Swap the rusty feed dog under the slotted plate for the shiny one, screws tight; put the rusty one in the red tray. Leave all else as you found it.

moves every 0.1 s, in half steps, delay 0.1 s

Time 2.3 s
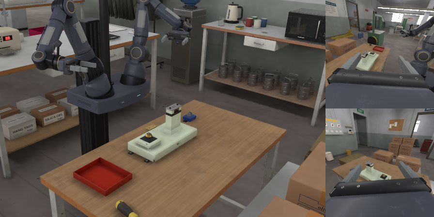C525 R424625617599507485486486402110e380572686 L516620724465513407407499535110e475571804

hold
R499494501e500494500 L499494501
R499480501e500480500 L499480501e500480500
R500462500e500464500 L499462501e500464500
R501448501e497456506 L500450500e499454501
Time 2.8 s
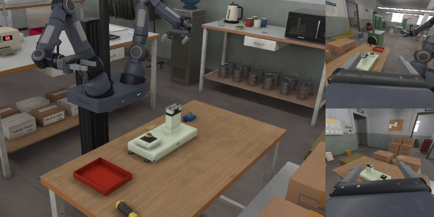C525 R424621617599507485486486402110e379569686 L516616724465513407407499535110e474568804

R500444503e494454508 L500446500e496454501
R499448501e495456507 L501448501e496456501
R500458500e500456497 L500456503e500456500
R500474500e509460486 L499474501e507462499
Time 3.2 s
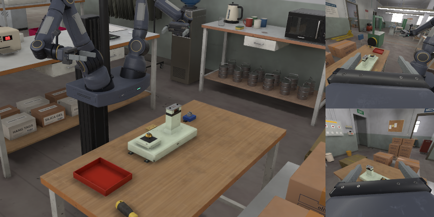C525 R424610617599508485486486402110e379559687 L516604724465513407407499535110e474558804

L500492500
hold
hold
hold
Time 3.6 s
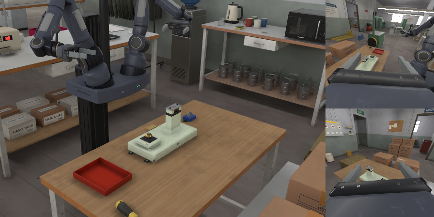C525 R424610617599508485486487402110e380557685 L516604724465513407407499535110e475556804

hold
B501498500
B505491499
B512482497
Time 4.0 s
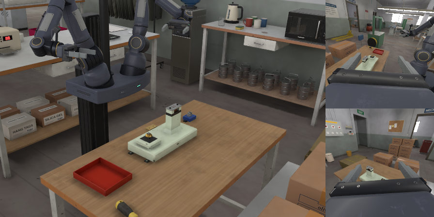C525 R423609616599507485486486402110e379557684 L516604723465513407407499536110e474556802

B518471496
B524462495
B528455494
B532449493
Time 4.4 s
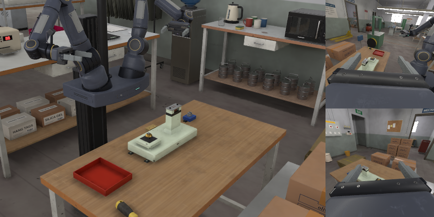C525 R420609599598507483485486402110e377557668 L514604705463513408407499537110e474556785

B534445493
B536441493
B537440492
B536442492
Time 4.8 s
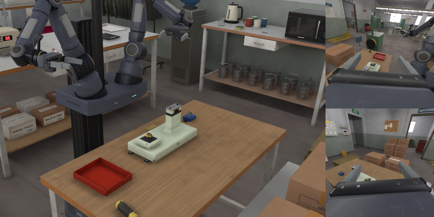C525 R414610571598508481483487402110e373557641 L510604675461513409408499539110e472556756

B534445493
B532448493
B529454494
R500498503 B524462495
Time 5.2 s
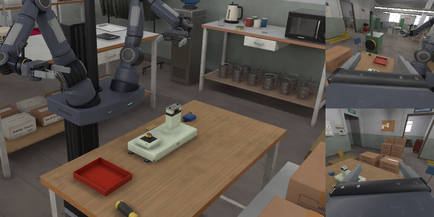C525 R408610546598507480481487403110e368557617 L506604647460514410409499541110e470556730

B519470496
B513480497
B506490499
hold
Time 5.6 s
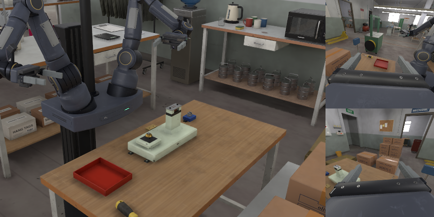C525 R406610535597508479480487403110e366557607 L505604636459514410409499541110e469556719

hold
hold
hold
hold
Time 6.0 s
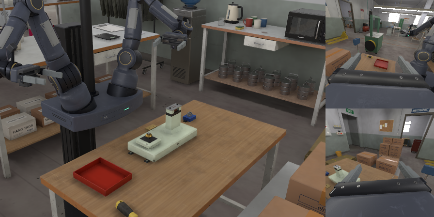C525 R406609536597507479480486403110e366557607 L505604637459513410409499541110e469556719

hold
hold
R513514494495494507460 L502500496501502499460
R529530484490488512500 L505502487503502497460
R545546472483484520500 L508504476506504497460
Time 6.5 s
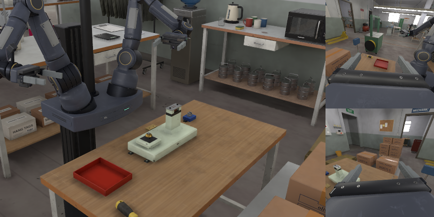C525 R407611535598510481483484403110e369556602 L505604636458514410409499542109e470556718

R552554468481480523500 L508504473507504496460
R555558466479478527500 L508504473506504495464
R555560466479478527500 L508504473506504495500
R555560466479478527500 L508504473507504496500
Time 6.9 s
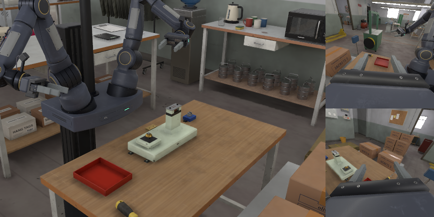C525 R418623528597525493501469405070e381558587 L507605630456519412410500544053e474556717

R553560466479478527500 L508502473507504496500
R550558465479478527500 L510504475506504495500
R550558465478480526500 L510504475506506495500
R551560464478480526500 L507504475506506495500
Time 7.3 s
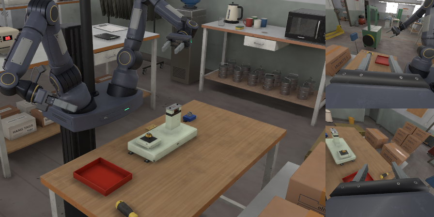C525 R429635521590543503523458412070e392561577 L509606625454525415412500547053e479557715

R553560466479478527500 L507504475507504496500
R550558465479478527500 L508504476507504496500
R550556465479478527500 L508502476506504495500
R550556463478480526500e565530470 L510504475506504495500
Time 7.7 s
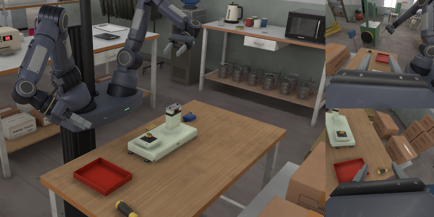C525 R440648513580560509545452425070e404567569 L511607619452531418414500551053e484557712

R547556463478480526500 L508504473506504495500
R550558463479478527500 L508504473507506496500
R548558461479478527500 L507502475507506496500
R550558460479478527500 L508502476506504495500
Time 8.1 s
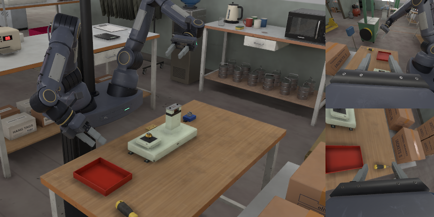C525 R450660505565575510565452440070e417574564 L513608613450536421416501554053e489558708

R548558461478478526500 L507504475506504495500
R548556461478480526500 L510504475507504496500
R548556461478478526500 L508504473507504496500
R547554460478478526500 L507502475506504495500
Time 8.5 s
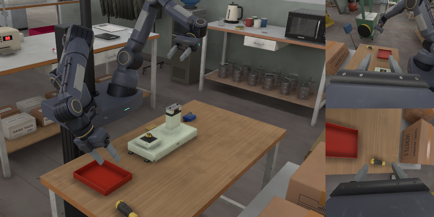C525 R461672496548587507581459459070e429584560 L515609607449542425418501557053e493559704

R549556458478478526500e567566493 L507502475506504495500
R547554460478480526500 L508504476506504495500
R550556460479478527500 L510504475506504495500
R547552457479478527500 L510504475507506496500
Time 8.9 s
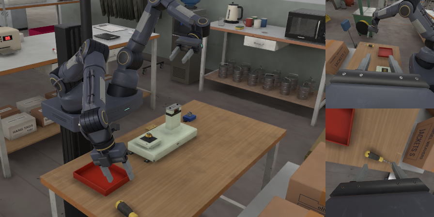C525 R471684487530595499593471478070e442598558 L517610602448547429419501559053e497561699

R546550458479480525500 L507502475507506496500
R538542468482484519500 L507502475506504495500
R528530477485480516500 L507502475506504495500
R512514486485448513500 L508504476506504495500
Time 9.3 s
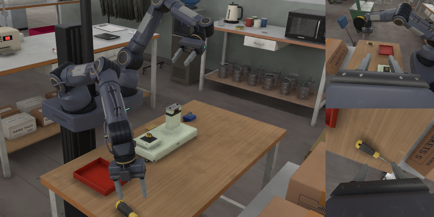C525 R480694480514598490599485495070e448613557 L519611596447552433422501562053e501562694

R503504497485410513500 L508504476507504496500
R499498501485388513500e493498495 L507502480506504495500
R499498501487392512500 L505500485
R499498501491432508500 L502500493501500499500
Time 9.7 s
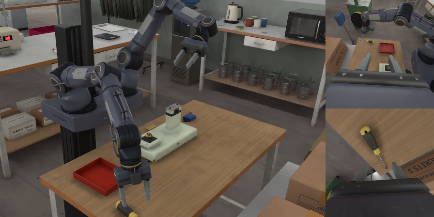C525 R481695478512599488584497554070e447613556 L520612591447557437424500565053e503564689

R499498501497472503500
R498496504
R497498503500500500500
hold
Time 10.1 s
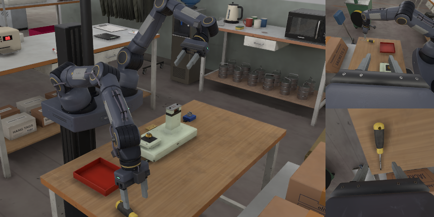C525 R481695478512599488570500571070e447612555 L521612591447557437424500564053e503564688

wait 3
R498496504 L497498503
hold
R498496504
L498498504
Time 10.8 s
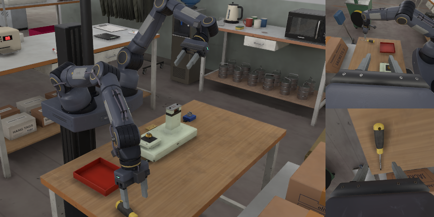C525 R481695479512599488571500571070e447612556 L521612591447557437423500564053e503564688

hold
R499500501500500500476
R497510503 L499498501
R497524506500502500500
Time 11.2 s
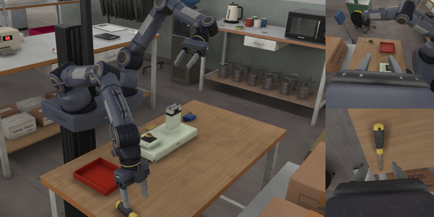C525 R481695479512599488571500571070e447612555 L521612591447557437423500564053e503564689

R495538507
R495544507499502499500
R494548508500502500500
R494548508500504500500
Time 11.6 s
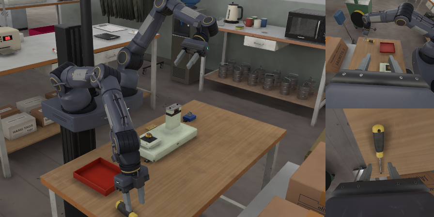C525 R480703480512598488571500570046e448616555 L521612591447557437423500564053e503564688

R495548507
R494548508
R495538507500502500500
R497526506
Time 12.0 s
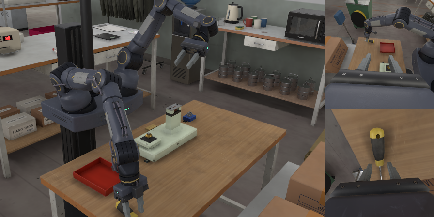C525 R479713481512599488573500569046e448620554 L521612591447557437423500564053e503564688

R498514504
hold
hold
hold
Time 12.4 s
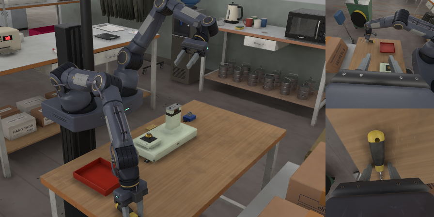C525 R479716481512599488573500568046e449621554 L521612591447557437423500564053e503564688

R499498501499500499460
R499498501499500499460
R499498501500500500460
hold
hold
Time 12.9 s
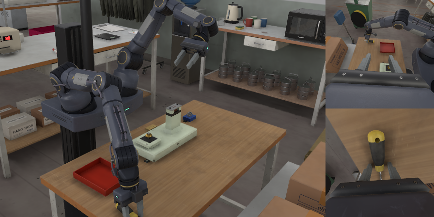C525 R479716481512598487573500568036e449621554 L521612591447557437423500564053e503564688

R497498503500500500464
hold
hold
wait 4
R499470501e505490506
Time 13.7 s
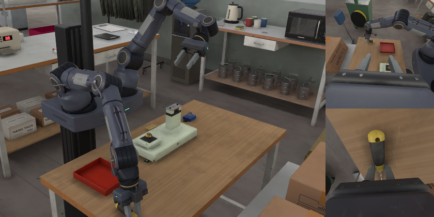C525 R479716481512599487573500568026e449621554 L521612591447557437423500564053e503564688

R499442501
R501410501
R500398508500504500500
R505390523503510500500
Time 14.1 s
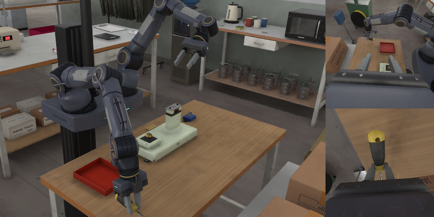C525 R479701482512598487574500568026e449611557 L521612591447557437423500564053e503564689

R508396541508518500500
R514412560511526501500
R518424573514532501500e516450550
R520436582517534501500e517456555
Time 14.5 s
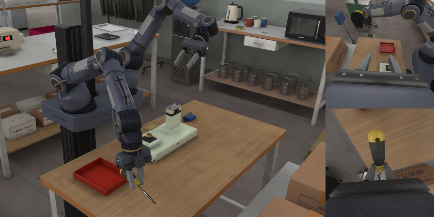C525 R482683492510599492584495554026e450598566 L521612591447557437423500564053e503564688

R520446582517536501500
R519452580516534499500
R519452580514536501500
R519450580517536501500
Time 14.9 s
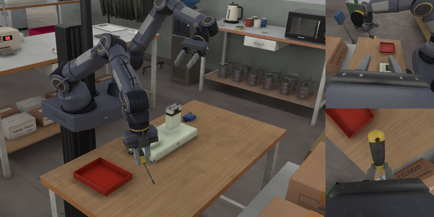C525 R486672509509600501595491530026e452589577 L521612591447557437424500564053e503564688

R520450582517534501500
R519450580516534499500
R520450582516536499500e500472551
R519452580517536501500
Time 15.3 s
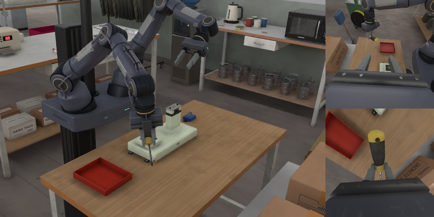C525 R491662525511599509599489504026e451581587 L521612591447557437424500564053e503564688

R523450582517536501500
R522450580514534501500
R520450579514534501500
R519450580516536499500
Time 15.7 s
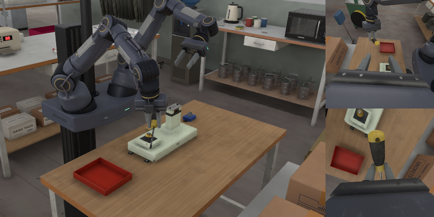C525 R496652542514598517597490478026e449575598 L521612591447557437424500564053e503564688

R520452579516536499500e489478545
R522450580517536501500e489480548
R520450579517534501500e487482545
R522450580516536499500
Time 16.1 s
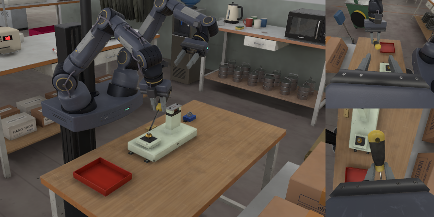C525 R500643558519595524588494454026e446570608 L521612591447557437424500564053e503564688

R520450579516534499500
R517460563513528499500
R511470544510520499500
R505484523506510500500
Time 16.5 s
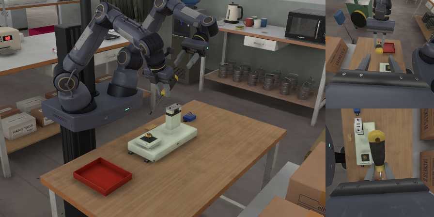C525 R504634571524593528577499436026e442567615 L521612591447557437424500564053e503564688

R500494508503504500500
hold
hold
hold
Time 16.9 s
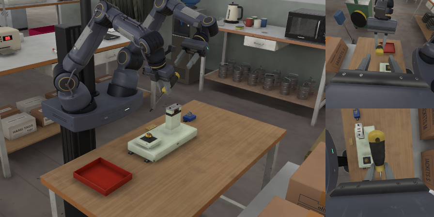C525 R505634572525593529576500435026e442566616 L521612591447557437423500564053e503564688

hold
hold
R497498500
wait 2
B498503500
B493512500
B485525500
B478538500
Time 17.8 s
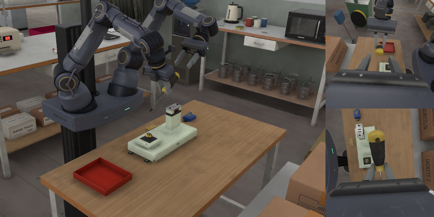C525 R505634576525592529576500435026e442566621 L521612595447558438424500564053e504564694

B472548500
B469553500
B468553500
B470549500
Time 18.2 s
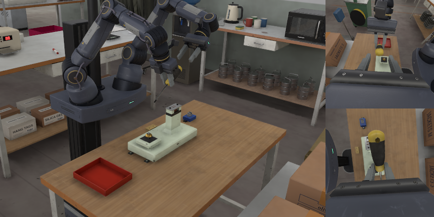C525 R510634601525593528576500435026e446566644 L526612620447557437423500564053e508564717

B474544500
B480534500
B488521500
hold
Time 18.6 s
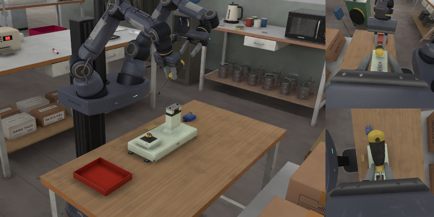C525 R513634618525593528576500435026e450567661 L529612637447557437423500564053e511564734

hold
hold
hold
R498496507
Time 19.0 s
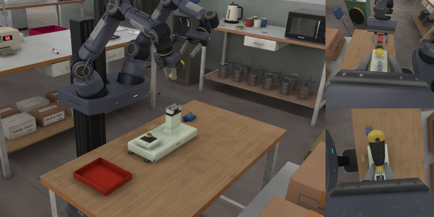C525 R513634617525593529576500435026e450566661 L529612636447557437423500564053e511564734

hold
hold
hold
hold
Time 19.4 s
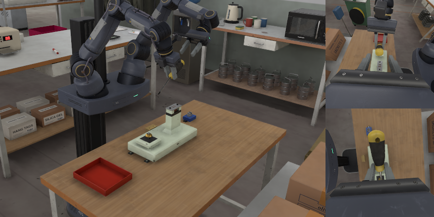C525 R513634617525593529576500435026e450566661 L529612637447557437423500564053e511564734

L488510490500500500494
L477522478
L468536465
L462544459
L458546454500502500500
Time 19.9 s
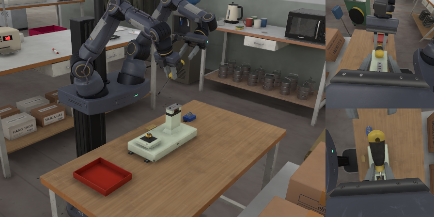C525 R513634617525593528576500435026e450566661 L524617631447557437424500564047e512565730

L460544456
L466536463
L474528475
L486514488
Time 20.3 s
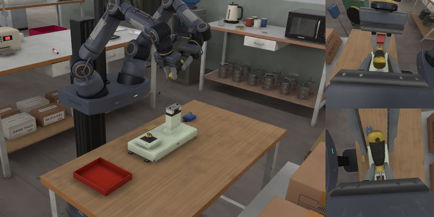C525 R513634617525593528576500435026e450566661 L517626623446557438424500565047e514567725

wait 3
L499498501500500500460
L497498500500500500460
L497498500500500500460
hold
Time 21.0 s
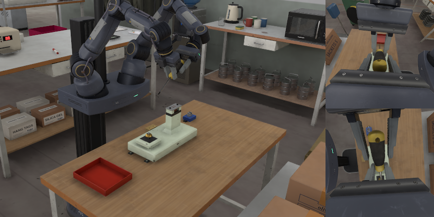C525 R513634617525593529576500435026e450566661 L516627622446557438424500565047e514567724

hold
L499500501500500500466
hold
hold
hold
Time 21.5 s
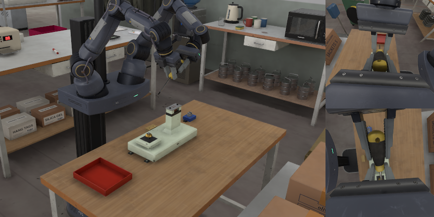C525 R513634617525593528576500435026e450566661 L516627622446557438424500565032e514567724

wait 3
R497498500500500500530
hold
hold
L497498503
hold
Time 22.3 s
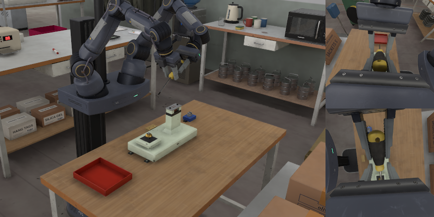C525 R513634617525593528576500435055e450566661 L516628622446557438424499565032e514567724

hold
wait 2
R492476494
R484456488501502499500
R468462486506508492500
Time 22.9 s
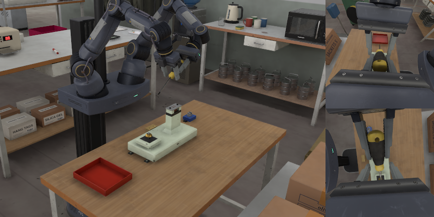C525 R512631616525593528576500435056e448565660 L516627622446557438424499565032e514567724

R455488487511514485500 L497498500
R449518492514518479500
R452538498515520478500 L497498500501500499500
R453548499518522478500e461482484 L496500501507500493500
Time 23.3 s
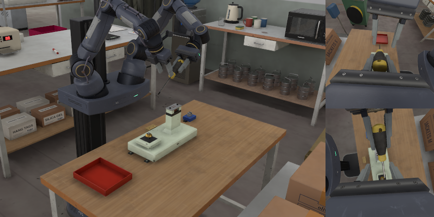C525 R503631614538587532568497427056e438560658 L516627622446557438424499565032e514567724

R453548499518522478500e467486479 L496504501513500488500
R452548498518522478500 L493508501519500482500
R452550498517522477500 L490510501526500479500
R452550498517522477500 L490508501529500476500
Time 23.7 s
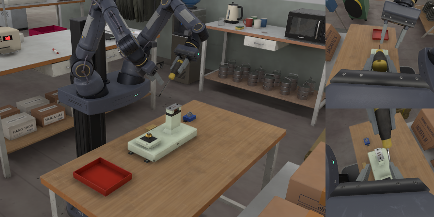C525 R494641614556575535556497417056e430557652 L516629622452568445424500565032e510565721

R453546496515520478500 L493508501530500473500
R463536498514516482500 L494508503528500474500
R473528500510512488500 L493508504527500476500
R484514501505508493500 L493508504529500476500
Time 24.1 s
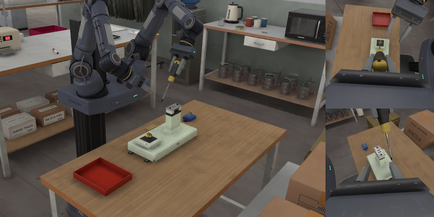C525 R486650613571562534544499410056e427557644 L514631622466586461424500565032e503563714

L493506504529500476500
L493506504528500474500
L494506505527500476500
L494504505528500474500
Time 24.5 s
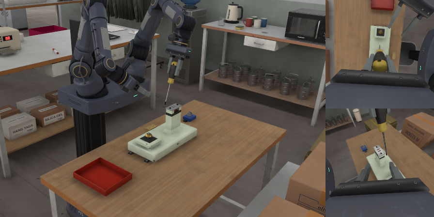C525 R485651613573560533542499409056e426557643 L513633622483596480424500565032e496564706

L496504504528500477500
L496502504522500480500
L496502504516508485500
L496500504508544490500
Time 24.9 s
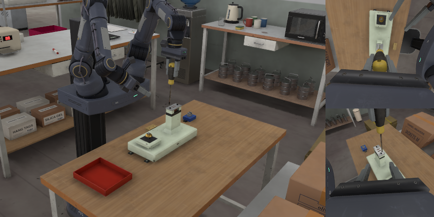C525 R485651613573560533542500409056e426557643 L512633623498600498424500565032e491565699

L500498503503586497500
L501498504500610500500
L500498503500612500500
L497498503500614500500
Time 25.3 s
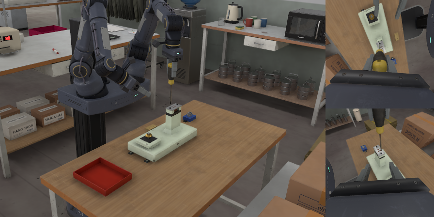C525 R485651613573560533542500409056e426557643 L512634623500600500475500597032e494566699

L499498501500614500500
L500498503500616500500
L500498503501614501500
L500498503501614501500
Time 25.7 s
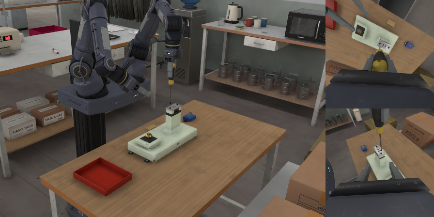C525 R485651613573560533542500409056e426557643 L512634623500600500552500585032e499568700

L499500501500612500500
L497498503500614500500
L498498504500616500500
L500498503500616500500
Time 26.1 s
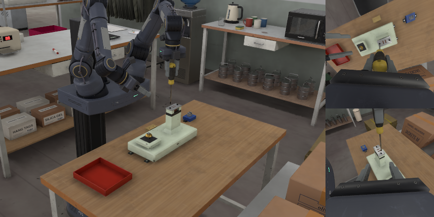C525 R485651613573560533542500409056e426557643 L512633623500600500598500522032e503570701

L500500503500616500500e528516501
L499498501500614500500
L499498501500614500500
L499498501500614500500
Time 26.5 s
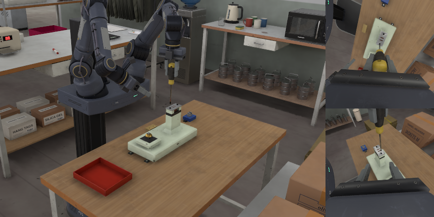C525 R485651613573560533542500409056e426557643 L512634623500600500583500444032e508572701

L500498503500614500500
L500498503500612500500
L498498504500614500500
L498500504500614500500
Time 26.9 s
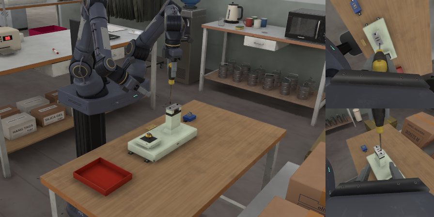C525 R485651613573560533542500409056e426557643 L512633623500600500516500401032e512575701

L499498501500614500500
L499498501500616500500
L499498501500608500500e523522495
L500498503500568500500
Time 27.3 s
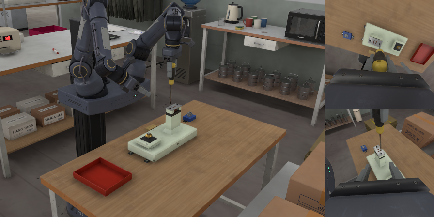C525 R485651613573560533542500409056e426557643 L512634623500600500440500420032e516578701

L500498503500526500500
hold
hold
L499498501
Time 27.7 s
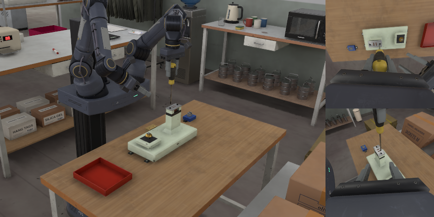C525 R485651613573560533542500409056e426557643 L512634623500600500425500434032e517579701

hold
R500500503
R501500504
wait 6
L499506501
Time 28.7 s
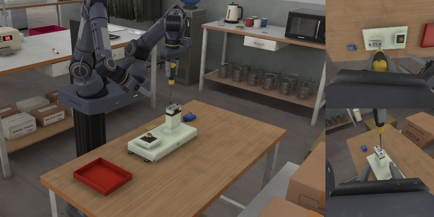C525 R485651613573560533542500409056e426557643 L512634623500600500425501434032e517579701

L499512501499500501500
L499516501
L499514501
L499512501
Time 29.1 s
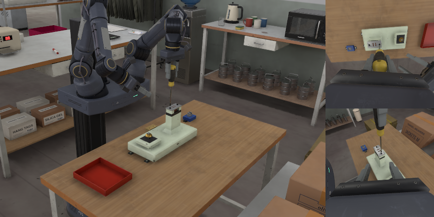C525 R485651613573560533542500409056e426557643 L512637623500600500425500434032e518580701

L500510503
L500510503
L500508503
L499506501
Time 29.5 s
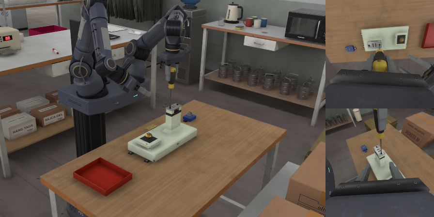C525 R485651613573560533542499409056e426557643 L512639623500600500425500434032e518580701

hold
hold
L499506501500486500500
R499498501 L499506501500468500500
L500506503500454500500
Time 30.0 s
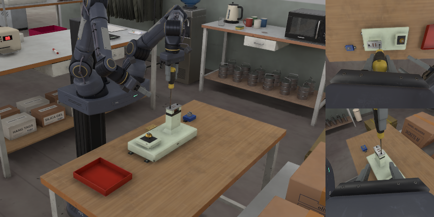C525 R485651613573560533542500409056e426557643 L512638623500600500432500427032e518580701

L500506503499444501500
L500506503500422500500
L500506503500402500500
L500506503500392500500
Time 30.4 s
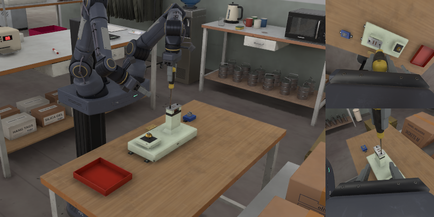C525 R485651613573560533542500409056e426557643 L512638623500600500477500403032e515577701

L500506503500386500500
L500506503500386500500
L500506503500386500500
L501506504500386500500
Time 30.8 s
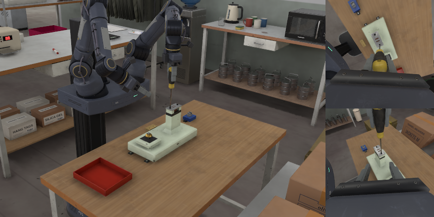C525 R485651613573560533542500409056e426557643 L512638623500600500553500415032e511574701

L500506506500386500500
L498506504500386500500
L498506504501388499500e483492496
L498506504503386500500
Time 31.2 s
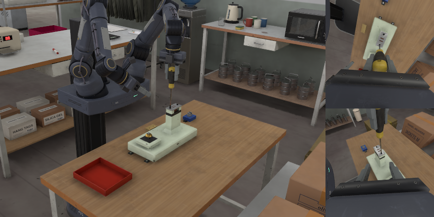C525 R485651613573560533542500409056e426557643 L512638623500600499598500478032e507571701

L498506504501386501500
L497506506501386501500
L497506506501388499500
L496506504503388500500
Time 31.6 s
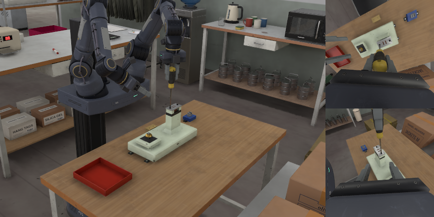C525 R485651613573560533542500409056e426557643 L512638624500600499583501555032e502569701

L497506503503388500500
L497506503501388501500
L496506504501386501500
L496506504501388501500
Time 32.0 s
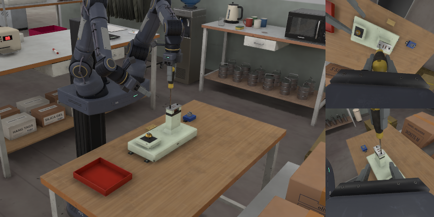C525 R485651613573560533542500409056e426557643 L512638623500600499521501598032e497567700

L497508503501386501500
L497508503501388501500
L496508501501386501500
L496508501501386501500
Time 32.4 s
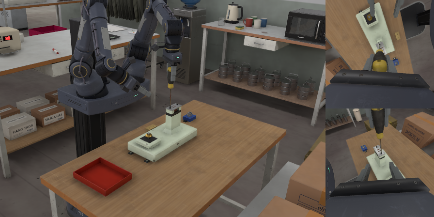C525 R485651613573560533542500409056e426557643 L512638623500600499445501583032e491566698

L497508500501394501500
L499508501501430501500
L497508503501470501500
hold
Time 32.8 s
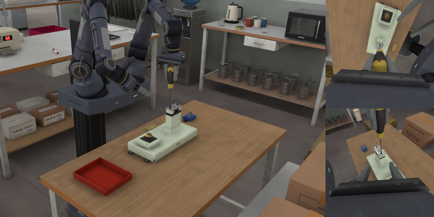C525 R485651613573560533542500409056e426557643 L512638623500600500411500546032e488566697

hold
L499498501501488501500
L499490501501486501500
L499488501499528501500
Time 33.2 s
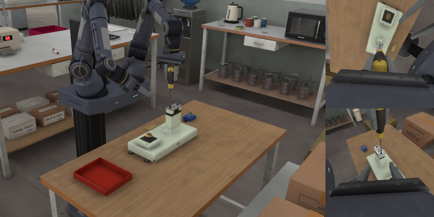C525 R485651613573560533542500409056e426557643 L512638623500600500409500540032e487566696

L498492504499582501500
L500496506500612500500
L500498503500618500500
L500498503500620500500
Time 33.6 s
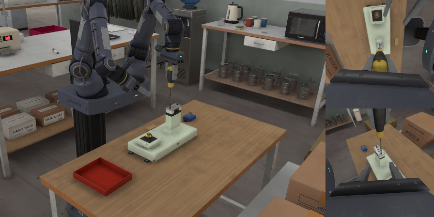C525 R485651613573560533542500409056e426557643 L512637623500600500454500589032e492566698

L498498504500618500500e535508509
L498498504500616500500
L500498503499620501500
L500500503499618501500
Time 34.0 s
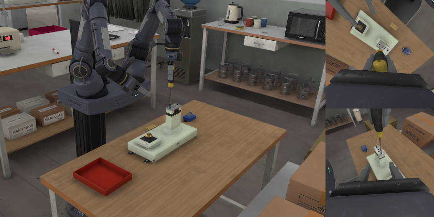C525 R485651613573560533542500409056e426557643 L512637623499600500536500593032e498568700

L500500503499616499500
L500498503499616499500
L500498503500618500500
L500498503500618500500
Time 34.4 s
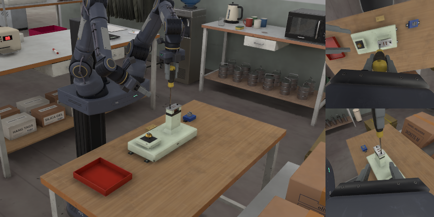C525 R485651613573560533542500409056e426557643 L512637623500600500593500537032e503569701

L500500503500620500500
L499498501500616500500
L499498501500616500500
L500498500499618499500
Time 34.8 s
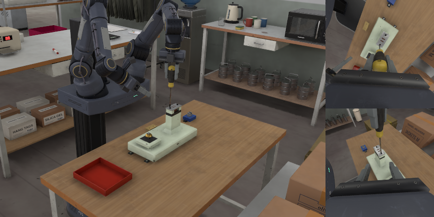C525 R485651613573560533542500409056e426557643 L512637623499600500590501456032e507572701

L501498501499618499500
L500498503500618500500
L499500501500620500500
L499500501500620500500
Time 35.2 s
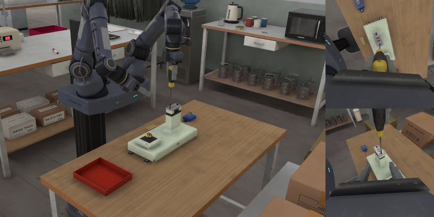C525 R485651613573560533542500409056e426557643 L512637623500600500527500404032e512575701

L499500501500612500500
L499506501500582500500e521518500
L499512501499544501500
L500510503500476500500
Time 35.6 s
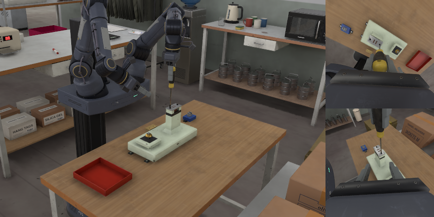C525 R485651613573560533542499409056e426557643 L512638623500600500469500405032e516578701

L497504503500418500500
L497504503500388500500
L498504504500378500500
L500504503501378501500
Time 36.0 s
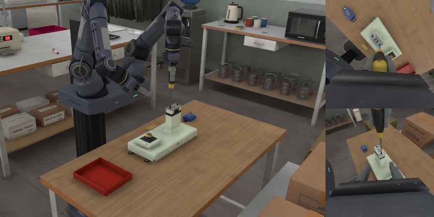C525 R485651613573560533542500409056e426557643 L512638623500600500535500406032e512575701

L498504504501380501500
L497504503500378500500
L497506503500378500500
L497506503500380500500
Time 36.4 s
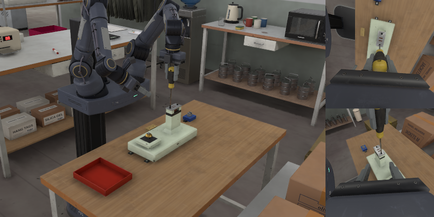C525 R485651613573560533542499409056e426557643 L512638623500600500593500463032e507571701

L497506503501380501500
L497506503501380501500
L497506503500380500500e482494495
L497506503500380500500
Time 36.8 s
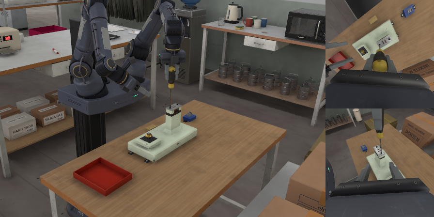C525 R485651613573560533542500409056e426557643 L512638623500600500590500543032e502569700

L497506503500376500500
L497506503500378503500
L497506503500378500500
L497506503500378500500
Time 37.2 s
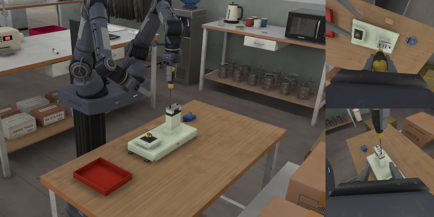C525 R485651613573560533542500409056e426557643 L512638623500600500528500596032e497567699

L499506501501380501500
L499506501500378503500
L499506501500380500500
L496506501500378500500
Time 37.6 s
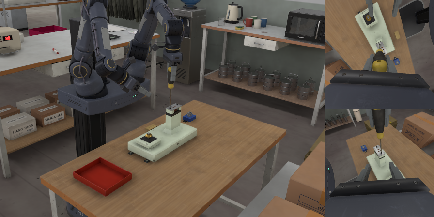C525 R485651613573560533542500409056e426557643 L512638623500600500448500586032e492566698

L499506501500384500500
L499506501500424500500
L499506501500468500500
hold
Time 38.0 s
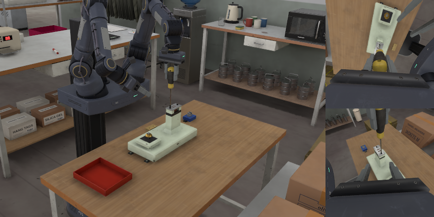C525 R485651613573560533542500409056e426557643 L512638623500600500412500547032e488566696

hold
L500496503499486501500
L500488503499484501500
L497488503500528500500
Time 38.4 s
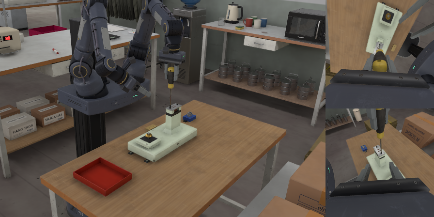C525 R485651613573560533542500409056e426557643 L512638623500600500409500541032e487566697

L497490503500580500500
L498496504500610500500
L501498504500616500500
L500500503500620500500
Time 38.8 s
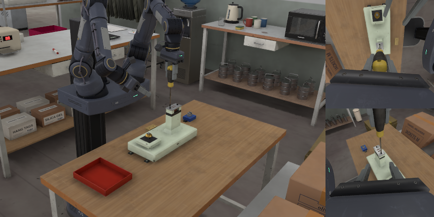C525 R485651613573560533542500409056e426557643 L512637623500600500454500589032e492566698

L500498503500618500500
L500498503500616500500
L498498504500616500500
L498498504499618501500
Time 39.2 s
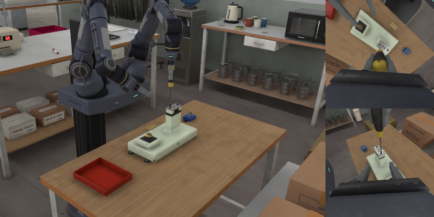C525 R485651613573560533542500409056e426557643 L512637623500600500535500594032e497567699

L500498503499618501500
L500498503500616500500e532514503
L500498503500616500500
L500498503500616500500
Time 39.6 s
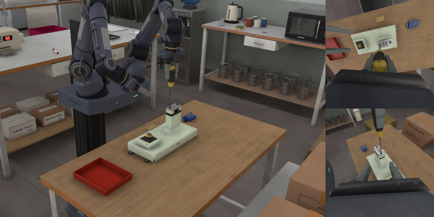C525 R485651613573560533542500409056e426557643 L512637623499600500593500536032e503569701

L501500501500618500500
L499500501499620499500
L499500501499618499500
L500498503500618500500
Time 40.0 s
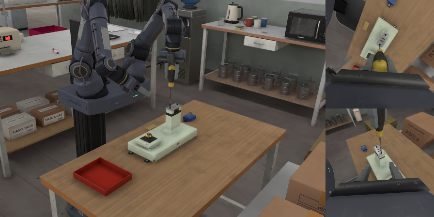C525 R485651613573560533542500409056e426557643 L512637623500600500589500455032e507572701

L501498501500618500500
L500498500500618500500
L499498501500616500500
L497498503500620500500
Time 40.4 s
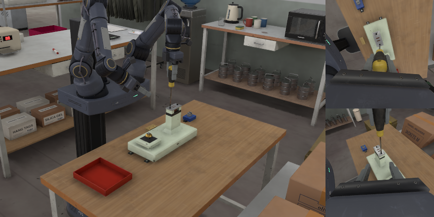C525 R485651613573560533542500409056e426557643 L512637623500600500526500404032e512575701

L499500501499612501500
L499508501499586501500
L499514501500542500500
L498510504499476499500
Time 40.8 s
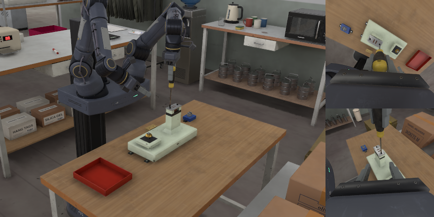C525 R485651613573560533542500409056e426557643 L512638623500600500470500405032e515577701

L498506504500418500500
L500504503501388501500e487492498
L499504501501380501500
L498504504500380500500
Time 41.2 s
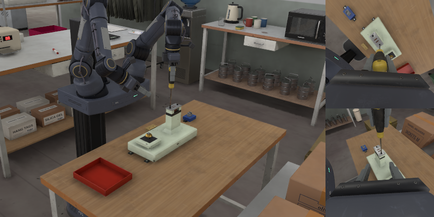C525 R485651613573560533542500409056e426557643 L512638623500600500535500406032e512575701

L498504504500380500500
L497504503500378500500
L497504503501380501500
L497504503501378501500
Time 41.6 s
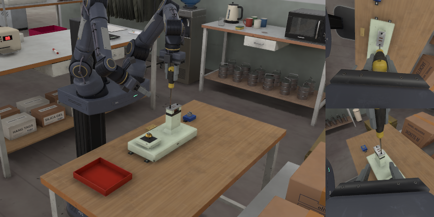C525 R485651613573560533542500409056e426557643 L512638623500600500592500462032e507571701

L497504503501378501500
L497504503500380500500
L497504503500380500500
L497504503500378500500
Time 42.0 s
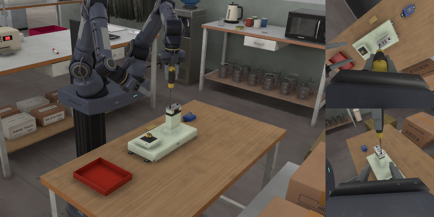C525 R485651613573560533542500409056e426557643 L512638623500600500590500544032e502569700

L497504503501380501500
L497504503500378503500
L497504503499378501500e480496493
L497504503500380500500
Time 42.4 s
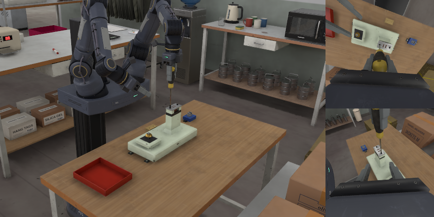C525 R485651613573560533542500409056e426557643 L512638623500600500528500596032e497567699

L497504503501378501500
L499504501501378501500
L499504501501376501500
L497506503500380500500
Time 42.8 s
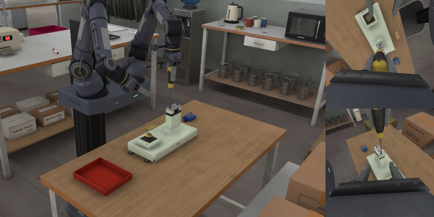C525 R485651613573560533542500409056e426558644 L512638623500600500447500585032e491566698

L497506503500386500500
L497506503500426500500
L499506501
hold
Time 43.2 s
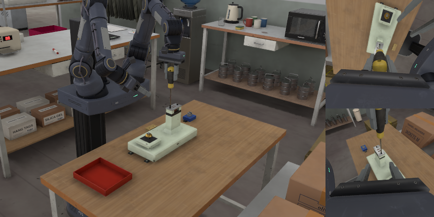C525 R485651613573560533542500409056e426558643 L512638623500600500412501547032e488566697

hold
L499496501500486503500
L499488501500482503500
L497486503500526500500
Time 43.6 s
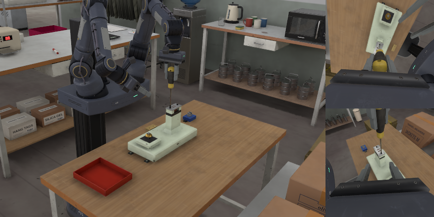C525 R485651613573560533542500409056e426558643 L512637623499600500409499541032e487566696

L497492506499580499500
L498496504500610500500
L500498503500618500500
L500498503500618500500
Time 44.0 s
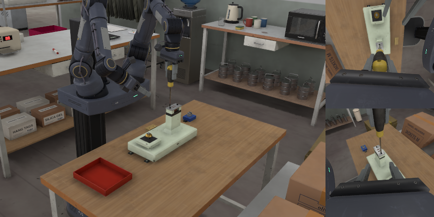C525 R485651613573560533542500409056e426557644 L512636623500600500455500589032e491566698

L500498503499616501500
L500498503500618500500
L500498503500618500500
L498498504500618500500
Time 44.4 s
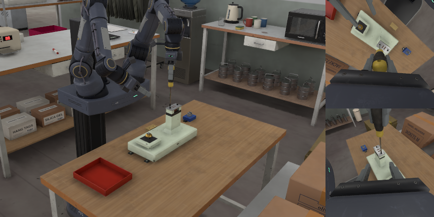C525 R485651613573560533542500409056e426557644 L512637623500600500534500594032e496567699

L500498503500620500500
L500498503500616500500
L500500503500616500500
L500500503500616500500e532512506
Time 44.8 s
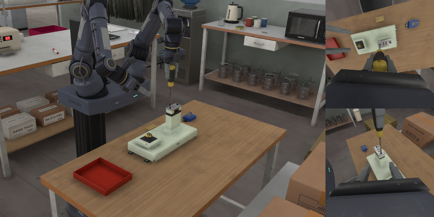C525 R485651613573560533542500409056e426557644 L512636623500600500593500537032e501569701

L500500503500618500500
L501498501500620500500
L499498501500618500500
L499498501499616501500
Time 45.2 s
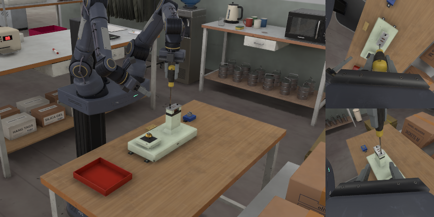C525 R485651613573560533542500409056e426557643 L512637623500600500589500455032e507572701

L500498503499618501500
L500498503500618500500
L499498501499618499500
L497498500499616499500
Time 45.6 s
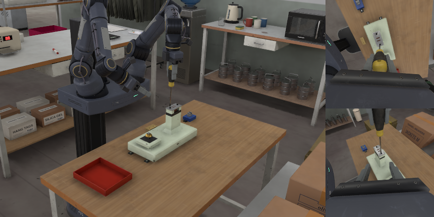C525 R485651613573560533542500409056e426557643 L512636623500600500528500404032e512574701

L499500501500614500500
L500508503500582500500
L500514503500542500500
L499510501500476500500
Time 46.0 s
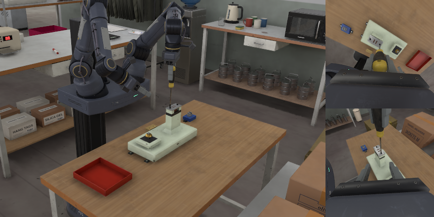C525 R485651613573560533542500409056e426557643 L512638623500600500469500405032e515577701

L497506503500420500500
L498504504500388500500
L498504504500380500500e485490498
L500504503500380503500
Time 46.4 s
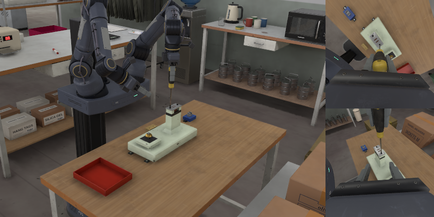C525 R485651613573560533542499409056e426557643 L512638623500600500534499406032e511574702

L500504503501378501500
L497504503501378501500
L497504503500380500500
L497504503500382500500
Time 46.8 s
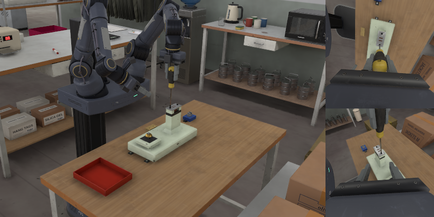C525 R485651613573560533542500409056e426557643 L512638623500600500593500463032e507571701

L497504503501380501500
L497504503501378501500
L497504503500378500500
L496504504500380500500
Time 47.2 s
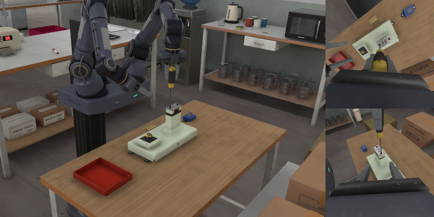C525 R485651613573560533542500409056e426557643 L512638623500600500590500543032e502569700

L497504503501378501500
L497504503501380501500
L497504503501378501500
L497504503500380500500
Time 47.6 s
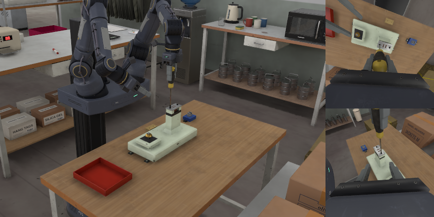C525 R485651613573560533542500409056e426557643 L512638623500600500528500596032e496567699

L497504503500380500500
L497504503501378501500
L499504501501380501500
L499504501501378501500
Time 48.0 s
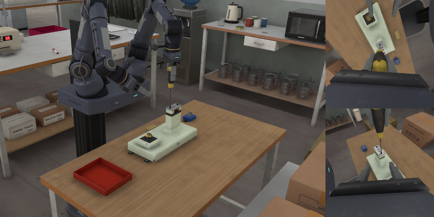C525 R485651613573560533542500409056e426557643 L512638623500600500448500585032e491566698

L496504501500386500500e481500491
L497504503500426500500
hold
L499504501500492503500
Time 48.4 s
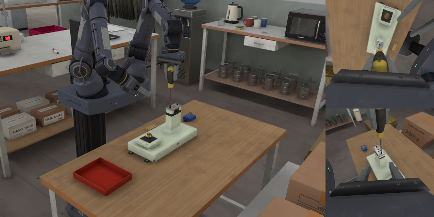C525 R485651613573560533542500409056e426557643 L512638623500600500412500547032e488566697

hold
L497504503
L497504503500498500500
L497496503500488500500
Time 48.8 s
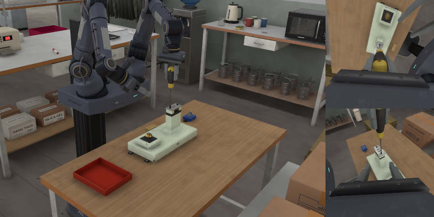C525 R485651613573560533542500409056e426557643 L512638623500600500411500546032e488566697

L497488503500484503500
L497486503500528503500
L498490504500580500500
L500496503499612499500
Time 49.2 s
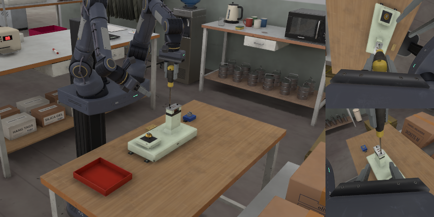C525 R485651613573560533542500409056e426557643 L512636623500600500422500563032e489566697

L500498503500616500500
L500498503500620500500
L500498503500620500500
L498498504499616501500
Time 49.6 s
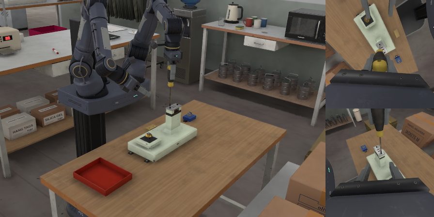C525 R485651613573560533542500409056e426557643 L512636623500600500495500600032e494567699

L498498504500616500500
L500500503500618500500
L500498503500620500500
L500498503500616500500
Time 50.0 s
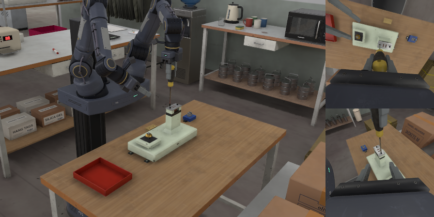C525 R485651613573560533542500409056e426557643 L512636623500600500570500571032e499568700

L500498503500616500500
L500500503500618500500
L500500503499618501500
L500498503499616501500
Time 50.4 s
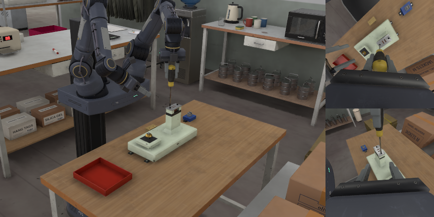C525 R485651613573560533542500409056e426557643 L512636623500600500600500495032e504570701

L500498503500616500500
L500498500499618499500
L500498500499620499500
L499498501500618500500
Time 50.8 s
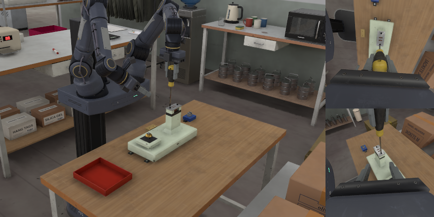C525 R485651613573560533542500409056e426557643 L512636623500600500563500423032e509573701

L499498501500618500500
L499500501500620500500e528522498
L499500501499614501500
L500508503499584501500
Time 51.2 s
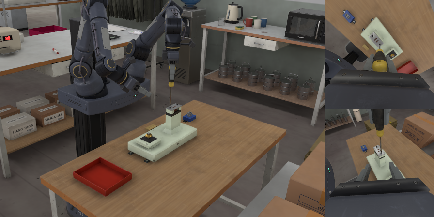C525 R485651613573560533542500409056e426557643 L512636623500600500486500401032e514576701

L499514501499542499500
L497512503499476499500
L497506503500418500500
L500504503501388501500
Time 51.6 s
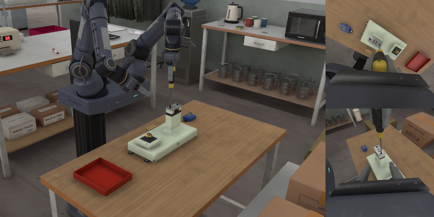C525 R485651613573560533542499409056e426557643 L512638623500600499494499400032e514576702

L500504503501382501500
L498504504501376501500
L497504503500378500500
L497504503500378500500
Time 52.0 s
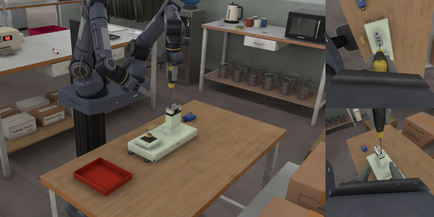C525 R485651613573560533542500409056e426557643 L512638623500600500570500428032e509573701

L497504503501380501500
L498504504501378501500
L497504503500380500500
L497506503500380500500
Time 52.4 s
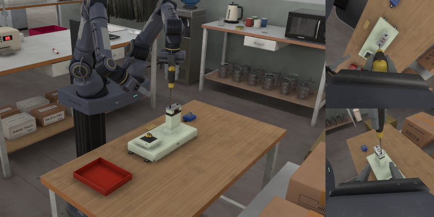C525 R485651613573560533542500409056e426557643 L512638623500600500600500502032e504570701

L497506503501378501500
L497506503500378503500
L497506503501376501500e482494495
L497506503501378501500
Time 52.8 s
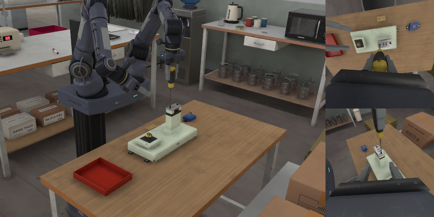C525 R485651613573560533542499409056e426557643 L512638623500600500565500576032e499568700

L497506503501378501500
L497506503500378500500
L496506501500380500500
L497506503501378501500
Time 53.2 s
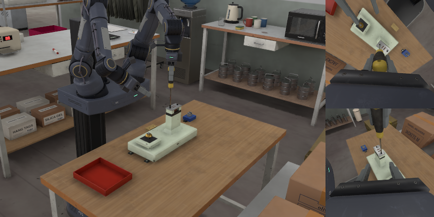C525 R485651613573560533542500409056e426557643 L512638623500600500487500599032e494566699

L499506501500378503500
L497506503501378501500
L496506501500386500500
L497506503500426500500
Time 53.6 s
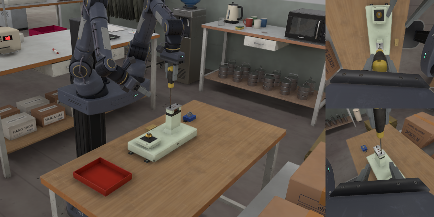C525 R485651613573560533542500409056e426557643 L512638623500600500418500558032e488566697

L497506503500468503500
hold
hold
L497496503501486501500
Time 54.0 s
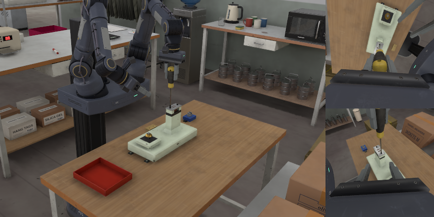C525 R485651613573560533542500409056e426557643 L512638623500600500411500546032e487565697

L497488503501484501500
L497488503500528500500
L497492503499580501500
L500496503500612500500
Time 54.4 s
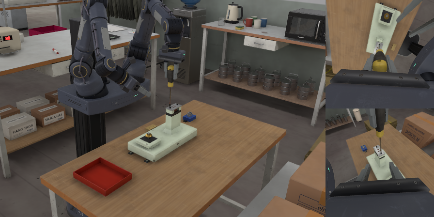C525 R485651613573560533542500409056e426557643 L511636623500600500422500563032e488565697

L500496503500618500500
L500498503500620500500
L498498504499618501500
L498498504499618501500
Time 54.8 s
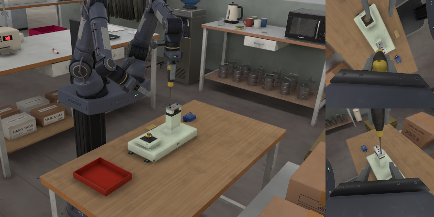C525 R485651613573560533542500409056e426557643 L512636623500600500495500600032e494566699

L500498503500616500500
L500500503499616499500
L500500503499616499500
L501498504500620500500
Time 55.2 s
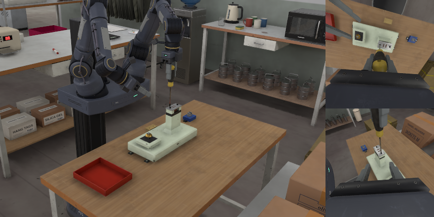C525 R485651613573560533542500409056e426557643 L512636623500600500570500571032e499568700

L500496503500618500500
L500498503500618500500
L499500501500616500500e530516503
L500500503500616500500
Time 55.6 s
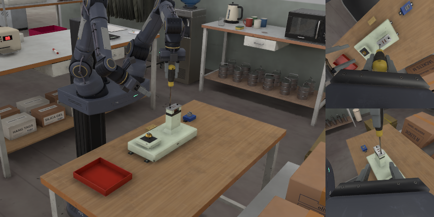C525 R485651613573560533542500409056e426557643 L512636623500600500600500495032e504570701

L501498501500618500500
L499498501500620500500
L499498501500620500500
L499498501500618500500
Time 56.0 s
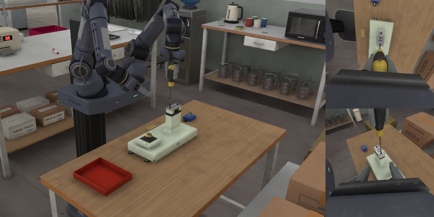C525 R485651613573560533542500409056e426557643 L512636623500600500564501423032e509573701

L499498501499618501500
L499500501499618501500
L500500503499612499500
L499506501499584499500
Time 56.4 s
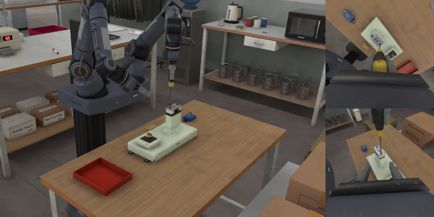C525 R485651613573560533542500409056e426557643 L512636623500600500486500401032e513576701

L499512501500542500500
L499512501500476500500
L497506503500418500500
L498504504500388500500
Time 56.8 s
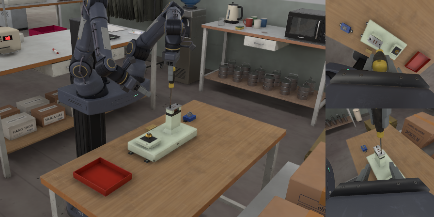C525 R485651613573560533542499409056e426557643 L512638623500600500493500400032e513575701

L498504504501380501500
L498504504501382501500e485492498
L498504504501378501500
L497504503501380501500
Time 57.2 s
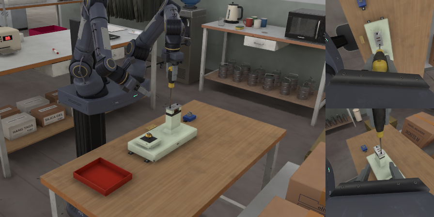C525 R485651613573560533542500409056e426557643 L512638623500600500569500428032e509573702

L497504503501380501500
L497504503501378501500
L497504503501378501500
L496504504500380500500
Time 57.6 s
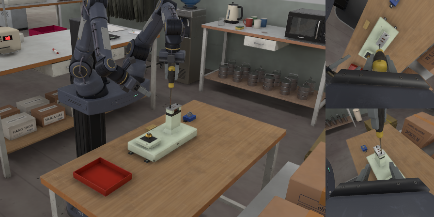C525 R485651613573560533542500409056e426557643 L512638623500600500600500504032e504570701

L496504504500382500500
L497504503501378501500
L497504503500378503500
L497504503501380501500
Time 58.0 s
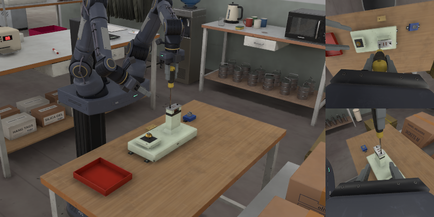C525 R485651613573560533542500409056e426557643 L512638623500600500564500577032e498568700

L497504503500380500500
L497504503501378501500
L497504503501380501500
L497504503501380501500
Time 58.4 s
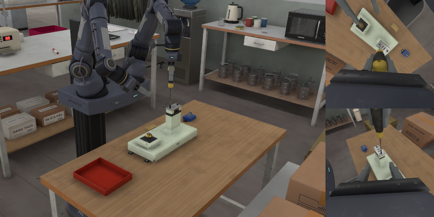C525 R485651613573560533542500409056e426557643 L512638623500600500486500599032e493566698

L497504503500380500500
L497504503500380500500e481500491
L499504501501386501500
L499504501500424503500
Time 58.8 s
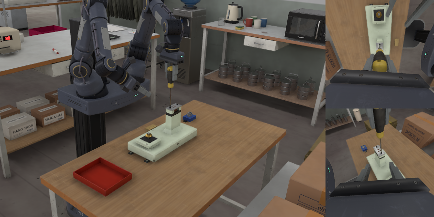C525 R485651613573560533542500409056e426557643 L512638623500600500418500557032e488566697

hold
L497504503500492500500
hold
hold
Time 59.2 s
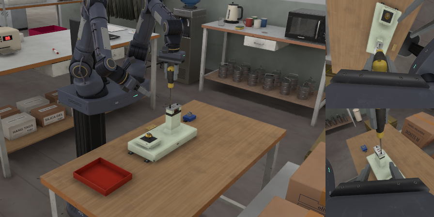C525 R485651613573560533542500409056e426557643 L512638623500600500411500546032e487566697

L500492506
L504482510
L519482526
L533492543
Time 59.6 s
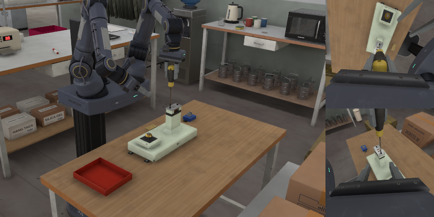C525 R485651613573560533542500409056e426557644 L513636625500600500411500546032e488565698

L543500553
R504500504500500500488 L540500553500508500500
R521510511e531508501 L524498535500544500500
R542524519e549516504 L509498516500584500500
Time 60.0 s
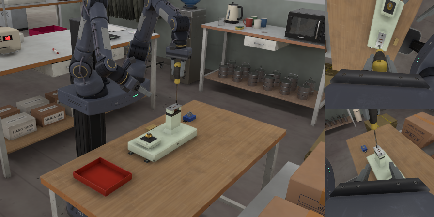C525 R487652614573560533542500409056e428558644 L521636634500600500417500556032e491562705

R565536527e564524504 L500500503500606500500
R581544532500500500500e571532506 L500500503500610500500
R586546535e575536508 L498496504500610500500
R583546535500500500500e570538509 L498498504500610500500
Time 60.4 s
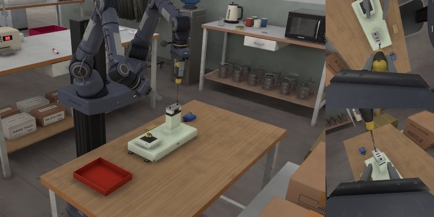C525 R502661620572560534542500409044e442564645 L521636634500600500479500598032e496563708

R568536530e556534508 L499498501500610500500
R549526521e541526506 L499498501500610500500
R526512511e522516504 L499498501500610500500
L497498503500612500500
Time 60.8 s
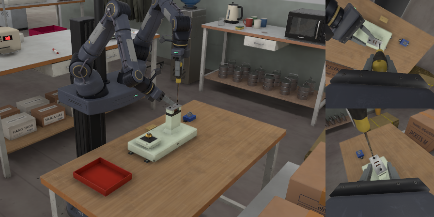C525 R513667624572560534542500409044e451569647 L521636634500600500553500585032e501564709

L499500501500612500500
L499498501500610500500
L500498503500610500500
L499498501499612501500
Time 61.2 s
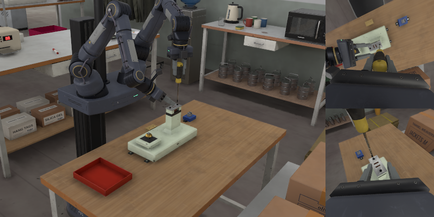C525 R514667624572560534542500409044e451569647 L521636634500600500598500522032e505566711

L499498501500612500500
L500498500500610500500
L499498501500610500500
L499500501500612500500
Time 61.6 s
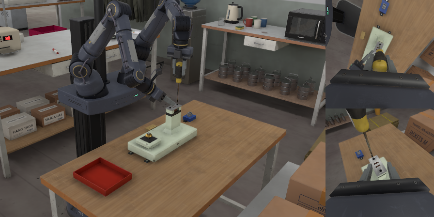C525 R513667624572560534542500409044e451569647 L521636634499600500584501446032e510568711

L499500501499612499500
L499498501500610500500
L499498501500610500500
L497498500500612500500
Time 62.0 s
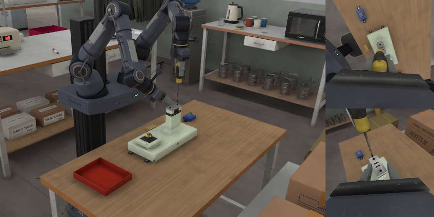C525 R513667624572560534542500409044e451569647 L521636634500600500521500402032e514571712

L497498500499610501500
L497498500499612501500
L499498501499612499500
L499498501499604499500
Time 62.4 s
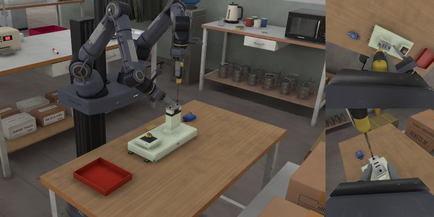C525 R514667624572560534542500409044e451569647 L521636634500600500446500416032e518573712

L499498501500568500500
hold
L497498500500504500500
L496498501
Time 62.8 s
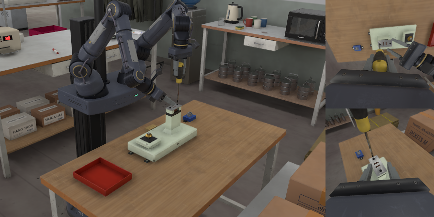C525 R514667624572560534542500409044e451569647 L521636634500600500424500435032e519575712

hold
L499504501
L499508499
L499510499
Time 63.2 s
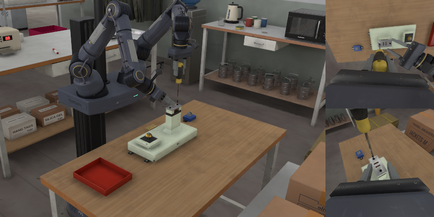C525 R513667624572560534542500409044e451569647 L521637634500600500424500435032e519575712

L499510501
L499510501
L499508501
L499504501
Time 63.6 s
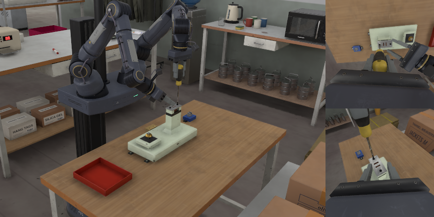C525 R513667624572560534542500409044e451569647 L521639634500600500424500435032e520575712

hold
hold
R500516500500500500471 L499506501500484500500
R500530500 L497508503500468500500
R499532501 L499508501500454500500
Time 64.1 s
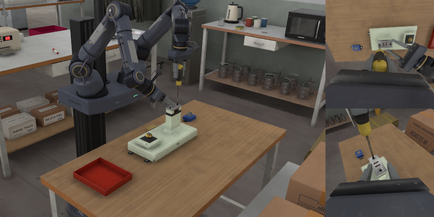C525 R514670624572560534542500409044e453571646 L521639634500600500431500428032e519575712

R499522501 L499508501500444500500e499500499
R499510501 L499508501500422500500
L499508501499398501500
L499508501499386501500
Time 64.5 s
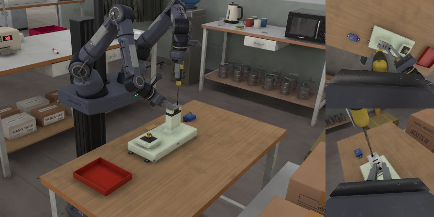C525 R514672624573560534542500409015e454572644 L521638634500600500477500403032e517573712

L499508501501386501500
L499508501501384501500
L497508503500384500500
L497508503500384500500
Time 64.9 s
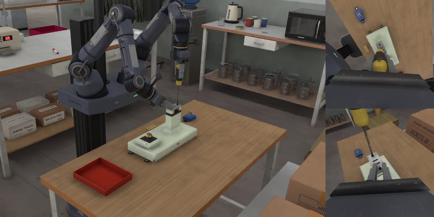C525 R514672624573560534542500409015e454572644 L521638634500600500554500416032e512570711

L497508503501382501500
L499508501501384501500
L497508503501382501500
L497508503501384501500
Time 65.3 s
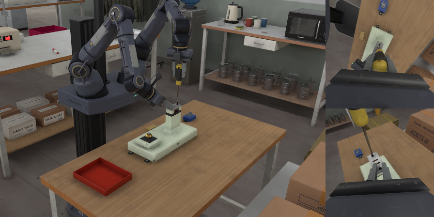C525 R514672624573560534542500409015e454572644 L521638634500600500599500483032e507567710

L497508503500386500500
L496508501501386501500
L497508503501382501500
L496508501501384501500
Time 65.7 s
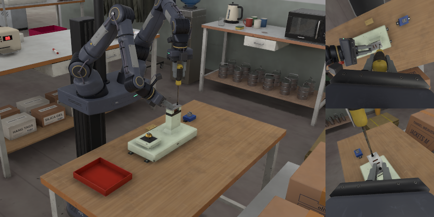C525 R514672624573560534542500409015e454572644 L521638634500600500581500559032e503565709

L496508501500382500500
L496508501500382500500
L497508503500382503500
L497508503500386503500
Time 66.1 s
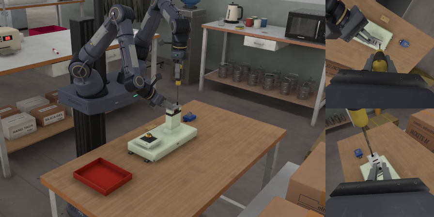C525 R514672624573560534542500409015e454572644 L521638634500600500512500599032e497564707

L496508501500384503500
L496508501501384501500
L496508501501384501500
L496508501500384500500
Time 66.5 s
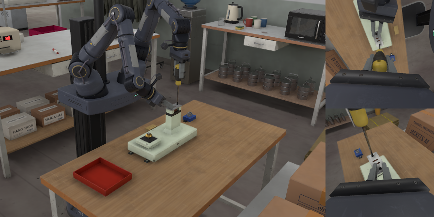C525 R514672624573560534542500409015e454572644 L521638634500600500437500577032e492563705

L496508501500390500500
L497508500501430501500
L497508500500468503500
hold
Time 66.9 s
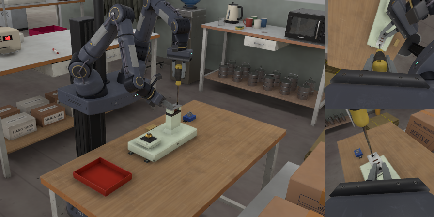C525 R514672624573560534542500409015e454572644 L521638634500600500407500536032e489562703

hold
R497500500 L497500503499488501500
R497496500 L499492501499486501500
L499490501500528500500
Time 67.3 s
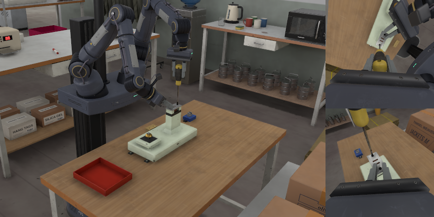C525 R514672624573560534542500409015e454572645 L521638634500600500405500530032e488562703

R497496503500500500485 L497492503500582500500
L497496503500612500500
R500498503 L500498503500618500500
L500498500500620500500
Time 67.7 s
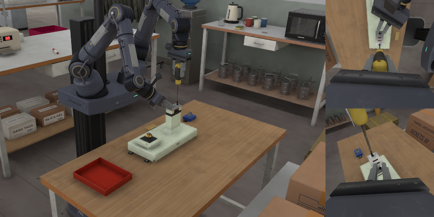C525 R514672624573560534542500409008e454572645 L521637634500600500444500583032e493563706

L500498503500620500500
L500498503500616500500
L500498503500616500500e534510510
L499498501500618500500
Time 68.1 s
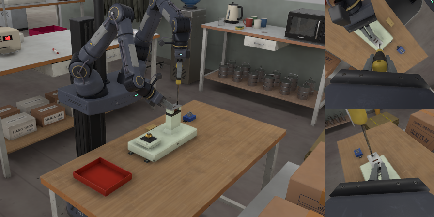C525 R514672624573560534542500409008e454572645 L521637634500600500524500597032e498564708

L499498501500620500500
L499500501500620500500
L499500501500618500500
L499500501500618500500
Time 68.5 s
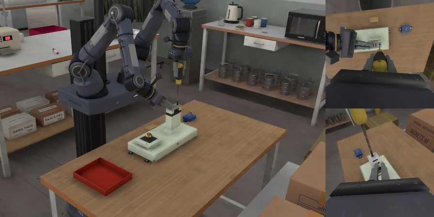C525 R514672624572560534542500409008e454572645 L521637634500600500588500547032e504566709

R500498503500498500500 L499498501500618500500
R498496504500490500500 L499498501500620500500
R498494504500486500500 L499498501500618500500
R498494504500488500500 L499500501500618500500
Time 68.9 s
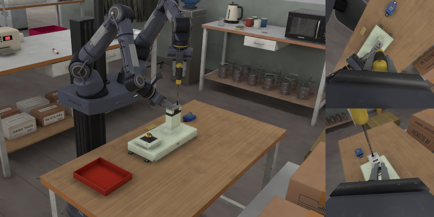C525 R514671624571560537547500412008e454572644 L521637634500600500594500466032e508568711

L497500503500618500500
L497498503500620500500
L499498501500618500500
L499498501500620500500
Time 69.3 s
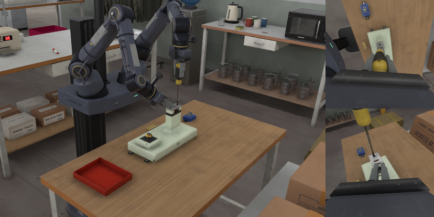C525 R514671624570560539549500413008e454572644 L521637634500600500537500407032e513570711

L499500501500612500500
L499506501499582501500
L497514500499544501500
L499510501499476499500
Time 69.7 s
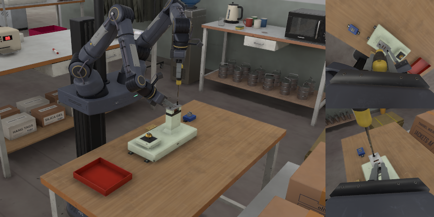C525 R514671624570560539549500413008e454572644 L521638634500600500480500402032e516573712

L496506501500418500500
L499506501500386500500
L499506501500378500500
L499506501500378500500
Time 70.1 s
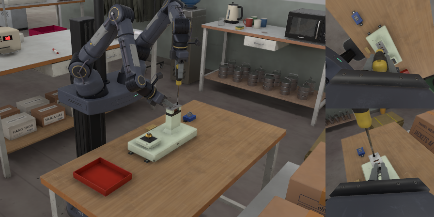C525 R514671624570560539549500413008e454572643 L521638634500600500545500411032e512570711

L499506501500380500500
L499506501499380501500
L499506501499380501500
L499506501500376500500
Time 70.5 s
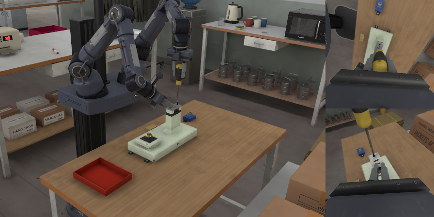C525 R514671624570560539549500413008e454572643 L521638634500600500596500472032e507567710

L497506500500378500500
L499506501500378500500e485494492
L499506501499378501500
L499506501499378501500
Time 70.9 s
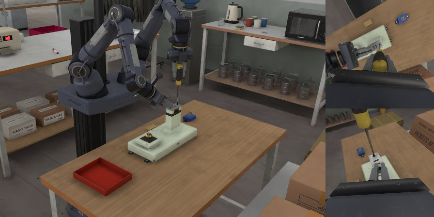C525 R514671624570560539549500413008e454572643 L521638634500600500585500553032e503566709

L496506501500378500500
L496506501500378500500
L499506501499378501500
L499506501499380501500
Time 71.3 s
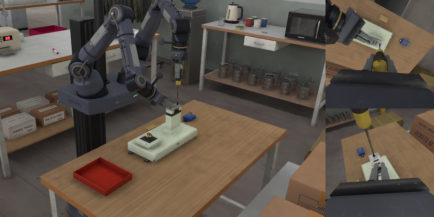C525 R513671624570560539549500413008e454572643 L521638634500600500517500599032e498564707

L497508500500380500500
L497508500500380500500
L497508500500378500500
L499508501499378501500
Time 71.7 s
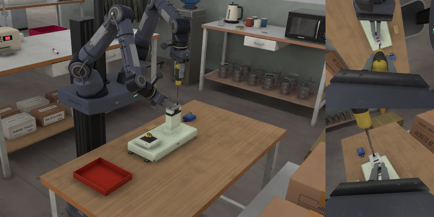C525 R513671624570560539549500413008e454572643 L521638634500600500438500579032e493563705

L499508501499386501500
L497508503500426500500
L496508501500470500500
hold
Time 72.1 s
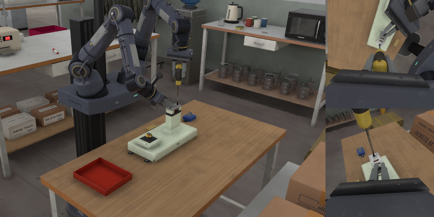C525 R513671624570560539549500413008e454572643 L521638634500600500407500537032e489562704

hold
R499486501 L499498501499486501500
R494472503 L499490501499482501500
R474470516500502500500e472476517 L499488501500526500500
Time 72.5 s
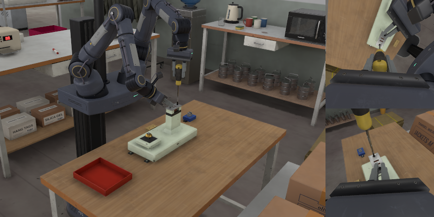C525 R513669624570560539549500413008e452571644 L521638634500600500405500530032e489562704

R446480533e467470520 L497492503500580500500
R421496547500504500500e458468516 L497496503500612500500
R408508554500506500500e457472509 L499498501499616501500
R402520559e464480503 L499498501500618500500
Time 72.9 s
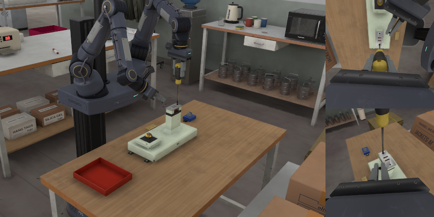C525 R499667633571560537546500411008e444564648 L521637634500600500445500583032e493563706

R405528557500504500500e482490495 L500498503500616500500
R414548551500504500500e518514481 L499498501500618500500
R426568546500504500500e561546463 L501500501500618500500
R448592532e602586445 L501500501500618500500
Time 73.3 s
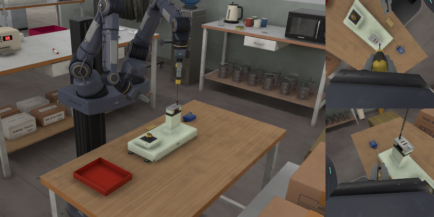C525 R482677643572560534543500410008e446567644 L521637634500600500525500597032e498564707

R471604518e615618436 L500500503500616500500
R487614509501500501500e608640434 L499498501499620501500
R494610505e585640442 L499496501499618501500
R497594503e559620457 L499498501500620500500
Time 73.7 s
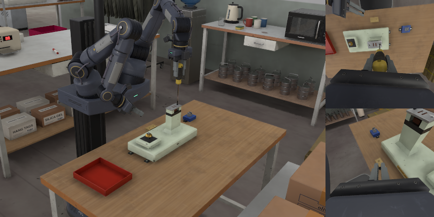C525 R478699645572560534543501410008e467593631 L521637634499600500588501547032e503565709

R497568500e535586473 L496498501499618499500
R497534500e515546489 L497498503499618499500
R499512501e504516496 L499498501500620500500
L499500501500620500500
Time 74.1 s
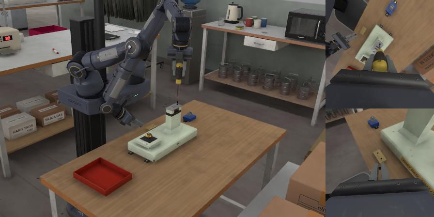C525 R478708645572560534542501409008e472604628 L521637634500600500590500456032e508567711

L497500500500618500500
L499500501500616500500
L499498501500620500500
L499498501499618499500
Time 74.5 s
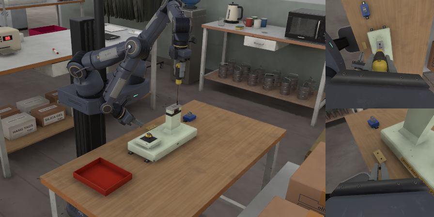C525 R478708645572560534543501410008e472604628 L521637634499600500537500407032e513570711

L497500503499612499500
L497506503500586500500
L499512501500542500500
L499510501500476500500
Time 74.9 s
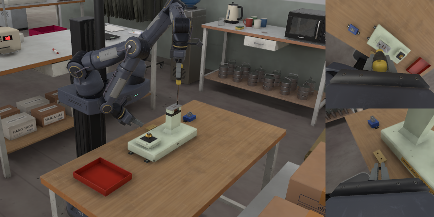C525 R478708645572560534543501410008e472604628 L521638634500600500479500402032e516572712

L497506500500418500500
L499504501500386500500
L499504501500378500500
L499504501499378501500
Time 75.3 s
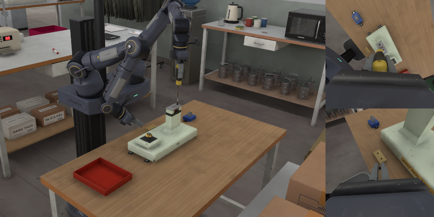C525 R478708645572560534543501410008e472604628 L521638634500600500544500410032e512570711

L499504501500378500500
L497504500500380500500
L497504500500378500500
L499504501499380501500
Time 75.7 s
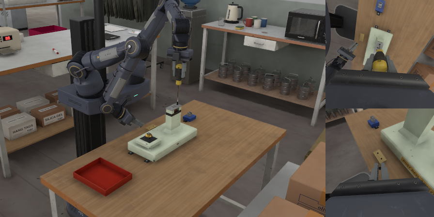C525 R478708645572560534543501410008e472604628 L521638634500600500596500473032e507567710

L499504501499378501500
L499504501499380501500
L497504500500378500500e482496492
L497504500500378500500
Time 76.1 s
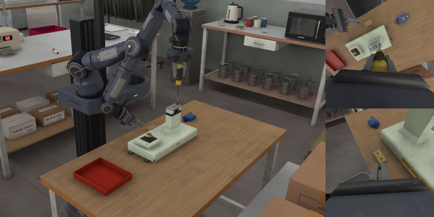C525 R478708645572560534543501410008e472604628 L521638634500600500585500553032e503565709

L497504500500378500500
L497504503499378501500
L497504503499378501500
L496504501499378501500
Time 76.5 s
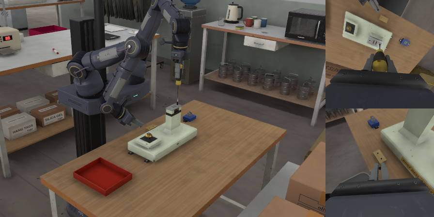C525 R478708645572560534543501410008e472604628 L521638634500600500518500598032e498564707

L497504500500378500500
L497506500500380500500
L497506500500380500500
L497506500500380500500
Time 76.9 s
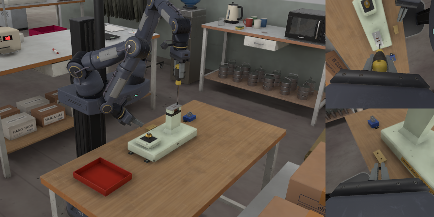C525 R478708645572560534543501410008e472604628 L521638634500600500438500578032e492563705

L497506500499388501500
L499506501499424501500
hold
hold
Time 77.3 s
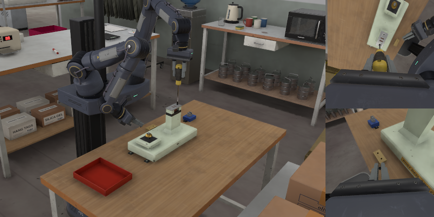C525 R478708645572560534543501410008e472604628 L521638634500600500407500536032e489563703

hold
R522490507 L497496500500486500500
R546482512 L497488500500484500500
R559478517 L497486503499526501500
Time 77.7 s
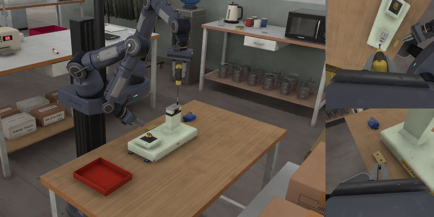C525 R482707646572560534543501410008e472600631 L521637633500600501405500531032e488563703

R553478517 L498492504499580501500
R534486510 L500496503500610500500
R513494505 L499498501499618499500
L499498501499618499500
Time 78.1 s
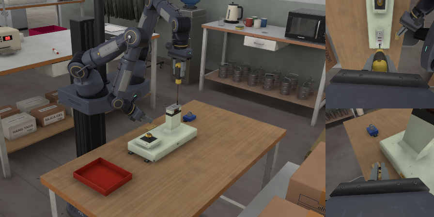C525 R490704648572560534543501410008e471594637 L521636634500600500444500583032e493563705

L500498503500618500500
L500498503500620500500
L499498501500618500500
L499498501500620500500
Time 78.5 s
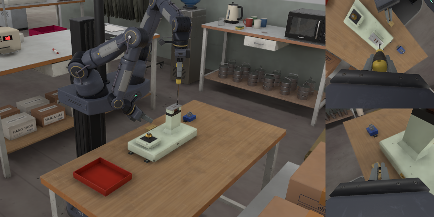C525 R490704648572560534543501410008e471594636 L521637634500600500525500597032e498564708

L499498501500618500500
L499500501500618500500
L499500501500618500500
L499498501500620500500
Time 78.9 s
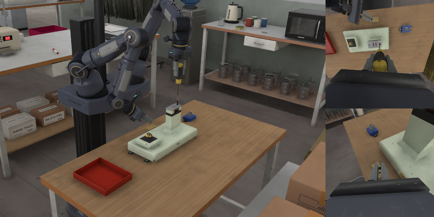C525 R490704648572560534543501410008e471594636 L521637634500600500589500546032e503565709

L499498501500616500500
L499498501500618500500
L499498501500618500500
L499498501499620499500
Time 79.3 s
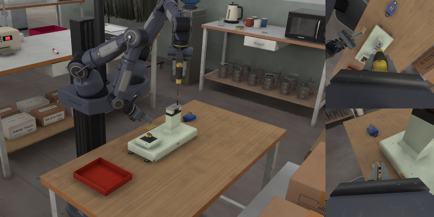C525 R490704648572560534543501410008e471594636 L521636634500600500594500466032e507567710

L497500500499618499500
L497500500500618500500
L499498501500618500500
L499498501500618500500
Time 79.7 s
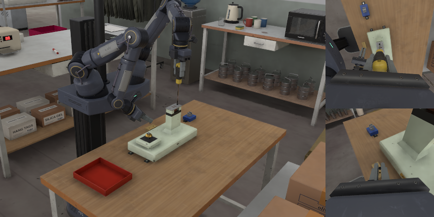C525 R490704648572560534543501410008e471594636 L521637634500600500538500408032e512570711

L497500503500614500500
L496506501500584500500e523516501
L499512501500544500500
L499512501500476500500
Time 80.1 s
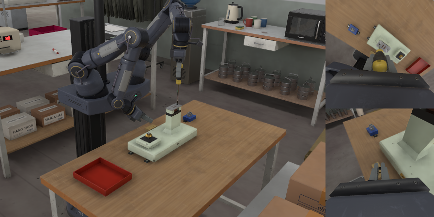C525 R490704648572560534543501410008e471594636 L521638634500600500480500402032e516572712

L497506500500418500500
L497504500500386500500
L499504501500380500500
L499504501500382500500
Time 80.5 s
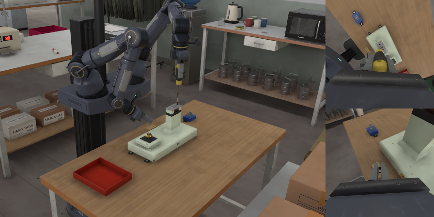C525 R490704648572560534543501410008e471594636 L521638634500600500544500410032e512570711

L499504501500378500500
L499504501500378500500
L497504503500378500500
L496504501500378500500
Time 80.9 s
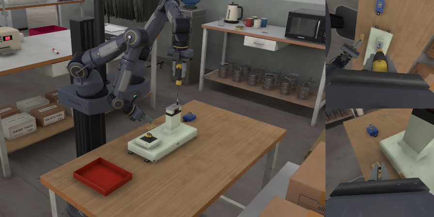C525 R490704648572560534543501410008e471594636 L521638634500600500596500473032e507567710

L496504501500378500500
L497504500500380500500
L499504501499378501500
L499504501499378501500
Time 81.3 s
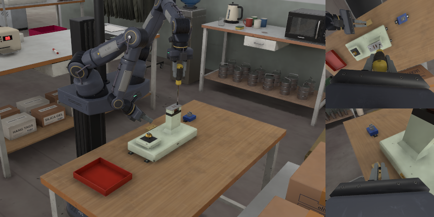C525 R490704648572560534543501410008e471594636 L521638634500600500585500553032e502565708

L496504501499378501500
L497504500500378500500
L497504500500378500500
L497504500500380500500
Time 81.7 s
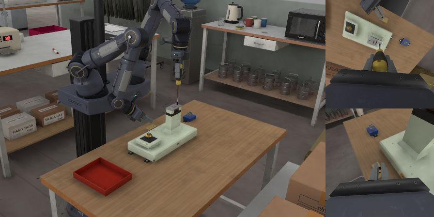C525 R490704648572560534543501410008e471594636 L521638634500600500517500599032e497564707

L496504501500380500500
L496504501500376500500
L497504500499380501500
L497504500499378501500
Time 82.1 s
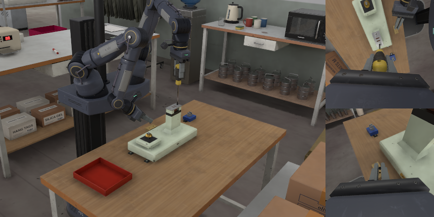C525 R490704648572560534543501410008e471594636 L521638634500600500439500579032e492563705

L497504500500384500500
L497504500500426500500
hold
hold
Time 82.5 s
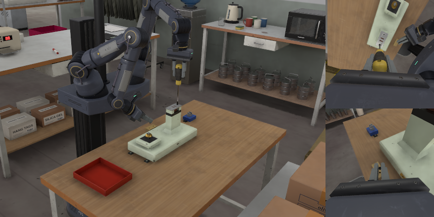C525 R490704648572560534543501410008e471594636 L521638634500600501407500537032e488563703

hold
R497516503 L497496503497486500500
R494532505 L497488503497482500500
R495536507e523546495 L497486500500526500500
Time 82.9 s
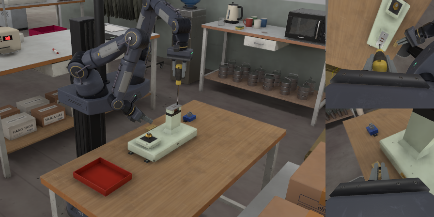C525 R489707649572560534543501410008e472598635 L521637634500600500405500530032e488562703

R497528503e517538498 L497490500500580500500
R499520501 L500496503500612500500
R499512501 L500498503500616500500
L499498501500618500500
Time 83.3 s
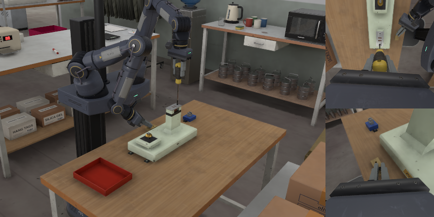C525 R489712649572560534543501409008e475604635 L521636634500600500444500583032e492562705

L499498501500618500500
L500498503500618500500
R499500501 L500498503500618500500
L499498501500620500500
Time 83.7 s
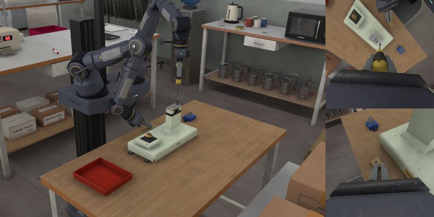C525 R489712649572560534543501410008e475604635 L521636634500600500525500597032e497564707

L499498501500618500500
L499498501500620500500
L499498501500620500500
L499498501500618500500
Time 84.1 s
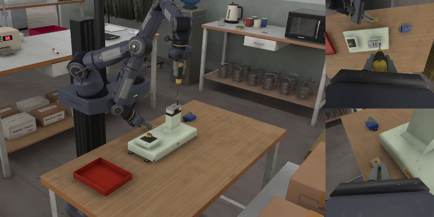C525 R489712649572560534543501410008e475604635 L521636634500600500588500547032e502565709

L499500501500618500500e531514507
L499500501500616500500
L499498501500620500500
L497498500500618500500
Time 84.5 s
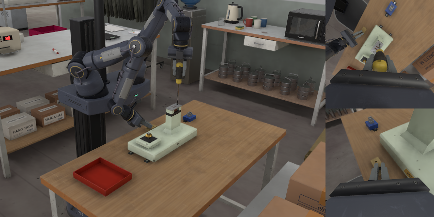C525 R489712649572560534543501410008e475604635 L521636634500600500594500466032e508567710

L497498500500618500500
L497500500500618500500
L499498501499618501500
L497498503499618501500
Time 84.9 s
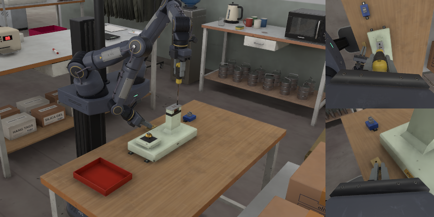C525 R489712649572560534543501410008e475604635 L521636633500600500537500407032e512570711

L499500501499610499500
L499508501499582499500
L499514501500544500500
L499512501500476500500
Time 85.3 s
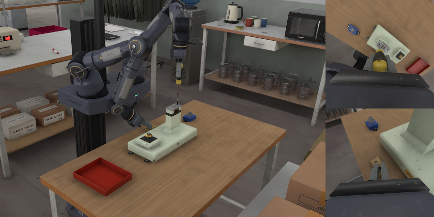C525 R489712649572560534543501410008e475604635 L521638634500600500480500402032e515572712

L497506500500420500500
L497504500500388500500
L497504500500378500500
L497504500500378500500
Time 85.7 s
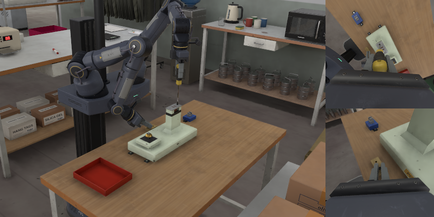C525 R489712649572560534543501410008e475604635 L521638634500600500545500411032e512570711

L499504501500380500500
L499504501499378501500
L497504503499380499500
L496504501500380500500
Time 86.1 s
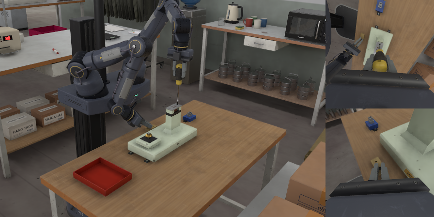C525 R489712649572560534543501410008e475604635 L521638634500600500597500474032e507567710

L497504500500382500500
L497504500499378501500
L497504500500378500500
L497504500500378500500
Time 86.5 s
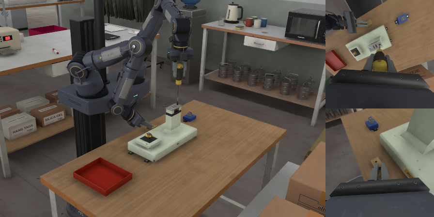C525 R489712649572560534543501410008e475604635 L521638634500600500585500553032e502565708

L497504500499378501500
L497506503497380500500
L496506501499378499500
L497506500500378500500
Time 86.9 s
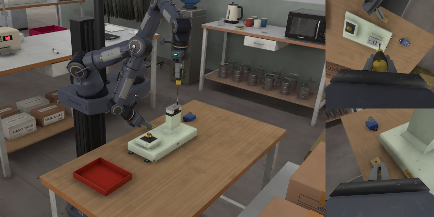C525 R489712649572560534543501410008e475604635 L521638634500600500507500600032e497564707

L497506500500380500500
L497506500499378501500e482498492
L497506500499380499500
L497506500499378501500
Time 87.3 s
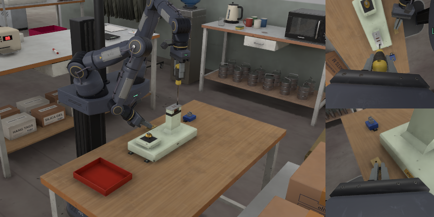C525 R489712649572560534543501410008e475604635 L521638634500600500438500578032e492563705

L497506500500388500500
L497506500500428500500
L497506500499468499500
hold
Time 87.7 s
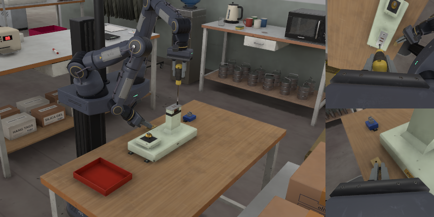C525 R489712649572560534543501410008e475604635 L521638634500600501407500536032e489563703

L499506501499498501500
hold
hold
L497496500497486500500
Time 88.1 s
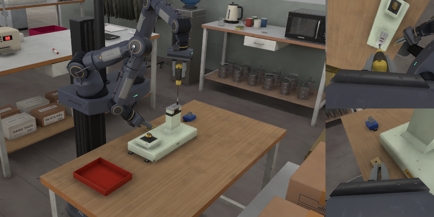C525 R489712649572560534543501410008e475604635 L521638634500600501407500536032e489563703

R500502500 L497488500497484500500
L499486501499528501500
R499500501500500500511 L499492501500582500500
L500498503500610500500
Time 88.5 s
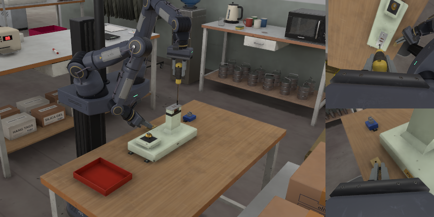C525 R489712649572560534543501410008e475604635 L521636634500600500415500553032e490563704

L497498503499618499500
L498498504500618500500
L497498503500620500500
R499500501 L499498501500620500500
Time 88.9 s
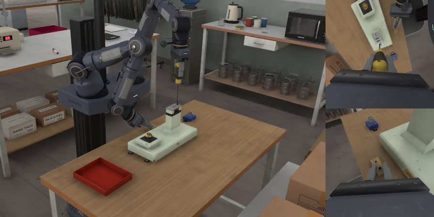C525 R489712649572560534543501410019e475604635 L521636634500600500483500599032e495563706

L499498501500618500500
L499498501500616500500
L500498500500616500500
L501498501500618500500
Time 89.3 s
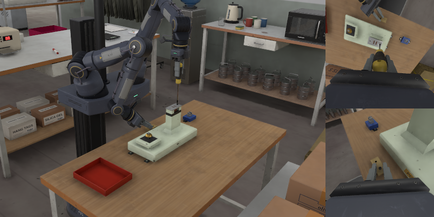C525 R489712649572560534543501410019e475605635 L521636634500600500561500579032e500564708

L499498501500620500500
L499498501500618500500
R499496501 L499498501500620500500
R499474501 L499500501500620500500
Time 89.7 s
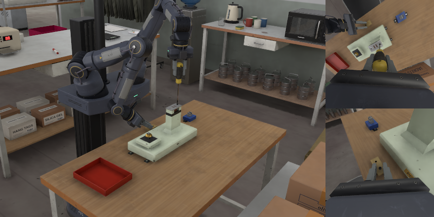C525 R489712649572560534543501410019e475604635 L521636634500600500600500507032e505566709

R499448499 L499500501500620500500
R502422493 L496498501500618500500
R502408487e441396524 L496498501499616501500
R505398482e424388529 L497498500499620501500
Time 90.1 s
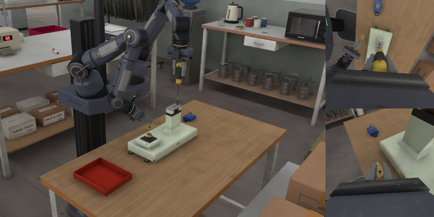C525 R489698647572560534543501409019e467588638 L521636634500600500572500431032e509568711

R505398479e411392527 L499500501499618499500
R508398476e398400525 L499498501499618499500
R510400472499500499526e393410525 L499500501500614500500
R520408463e401432520 L499506501500586500500
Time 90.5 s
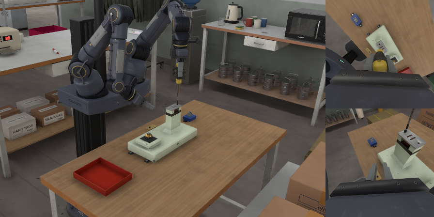C525 R491678643572560534543500410019e447567643 L521636634500600500498500400032e514571711

R532420452e426456511 L499514501500542500500
R545442440e467482500 L499510501500476500500
R553462430e503504489 L499506501499418501500
R550482439e523516487 L499504501499386501500
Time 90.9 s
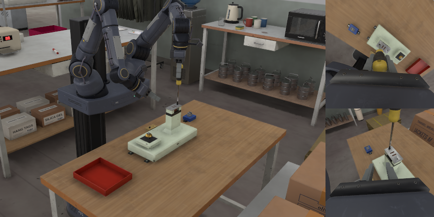C525 R500665631572560534543500410045e438562644 L521638634500600500505500400032e514571711

R536490456 L497504500500382500500
R518494478 L497504500500380500500
R505496493 L497504500500380500500
L499504501499378499500
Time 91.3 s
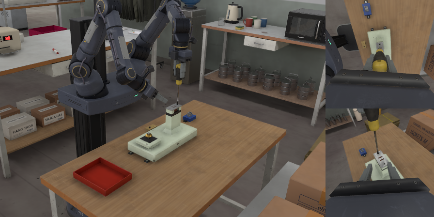C525 R505664624572560534543500410045e440564642 L521638634500600501577501436032e509568710

L496504501499378499500
L499504501497378500500
L499504501499380501500
L499504501499380501500
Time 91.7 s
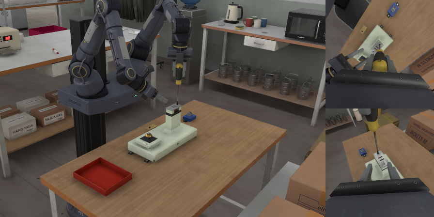C525 R505664624572560534543500410045e440564642 L521638634500600500599500515032e504566709

L497504500500380500500
L497504500500378500500
L497504500500378500500
L499504501497380500500
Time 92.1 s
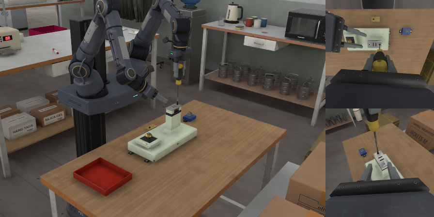C525 R505664624572560534543500410045e440564643 L521638634500600501555500583032e499565707

L497504503497380500500
L497504500500378500500
L497504500500378500500
L497504500500380500500
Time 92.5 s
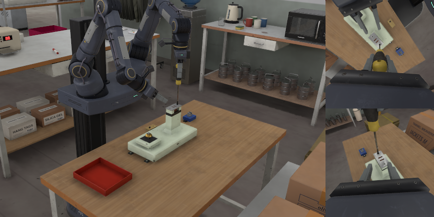C525 R505664624572560534543500410045e440564643 L521638634500600501476499597032e494563705

L499504501497378500500
L497504500499378499500
L497504500500388500500e482498489
L497504500500426500500
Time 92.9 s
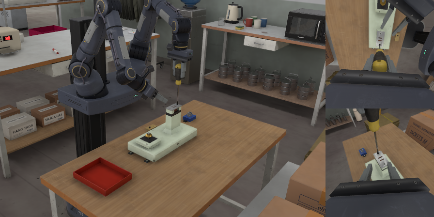C525 R504664624572560534543500410045e440564642 L521638634500600501412500548032e489563703

L499504501497468500500
L499504501497492500500
hold
L499502501
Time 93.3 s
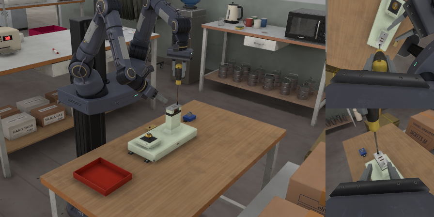C525 R504664624572560534543500410045e441563642 L521638634500600500407500536032e489562703

L499488501
L500472503
L511454515499500496500
L525450531496500490500
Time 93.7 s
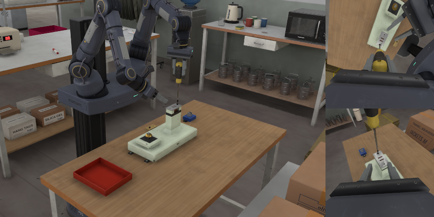C525 R505664624572560534543500410045e440563642 L522633634501600500407501536032e488561705

L549460553492500483500
R505500506 L566474572491498476500
R536504521 L574482581490498471500
R566508540 L574484581490500471500
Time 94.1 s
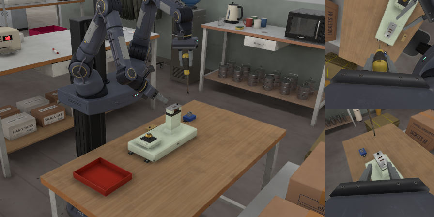C525 R507664626572560534543500410045e442564643 L534627647516598494408518535032e487556719

R584510551e542520534 L574484581490500471500
R580508549e544520536 L575482583490500471500
R549504533e527514524 L573480583489500473500
R518500514 L571480581489500473500
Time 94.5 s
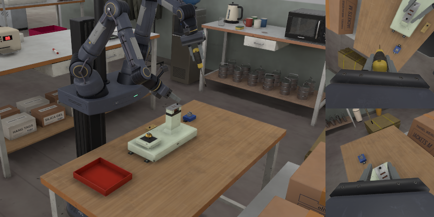C525 R523666635572560534543500410045e449567649 L550624664535592486414538533032e487554736

L571482581490500471500
L571480578490500471500
L573480580490498471500
L573478583490498471500
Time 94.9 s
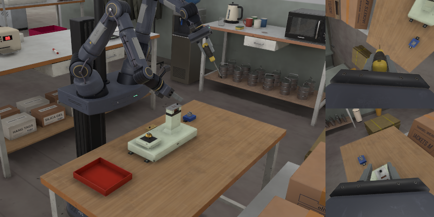C525 R523666635572560534543500410045e450568650 L566620680553582479423557529032e487555752

L571478581490500471500
L570478580490500471500
L556482565493500477500
L540486547495500483500
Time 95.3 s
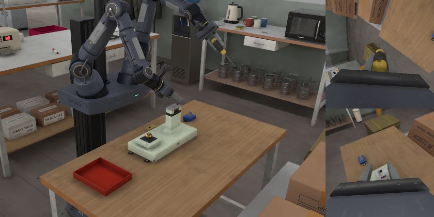C525 R523666635572560534543500410045e450568649 L580617696567569474435572524032e486558764

L520492525496500490500
hold
L497496500
hold
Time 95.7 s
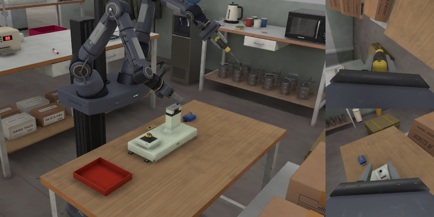C525 R523666635572560534543500410045e450568649 L583616699570566473438575523032e485558766

hold
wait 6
R496498498 L496498498
R494498497
hold
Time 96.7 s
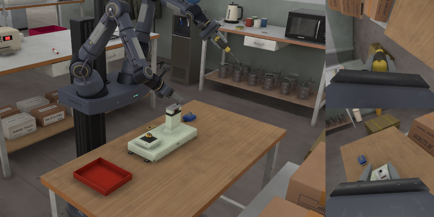C525 R523666635572560534543500410045e449568649 L583616699570566473438575523032e485558766

hold
hold
R497514500500500500470
R497528500
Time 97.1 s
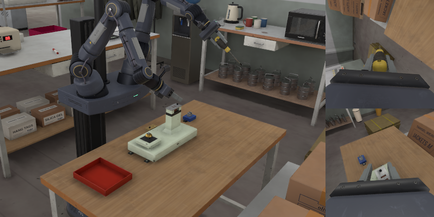C525 R522667635572560534543500410045e450568649 L583616699570566473438575523032e485558766

R497530497
R499520499
R497510500
hold
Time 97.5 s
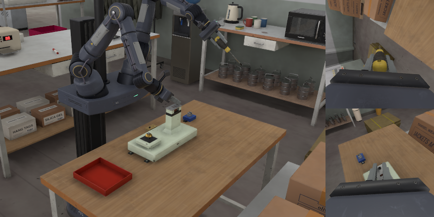C525 R523672634572560534543500410015e453571647 L583616699570566473438575523032e485558766

hold
R497500500500502500486
hold
R497498500500500500500
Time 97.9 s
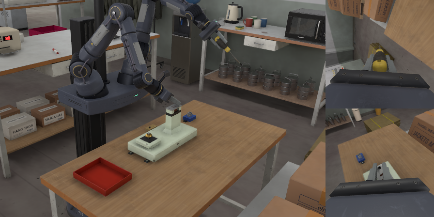C525 R522672634572560533542500409015e453571647 L583616699570566473438575523032e485558766

hold
hold
hold
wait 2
R499496501500492500500
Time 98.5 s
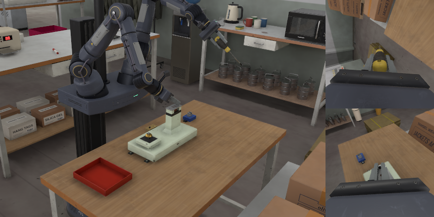C525 R522672634572560534542500409008e453571647 L583616699570566473438575523032e485558766

R497492500500486500500
R497494500500488500500
hold
hold
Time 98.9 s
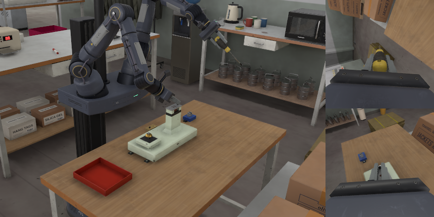C525 R522671634570560539549500413008e454571646 L583616699570566473438575523032e485558766

hold
R497486500
R494474503
R481470512
R462480527500502500500e469474517
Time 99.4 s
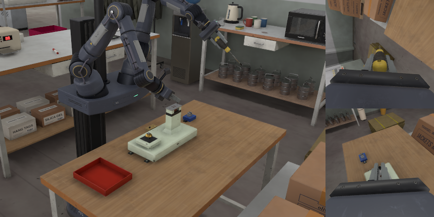C525 R521668635570560539548500413008e450569647 L583616699570566473438575523032e485558766

R440492541500504500500e464472520
R425506552500506500500e465474518
R420520554500506500500e474482513
R420530554500506500500e488492511
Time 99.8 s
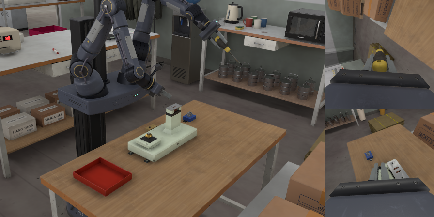C525 R508668645571560536545500411008e443563651 L583616699570566473438575523032e485558766

R428546549e518512508
R439562540500504500500e555536504
R459580526e589564494
R474594516e607588484
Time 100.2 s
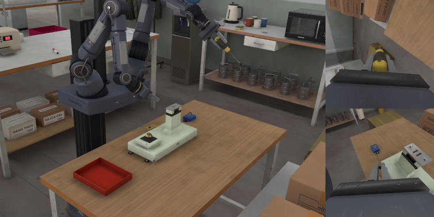C525 R496680653572560534542500409008e452569652 L583616699570566473438575523032e485558765

R487602506e607608478
R496596501e590608477
R497578500e565592482
R497556500
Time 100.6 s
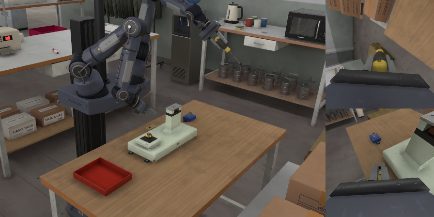C525 R494700654572560534542500409008e471590647 L583616699570566473438575523032e485558766

R496530501
hold
hold
hold
hold
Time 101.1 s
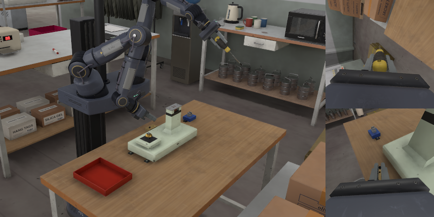C525 R494704654572560534542500409008e474595646 L583616699570566473438575523032e485558766

hold
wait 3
R497516503
R496532504
R496536504
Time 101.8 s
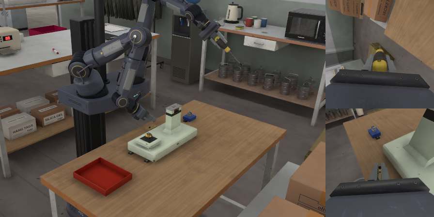C525 R494707655572560534542500409008e476598646 L583616699570566473438575523032e485558766

R496530501
R496520501
R497512500
hold
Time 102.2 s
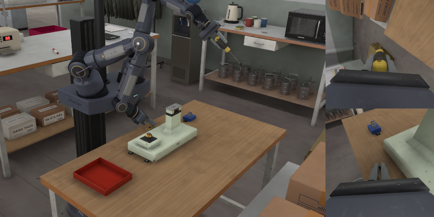C525 R494711655573559534542500409008e478603644 L583616699570566473438575523032e485558766

hold
hold
R496504498
R496500498 L497496500
R496504498
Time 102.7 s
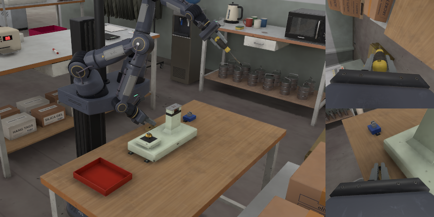C525 R494711655573560534542500409008e477603644 L583616699570566473438575523032e485558765

R497508500
hold
hold
hold
R496504501
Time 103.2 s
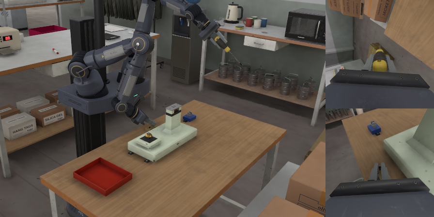C525 R494711655573559534542500409008e478604644 L583616698570566473438575523032e485558765

R496500501e501498513
R496504501
R496508501
hold
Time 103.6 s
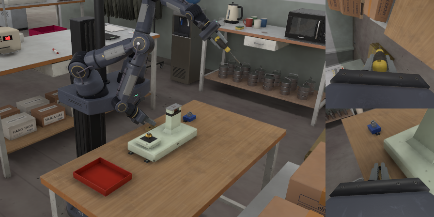C525 R494711655573559534542500409008e478604645 L583616699570566473438575523032e485558766

hold
hold
R499504501
R500500500
R500504500
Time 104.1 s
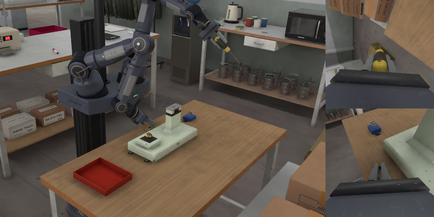C525 R494711655573560534542500409008e478603645 L583616699570566473438575523032e485558766

R500508500
hold
hold
hold
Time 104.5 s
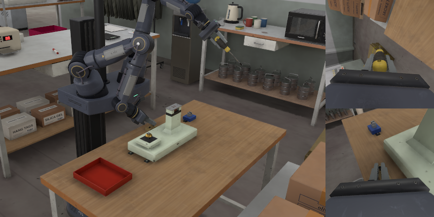C525 R494711655573559534542500409008e478604645 L583616698570566473438575523032e485558766

R496504498
R493500498
R493504498
R494508500
hold
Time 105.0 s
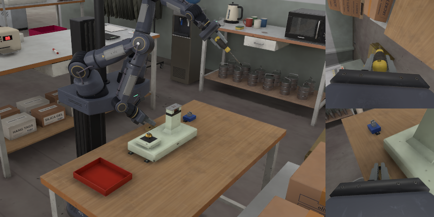C525 R493712655572560534542500409008e478604645 L583616699570566473438575523032e485558766

hold
hold
R499500499
R499502499
hold
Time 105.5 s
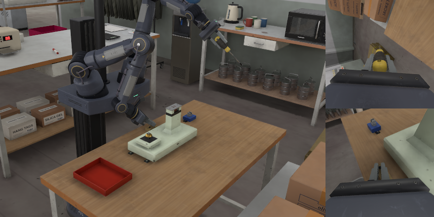C525 R494712655572560534542500409008e478604644 L583616699570566473438575523032e485558766

R497500500500500500511
hold
hold
hold
hold
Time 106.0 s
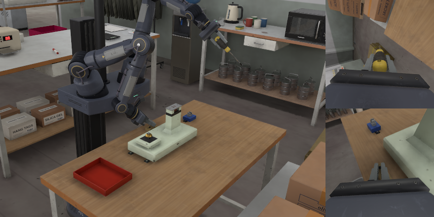C525 R493712655572560534543500409018e478605644 L583616699570566473438575523032e485558766

hold
hold
hold
hold
R499474499500500500540
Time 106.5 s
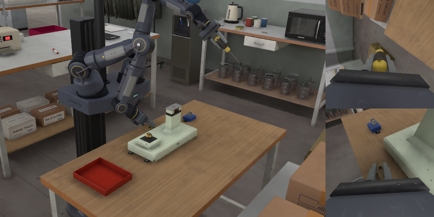C525 R493712655572560534542500409018e478605644 L583616699570566473438575523032e485558766

R500446497
R501416499e454406521
R504398496e434388528
R503390494e414380527
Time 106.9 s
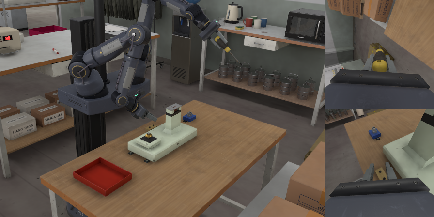C525 R494698654572560534542500409047e469587648 L583616699570566473438575523032e485558766

R505390493
R506394492
R512394486500496500500
R524404473499488501500e391434499
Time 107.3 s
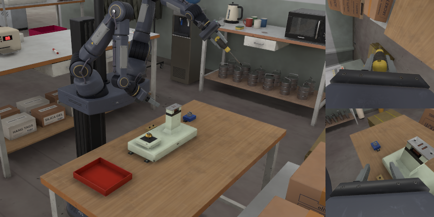C525 R496676652572561535543500410058e446565651 L583616699570566473438575523032e485558766

R540418455497478503500e428464492
R552452442496470504500e494498484
R557482435494466505500e544526477
R557504432494464508500e571546471
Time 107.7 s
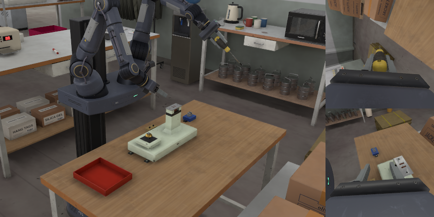C525 R506664641562564546560499420058e441563648 L583616698570566473438575523032e485558766

R555512433494464508500e575556467
R544512444497470506500e562552467
R532508460497478503500
R515504481
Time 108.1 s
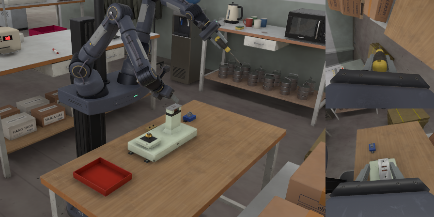C525 R516667629548568556575501434058e454573642 L583616698570566473438575523032e485558766

hold
R499498501500500500500
hold
hold
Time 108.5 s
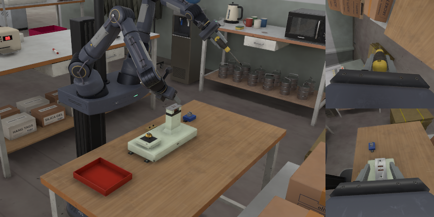C525 R516667629547568556577500436058e455574642 L583616699570566473438575523032e485558766

R497500500
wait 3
R500506500500500500492
R501514501
R503520503
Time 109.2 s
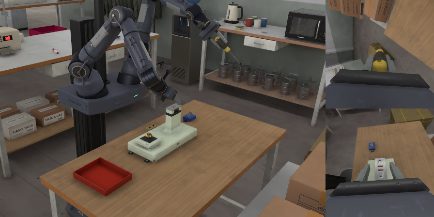C525 R517668629547568556576501436057e456574641 L583616699570566473438575523032e485558766

R501520504
R501520504499500499500
R501518504
R500510503
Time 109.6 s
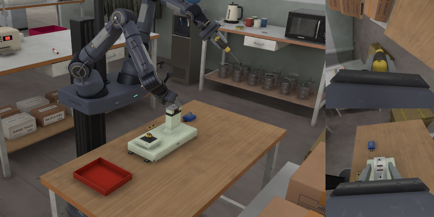C525 R518673629547568556577500436050e457576641 L583616699570566473438575523032e485558766

hold
R497500500
hold
R497500500500500500460
R497498500500500500460
R497498500500500500460
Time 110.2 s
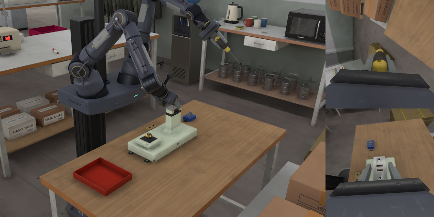C525 R518674630547568556576500436050e458577640 L583616699570566473438575523032e485558766

hold
R497498500501500499460
R497498500501500499490
R497498500500500500490
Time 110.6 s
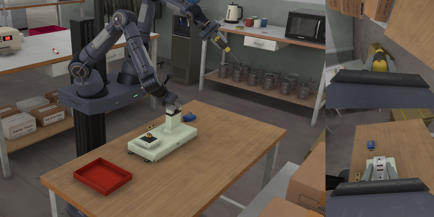C525 R518674629547568556576500436039e458577640 L583616699570566473438575523032e485558766

R499498501500500500490
hold
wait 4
R497494500
R497486500
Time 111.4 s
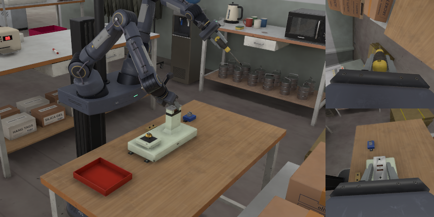C525 R518674630547568556576500436039e458577640 L583616699570566473438575523032e485558766

R502466496
R511452485500504500500
R534468461500514500500e506504500
R558492436500522500500e526528487
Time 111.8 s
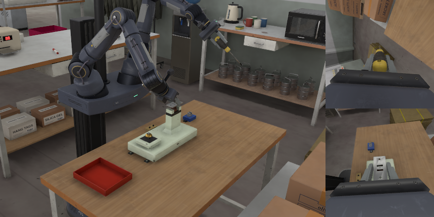C525 R520667628548568555575500434039e456575641 L583616699570566473438575523032e485558766

R572510421500526500500e538544476
R573514417499528499500e534548472
R572516418499528499500e533552470
R572520421500528497500e533556470
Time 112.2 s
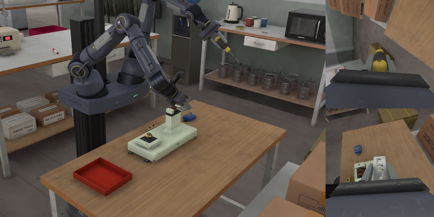C525 R534669612557569545562500422039e463585636 L583616698570566473438575523032e485558766

R567532425500528497500
R561548428499526499500
R548568443500520500500
R537584458500514500500
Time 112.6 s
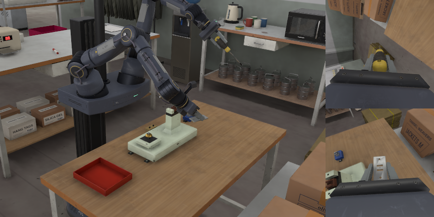C525 R548677597564568535547500412039e470598629 L583616698570566473438575523032e485558766

R521598475500510497500e525582474
R509600486
R500604497499502499500
R499602499
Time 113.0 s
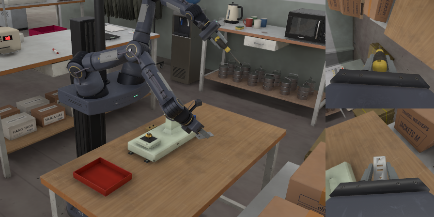C525 R552697592567568531542500409039e474614624 L583616699570566473438575523032e485558766

R497584500
R497560500
R497530500
R496510501
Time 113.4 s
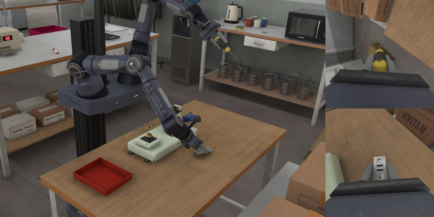C525 R552713592566568531542500409039e474624621 L583616698570566473438575523032e485558766

hold
hold
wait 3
R499502501
R499504501
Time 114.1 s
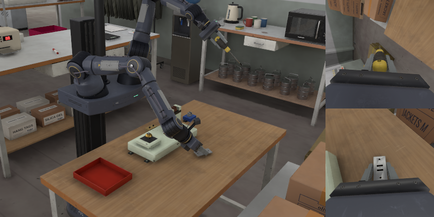C525 R552713592566568531542500409039e474624621 L583616698570566473438575523032e485558766

R497508500
R499508499
R497508500
R497498500
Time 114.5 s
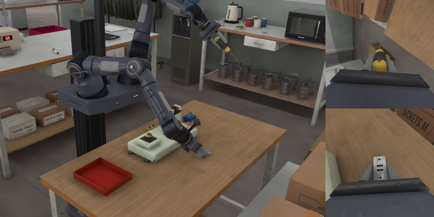C525 R552715592567568531542500409039e474625620 L583616699570566473438575523032e485558766

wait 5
R499498501500500500513
hold
hold
hold
hold
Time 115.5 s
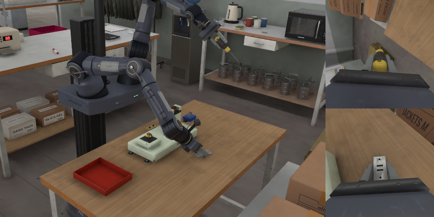C525 R552715592567568531542500409046e474625620 L583616698570566473438575523032e485558766

hold
hold
hold
R497474500
R496446501500500500486
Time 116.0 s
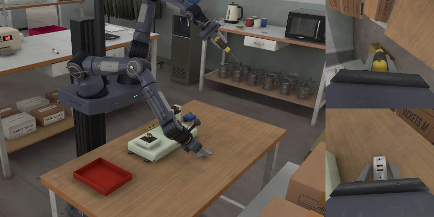C525 R552714592566568531542500409052e474624620 L583616698570566473438575523032e485558766

R493418504
R488404508
R487396512e487420528
R485394513e486424532
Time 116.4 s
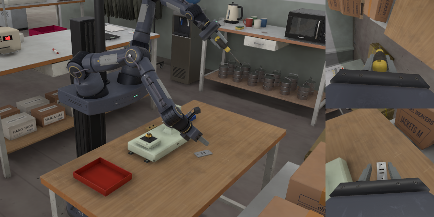C525 R551695593567568531542500409038e472608624 L583616698570566473438575523032e485558766

R481400515e482428530
R478400517500496500500e476430527
R469408528500492500500
R458418543500486500500
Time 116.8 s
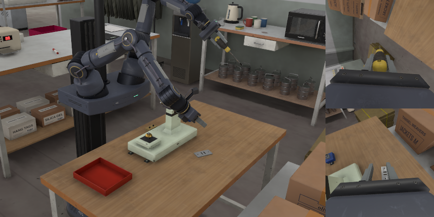C525 R547675597566568532544500410038e467593631 L583616698570566473438575523032e485558766

R443436560500480503500
R434458571500476503500
R430482577500472503500e473454530
R427498583499468501500e477464529
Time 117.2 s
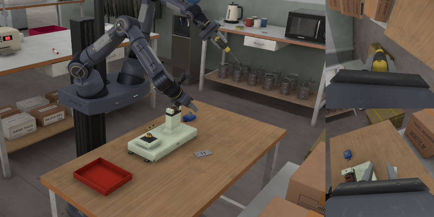C525 R534666611559569542557500418038e460580637 L583616698570566473438575523032e485558766

R424508583497466503500e480470526
R427512580497468503500e479474522
R439510567500474503500e485480516
R454508550500480503500
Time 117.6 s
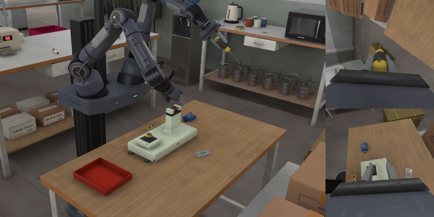C525 R521668627548571552573500432038e455574642 L583616699570566473438575523032e485558766

R475502526
hold
R497500500
hold
hold
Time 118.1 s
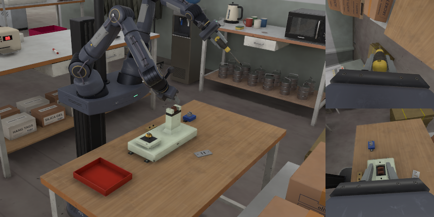C525 R518668630545571554576500435038e454573643 L583616699570566473438575523032e485558766

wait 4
R497506500500500500494
R497514500
R497522500
R497524500
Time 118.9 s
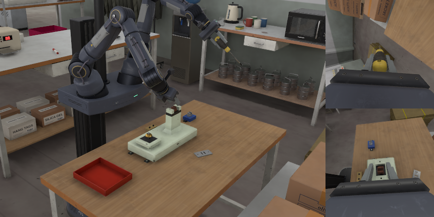C525 R518671630545571554576500435032e456574642 L583616699570566473438575523032e485558766

R497526500501498499500
R497526500
R499522499
R500514500
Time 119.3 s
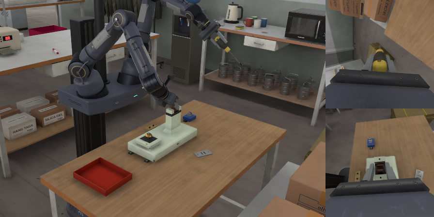C525 R518676630545570555577501436032e458577639 L583616698570566473438575523032e485558766

R499508501
hold
hold
hold
R497498500500500500468
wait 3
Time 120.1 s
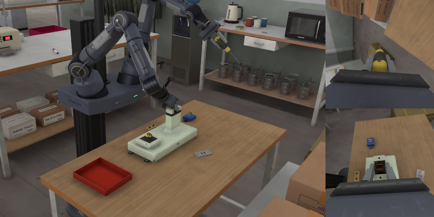C525 R518678630545570555577501436032e459578639 L583616699570566473438575523032e485558766

hold
hold
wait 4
R497494500
R497488500
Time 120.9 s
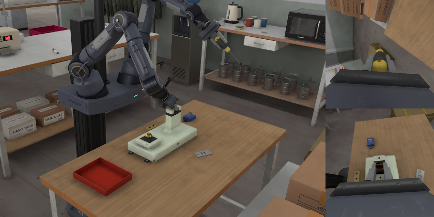C525 R518677630545571555577501436020e458578639 L583616699570566473438575523032e485558766

R497480500
R497476500
R497476500
R496474498e491490511
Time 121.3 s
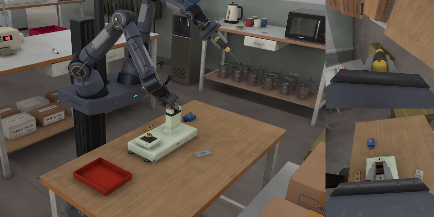C525 R518674630545571555577500436020e457576640 L583616699570566473438575523032e485558766

R491456490499504499500e480478513
R481440479500510500500e464468511
R460456453500520500500e459468494
R440490428500530500500e463480477
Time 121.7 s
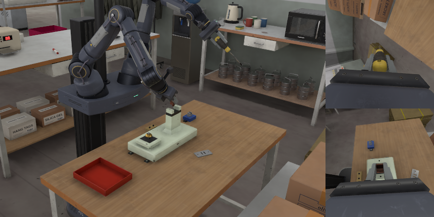C525 R515665627548571552574500432020e450570642 L583616699570566473438575523032e485558766

R430508412500536500500e468488467
R430512412500536500500e470492467
R429512413500536500500e470494467
R429510416500536500500e472496466
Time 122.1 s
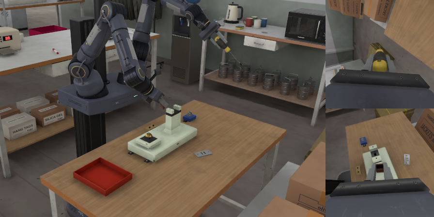C525 R502666609559571539555500416020e444568635 L583616698570566473438575523032e485558766

R429510413500538500500e475500466
R428510409500538500500e477502466
R429512413500536500500e479506465
R427512415500536500500e482508465
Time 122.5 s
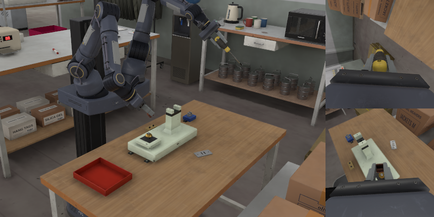C525 R487669591568570522531500405020e438568628 L582616698570566473438575523032e485558766

R426514413500536500500
R427516415500536500500
R430522415499534501500
R430530418499534501500e496528455
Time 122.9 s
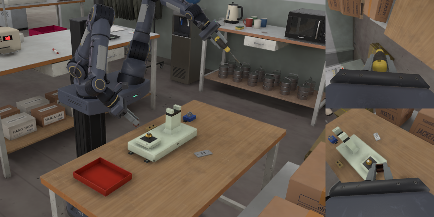C525 R473672574571570505506501400020e435571620 L582616698570566473438575523032e485558766

R432540419500532500500e501538448
R436548423500528500500e501546442
R438558429500526500500e500554441
R442564434500524500500e499560439
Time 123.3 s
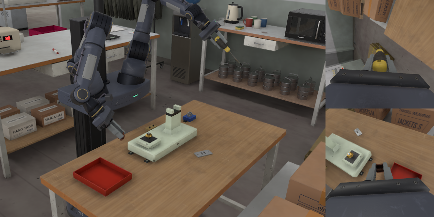C525 R459681557570571490485501401020e435580608 L582616698570566473438575523032e485558766

R442572436500522500500e494568437
R446570441497520500500e493568442
R456562451497516500500
R468544465499512501500
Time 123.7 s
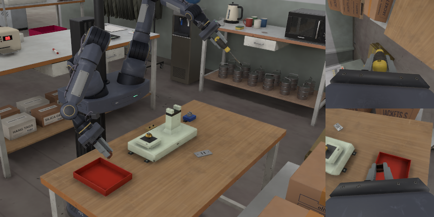C525 R448696544568570479470501405020e433594596 L582616698570566473438575523032e485558766

R482522484
R493506495
hold
hold
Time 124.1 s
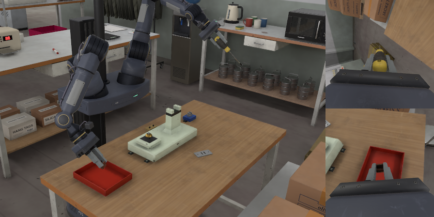C525 R445700540566571476466500406020e432597594 L582616698570566473438575523032e485558766

hold
hold
R500496503
hold
hold
R500498503
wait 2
R499518501
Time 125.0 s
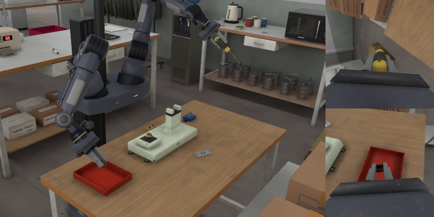C525 R445700541566571476466500406020e433596594 L582616698570566473438575523032e485558766

R499538501
R499548501
R499542501
R497530503
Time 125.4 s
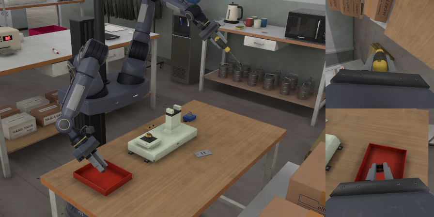C525 R445707540567571476467500406020e432603591 L582616698570566473438575523032e485558766

R500518503500502500500
R499506501e507510499
R500500503500500500518
R499498501
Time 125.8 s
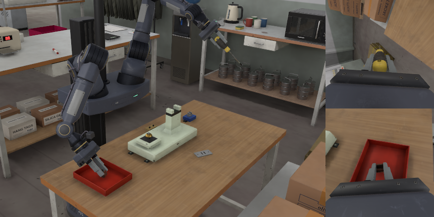C525 R445711541566571476466500406020e433605590 L582616698570566473438575523032e485558766

hold
hold
hold
hold
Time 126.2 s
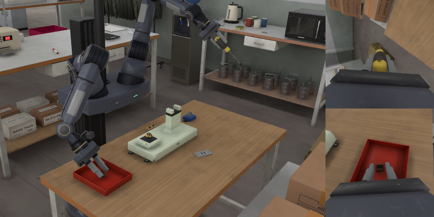C525 R445711541566571476466500406038e433605590 L582616698570566473438575523032e485558766

hold
hold
R499472501
R501444504
R513422523499494501500
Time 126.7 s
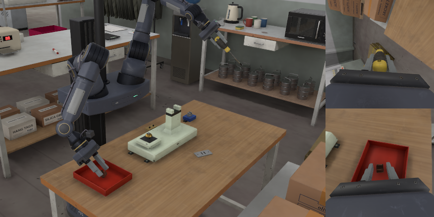C525 R445706541566571476466500406038e433601592 L582616698570566473438575523032e485558766

R529420547500488503500e515426552
R545428567498482504500e523428560
R556440582500480506500e522432566
R558450588498478507500e518436567
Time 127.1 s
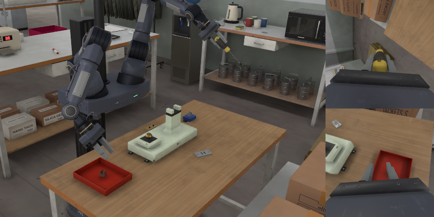C525 R455690555566573484478498402038e436586604 L582616698570566473438575523032e485558766

R557452586498476507500e514440571
R558450588498476507500e509442573
R557450589498478507500e505444577
R557450589500478506500e499448576
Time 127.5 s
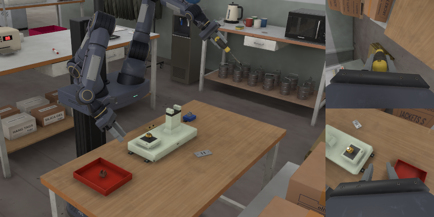C525 R467680573564576493494496400038e438573619 L582616698570566473438575523032e485558766

R557450589500476506500e494454579
R557450586498476507500e489458577
R557454586498476507500e490462575
R557458586498478507500e491468570
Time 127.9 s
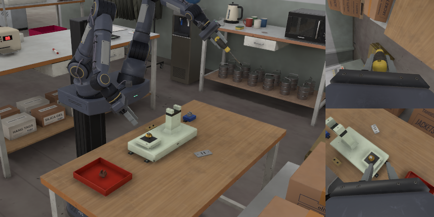C525 R477672588561579502509495401038e436564635 L583616698570566473438575523032e485558766

R557460589498476507500e494476571
R558464590500476506500e497482568
R558470590500476506500e501488564
R560476592498476507500e507494561
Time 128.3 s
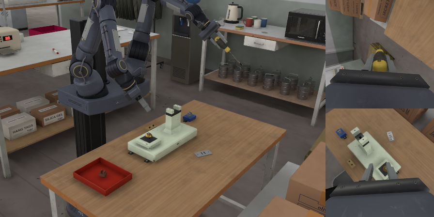C525 R490665607556582511526495404038e435560649 L583616699570566473438575523032e485558766

R559480595498474507500e513498561
R561486596498474507500e519504559
R561490596498474507500e523508555
R559496595498474507500e526514552
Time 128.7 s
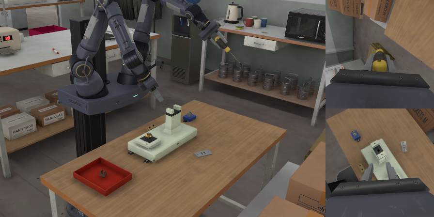C525 R503662626549585519543495410038e438560662 L583616699570566473438575523032e485558766

R561498596498472507500e529518549
R561500596498472507500e532520550
R558498593500474506500e532522547
R559502595500474506500
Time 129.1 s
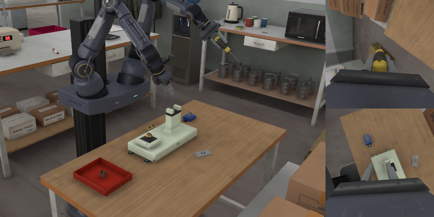C525 R515662646540588526560497420038e445564672 L583616699570566473438575523032e485558766

R560508592498476507500
R558520590497478506500
R555534587498480504500
R550550576500484503500e551550532
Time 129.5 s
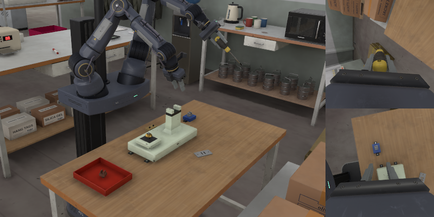C525 R528666664531590531572499431038e453571680 L583616699570566473438575523032e485558766

R546566569500488503500
R540582558501492501500
R535592547500496500500
R531598537
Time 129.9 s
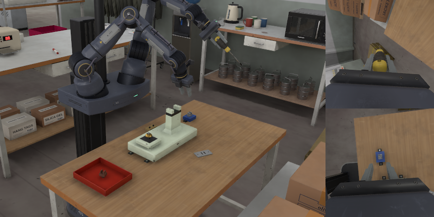C525 R537682676527591533576501436038e464583685 L583616699570566473438575523032e485558766

R528598534e546568512
R521580526e536560510
R515556519e525544507
R507530510
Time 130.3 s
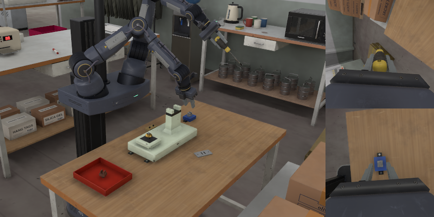C525 R542699683527591532577500436038e471595687 L583616699570566473438575523032e485559766

R501508501
hold
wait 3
R496498498
hold
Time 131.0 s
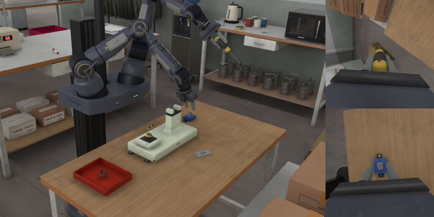C525 R543701683527591532576500435038e472596687 L583616699570566473438575523032e485558766

R496498498
hold
hold
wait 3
R497506500500500500494
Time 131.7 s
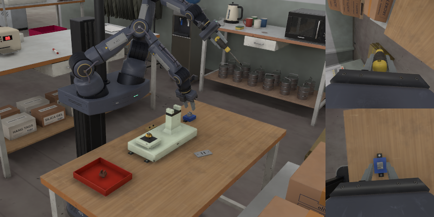C525 R542700683527591532576500435038e472596687 L583616699570566473438575523032e485558766

R499514501
R499522501
R499524501
R499528501
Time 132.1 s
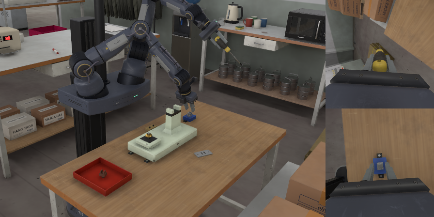C525 R542705683527591532576500435032e473598686 L583616699570566473438575523032e485558766

R500526500501498499500
R500522500
R499516499
R497508500
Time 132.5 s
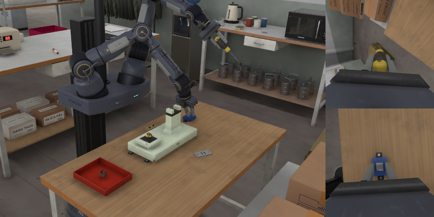C525 R543710683527590533577500436032e475601685 L583616699570566473438575523032e485558766

hold
R497498500
hold
R497498500500500500468
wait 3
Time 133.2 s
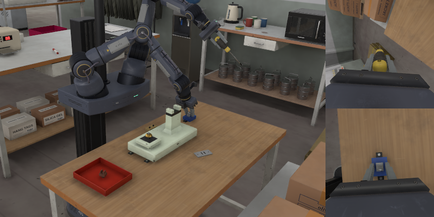C525 R543710683527590533577500436031e475601685 L583616699570566473438575523032e485558766

hold
hold
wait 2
R497488500
R497476500
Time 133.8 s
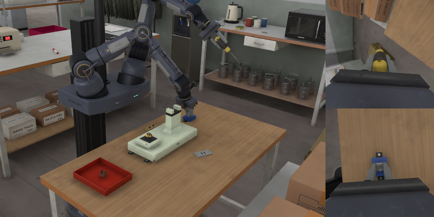C525 R543710683527590533577500436020e475601685 L583616699570566473438575523032e485558766

R499460499
R496446496e481472512
R493420490
R488400484
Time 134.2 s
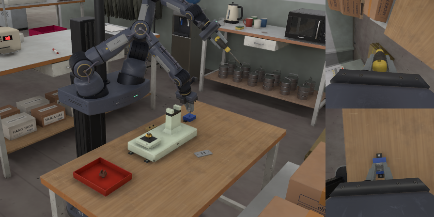C525 R542699682527590533577500436020e471595686 L583616699570566473438575523032e485558766

R488388481
R486390475e459446500
R482394465
R474406451
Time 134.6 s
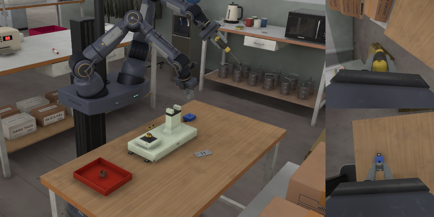C525 R540676677527590533577500436020e463583685 L583616699570566473438575523032e485558766

R465422432
R459444416
R453466404e484472455
R452486400
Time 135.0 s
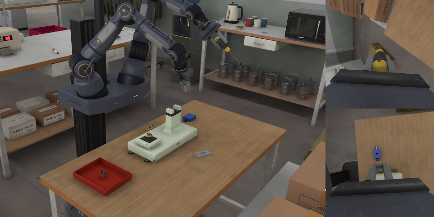C525 R532664661527590533577500436020e457574677 L583616698570566473438575523032e485558766

R451496399
R448500396
R449502400e498494448
R452508403
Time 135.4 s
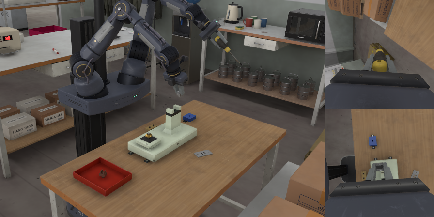C525 R522664640527590533577500436020e456571665 L583616698570566473438575523032e485558766

R465526429
R475544455
R488546481
R495534494497502500500
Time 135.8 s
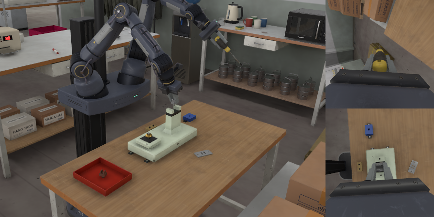C525 R517671629527590533577501436020e458574658 L583616699570566473438575523032e485558766

R497516500
hold
hold
hold
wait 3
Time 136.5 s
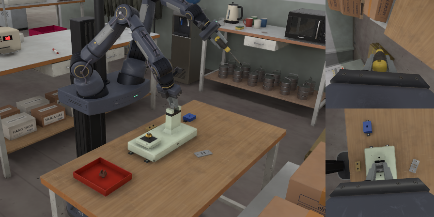C525 R517674629527591532576500436020e459574658 L583616699570566473438575523032e485558766

R497502500
R497504500
R497508500
R499510501
R499512501
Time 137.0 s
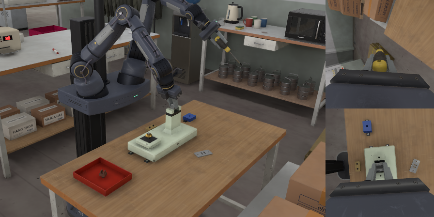C525 R517675629527591532576500436020e460575657 L583616699570566473438575523032e485558766

R497510500501500499500
R499510499
R499510499
R497508500
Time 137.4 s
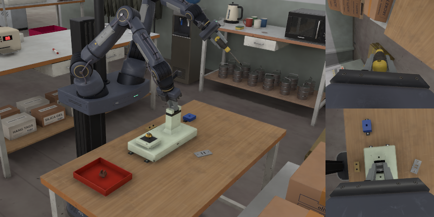C525 R517678629527590533577500436020e461576656 L583616699570566473438575523032e485558766

R497506500
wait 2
R497502500
R497500500
hold
R497500500500500500520
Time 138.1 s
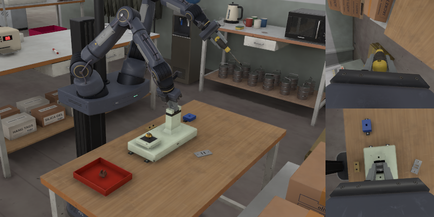C525 R517678629528590533576500436020e461576656 L583616699570566473438575523032e485558766

hold
hold
hold
R497498500
hold
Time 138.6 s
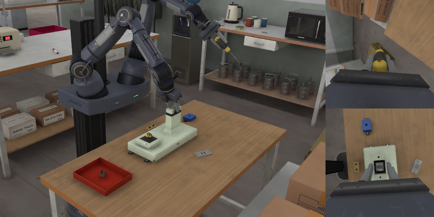C525 R517678629527590533576500436040e461576656 L583616699570566473438575523032e485558766

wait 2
R497472500
R500448497500500500520e484484512
R518442478503506494500e490490498
R539456456509514489500e503506473
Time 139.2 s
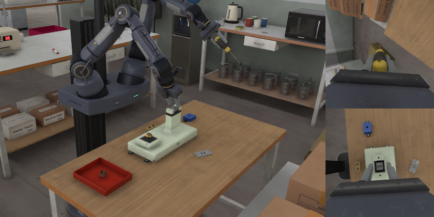C525 R519670628529590533576500435040e459574657 L583616699570566473438575523032e485558766

R558478433512522484500
R568500427514526482500
R573510423515526481500
R574512421515528481500
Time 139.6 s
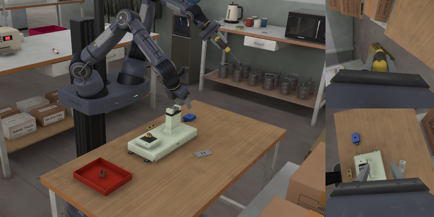C525 R533669613545582535563498423060e463581645 L583616699570566473438575523032e485559766

R570518423514526479500e527558435
R569528424514526479500e528568436
R560548432514524482500
R552568442511520485500
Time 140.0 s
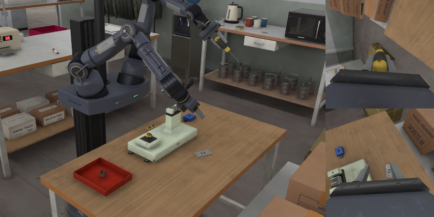C525 R547675598560572533549500413060e468594632 L583616699570566473438575523032e485558766

R534584461506514489500
R519596477502510493500
R507604493502504496500e519576477
R501604499
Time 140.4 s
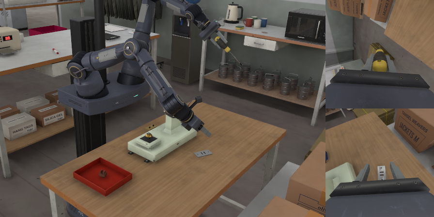C525 R552694592566568531543500410060e472609624 L583616699570566473438575523032e485558766

R499586501
R497560500
R497532500
R497510500
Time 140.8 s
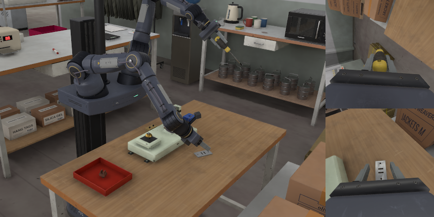C525 R552708592566568532543501410060e473619621 L583616698570566473438575523032e485559766

hold
hold
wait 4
R499508501500502500490
R499518501
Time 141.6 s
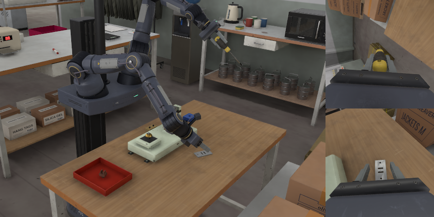C525 R552708592567568531542500409060e473619621 L583616699570566473438575523032e485558766

R499524501
R499522499
R497522500
R499520501
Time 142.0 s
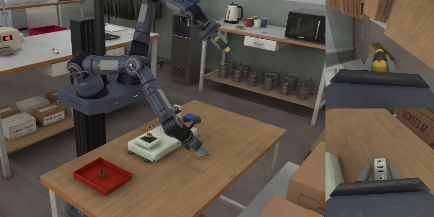C525 R552713592567568531542500409050e474623620 L583616698570566473438575523032e485558766

R500510500
R499504501
hold
hold
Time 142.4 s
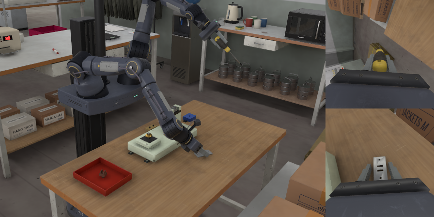C525 R553715592567568531542500409050e474625619 L583616699570566473438575523032e485558766

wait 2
R497498500500500500460
R497498500500500500460
R497498500500500500460
hold
R497498500500500500461
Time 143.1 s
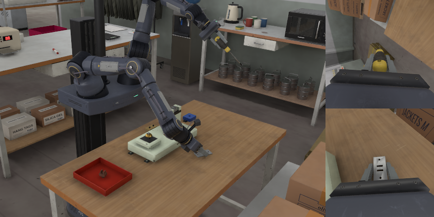C525 R552715592566568531542500409039e474625619 L583616698570566473438575523032e485558766

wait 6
R499490501
R499476501
R497452503e502466517
R496430504e498448518
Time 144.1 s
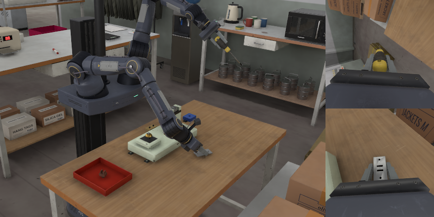C525 R552712592566568531542501409039e474621621 L583616698570566473438575523032e485558766

R493406507e491428519
R490390507e485418525
R488384508500500500500
R487388512
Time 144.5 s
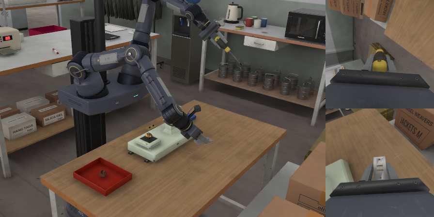C525 R551693594567568531542500409039e471605626 L583616699570566473438575523032e485558766

R479388522500494500500
R467396535500490500500e470424533
R449414554500482500500e467426535
R434436571500476500500e463430534
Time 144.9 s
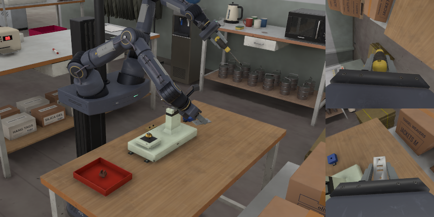C525 R546671599565568533546500411039e465588632 L583616698570566473438575523032e485558766

R424466580500470500500e463444525
R417488587500466500500e466454523
R415502588500466500500e469462520
R418508585500466500500e474468519
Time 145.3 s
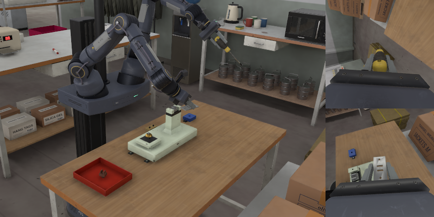C525 R531665616557568546563500422039e457577638 L583616699570566473438575523032e485558766

R427518575501470501500e484480512
R445526556501478501500e496494504
R469528531500488500500e504504499
R487522512
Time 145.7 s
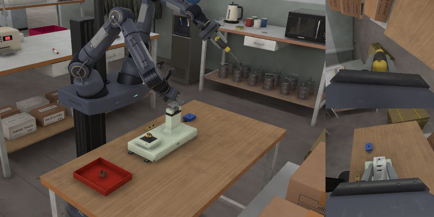C525 R518669629548568556576500435039e455574640 L583616698570566473438575523032e485558766

R496512501500498500500
hold
hold
hold
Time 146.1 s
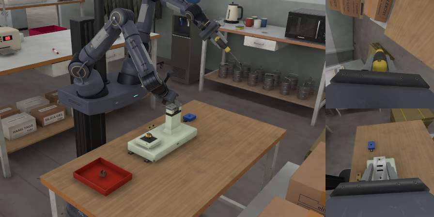C525 R518672630547568556577500436039e456575639 L583616699570566473438575523032e485558766

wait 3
R497500500
R497502500
R499504501
R499504501
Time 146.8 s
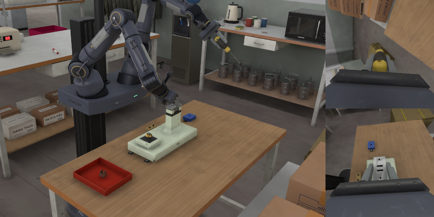C525 R518672630547568556577500436039e456576639 L583616699570566473438575523032e485558766

R497506500
R497506500
R497506500
R497504500
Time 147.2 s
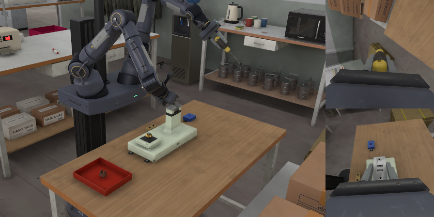C525 R518674630547568556577500436039e456576638 L583616698570566473438575523032e485558766

R497502500
hold
hold
R497498500
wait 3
R497498500500500500516
hold
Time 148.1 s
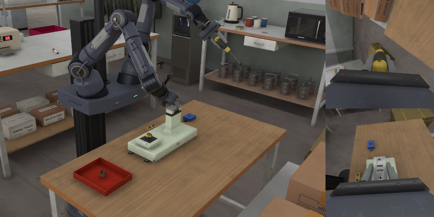C525 R518674630547568556577500436039e456576638 L583616699570566473438575523032e485558766

hold
R497500500
hold
hold
hold
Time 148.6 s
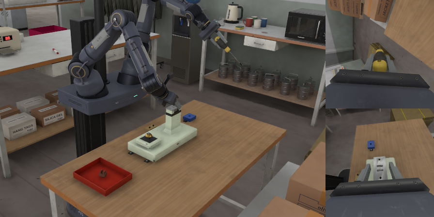C525 R518674630547568556577500436055e457576638 L583616699570566473438575523032e485558766

hold
R497476503
R491456508501504499474
R469460531502516496500
R447478554503526494500e441446530
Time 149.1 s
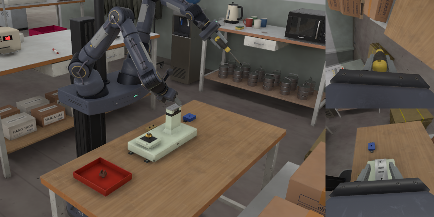C525 R516668632550567555574500433050e451571641 L583616698570566473438575523032e485558766

R432492568505532493500e432446529
R432502568505534493500e437458523
R433516566506534495500e453472513
R436532564506532495500e483488511
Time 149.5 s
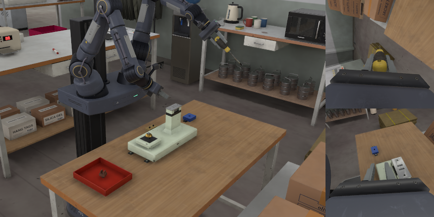C525 R503668646565563543556499417029e438562646 L582616699570566473438575523032e485558766

R445556553504526496500e534516507
R459578538503520497500e582548504
R474594521501512499500e615578495
R487600509e620600486
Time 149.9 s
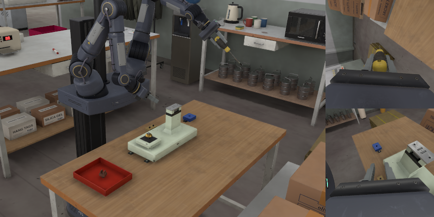C525 R494683655572561534543500410029e452570646 L583616699570566473438575523032e485558766

R496600501500502497500e611610480
R497596500
R496582501
R499558501500500500500
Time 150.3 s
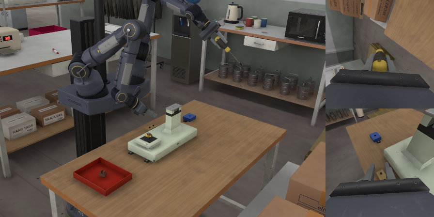C525 R494702655573560534542500409029e471592642 L583616699570566473438575523032e485558766

R497530500
R497510500
hold
hold
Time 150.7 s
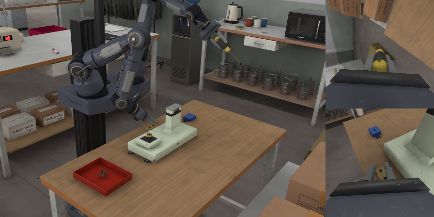C525 R494707655573560534542500409029e473597641 L583616699570566473438575523032e485558766

hold
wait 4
R500514500500500500487
R501528501
R500532500
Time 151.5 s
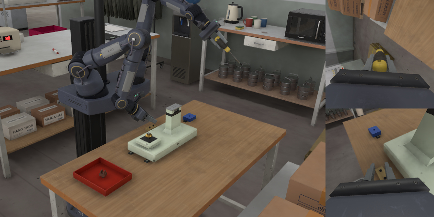C525 R494708655573560534542500409029e475600640 L583616699570566473438575523032e485558766

R497522500
R496512501
hold
hold
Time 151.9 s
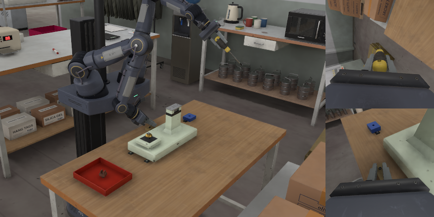C525 R494712655573560534542500409015e476603639 L583616699570566473438575523032e485558766

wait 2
R499498501
hold
R499496501
hold
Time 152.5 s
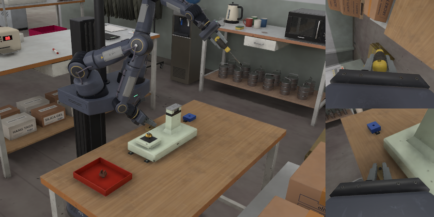C525 R494712655573560534542500409016e476603639 L583616699570566473438575523032e485558766

R497498500500500500492
Re503502506
hold
hold
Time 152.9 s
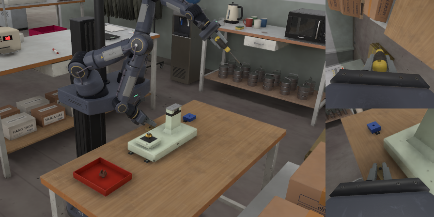C525 R494712655572560534542500409009e476603640 L583616699570566473438575523032e485558766

hold
R497498500500500500497
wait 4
R499494499
R499484499
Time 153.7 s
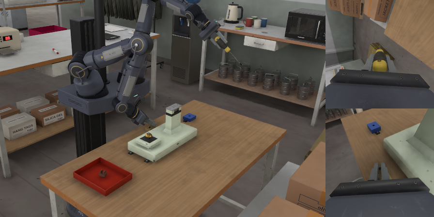C525 R494712655572560534542500409008e476603640 L583616699570566473438575523032e485558766

R500466500
R500446500
R503422497e451412518
R503402494e430390524
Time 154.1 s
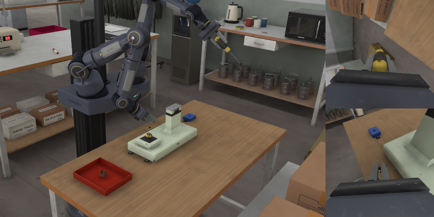C525 R495702654572560534542500409008e470591642 L583616699570566473438575523032e485558766

R504394496e408384524
R504392496e391388521
R506394495e380400517
R510394491e371412512
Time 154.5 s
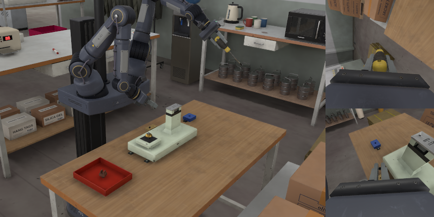C525 R496680654572560534542500409008e449567647 L583616699570566473438575523032e485558766

R524404481e381436503
R541414471e408460497
R560440456e465486494
R575466445e515508492
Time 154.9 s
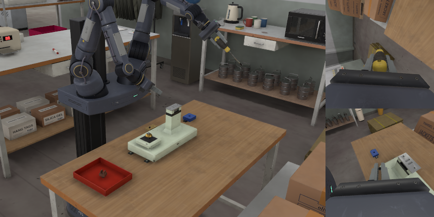C525 R504663648572560534542500409008e430558647 L582616698570566473438575523032e485558766

R582492441e553524490
R580506443e564534487
R566510451e559532487
R545506467
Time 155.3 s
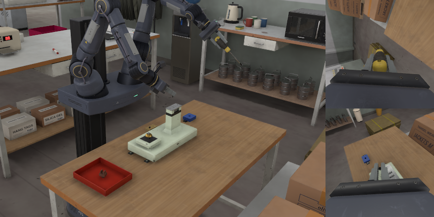C525 R520663636572561534542500409008e442564645 L583616698570566473438575523032e485558766

R522500483
R506500495
hold
hold
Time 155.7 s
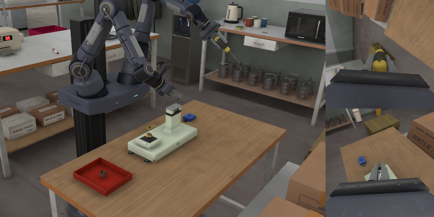C525 R524663634572560534542500409008e444566644 L583616699570566473438575523032e485558766

hold
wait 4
R496514504
R494530505
R494536505
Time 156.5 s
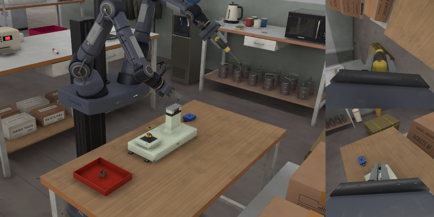C525 R523666634572560534542500409008e446567643 L583616699570566473438575523032e485558766

R497530503
R497520503
R497512500
R497504500
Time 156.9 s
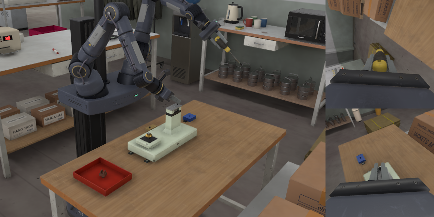C525 R523671635572560534542500409008e449569642 L583616699570566473438575523032e485558766

hold
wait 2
R497500500
R497502500
hold
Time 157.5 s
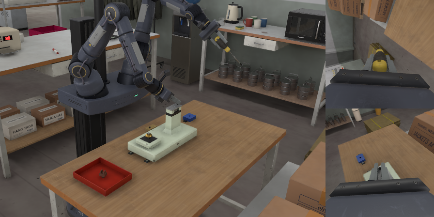C525 R523672635572560534542500409008e449570642 L583616699570566473438575523032e485558766

R497500500500500500510
hold
hold
hold
hold
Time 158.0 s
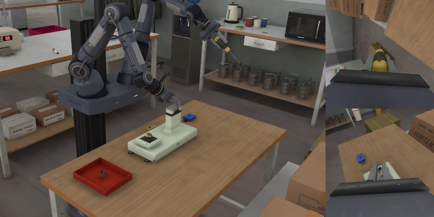C525 R523672635572560534542500409018e450570642 L583616699570566473438575523032e485558766

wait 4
R499500501
hold
hold
hold
R494474500 L478502479503500506500
R489452497 L457506458505500514500
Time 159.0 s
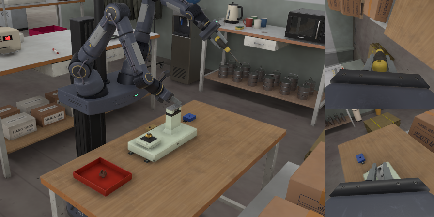C525 R523671635572560534542500409018e449569642 L582616697569567473437574524032e485558765

R464444481e450466505 L436508436509500522500
R436454466e444470495 L427512426510500526500
R420460454e436472486 L420514416511500527500
R416468452e434476481 L418514416510500529500
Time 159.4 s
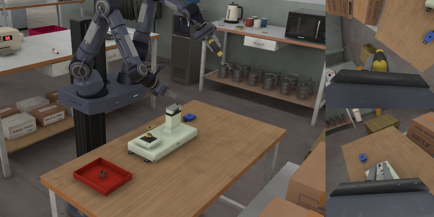C525 R512661629572560534542500409018e436562641 L568619683556580479425560528032e487556755

R414470454e437480482 L419512417510500529500
R414470454e436482483 L420512418511500530500
R413470452e436484486 L420514418510502529500
R417472454e440488490 L420514418510502529500
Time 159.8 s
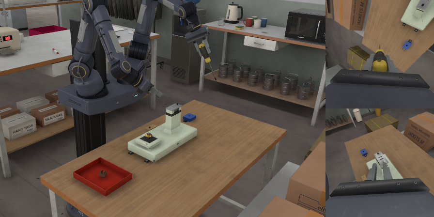C525 R495655619573560534542500409018e423558638 L552622666538591485415541532032e487554739

R431474463e451490494 L417512418510500529500
R450482475 L420510418510500529500
R472490487 L420512418510500529500
L422512420510500529500
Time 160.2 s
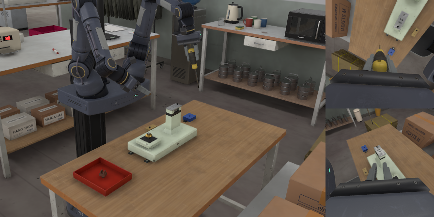C525 R484651613572560534542500409018e415557637 L535625649519598493408520535032e487556721

L420516421510500529500
L425520427509500527500
L451532452506500519500
L480540481
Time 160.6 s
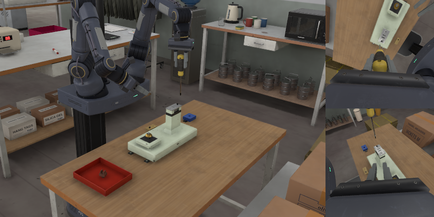C525 R484651613572560534542500409018e415557637 L521629634501600500407501536032e488561705

L494530497
L499510501500500500500
hold
L500498503
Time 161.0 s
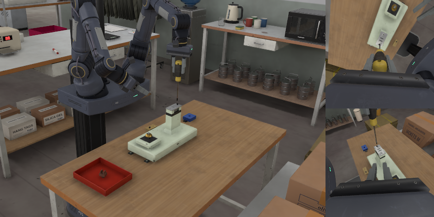C525 R484651613572560534542500409018e415557637 L521633633500600500407500536032e488562704

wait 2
R500498503 L500498506
R503498503 L501498507
hold
R500498503
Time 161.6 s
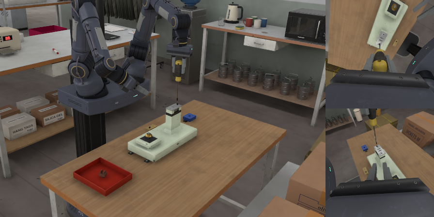C525 R485651613572560534542500409018e415557637 L521633634500600500407500536032e488562704

hold
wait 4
L501510501
L501520501
L501522501
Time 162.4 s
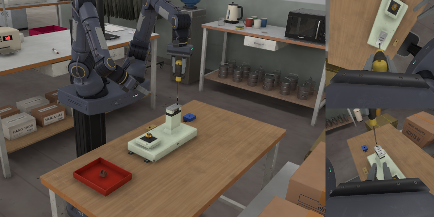C525 R485651613572560534542500409018e415557637 L521635634500600500407500536032e488562704

L499512501
L499510501
L499508501
L499506501499500501500
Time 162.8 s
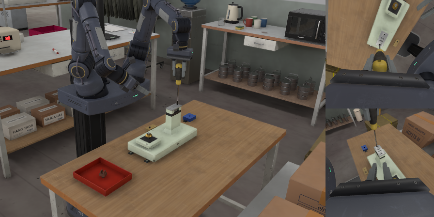C525 R485651613572560534542500409018e415557637 L521638634500600500407500536032e489562703

hold
hold
hold
R502508523500500500511 L500506503499516501500
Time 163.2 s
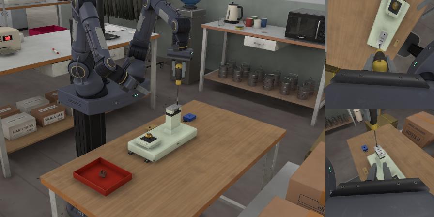C525 R485651613572560534542500409018e415557637 L521638634500600500407500535032e489562703

R505520547 L500506503499536501500
R508530574 L500506503499566501500
R509538587 L500506503500594500500
R509544592 L500506503500610500500
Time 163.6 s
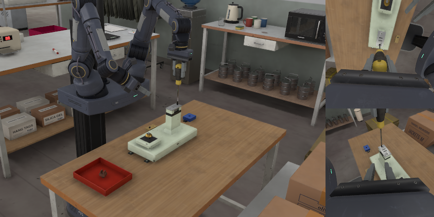C525 R486657626572560534542500409029e415556638 L521638634500600500429500571032e492563704

R509548590e542506510 L500506503500612500500
R509558584e568514509 L500506503499614501500
R508566574e590526504 L500506503499610501500
R506580560e616544497 L500506503500612500500
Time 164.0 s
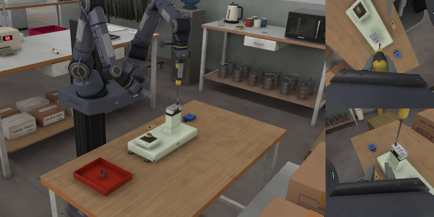C525 R488669643572560534542500409029e428559640 L521638634500600500499500600032e497564707

R502590544e632566490 L500506503500614500500
R503594524e633584479 L501506501500612500500
R501596513e622598473 L501506501500610500500
R500600506e609612468 L499506501499612499500
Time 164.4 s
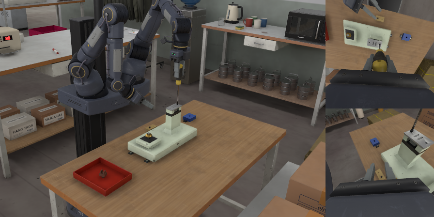C525 R489688649572560534542500409029e454575636 L521638634500600500570500572032e501565708

R499598501e589614467 L499506501499614499500
R499580501e562596473 L499506501499614499500
R497558500e540570482 L500506500500612500500
R497530500e519536491 L501506501500610500500
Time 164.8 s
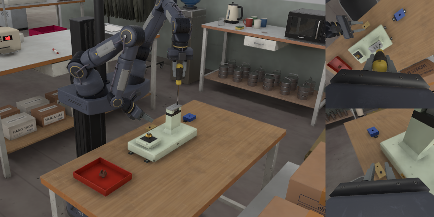C525 R489705649572560534542500409029e468595631 L521638634500600500600500500032e506567710

L501504501497610500500
L499504501497610500500
L499504501499614499500
L499504499499614499500
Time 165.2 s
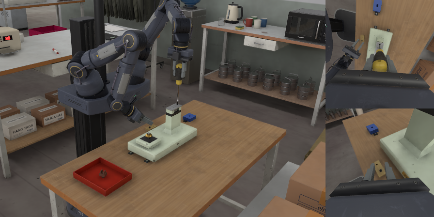C525 R489706649572560534542500409029e469596630 L521638634500600500571500430032e510569711

L500504500500610500500
L500504500500612500500
L499504501497612500500
L499504501497614500500
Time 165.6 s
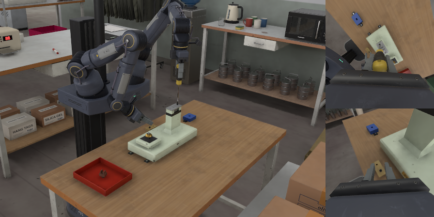C525 R489706649572560534542500409029e469596631 L521638634500600500501500400032e514571711

L499504501499604499500
L499504501500568500500
L499504501500530500500
hold
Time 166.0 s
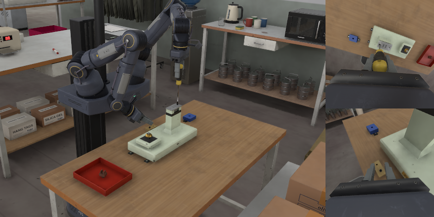C525 R489706649572560534542500409029e469596631 L521638634500600500454500411032e517573712

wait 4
R500500500
hold
hold
hold
R499514501499500499486 L499496501499512501500
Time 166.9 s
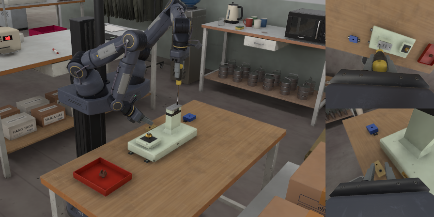C525 R489706649572560534542500409029e469596630 L521638634500600500453500412032e517573712

R500528500 L499488501499514501500
R501530501500500500500 L499486501500472500500
R499520501 L499490501500418500500
R499510501 L497496503500390500500
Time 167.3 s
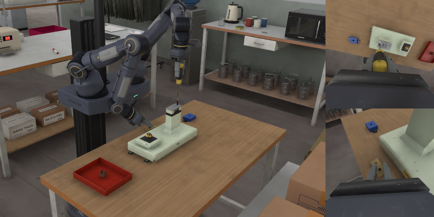C525 R489711649572560534542500409015e472602629 L521636634500600500463500407032e515572712

L497498503500384500500
L499498501501384499500
L499498501500382500500
L499498501500380500500
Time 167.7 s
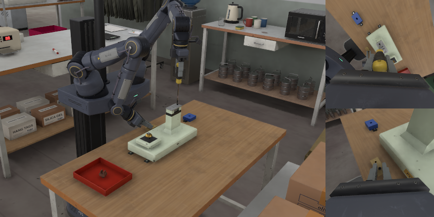C525 R489712649572560534542500409015e472603629 L521636634500600500543500410032e511569711

L499498501500384500500
L499498501500382500500
L497498503500382500500
L497498503500380500500
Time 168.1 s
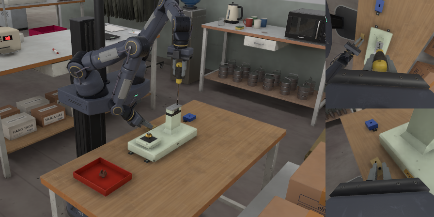C525 R489712649572560534542500409015e472603629 L521636634500600500596500471032e506566710

L499498501500380500500
L499498501500382500500
L499498501500382500500
L499498501500384500500
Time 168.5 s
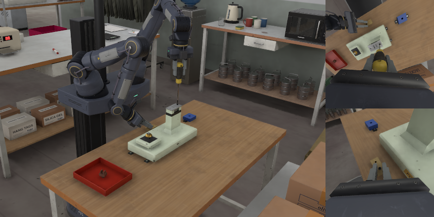C525 R489712649572560534542500409015e472603629 L521636634500600500585500552032e501565709

L499498501500382500500
L499500501500382500500
L499498501500382500500e485498492
L499498501500382500500
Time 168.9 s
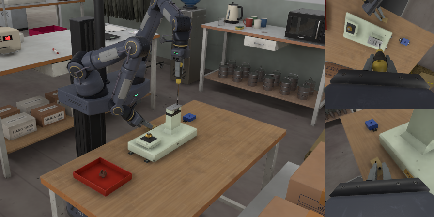C525 R489712649572560534542500409015e472603629 L521636634500600500519500598032e497563707

L499498501500382500500
L497498500500382500500
L499500501500388500500
L499508501499414499500
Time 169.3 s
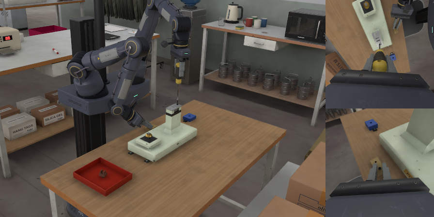C525 R489712649572560534542500409015e472603629 L521636634500600500440500580032e492563705

L497516503499456499500
L497514503500524500500
L499508501500582500500
L500506503500614500500
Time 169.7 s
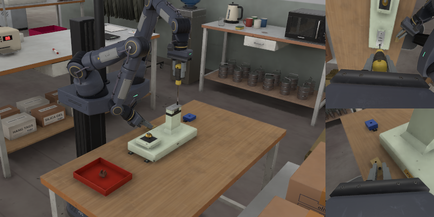C525 R489712649572560534542500409015e472603629 L521638634500600500430500571032e492563705

L500506503500622500500
L500506503500624500500
L501506501500620500500
L501506501500622500500
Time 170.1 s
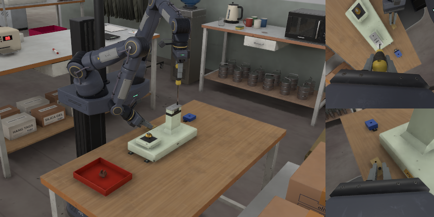C525 R489712649572560534542500409015e472603629 L521638634500600500506500600032e498564707

L501506501500620500500
L499506501500620500500
L499506501500620500500
L499506501500622500500
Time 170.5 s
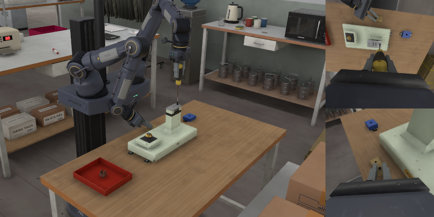C525 R489712649572560534542500409015e472603629 L521638634500600500577500563032e502565709

L500506503499622501500
L500506503499620501500
L499506501499622501500
L499506501500624500500
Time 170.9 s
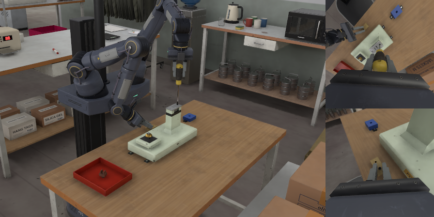C525 R489712649572560534542500409015e472603629 L521638634500600500599500485032e507567710

L499506501500620500500
L499506501500618500500
L499506501500622500500
L500506500499624501500
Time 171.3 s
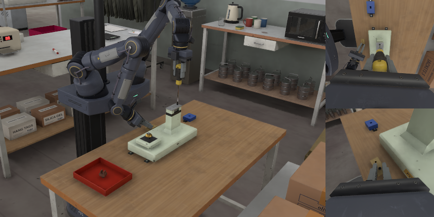C525 R489712649572560534542500409015e472603629 L521638634500600500555500416032e512570711

L500506500499620501500
L499506501499618501500
L499504501499614499500
L499504501497574500500
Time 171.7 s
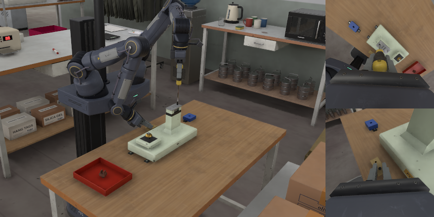C525 R489712649572560534542500409015e472603629 L521638634500600500475500403032e516573712

L499504501499532501500
hold
hold
R499500501500500500492 L499496501500514500500
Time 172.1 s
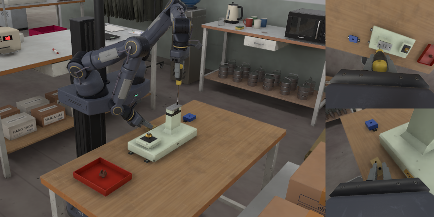C525 R489712649572560534542500409015e472603629 L521638634500600500454500411032e517573712

L499488501500516500500
L499486501500474500500
L499490501500420500500
L499496501500388500500
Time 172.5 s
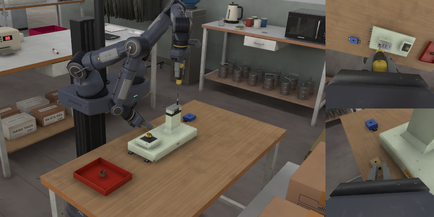C525 R489712649572560534542500409015e472603629 L521637634500600500462500408032e515572712

L499498501500380500500e485490498
L499498501500380500500
L499498501500384500500
L497498503500382500500
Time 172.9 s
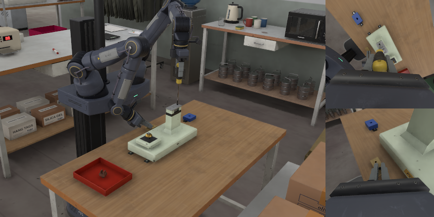C525 R489712649572560534542500409008e472603629 L522637634500600500543500410032e512570711

R497498500500500500497 L497498503500382500500
L499498501500382500500
L499498501500384500500
R499494501 L499498501500382500500
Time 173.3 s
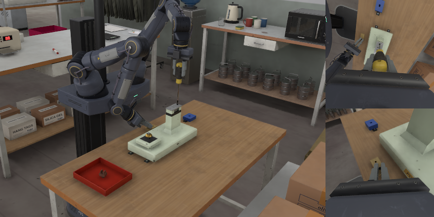C525 R489712649572560534542500409008e472603629 L521636634500600500596500471032e507567710

R499484501 L497498503500382500500
R500466500 L499498501500382500500
R501446499 L499498501500380500500
R503420497e454410526 L499498501500380500500
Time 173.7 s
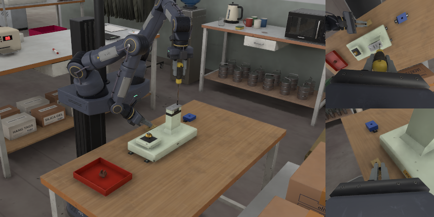C525 R489708649572560534542500409008e468595630 L522636634500600500585500552032e502565709

R503404497e433392534 L497498503500382500500
R506394497e411382536 L497498503500380500500
R504394496e392388533 L499498501500382500500
R507392493e378396533 L497498500500380500500
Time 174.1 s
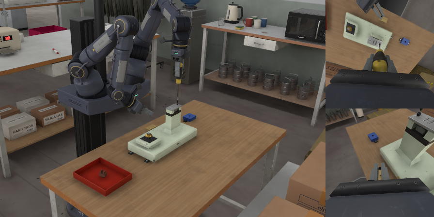C525 R490688648572560534542500409008e451572637 L521636634500600500519500598032e497564707

R509396489e371414528 L497500500500382500500
R521404478e382436519 L499500501500384500500
R536414465e409460510 L500500503500390500500
R552440447e463486501 L501508501500416500500
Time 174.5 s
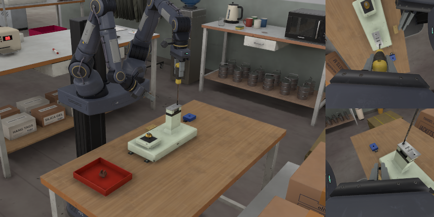C525 R493668644572560534542500409008e427558642 L521637634500600500440500580032e492563705

R564468434e516508494 L499516501500456500500
R570494428e553524484 L499514501500524500500
R568504430e563532480 L499506501500582500500
R557508440e558532480 L500506503500614500500
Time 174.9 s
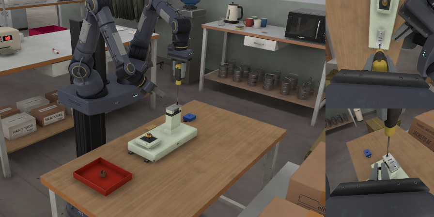C525 R507662631572560534542500409008e435562639 L521638634500600500430500572032e493563705

R540508458 L500506503499620501500
R522502477 L500506503497622500500
L499506501499620499500
L499506501499622499500
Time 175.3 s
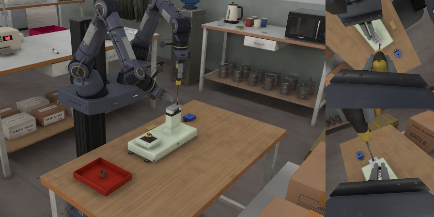C525 R514663623572560534542500409008e440565637 L521638634500600500505500600032e498564707

L500506500500622500500
L501506501499620501500
L501506501499622501500
L500506503497622500500
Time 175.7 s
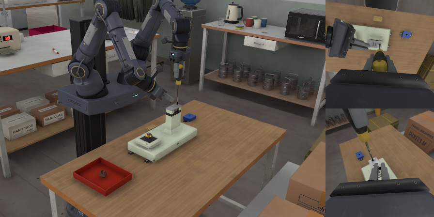C525 R514663623572560534542500409008e440565637 L521638634500600500578500563032e503566709

L499506501499620499500
L499506501499622499500
L500506500500624500500
L500506500500620500500
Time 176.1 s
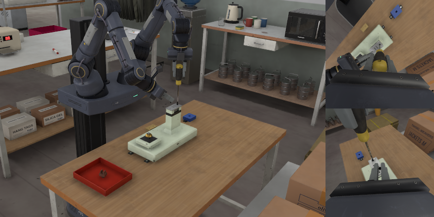C525 R514663623572560534542500409008e440565637 L521638634500600500599500485032e507568710

L500506500499622501500
L499504501497622500500
L499504501497622500500
L499504501499622499500
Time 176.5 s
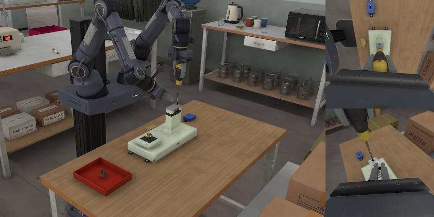C525 R514663623572560534542500409008e440565637 L521638634500600500555500417032e512570711

L500504500500624500500e532522503
L500504500499622501500
L500504500499612501500
L499504501499572501500
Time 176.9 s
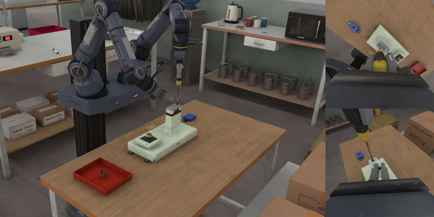C525 R514663623572560534542500409008e440565637 L521638634500600500475500403032e517574712

L499504501499532499500
hold
hold
R498516504 L500496500499514501500
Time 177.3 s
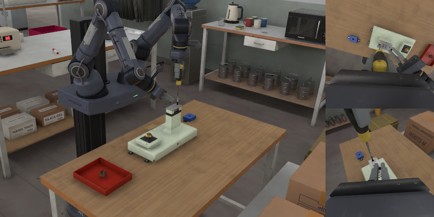C525 R514663623572560534542500409008e440565637 L521638634500600500454500411032e518574712

R497532508 L500488500499516501500
R495538507 L499486501499474501500
R496528504 L497490503499420499500
R497518503 L497496503500388500500
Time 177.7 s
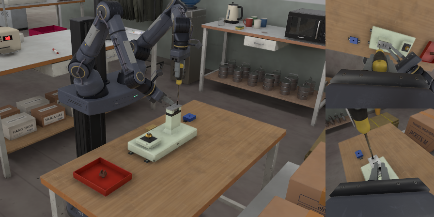C525 R514669624572560534542500409008e443568635 L521637634499600500462499407032e516573712

R499512501 L499498501500382500500
L500498503500382500500
L500498503500382500500
L497498503500382500500
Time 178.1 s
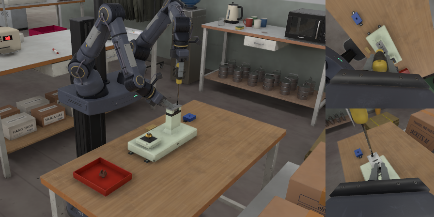C525 R514672624572560534542500409008e445569634 L522637634500600500543500410032e512570712

L497498500500382500500
L499498501500384500500
L499498501501384501500
L497498503501382501500
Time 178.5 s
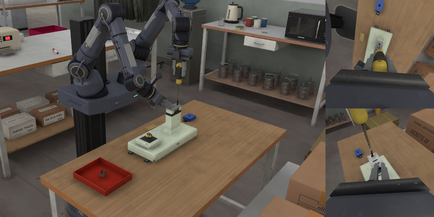C525 R514672624572560534542500409008e444569634 L521637634500600500596500471032e507567710

L499498501500382500500
L499498501500382500500
L499498501500382500500
L499498501500380500500
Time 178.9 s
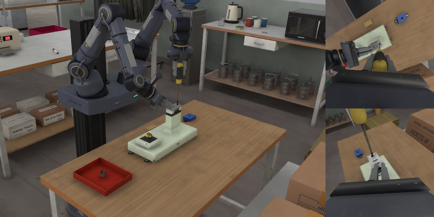C525 R514672624572560534542500409008e445569634 L521637634500600500586500551032e502565709

L499498501500380500500
L497498503500380500500
L499498501500382500500
L499498501500382500500
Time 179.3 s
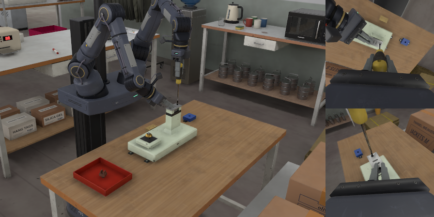C525 R514672624572560534542500409008e445569634 L521637634500600500518500598032e497564707

L499498501500382500500e483498491
L499498501500382500500
L499500501500386500500
L499508501500416500500
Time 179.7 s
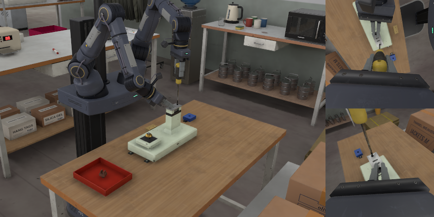C525 R514672624572560534542500409008e444569634 L521637634500600500439500579032e493563705

L497516503500458500500
L499514501500524500500
L499508501500582500500
L499506501500614500500
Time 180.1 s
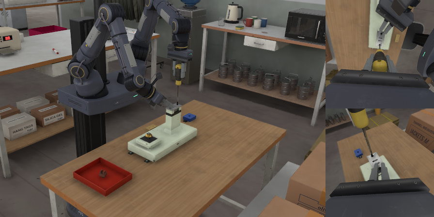C525 R514671624572560534542500409008e445569634 L521638634500600500430500572032e493563705

L500506503499620499500
L500506503500622500500
L501506501500622500500
L501506501500622500500
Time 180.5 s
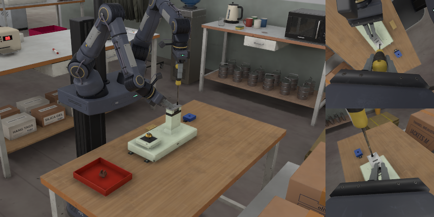C525 R514672624572560534542500409008e445569634 L521638634500600500505500600032e498564707

L501506501499622501500
L501506501497620500500
L499506501499622499500
L499506501499620499500
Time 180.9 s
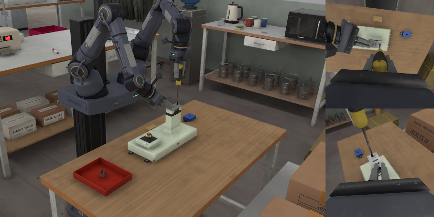C525 R514672624572560534542500409008e445569634 L521638634500600500578500562032e503566709

L500506500499620499500
L500506500499620501500
L500506500500622500500
L500504500499620499500
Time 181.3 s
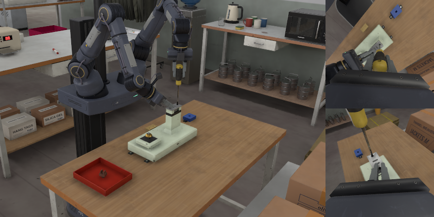C525 R514672624572560534542500409008e445569634 L521638634500600500599500484032e508568710

L500504500497620500500
L500504500499622501500
L500504500499620501500
L499504501497622500500
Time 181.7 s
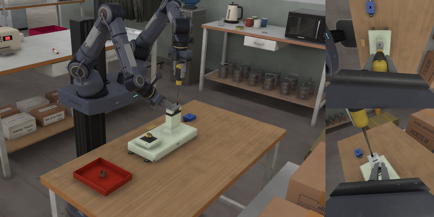C525 R514672624572560534542500409008e445569634 L522638634500600501555501417032e512570711

L499504501497624500500
L499504501499624499500
L500504500500612500500e528522501
L500504500499576501500
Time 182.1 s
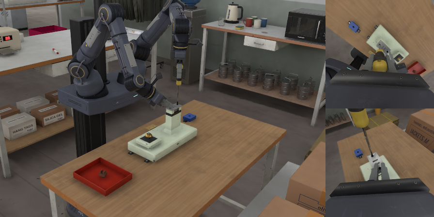C525 R514672624572560534542500409008e444569634 L521638634500600500474500404032e517574712

L499504501499530501500
L499504501
hold
R499500501 L499502501500504500500
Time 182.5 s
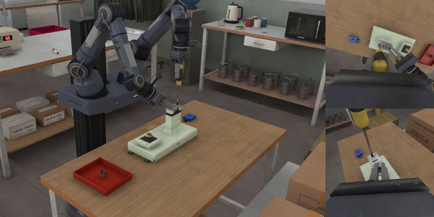C525 R514672624572560534542500409008e444569634 L521638634500600500454500411032e518574712

L499496501500514500500
R499502501 L499488501500514500500
L499486501499472501500
R499500501500500500510 L499490501499420499500
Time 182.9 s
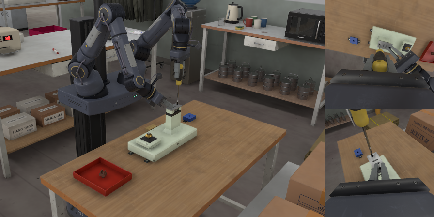C525 R514672624572560534542500409008e445569634 L521637634500600500455500411032e518574712

L499496501500388500500
L499498501500382500500
L499498501500382500500
L497498503500382500500
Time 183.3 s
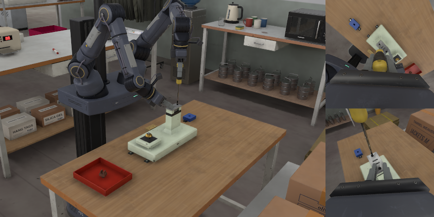C525 R514672624572560534542500409018e445569634 L522637634500600500523500403032e513571712

L497498503500382500500
L500498503500380500500
L499498501500380500500
L499498501500384500500
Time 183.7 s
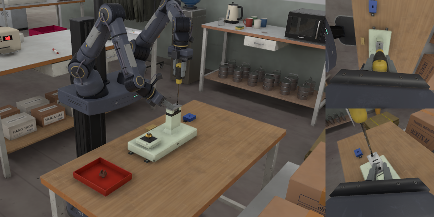C525 R514672624572560534542500409018e445569634 L522637634500600500588500452032e508568711

L497498503500382500500
L499498501500382500500
L499498501500382500500
R499494501 L499498501500382500500
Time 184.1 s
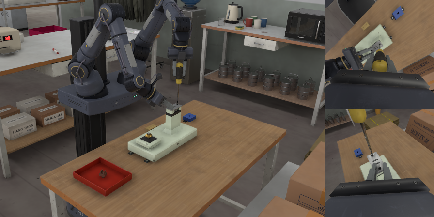C525 R514672624572560534542500409018e445569634 L521637634500600500595500533032e503566709

R497476500 L499498501500380500500
R492456500 L497498503500382500500
R468444491e453468513 L497498503500380500500e485496492
R441446480e440466509 L499498501500380500500
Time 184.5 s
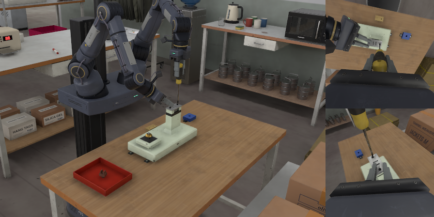C525 R513666623572560534542500409018e439565636 L521637634500600500539500592032e499564708

R423452472e431468501 L499498501500380500500
R418458472e429474497 L497498500500384500500
R415460472e428476498 L499498501499382499500
R419462474 L500500503499386499500
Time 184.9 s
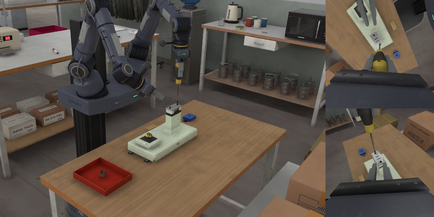C525 R497657618572560534542500409018e423559636 L521637634500600500457500590032e494563706

R434468479 L500508503500418500500
R450476484500500500500 L500516503500456500500
R473488492 L499514501500524500500
L500506503500582500500
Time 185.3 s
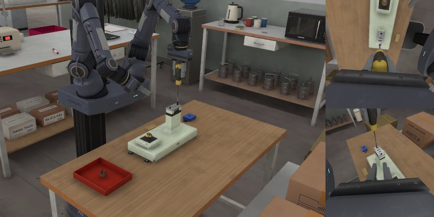C525 R485651613573560534542500409018e413557636 L521638634500600500421500561032e493563705

L501506501499612501500
L501506501499618501500
L500506503499622499500
L500506503499620499500
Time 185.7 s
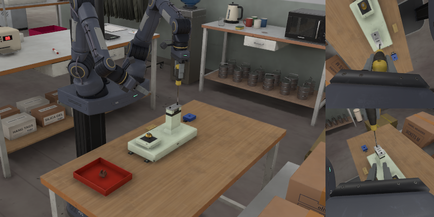C525 R485651613572560534542500409018e414557636 L521638634500600500484500599032e498564707

L501506501499622501500
L501506501499620501500
L501506501499622499500
L499504501499622499500
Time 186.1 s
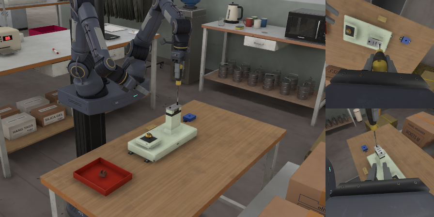C525 R485651613572560534542500409018e414557636 L521638634500600500563500578032e503566708

L500504500499620499500
L501504501497622500500
L501504501497620500500
L500504500497620500500
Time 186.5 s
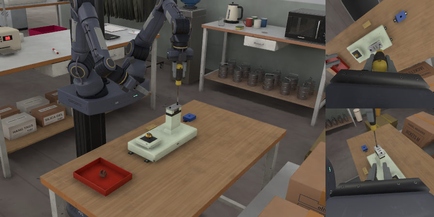C525 R485651613572560534542500409018e414557636 L521638634500600500600500505032e507568710

L500504500499620499500
L500504500497622500500
L500504500497622500500
L500504500497622500500
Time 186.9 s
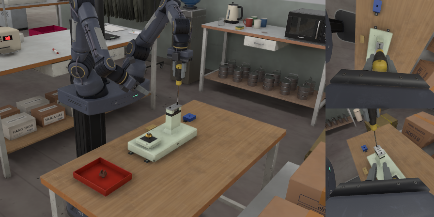C525 R485651613572560534542500409018e414557636 L521638634500600500571500430032e512570711

L500504500497622500500
L500504500499622501500
L500504500499620501500
L499504501497612500500e528520504
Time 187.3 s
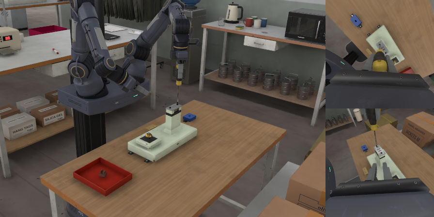C525 R485651613572560534542500409018e414557636 L522638634500600501495501400032e516573711

L499504501497576500500
hold
L499504501499508501500
hold
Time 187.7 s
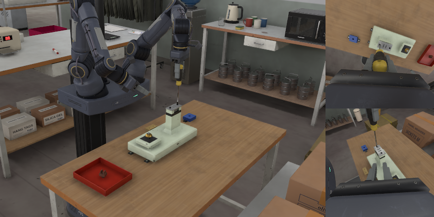C525 R485651613572560534542500409018e414557636 L521639634500600500454500411032e518575712

hold
L499494501499514501500
L499488501499516501500
L499486501499474501500
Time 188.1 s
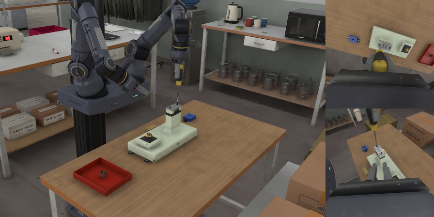C525 R485651613572560534542500409018e414557636 L521638634500600500449500414032e519575712

L500492503500418500500
L499496501500388500500
L499498501501384499500
L500498503501382499500
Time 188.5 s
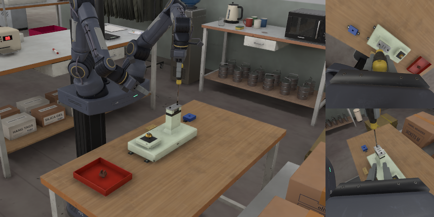C525 R485651613572560534542500409018e413557636 L521637634499600500502500400032e515572712

L500498503500380500500
L500498503500382500500
L497498503500384500500
L499498501500382500500
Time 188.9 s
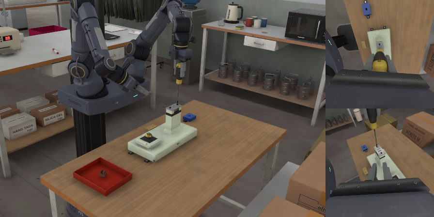C525 R485651613572560534542500409018e413557636 L522637634500600500576500435032e510569711

L497498503500382500500
L497498503500382500500
L500498503500380500500
L500498503500380500500
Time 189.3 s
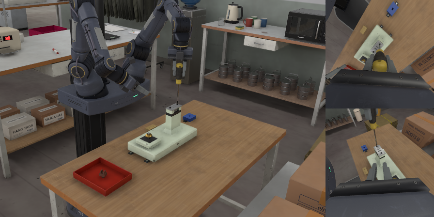C525 R485651613572560534542500409018e413557636 L521637634500600500599500513032e505566710

L500498503500382500500
L499498501500382500500
L499498501500382500500e485496492
L499498501500382500500
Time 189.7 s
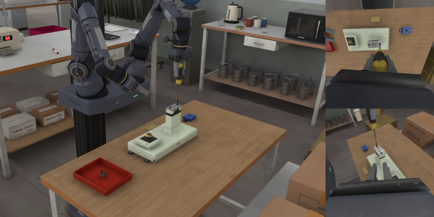C525 R485651613572560534542500409018e413557636 L521637634500600500556500583032e501565708

L500498503500384500500
L499498501500382500500
L499498501500382500500
L499498501500382500500
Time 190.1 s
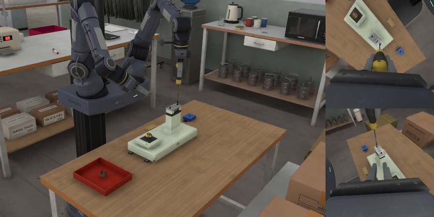C525 R485651613572560534542500409018e413557636 L521637634500600500477500597032e496564706

L500500503500388500500
L498508504500418500500
L498516504500458500500
L500512503499524499500
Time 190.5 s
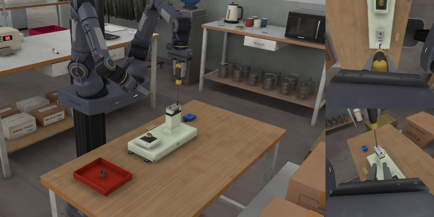C525 R485651613572560534542500409018e413557636 L521638634500600500421500561032e492563705

L499506501499582499500
L499506501500614500500
L501506501500620500500
L501506501499622501500
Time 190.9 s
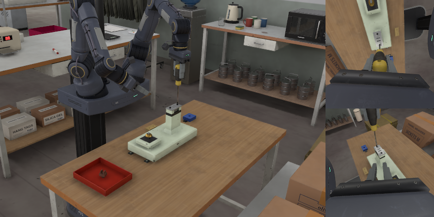C525 R485651613572560534542500409018e414557636 L521639634500600500464500593032e496564706

L501506501499622501500
L501506501499620499500
L500506503499622499500
L500506503497622500500
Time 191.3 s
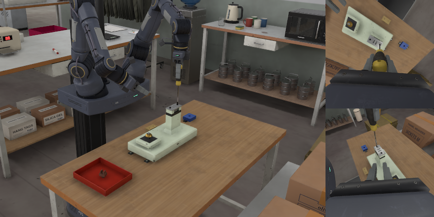C525 R485651613572560534542500409018e414557636 L521639634500600501545500589032e501565708

L501504501497622500500
L501504501499620499500
L500504500499620499500
L500504500499624499500
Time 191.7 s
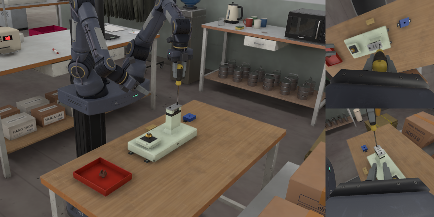C525 R485651613572560534542500409018e414557636 L521639634500600500596500527032e506567710

L500504500497624500500
L500504500499624501500
L500504500497626500500
L500504500497626500500
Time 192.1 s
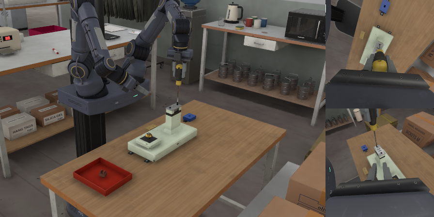C525 R485651613572560534542500409018e414557636 L521639634500600501585501447032e511569710

L500504500497620500500e531518507
L500504500497596500500
L500504500497568500500
L499504501497552500500
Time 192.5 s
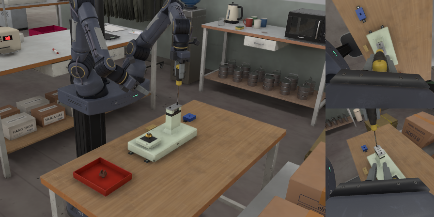C525 R485651613572560534542500409018e414557636 L522639634500600500532501405032e515572711

L499498501500486500500
hold
hold
hold
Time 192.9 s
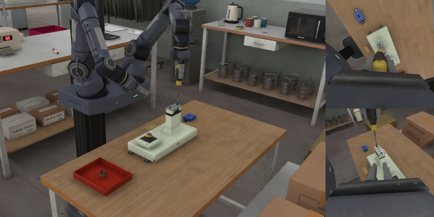C525 R485651613572560534542500409018e413557636 L522639634500600501534501406032e514572711

hold
L497486500
L493474495
L480478481
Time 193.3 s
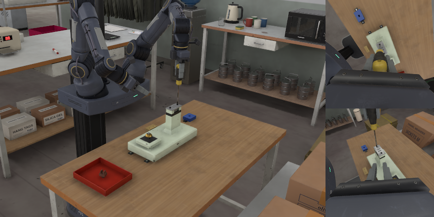C525 R485651613572560534542500409018e413557636 L521636633500600501534501406032e514571711

L463492463
L457502453499498499500
L458500454497492500500
L474500472497456500500
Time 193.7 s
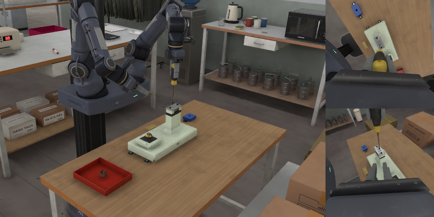C525 R485651613572560534542500409018e413557636 L514636624500600500536500407032e511573703

L489498491500414500500
L499498501500390500500
L498498504500388500500
L498498504500388500500
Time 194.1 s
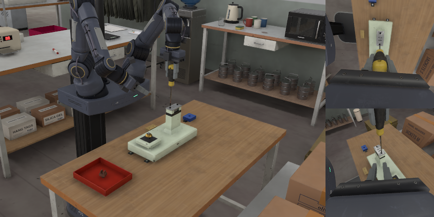C525 R485651613572560534542500409018e413557636 L512636623500600500586500450032e506571701

L498498504500386500500
L500498503499388501500
L499498501500388500500
L499498501500388500500
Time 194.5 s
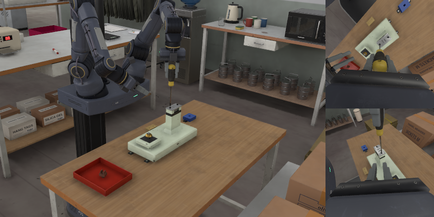C525 R485651613572560534542500409018e413557636 L512636623500600500596500527032e502569701

L497498503500388500500
L498498504500388500500
L500498503500386500500
L500498503500386500500
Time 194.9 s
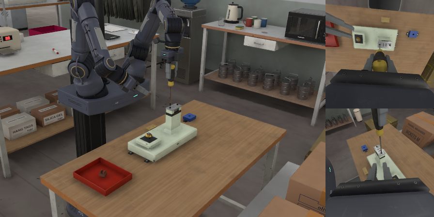C525 R485651613572560534542500409018e413557636 L512636623500600500549500587032e497567700

L500498503500386500500e485496495
L499498501500386500500
L499498501499384501500
L499498501500388500500
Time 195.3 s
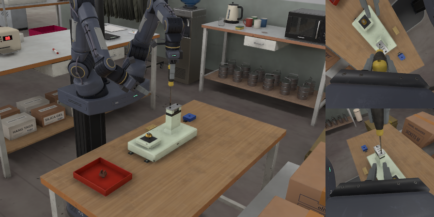C525 R485651613572560534542500409018e414557636 L512636623500600500470500595032e493566698

L500498503500388500500
L500500503500386500500
L500498503499396499500
L500498503500432500500
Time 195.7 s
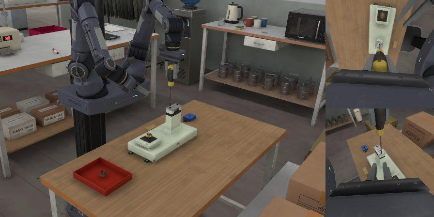C525 R485651613572560534542500409018e414557636 L512636623500600500412500547032e487565697

L500498503500472500500
hold
hold
L500500503
L500502503
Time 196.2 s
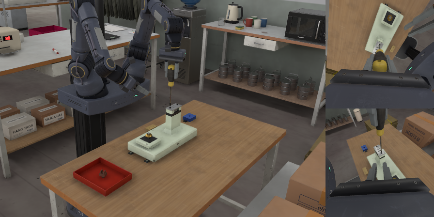C525 R485651613572560534542500409018e414557636 L512636623500600500407500536032e487565696

L500506503
L498508504
L498508504500498500500
L500508503
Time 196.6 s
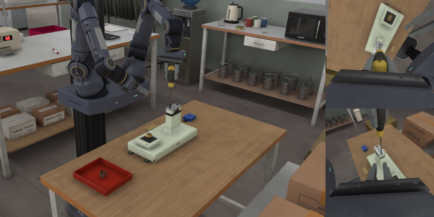C525 R485651613572560534542500409018e414557636 L512637623500600500407500536032e487565696

hold
hold
hold
L499506501500516500500
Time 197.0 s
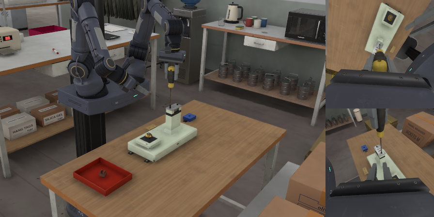C525 R484651613572560534542500409018e414557636 L512638623500600500406500535032e487566696

L499508501500536500500
L499506501500568500500
L500506503500596500500
L500506503500612500500
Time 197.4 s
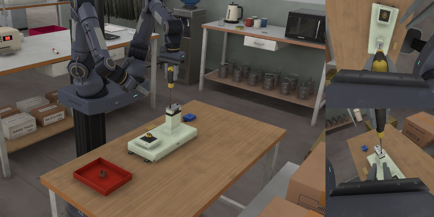C525 R484651613573560534542500409018e414557636 L512638623500600500429500571032e489566697

L500506503500614500500
L500506503500614500500
L500506503500616500500
L500506503500614500500
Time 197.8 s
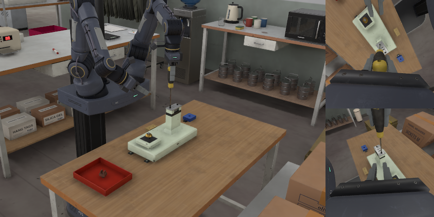C525 R484651613573560534542500409018e414557636 L512638623500600500502500600032e494567698

L500506503500614500500
L500506503500614500500
L500506503500616500500
L500506503500614500500
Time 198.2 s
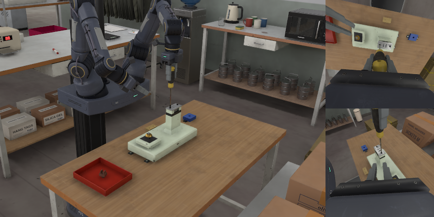C525 R485651613572560534542500409018e414557636 L512638623500600500573500569032e499568700

L500506503500616500500
L500506503500616500500
L501506501500616500500
L501506501500612500500
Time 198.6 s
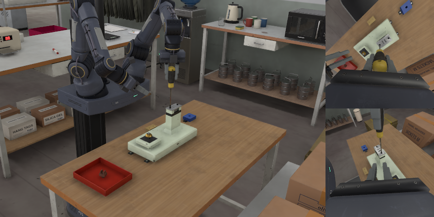C525 R485651613573560534542500409018e414557636 L512638623500600500600500495032e504570701

L501504501500614500500
L500504503500616500500e530518503
L500504503500616500500
L500504503500616500500
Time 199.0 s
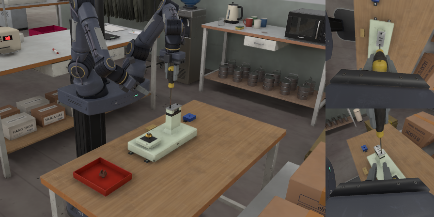C525 R485651613572560534542500409018e414557636 L512638623500600500566500425032e509573701

L500504503500616500500
L499504501500614500500
L499504501500612500500
L501504501501614501500
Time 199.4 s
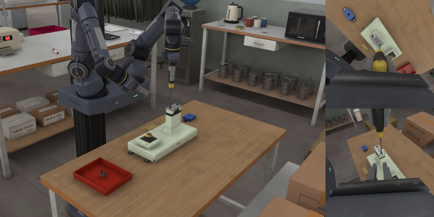C525 R485651613573560534542500409018e413557636 L512638623501600500493500400032e513576701

L501504501500610503500
L500504503499570501500
L497504503500528500500
L499504501
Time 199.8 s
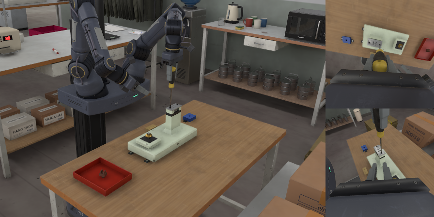C525 R485651613572560534542500409018e413557636 L512638623500600500444500417032e516578701

hold
L500502503500502500500
L500496503500512500500
L500488503500514500500
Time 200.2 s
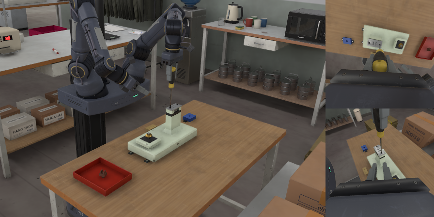C525 R485651613572560534542500409018e413557636 L512638623500600500442500419032e516578701

L500486503500472500500
L498490504500420500500
L498496504499388499500
L498498504500382500500e486488502
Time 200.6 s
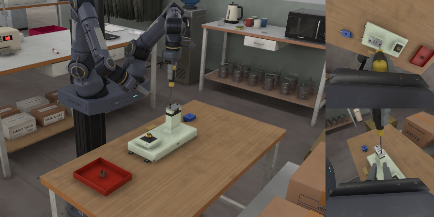C525 R485651613572560534542500409018e413557636 L512636623500600500481500402032e513576702

L497498503500382500500
L500498503500380500500
L498498504500382500500
L498498504500382500500
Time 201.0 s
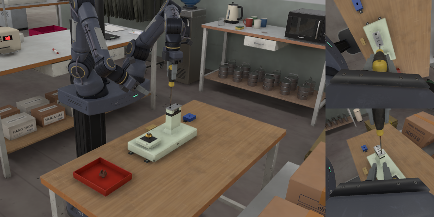C525 R485651613572560534542500409018e413557636 L512636623500600500560500420032e509573702

L497498503500380500500
L497498503500382500500
L497498503500382500500
L499498501499382499500
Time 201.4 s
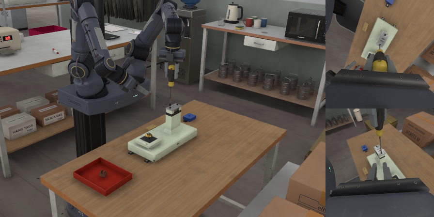C525 R485651613572560534542500409018e413557636 L512636623500600500600500491032e504570701

L499498501499382499500
L500500503500382500500
L499498501500380500500
L499498501500380500500
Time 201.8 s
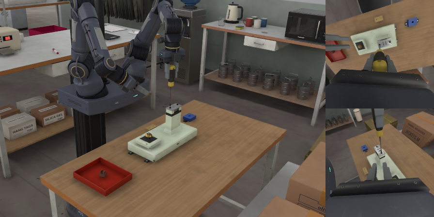C525 R485651613572560534542500409018e414557636 L512636623500600500573500568032e499568700

L499498501500382500500
L499498501499382501500
L499498501499384501500
L500498503500382500500e482496495
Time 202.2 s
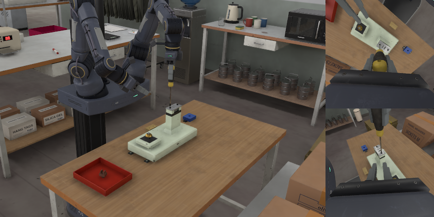C525 R485651613572560534542500409018e414557636 L512636623500600500498500600032e494567699

L500498503500382500500
L501500501500388500500
L499510501500414500500
L499516501499456499500
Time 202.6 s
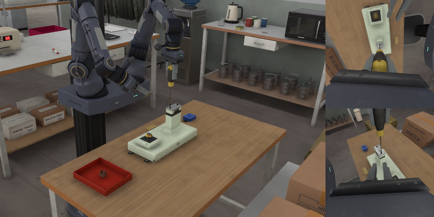C525 R485651613572560534542500409018e414557636 L512637623500600500430500572032e490566697

L498512504499524499500
L498506504500582500500
L500506503501614501500
L500506503501620501500
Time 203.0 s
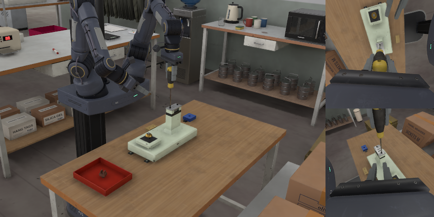C525 R484651613572560534542500409018e414557636 L512638623501600500465500594032e492566698

L500506503500620500500
L498506504500620500500
L501506504500620500500
L501506504500620500500
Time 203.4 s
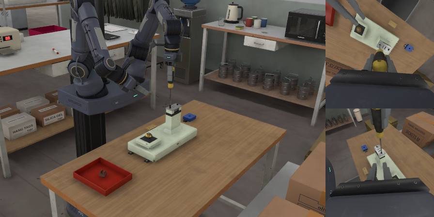C525 R484651613573560534542500409018e414557636 L512638623501600500546500589032e497568699

L501506504500620500500
L500506503500622500500
L500506503500622500500
L500506503500620500500
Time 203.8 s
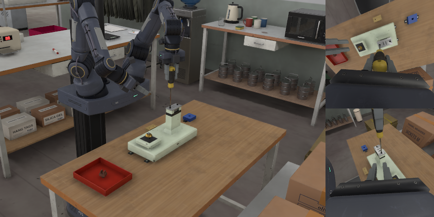C525 R485651613572560534542500409018e414557636 L512638623501600500597500525032e502569701

L501506501500620500500
L501506501500622500500
L501506501500622500500e534520502
L500506503500620500500
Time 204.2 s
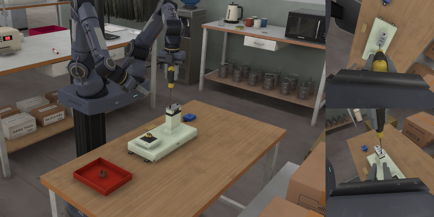C525 R484651613573560534542500409018e414557636 L512638623501600500584499446032e508572701

L501506501500622500500
L501506501500622500500
L501506501500622500500
L500506503500622500500
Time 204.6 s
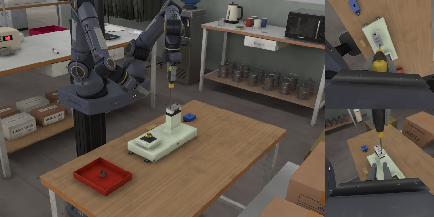C525 R484651613573560534542500409018e414557636 L512638623501600500516500401032e512575701

L500506503500622500500
L501504501501612501500
L501504501501574501500
hold
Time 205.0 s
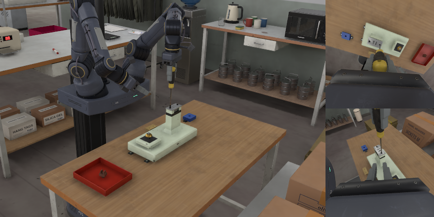C525 R485651613572560534542500409018e414557636 L512638623500600500447500415032e516578701

L500504503500508500500
hold
hold
L500496503500514500500
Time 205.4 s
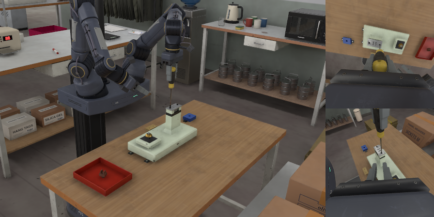C525 R485651613573560534542500409018e414557636 L512638623500600500444500417032e516578701

L500488503500516500500
L498486504500472500500
L498490504499418501500
L498496504499388499500
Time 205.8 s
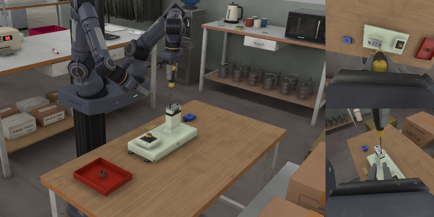C525 R485651613572560534542500409018e413557636 L512637623500600500461500408032e515577701

L501498504500382500500e484488501
L500498503500382500500
L500498503500382500500
L497498503500384500500
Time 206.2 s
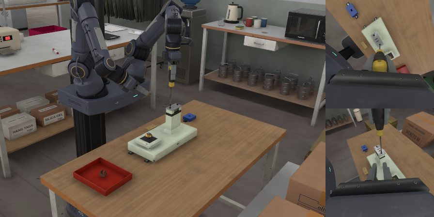C525 R485651613572560534542500409018e413557636 L512637623500600500543500410032e511574702

L497498503500384500500
L497498503500382500500
L498498504500382500500
L498498504500380500500
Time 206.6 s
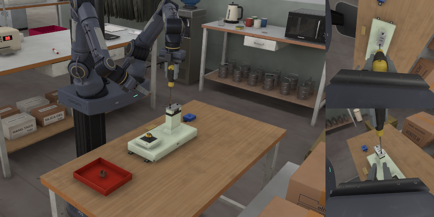C525 R485651613572560534542500409018e413557636 L512637623500600500596500471032e506571701

L499498501500382500500
L499498501500382500500
L499498501500382500500
L497498503499384499500
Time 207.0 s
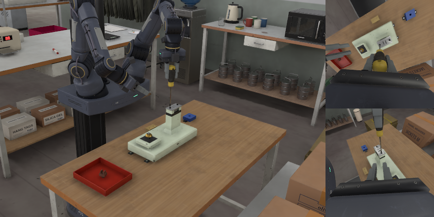C525 R485651613572560534542500409018e413557636 L512637623500600500586500552032e501569700

L499498501499382499500e482494495
L499498501500380500500
L501498501500382500500
L499498501500382500500
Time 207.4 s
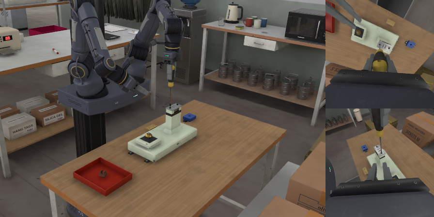C525 R485651613572560534542500409018e413557636 L512636623500600500518500598032e496567699

L499498501500384500500
L500500503499382501500
L500500503499388499500
L500508503499414499500
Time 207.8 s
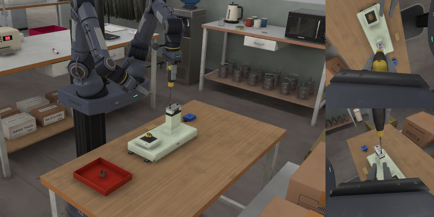C525 R485651613572560534542500409018e413557636 L512637623500600500441500580032e491566698

L499516501500458500500
L500514503500524500500
L500506503500582500500
L500506503500614500500
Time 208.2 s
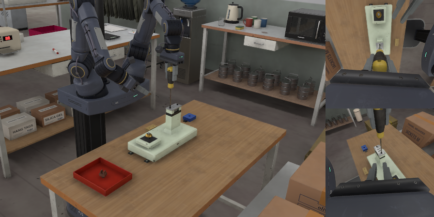C525 R484651613573560534542500409018e414557636 L512638623501600500446500584032e491566698

L500506503500622500500
L500506503500620500500
L500506503500620500500
L500506503500622500500
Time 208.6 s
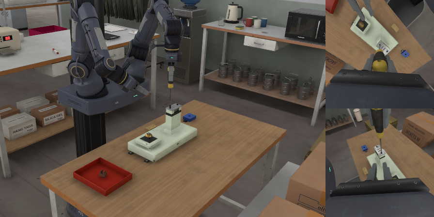C525 R484651613572560534542500409018e414557636 L512638623501600500526500597032e496568699

L501506504500622500500
L501506504500620500500
L501506504500620500500
L500506503500620500500
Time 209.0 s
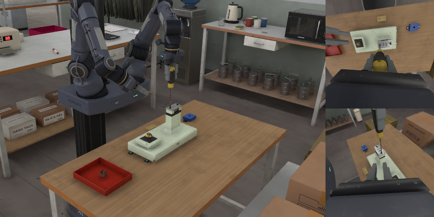C525 R485651613573560534542500409018e414557636 L512638623501600500589500546032e501569700

L500506503500622500500
L501506501500622500500e534518502
L501506501500620500500
L501506501500624500500
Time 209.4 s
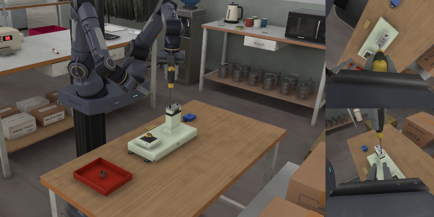C525 R484651613573560534542500409018e414557636 L512638623501600500593500464032e507572701

L500506503500622500500
L500506503500622500500
L501504501500622500500
L501504501501622501500
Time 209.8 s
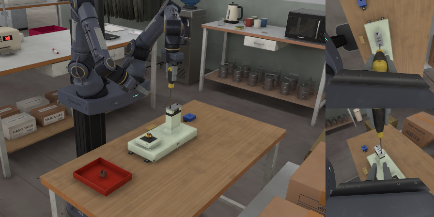C525 R485651613572560534542500409018e414557636 L512638623501600500536500407032e511575701

L501504501501620501500
L500504503500620500500
L500504503500614500500
L500504503500574500500
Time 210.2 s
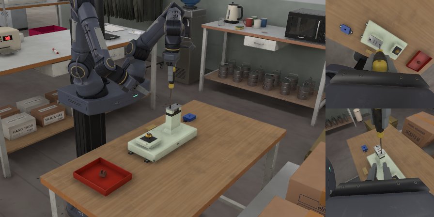C525 R485651613573560534542500409018e413557636 L512638623501600500456500410032e515578701

hold
hold
hold
L500496503500514500500
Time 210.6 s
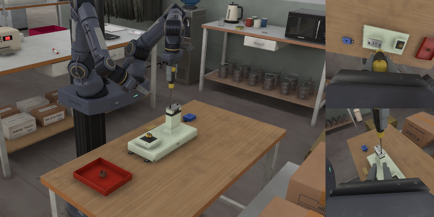C525 R485651613573560534542500409018e414557636 L512638623500600500445500417032e516578701

L500488503500516500500
L500486503500474500500
L498490504500420500500e492492500
L498496504500388500500
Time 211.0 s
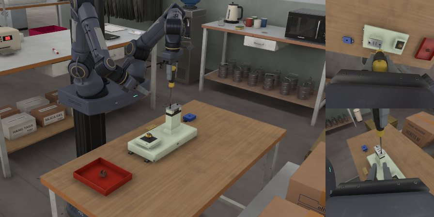C525 R485651613572560534542500409018e413557636 L512637623500600500461500408032e515577701

L498498504500382500500
L500498503500382500500
L497498503500382500500
L498498504499382499500
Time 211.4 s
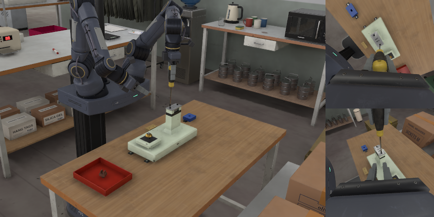C525 R485651613572560534542500409018e414557636 L512637623500600500542500409032e511574701

L497498503499380499500
L499498501500382500500
L499498501499382501500
L500498503499380501500
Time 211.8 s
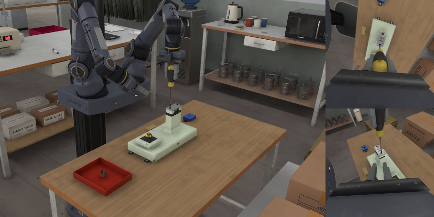C525 R485651613572560534542500409018e414557636 L512637623500600500596500471032e506571701

L498498504500382500500
L497498503500384500500
L497498500500382500500
L499498501500380500500e482496495
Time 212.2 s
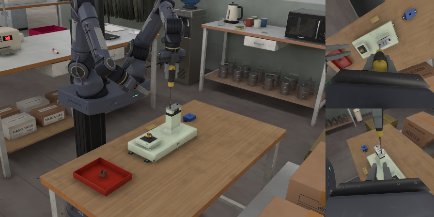C525 R485651613572560534542500409018e414557636 L512637623500600500586500551032e501569701

L499498501500380500500
L500498503500380500500
L499496501500380500500
L499498501500382500500
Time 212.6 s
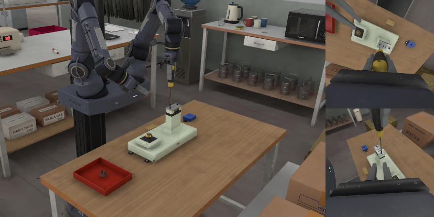C525 R485651613572560534542500409018e413557636 L512637623500600500518500598032e496568699

L499500501500384500500
L500500503499380499500
L500500503499386499500
L500508503500418500500
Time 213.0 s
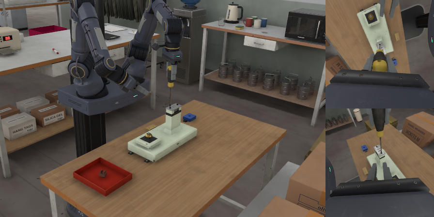C525 R485651613572560534542500409018e413557636 L512637623500600500441500581032e491566698

L500516503500458500500
L500512503500524500500
L500506503500582500500
L500506503500612500500
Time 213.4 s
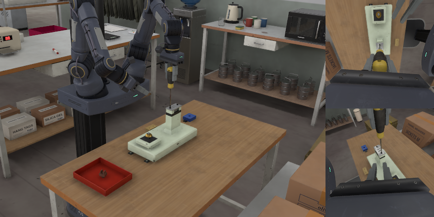C525 R484651613573560534542500409018e414557636 L512638623501600500446500584032e491566698

L500506503500620500500
L500506503500622500500
L500506503500622500500
L500506503500622500500
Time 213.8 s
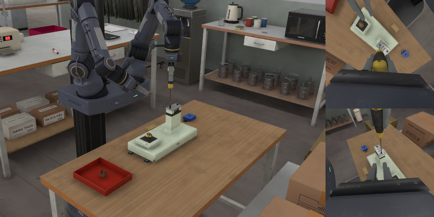C525 R484651613572560534542500409018e414557636 L512638623501600500527500596032e497568699

L500506503500620500500
L501506504500622500500
L501506504500620500500
L500506503500622500500e537516505
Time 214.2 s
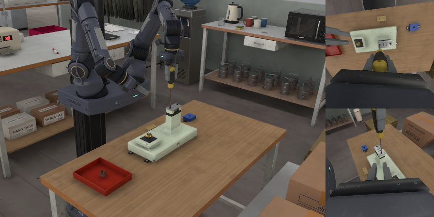C525 R484651613573560534542500409018e414557636 L512638623501600500589500545032e502569700

L501506501500620500500
L501506501501620501500
L501506501500620503500
L500506503500624500500
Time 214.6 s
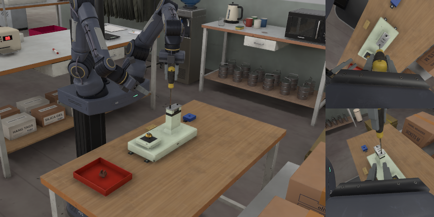C525 R485651613573560534542500409018e414557636 L512638623500600500593500464032e508572701

L500504503499622501500
L500504503500620500500
L500504503500620500500
L499504501500622500500
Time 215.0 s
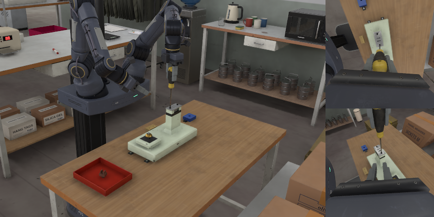C525 R485651613572560534542500409018e414557636 L512638623501600500536500407032e512575701

L499504501501620501500
L500504500501622501500
L500504503500614503500
L500504503499578501500
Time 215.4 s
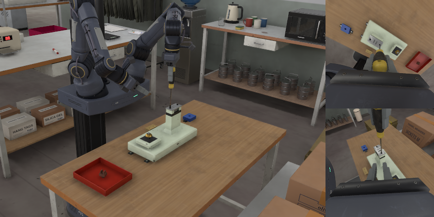C525 R485651613572560534542500409018e413557636 L512638623501600500455500410032e516578701

hold
hold
hold
L500496503500514500500
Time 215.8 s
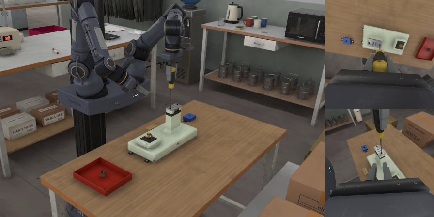C525 R485651613572560534542500409018e413557636 L512638623501600500445500417032e516579701

L500488503500516500500
L500486503500474500500
L500490503499420501500e492492500
L498496504499390501500e487488501
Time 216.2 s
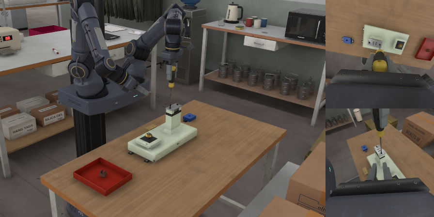C525 R485651613572560534542500409018e413557636 L512637623500600500462500407032e515578702

L498498504500384500500
L497498503500382500500
L499498501500380500500
L498498504500380500500
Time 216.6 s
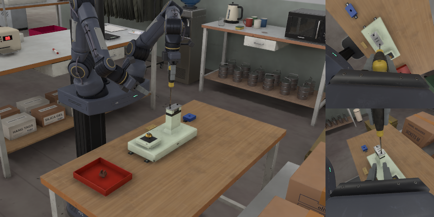C525 R485651613572560534542500409018e413557636 L512637623500600500542500409032e511574702

L498498504500380500500
L498498504500384500500
L499498501500382500500
L499496501500382500500
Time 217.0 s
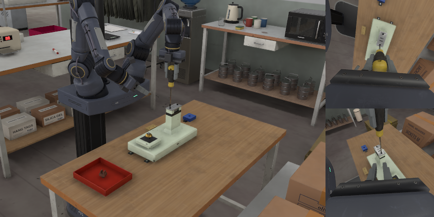C525 R485651613572560534542500409018e413557636 L512637623500600500595500470032e506571701

L499498501500380500500
L497498503500380500500e483492496
L497498503500380500500
L499498501500380500500
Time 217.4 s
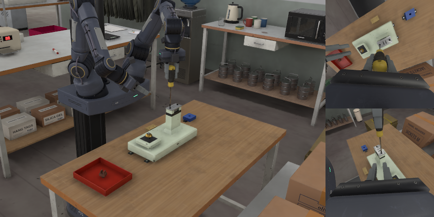C525 R485651613572560534542500409018e414557636 L512637623500600500586500551032e502569701

L499498501500382500500
L499498501499382499500
L500498503499380499500
L500498503500380500500
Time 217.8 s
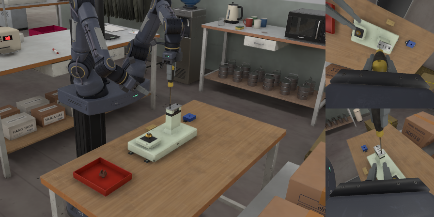C525 R485651613572560534542500409018e414557636 L512637623500600500519500598032e497567699

L500498500499382501500
L500500500500382500500
L500500503500386500500
L500508503499416499500
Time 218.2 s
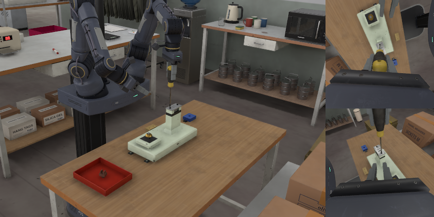C525 R485651613572560534542500409018e414557636 L512637623500600500441500581032e492566698

L500516503499456499500
L498514504500524500500
L500508503500582500500
L500506503500614500500
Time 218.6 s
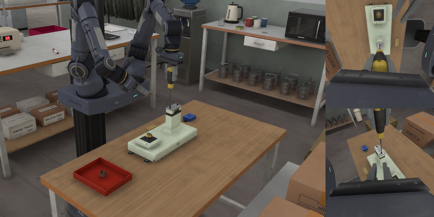C525 R484651613573560534542500409018e414557636 L512638623501600500446501584032e492566698

L500506503500620500500
L500506503500622500500
L500506503500620500500
L500506503500620500500
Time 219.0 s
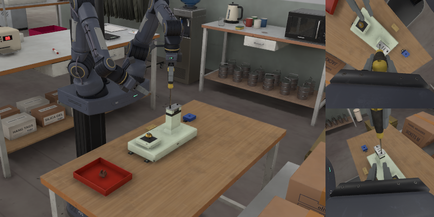C525 R485651613572560534542500409018e414557636 L512638623501600500526500597032e497568699

L500506503500622500500e536514507
L500506503500622500500
L500506503499620501500
L500506503499624501500
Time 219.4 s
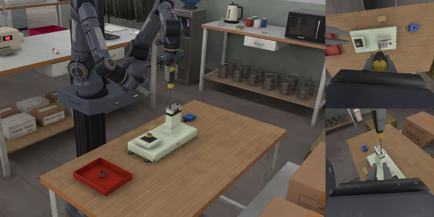C525 R485651613572560534542500409018e414557636 L512638623501600500589499546032e503570700

L500506503500624500500
L501506501500620500500
L501504501500622500500
L501504501500622503500
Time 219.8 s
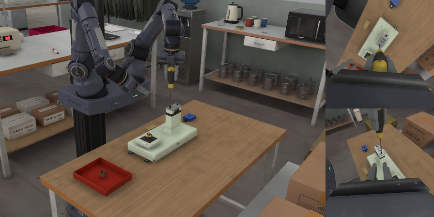C525 R485651613573560534542500409018e414557636 L512638623501600500593499464032e508572701

L500504503499620501500
L499504501500618500500
L499504501500622500500
L500504500501622501500
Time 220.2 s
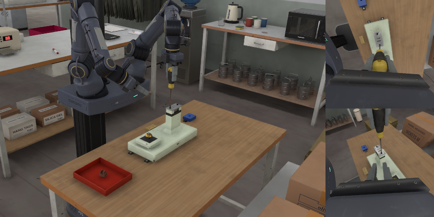C525 R485651613573560534542500409018e413557636 L512639623501600500535500406032e512575701

L500504503500620503500
L499504501499622501500
L499504501499614501500e528524498
L499504501500576500500
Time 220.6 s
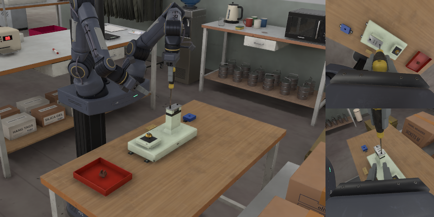C525 R485651613572560534542500409018e413557636 L512639623501600500456500410032e516579701

hold
L500504503499508501500
hold
hold
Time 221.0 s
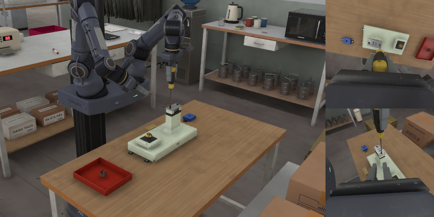C525 R485651613572560534542500409018e414557636 L512639623501600500444500417032e517579701

L499496501500514500500
L499488501500516500500
L499486501500472500500
L498490504499418501500
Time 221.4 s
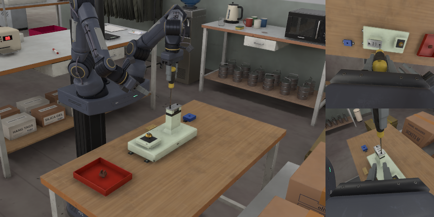C525 R485651613572560534542500409018e413557636 L512637623500600500445500416032e517579701

L498496504499388501500
L500498506500384500500
L500498503500382500500
L500498503500380500500
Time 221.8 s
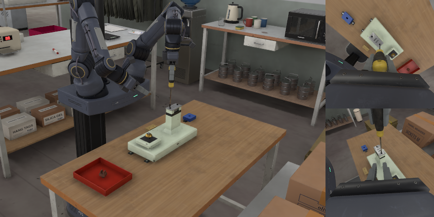C525 R485651613572560534542500409018e413557636 L512637623500600500523500403032e513575702

L498496504500382500500
L497498503500384500500
L497498503500382500500
L497498503500380500500e483492496
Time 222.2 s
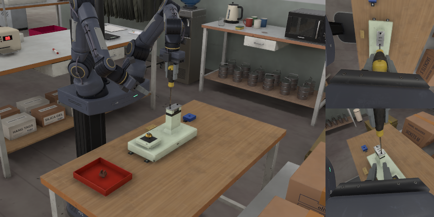C525 R485651613572560534542500409018e413557636 L512637623500600500587500451032e508572701

L499498501500380500500
L500498503500382500500
L499498501499380501500
L497498503500382500500
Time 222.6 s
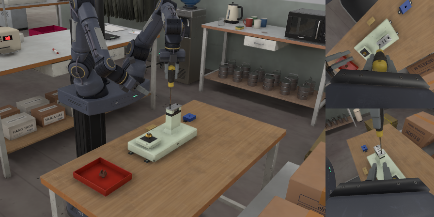C525 R485651613572560534542500409018e413557636 L512637623500600500595500532032e504570701

L499498501500380500500
L499498501500380500500
L499498501500380500500
L499498501500380500500
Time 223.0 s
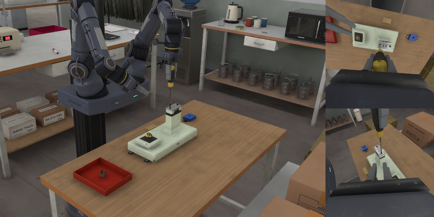C525 R485651613572560534542500409018e413557636 L512637623500600500539500592032e498568700

L499498501499380499500
L500500503499384499500
L500498503500384500500
L501500501500388500500
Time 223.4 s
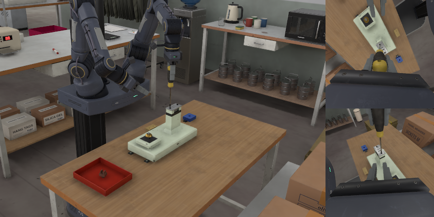C525 R484651613572560534542500409018e413557636 L512637623500600500458500591032e493567698

L501508501500414500500
L500516503499458499500
L498512504500524500500
L498506504500582500500
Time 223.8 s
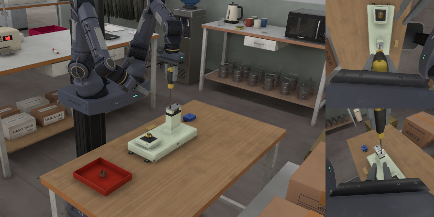C525 R484651613573560534542500409018e413557636 L512639623501600500432501573032e491566697

L500506503501614501500
L500506503500622500500e536510507
L500506503500622500500
L500506503500620500500
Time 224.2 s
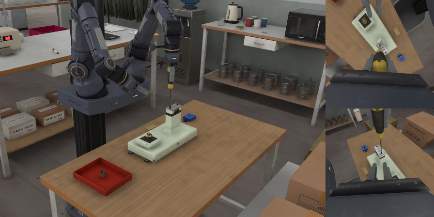C525 R484651613572560534542500409018e414557636 L512639623501600500505500600032e497568699

L500506503500622500500
L500506503499620501500
L500506503499622501500
L500506503500622500500
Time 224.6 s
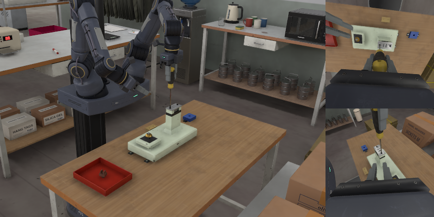C525 R485651613572560534542500409018e414557636 L512639623500600500578500563032e502569700

L500506503500622500500
L500506503499622501500
L500506503499622501500
L499506501500624500500
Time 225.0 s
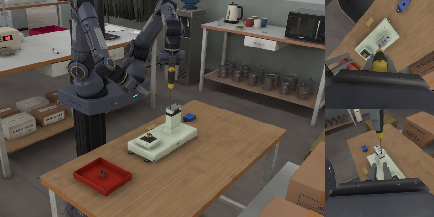C525 R485651613572560534542500409018e414557636 L512639623501600500599499484032e506571701

L500506500500620500500
L500506500501622501500
L501506501500626503500e534522502
L499506501499620501500
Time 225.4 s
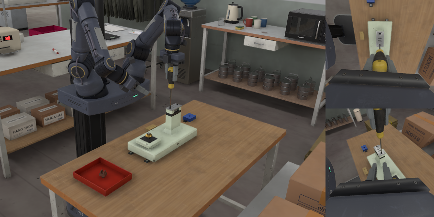C525 R485651613573560534542500409018e414557636 L512639623501600500556500417032e511575701

L499506501499596501500
L499506501499568501500
L499506501499552501500
L499506501500548500500
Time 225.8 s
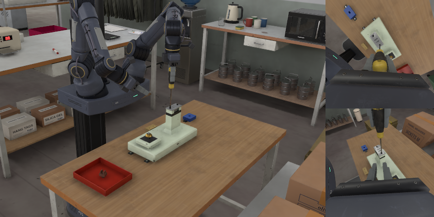C525 R485651613572560534542500409018e414557636 L512639623500600500510500401032e514576701

L499506501500548500500
L499506501500548500500
L500498503500500500500
hold
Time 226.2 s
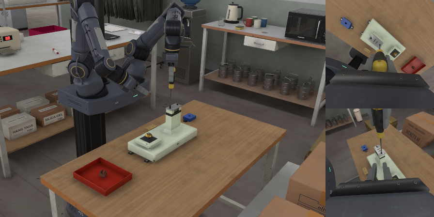C525 R485651613572560534542500409018e414557636 L512639623501600500492500400032e515577701

hold
hold
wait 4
L499490501
L499482501
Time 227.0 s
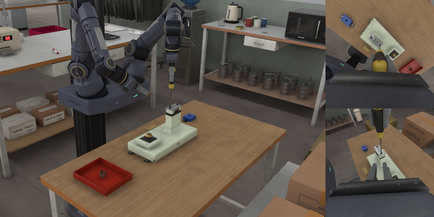C525 R485651613572560534542500409018e413557636 L512639623501600500496500400032e514577701

L499472501
L500470503500492500500
L500478503500456500500
L500490503499418499500
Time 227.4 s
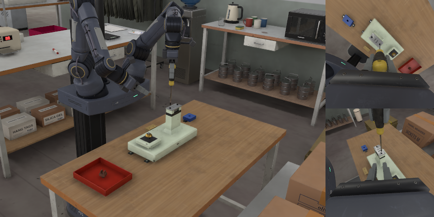C525 R485651613572560534542500409018e413557636 L512633623501600500501500400032e513576701

L497498503499394499500
L497498503499392499500
L500498503499388501500
L500498503499388501500
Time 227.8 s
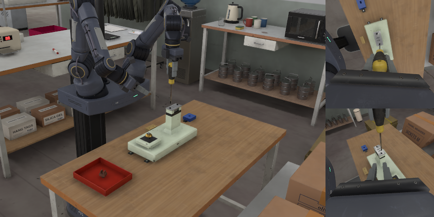C525 R485651613572560534542500409018e413557636 L512633623501600500567500426032e508573701

L500498503500386500500
L497498503499388499500
L499498501499388499500
L500498503499388499500e486494497
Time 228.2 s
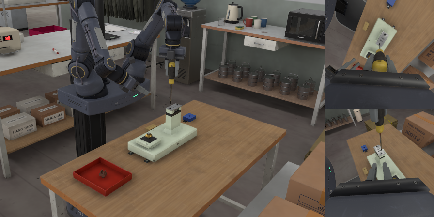C525 R485651613572560534542500409018e413557636 L512633623501600500600499496032e504570701

L500498503499390501500
L499498501499388501500
L499498501499388501500
L499498501499386499500
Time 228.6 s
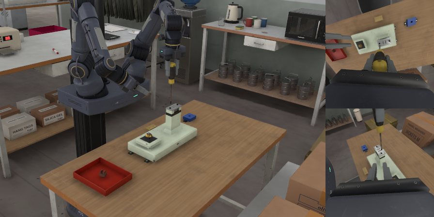C525 R485651613572560534542500409018e414557636 L512633623500600500574500567032e500569700

L498498504499388499500
L498498504500388500500
L500498503499390501500
L500498503499396501500
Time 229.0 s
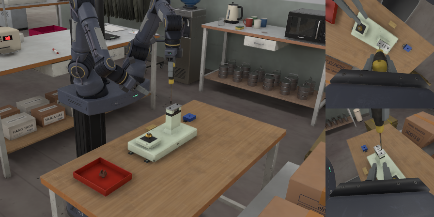C525 R484651613572560534542500409018e414557636 L512633623500600500504499600032e495567699

L500498503495430507500
L500496503491464514500
L503496503485484519500
R501496501 L504494502482486525500
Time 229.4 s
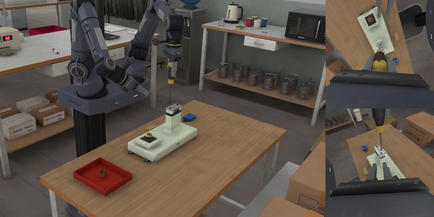C525 R484651613572560534542500409018e414557636 L512633623494600496461502592032e496566702

R508482500494496505500 L504494502480484529500
R517464498491490511500 L503492500480484529500
R526446496486482518500 L503492503480484529500
R529434493485480522500 L503492500479484527500
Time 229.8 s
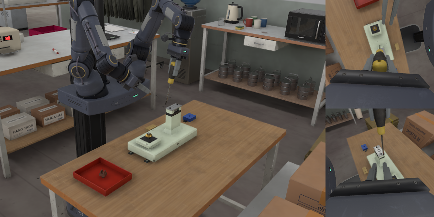C525 R487647612568565534546499411018e412556639 L513632622477595481450505587032e502565708

R533428492483478523500 L504492502479484527500
R533428492482478522500 L504490502480484529500
R533428489482478522500 L504490502480486529500
R533428489482478522500e559508520 L506490500482486527500
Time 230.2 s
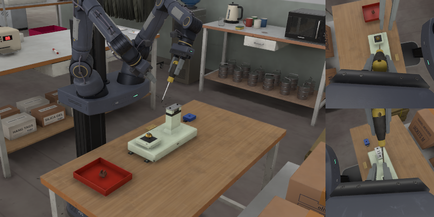C525 R494632610551579535560497420018e417555644 L514631622461585465440506580032e507566715

R534428490483478523500 L503490500480484526500
R536436495483478523532 L506490500480484526500
R542458508485480519500 L506488500480484529500
R548486523487484515500 L506490500482484527500
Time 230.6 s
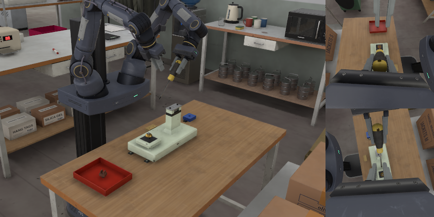C525 R501619608531590531572499430018e430558647 L515629622451571449430504572032e512567721

R542510532492490510500 L503492500483488523500
R530524530 L501492501488492516500
R513518518 L499494501494496508500
R502508509
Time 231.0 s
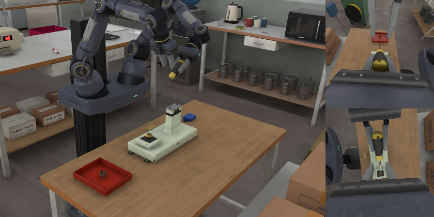C525 R509621613524593529576501435049e437560649 L517627622446557438425500566032e514568724

hold
hold
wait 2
L499498501
hold
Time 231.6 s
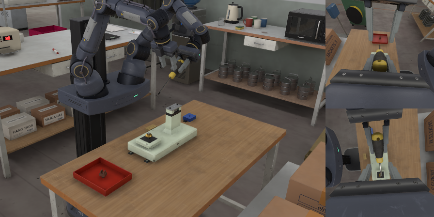C525 R509621614524593529576500435050e437560649 L516627622446557438424500566032e514568724

L497498500
hold
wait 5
R503514506500500500492
R507530510
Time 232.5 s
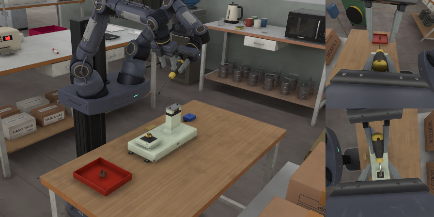C525 R509622614524593529576500435050e437560649 L516627622446557438424500566032e514568724

R509540513
R509540513
R509540513
R506538513
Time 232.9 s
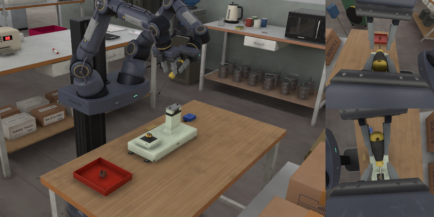C525 R511630616524593529576500435042e439561650 L516627622446557438424500566032e514568724

R502522509
hold
R499498501
hold
R499498501500500500460
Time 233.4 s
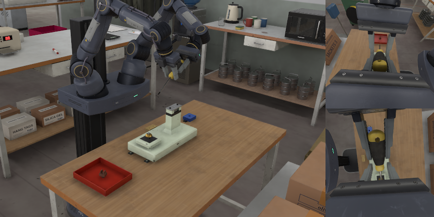C525 R512634617524593529576500435042e440562650 L516627622446557438424500566032e514568724

R499498501500500500460
R499500501500500500460
hold
R497498500500500500466
R497498500
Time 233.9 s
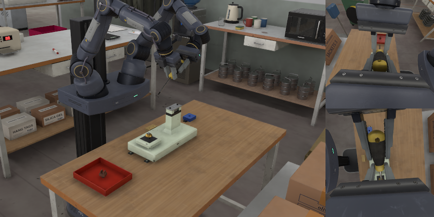C525 R512634617524593529576501435026e440562650 L516627622446557438424500565032e514568724

hold
hold
hold
hold
L499498501500500500524
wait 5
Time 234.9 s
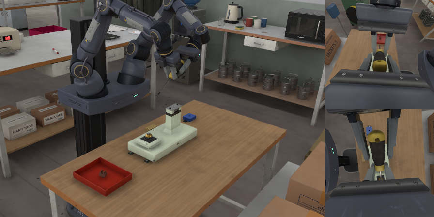C525 R512634617524593529576501435026e440562650 L516627622446557438424500565056e514568724

hold
hold
B502497500
B507488500
L496500498 B513475500
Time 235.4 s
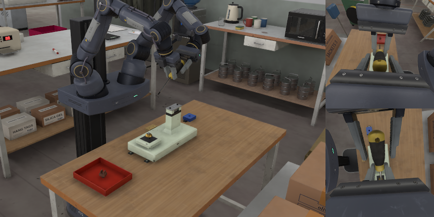C525 R512634616524593528576500435026e440562648 L516627621446557438424500565056e514568722

B520463500
B526452499
B530447499
B531444499
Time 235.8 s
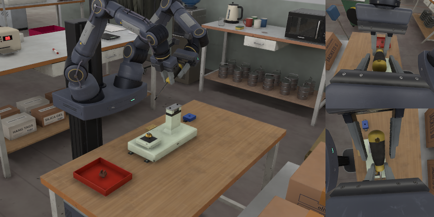C525 R508634595524593529576501435026e436562628 L512627599446557438425500566056e510568702

B529446500
B525453500
R497496506499500499500 B521462500
B516472499
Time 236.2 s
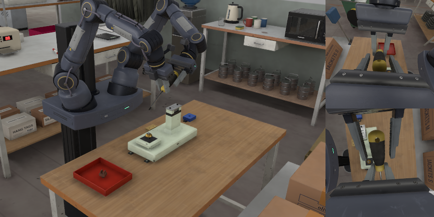C525 R503634573525593529576500435026e430562606 L506627577446557438425500566056e505567680

B508486499
hold
R500496508
hold
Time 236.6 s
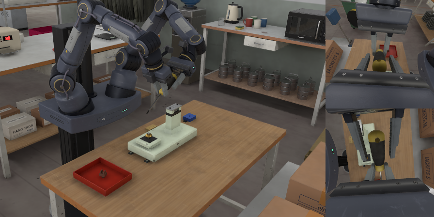C525 R502634569525593528576500435026e429562602 L506627574446557438425500566056e504567676

hold
hold
hold
hold
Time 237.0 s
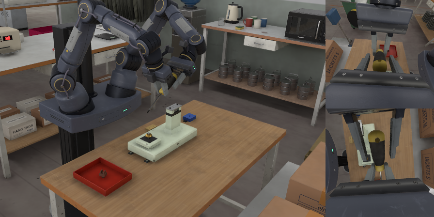C525 R502634569525593528576500434026e430562602 L506627573446557438425500566056e504568676

R481506482 L505490512
R465516459500498500500 L515482519
R456530434494488500500 L523472528
R461540425489476499500 L527468532
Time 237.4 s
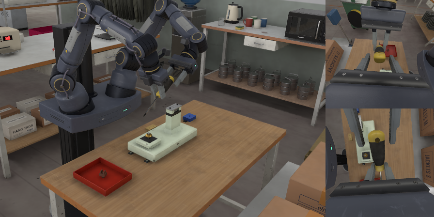C525 R497637561524593528578499437026e429562598 L509624576446557438425500566056e504567678

R469544425486468499500 L531466537
R478546428484464501500 L531466540
R483546431484464501500 L529466538
R483546431483464499500 L528464537
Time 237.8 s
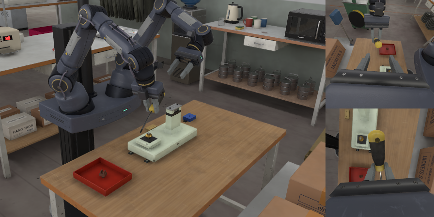C525 R492647546517596523591494458026e433567589 L515617584446557438425500566056e503565683

R482544430483464499500 L521472529
R483544428483462499500 L516480523
R483546428483462499500 L508488512
R483546428485464498500e523536463
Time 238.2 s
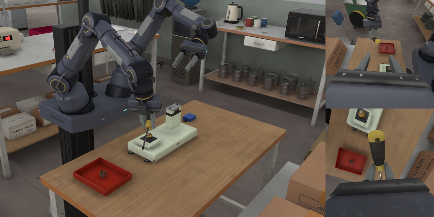C525 R489657531512598516598490485026e437573581 L519613589446557438425500566056e503565685

R483544428485464498500
R483544428483464499500
R485544430483464499500
R483544428483464499500
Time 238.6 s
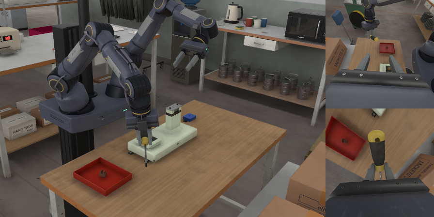C525 R486666516510599508599489511026e440580574 L519613588446557438425500566056e503565685

R485544430483464499500
R485544430483464499500
R485544430483462499500
R486544429483462499500
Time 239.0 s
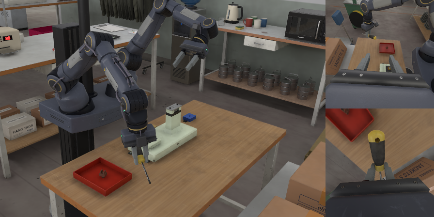C525 R483676502509600499592492538026e441588565 L519613588446557438425500566056e503565685

R486548429483464499500
R486556431483464499500
R487570436486466499500
R488582443486470499500
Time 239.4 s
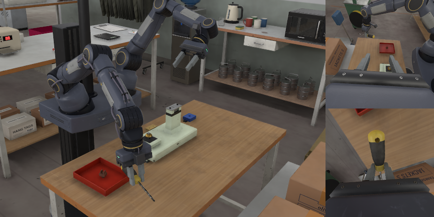C525 R481688487511599491579497561026e440599556 L519613588446557438425500566056e503565685

R492584461490480498500
R495580480494490500500
R497574494497496500500
R500570500
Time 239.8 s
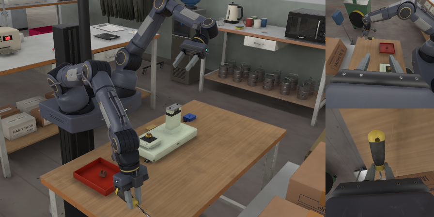C525 R479705481512599488573500568026e440610550 L519613588446557438425500566056e503565685

R500556503
R500540503
R499518501
R497506503
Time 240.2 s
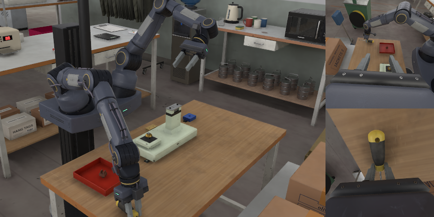C525 R480715481512598487573500569026e441617549 L519613588446557438425500566056e503565685

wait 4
R499496501
hold
hold
hold
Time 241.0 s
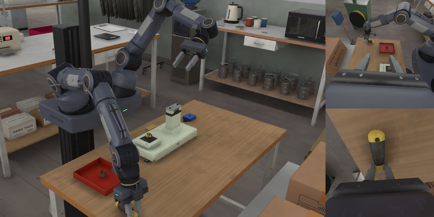C525 R480715481512598487573500569026e441616549 L519613588446557438425500566056e503565685

hold
R500502503
R500506503
R500508503
R499506501
R499504501
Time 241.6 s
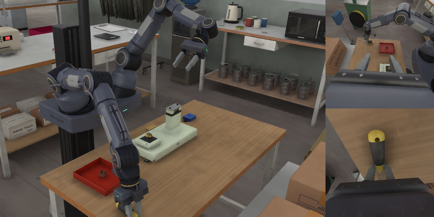C525 R480716482512598487573500569026e441617549 L519613588446557438425500566056e503565685

R499506501
R499498501
hold
hold
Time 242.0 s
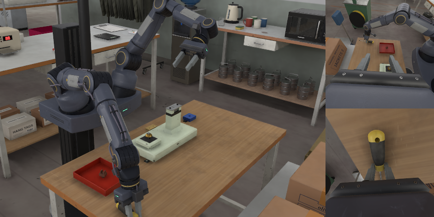C525 R480716482512598487573500569026e441617549 L519613588446557438425500566056e503565685

hold
hold
hold
R499498501500500500525
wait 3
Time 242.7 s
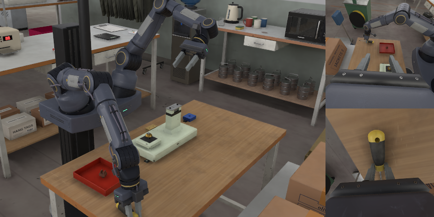C525 R480716482512599487573500569034e441618548 L519613588446557438425500566056e503565685

hold
hold
hold
hold
R499472501
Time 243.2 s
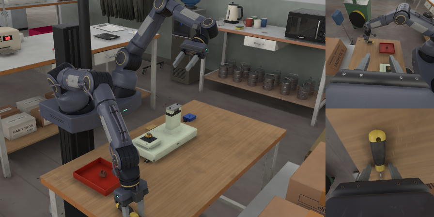C525 R480716481512598487573500569051e441618548 L519613588446557438425500566056e503565685

R499444501500500500520
R499412501
R497400506
R497390506
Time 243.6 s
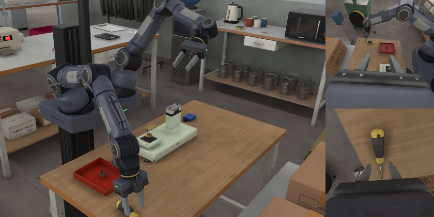C525 R480701482512598487573500569063e440607551 L519613588446557438425500566056e503565685

R493394507
R493410507
R494436505
R497466503
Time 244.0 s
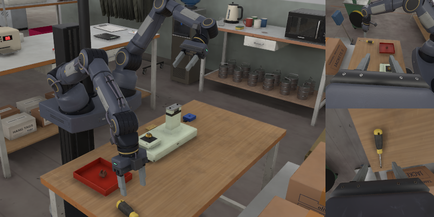C525 R479683483512598487573500568071e437597555 L519613588446557438425500566056e503565685

hold
R499498501
hold
hold
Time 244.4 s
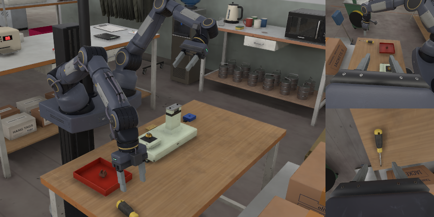C525 R478682483512599487573500569071e436596555 L519613588446557438425500566056e503565685

hold
hold
hold
hold
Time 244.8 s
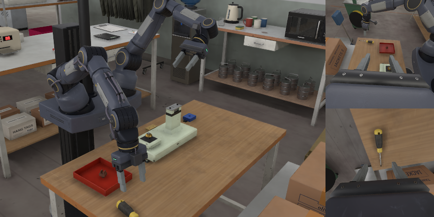C525 R478682483512599487573500569071e436596555 L519613588446557438425500566056e503565685

hold
hold
hold
hold
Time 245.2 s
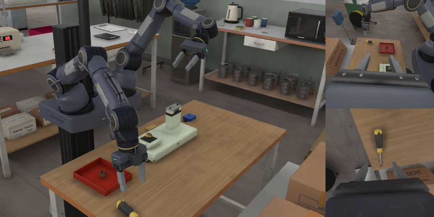C525 R478682483512599487573500569071e436596555 L519613588446557438425500566056e503565685

done
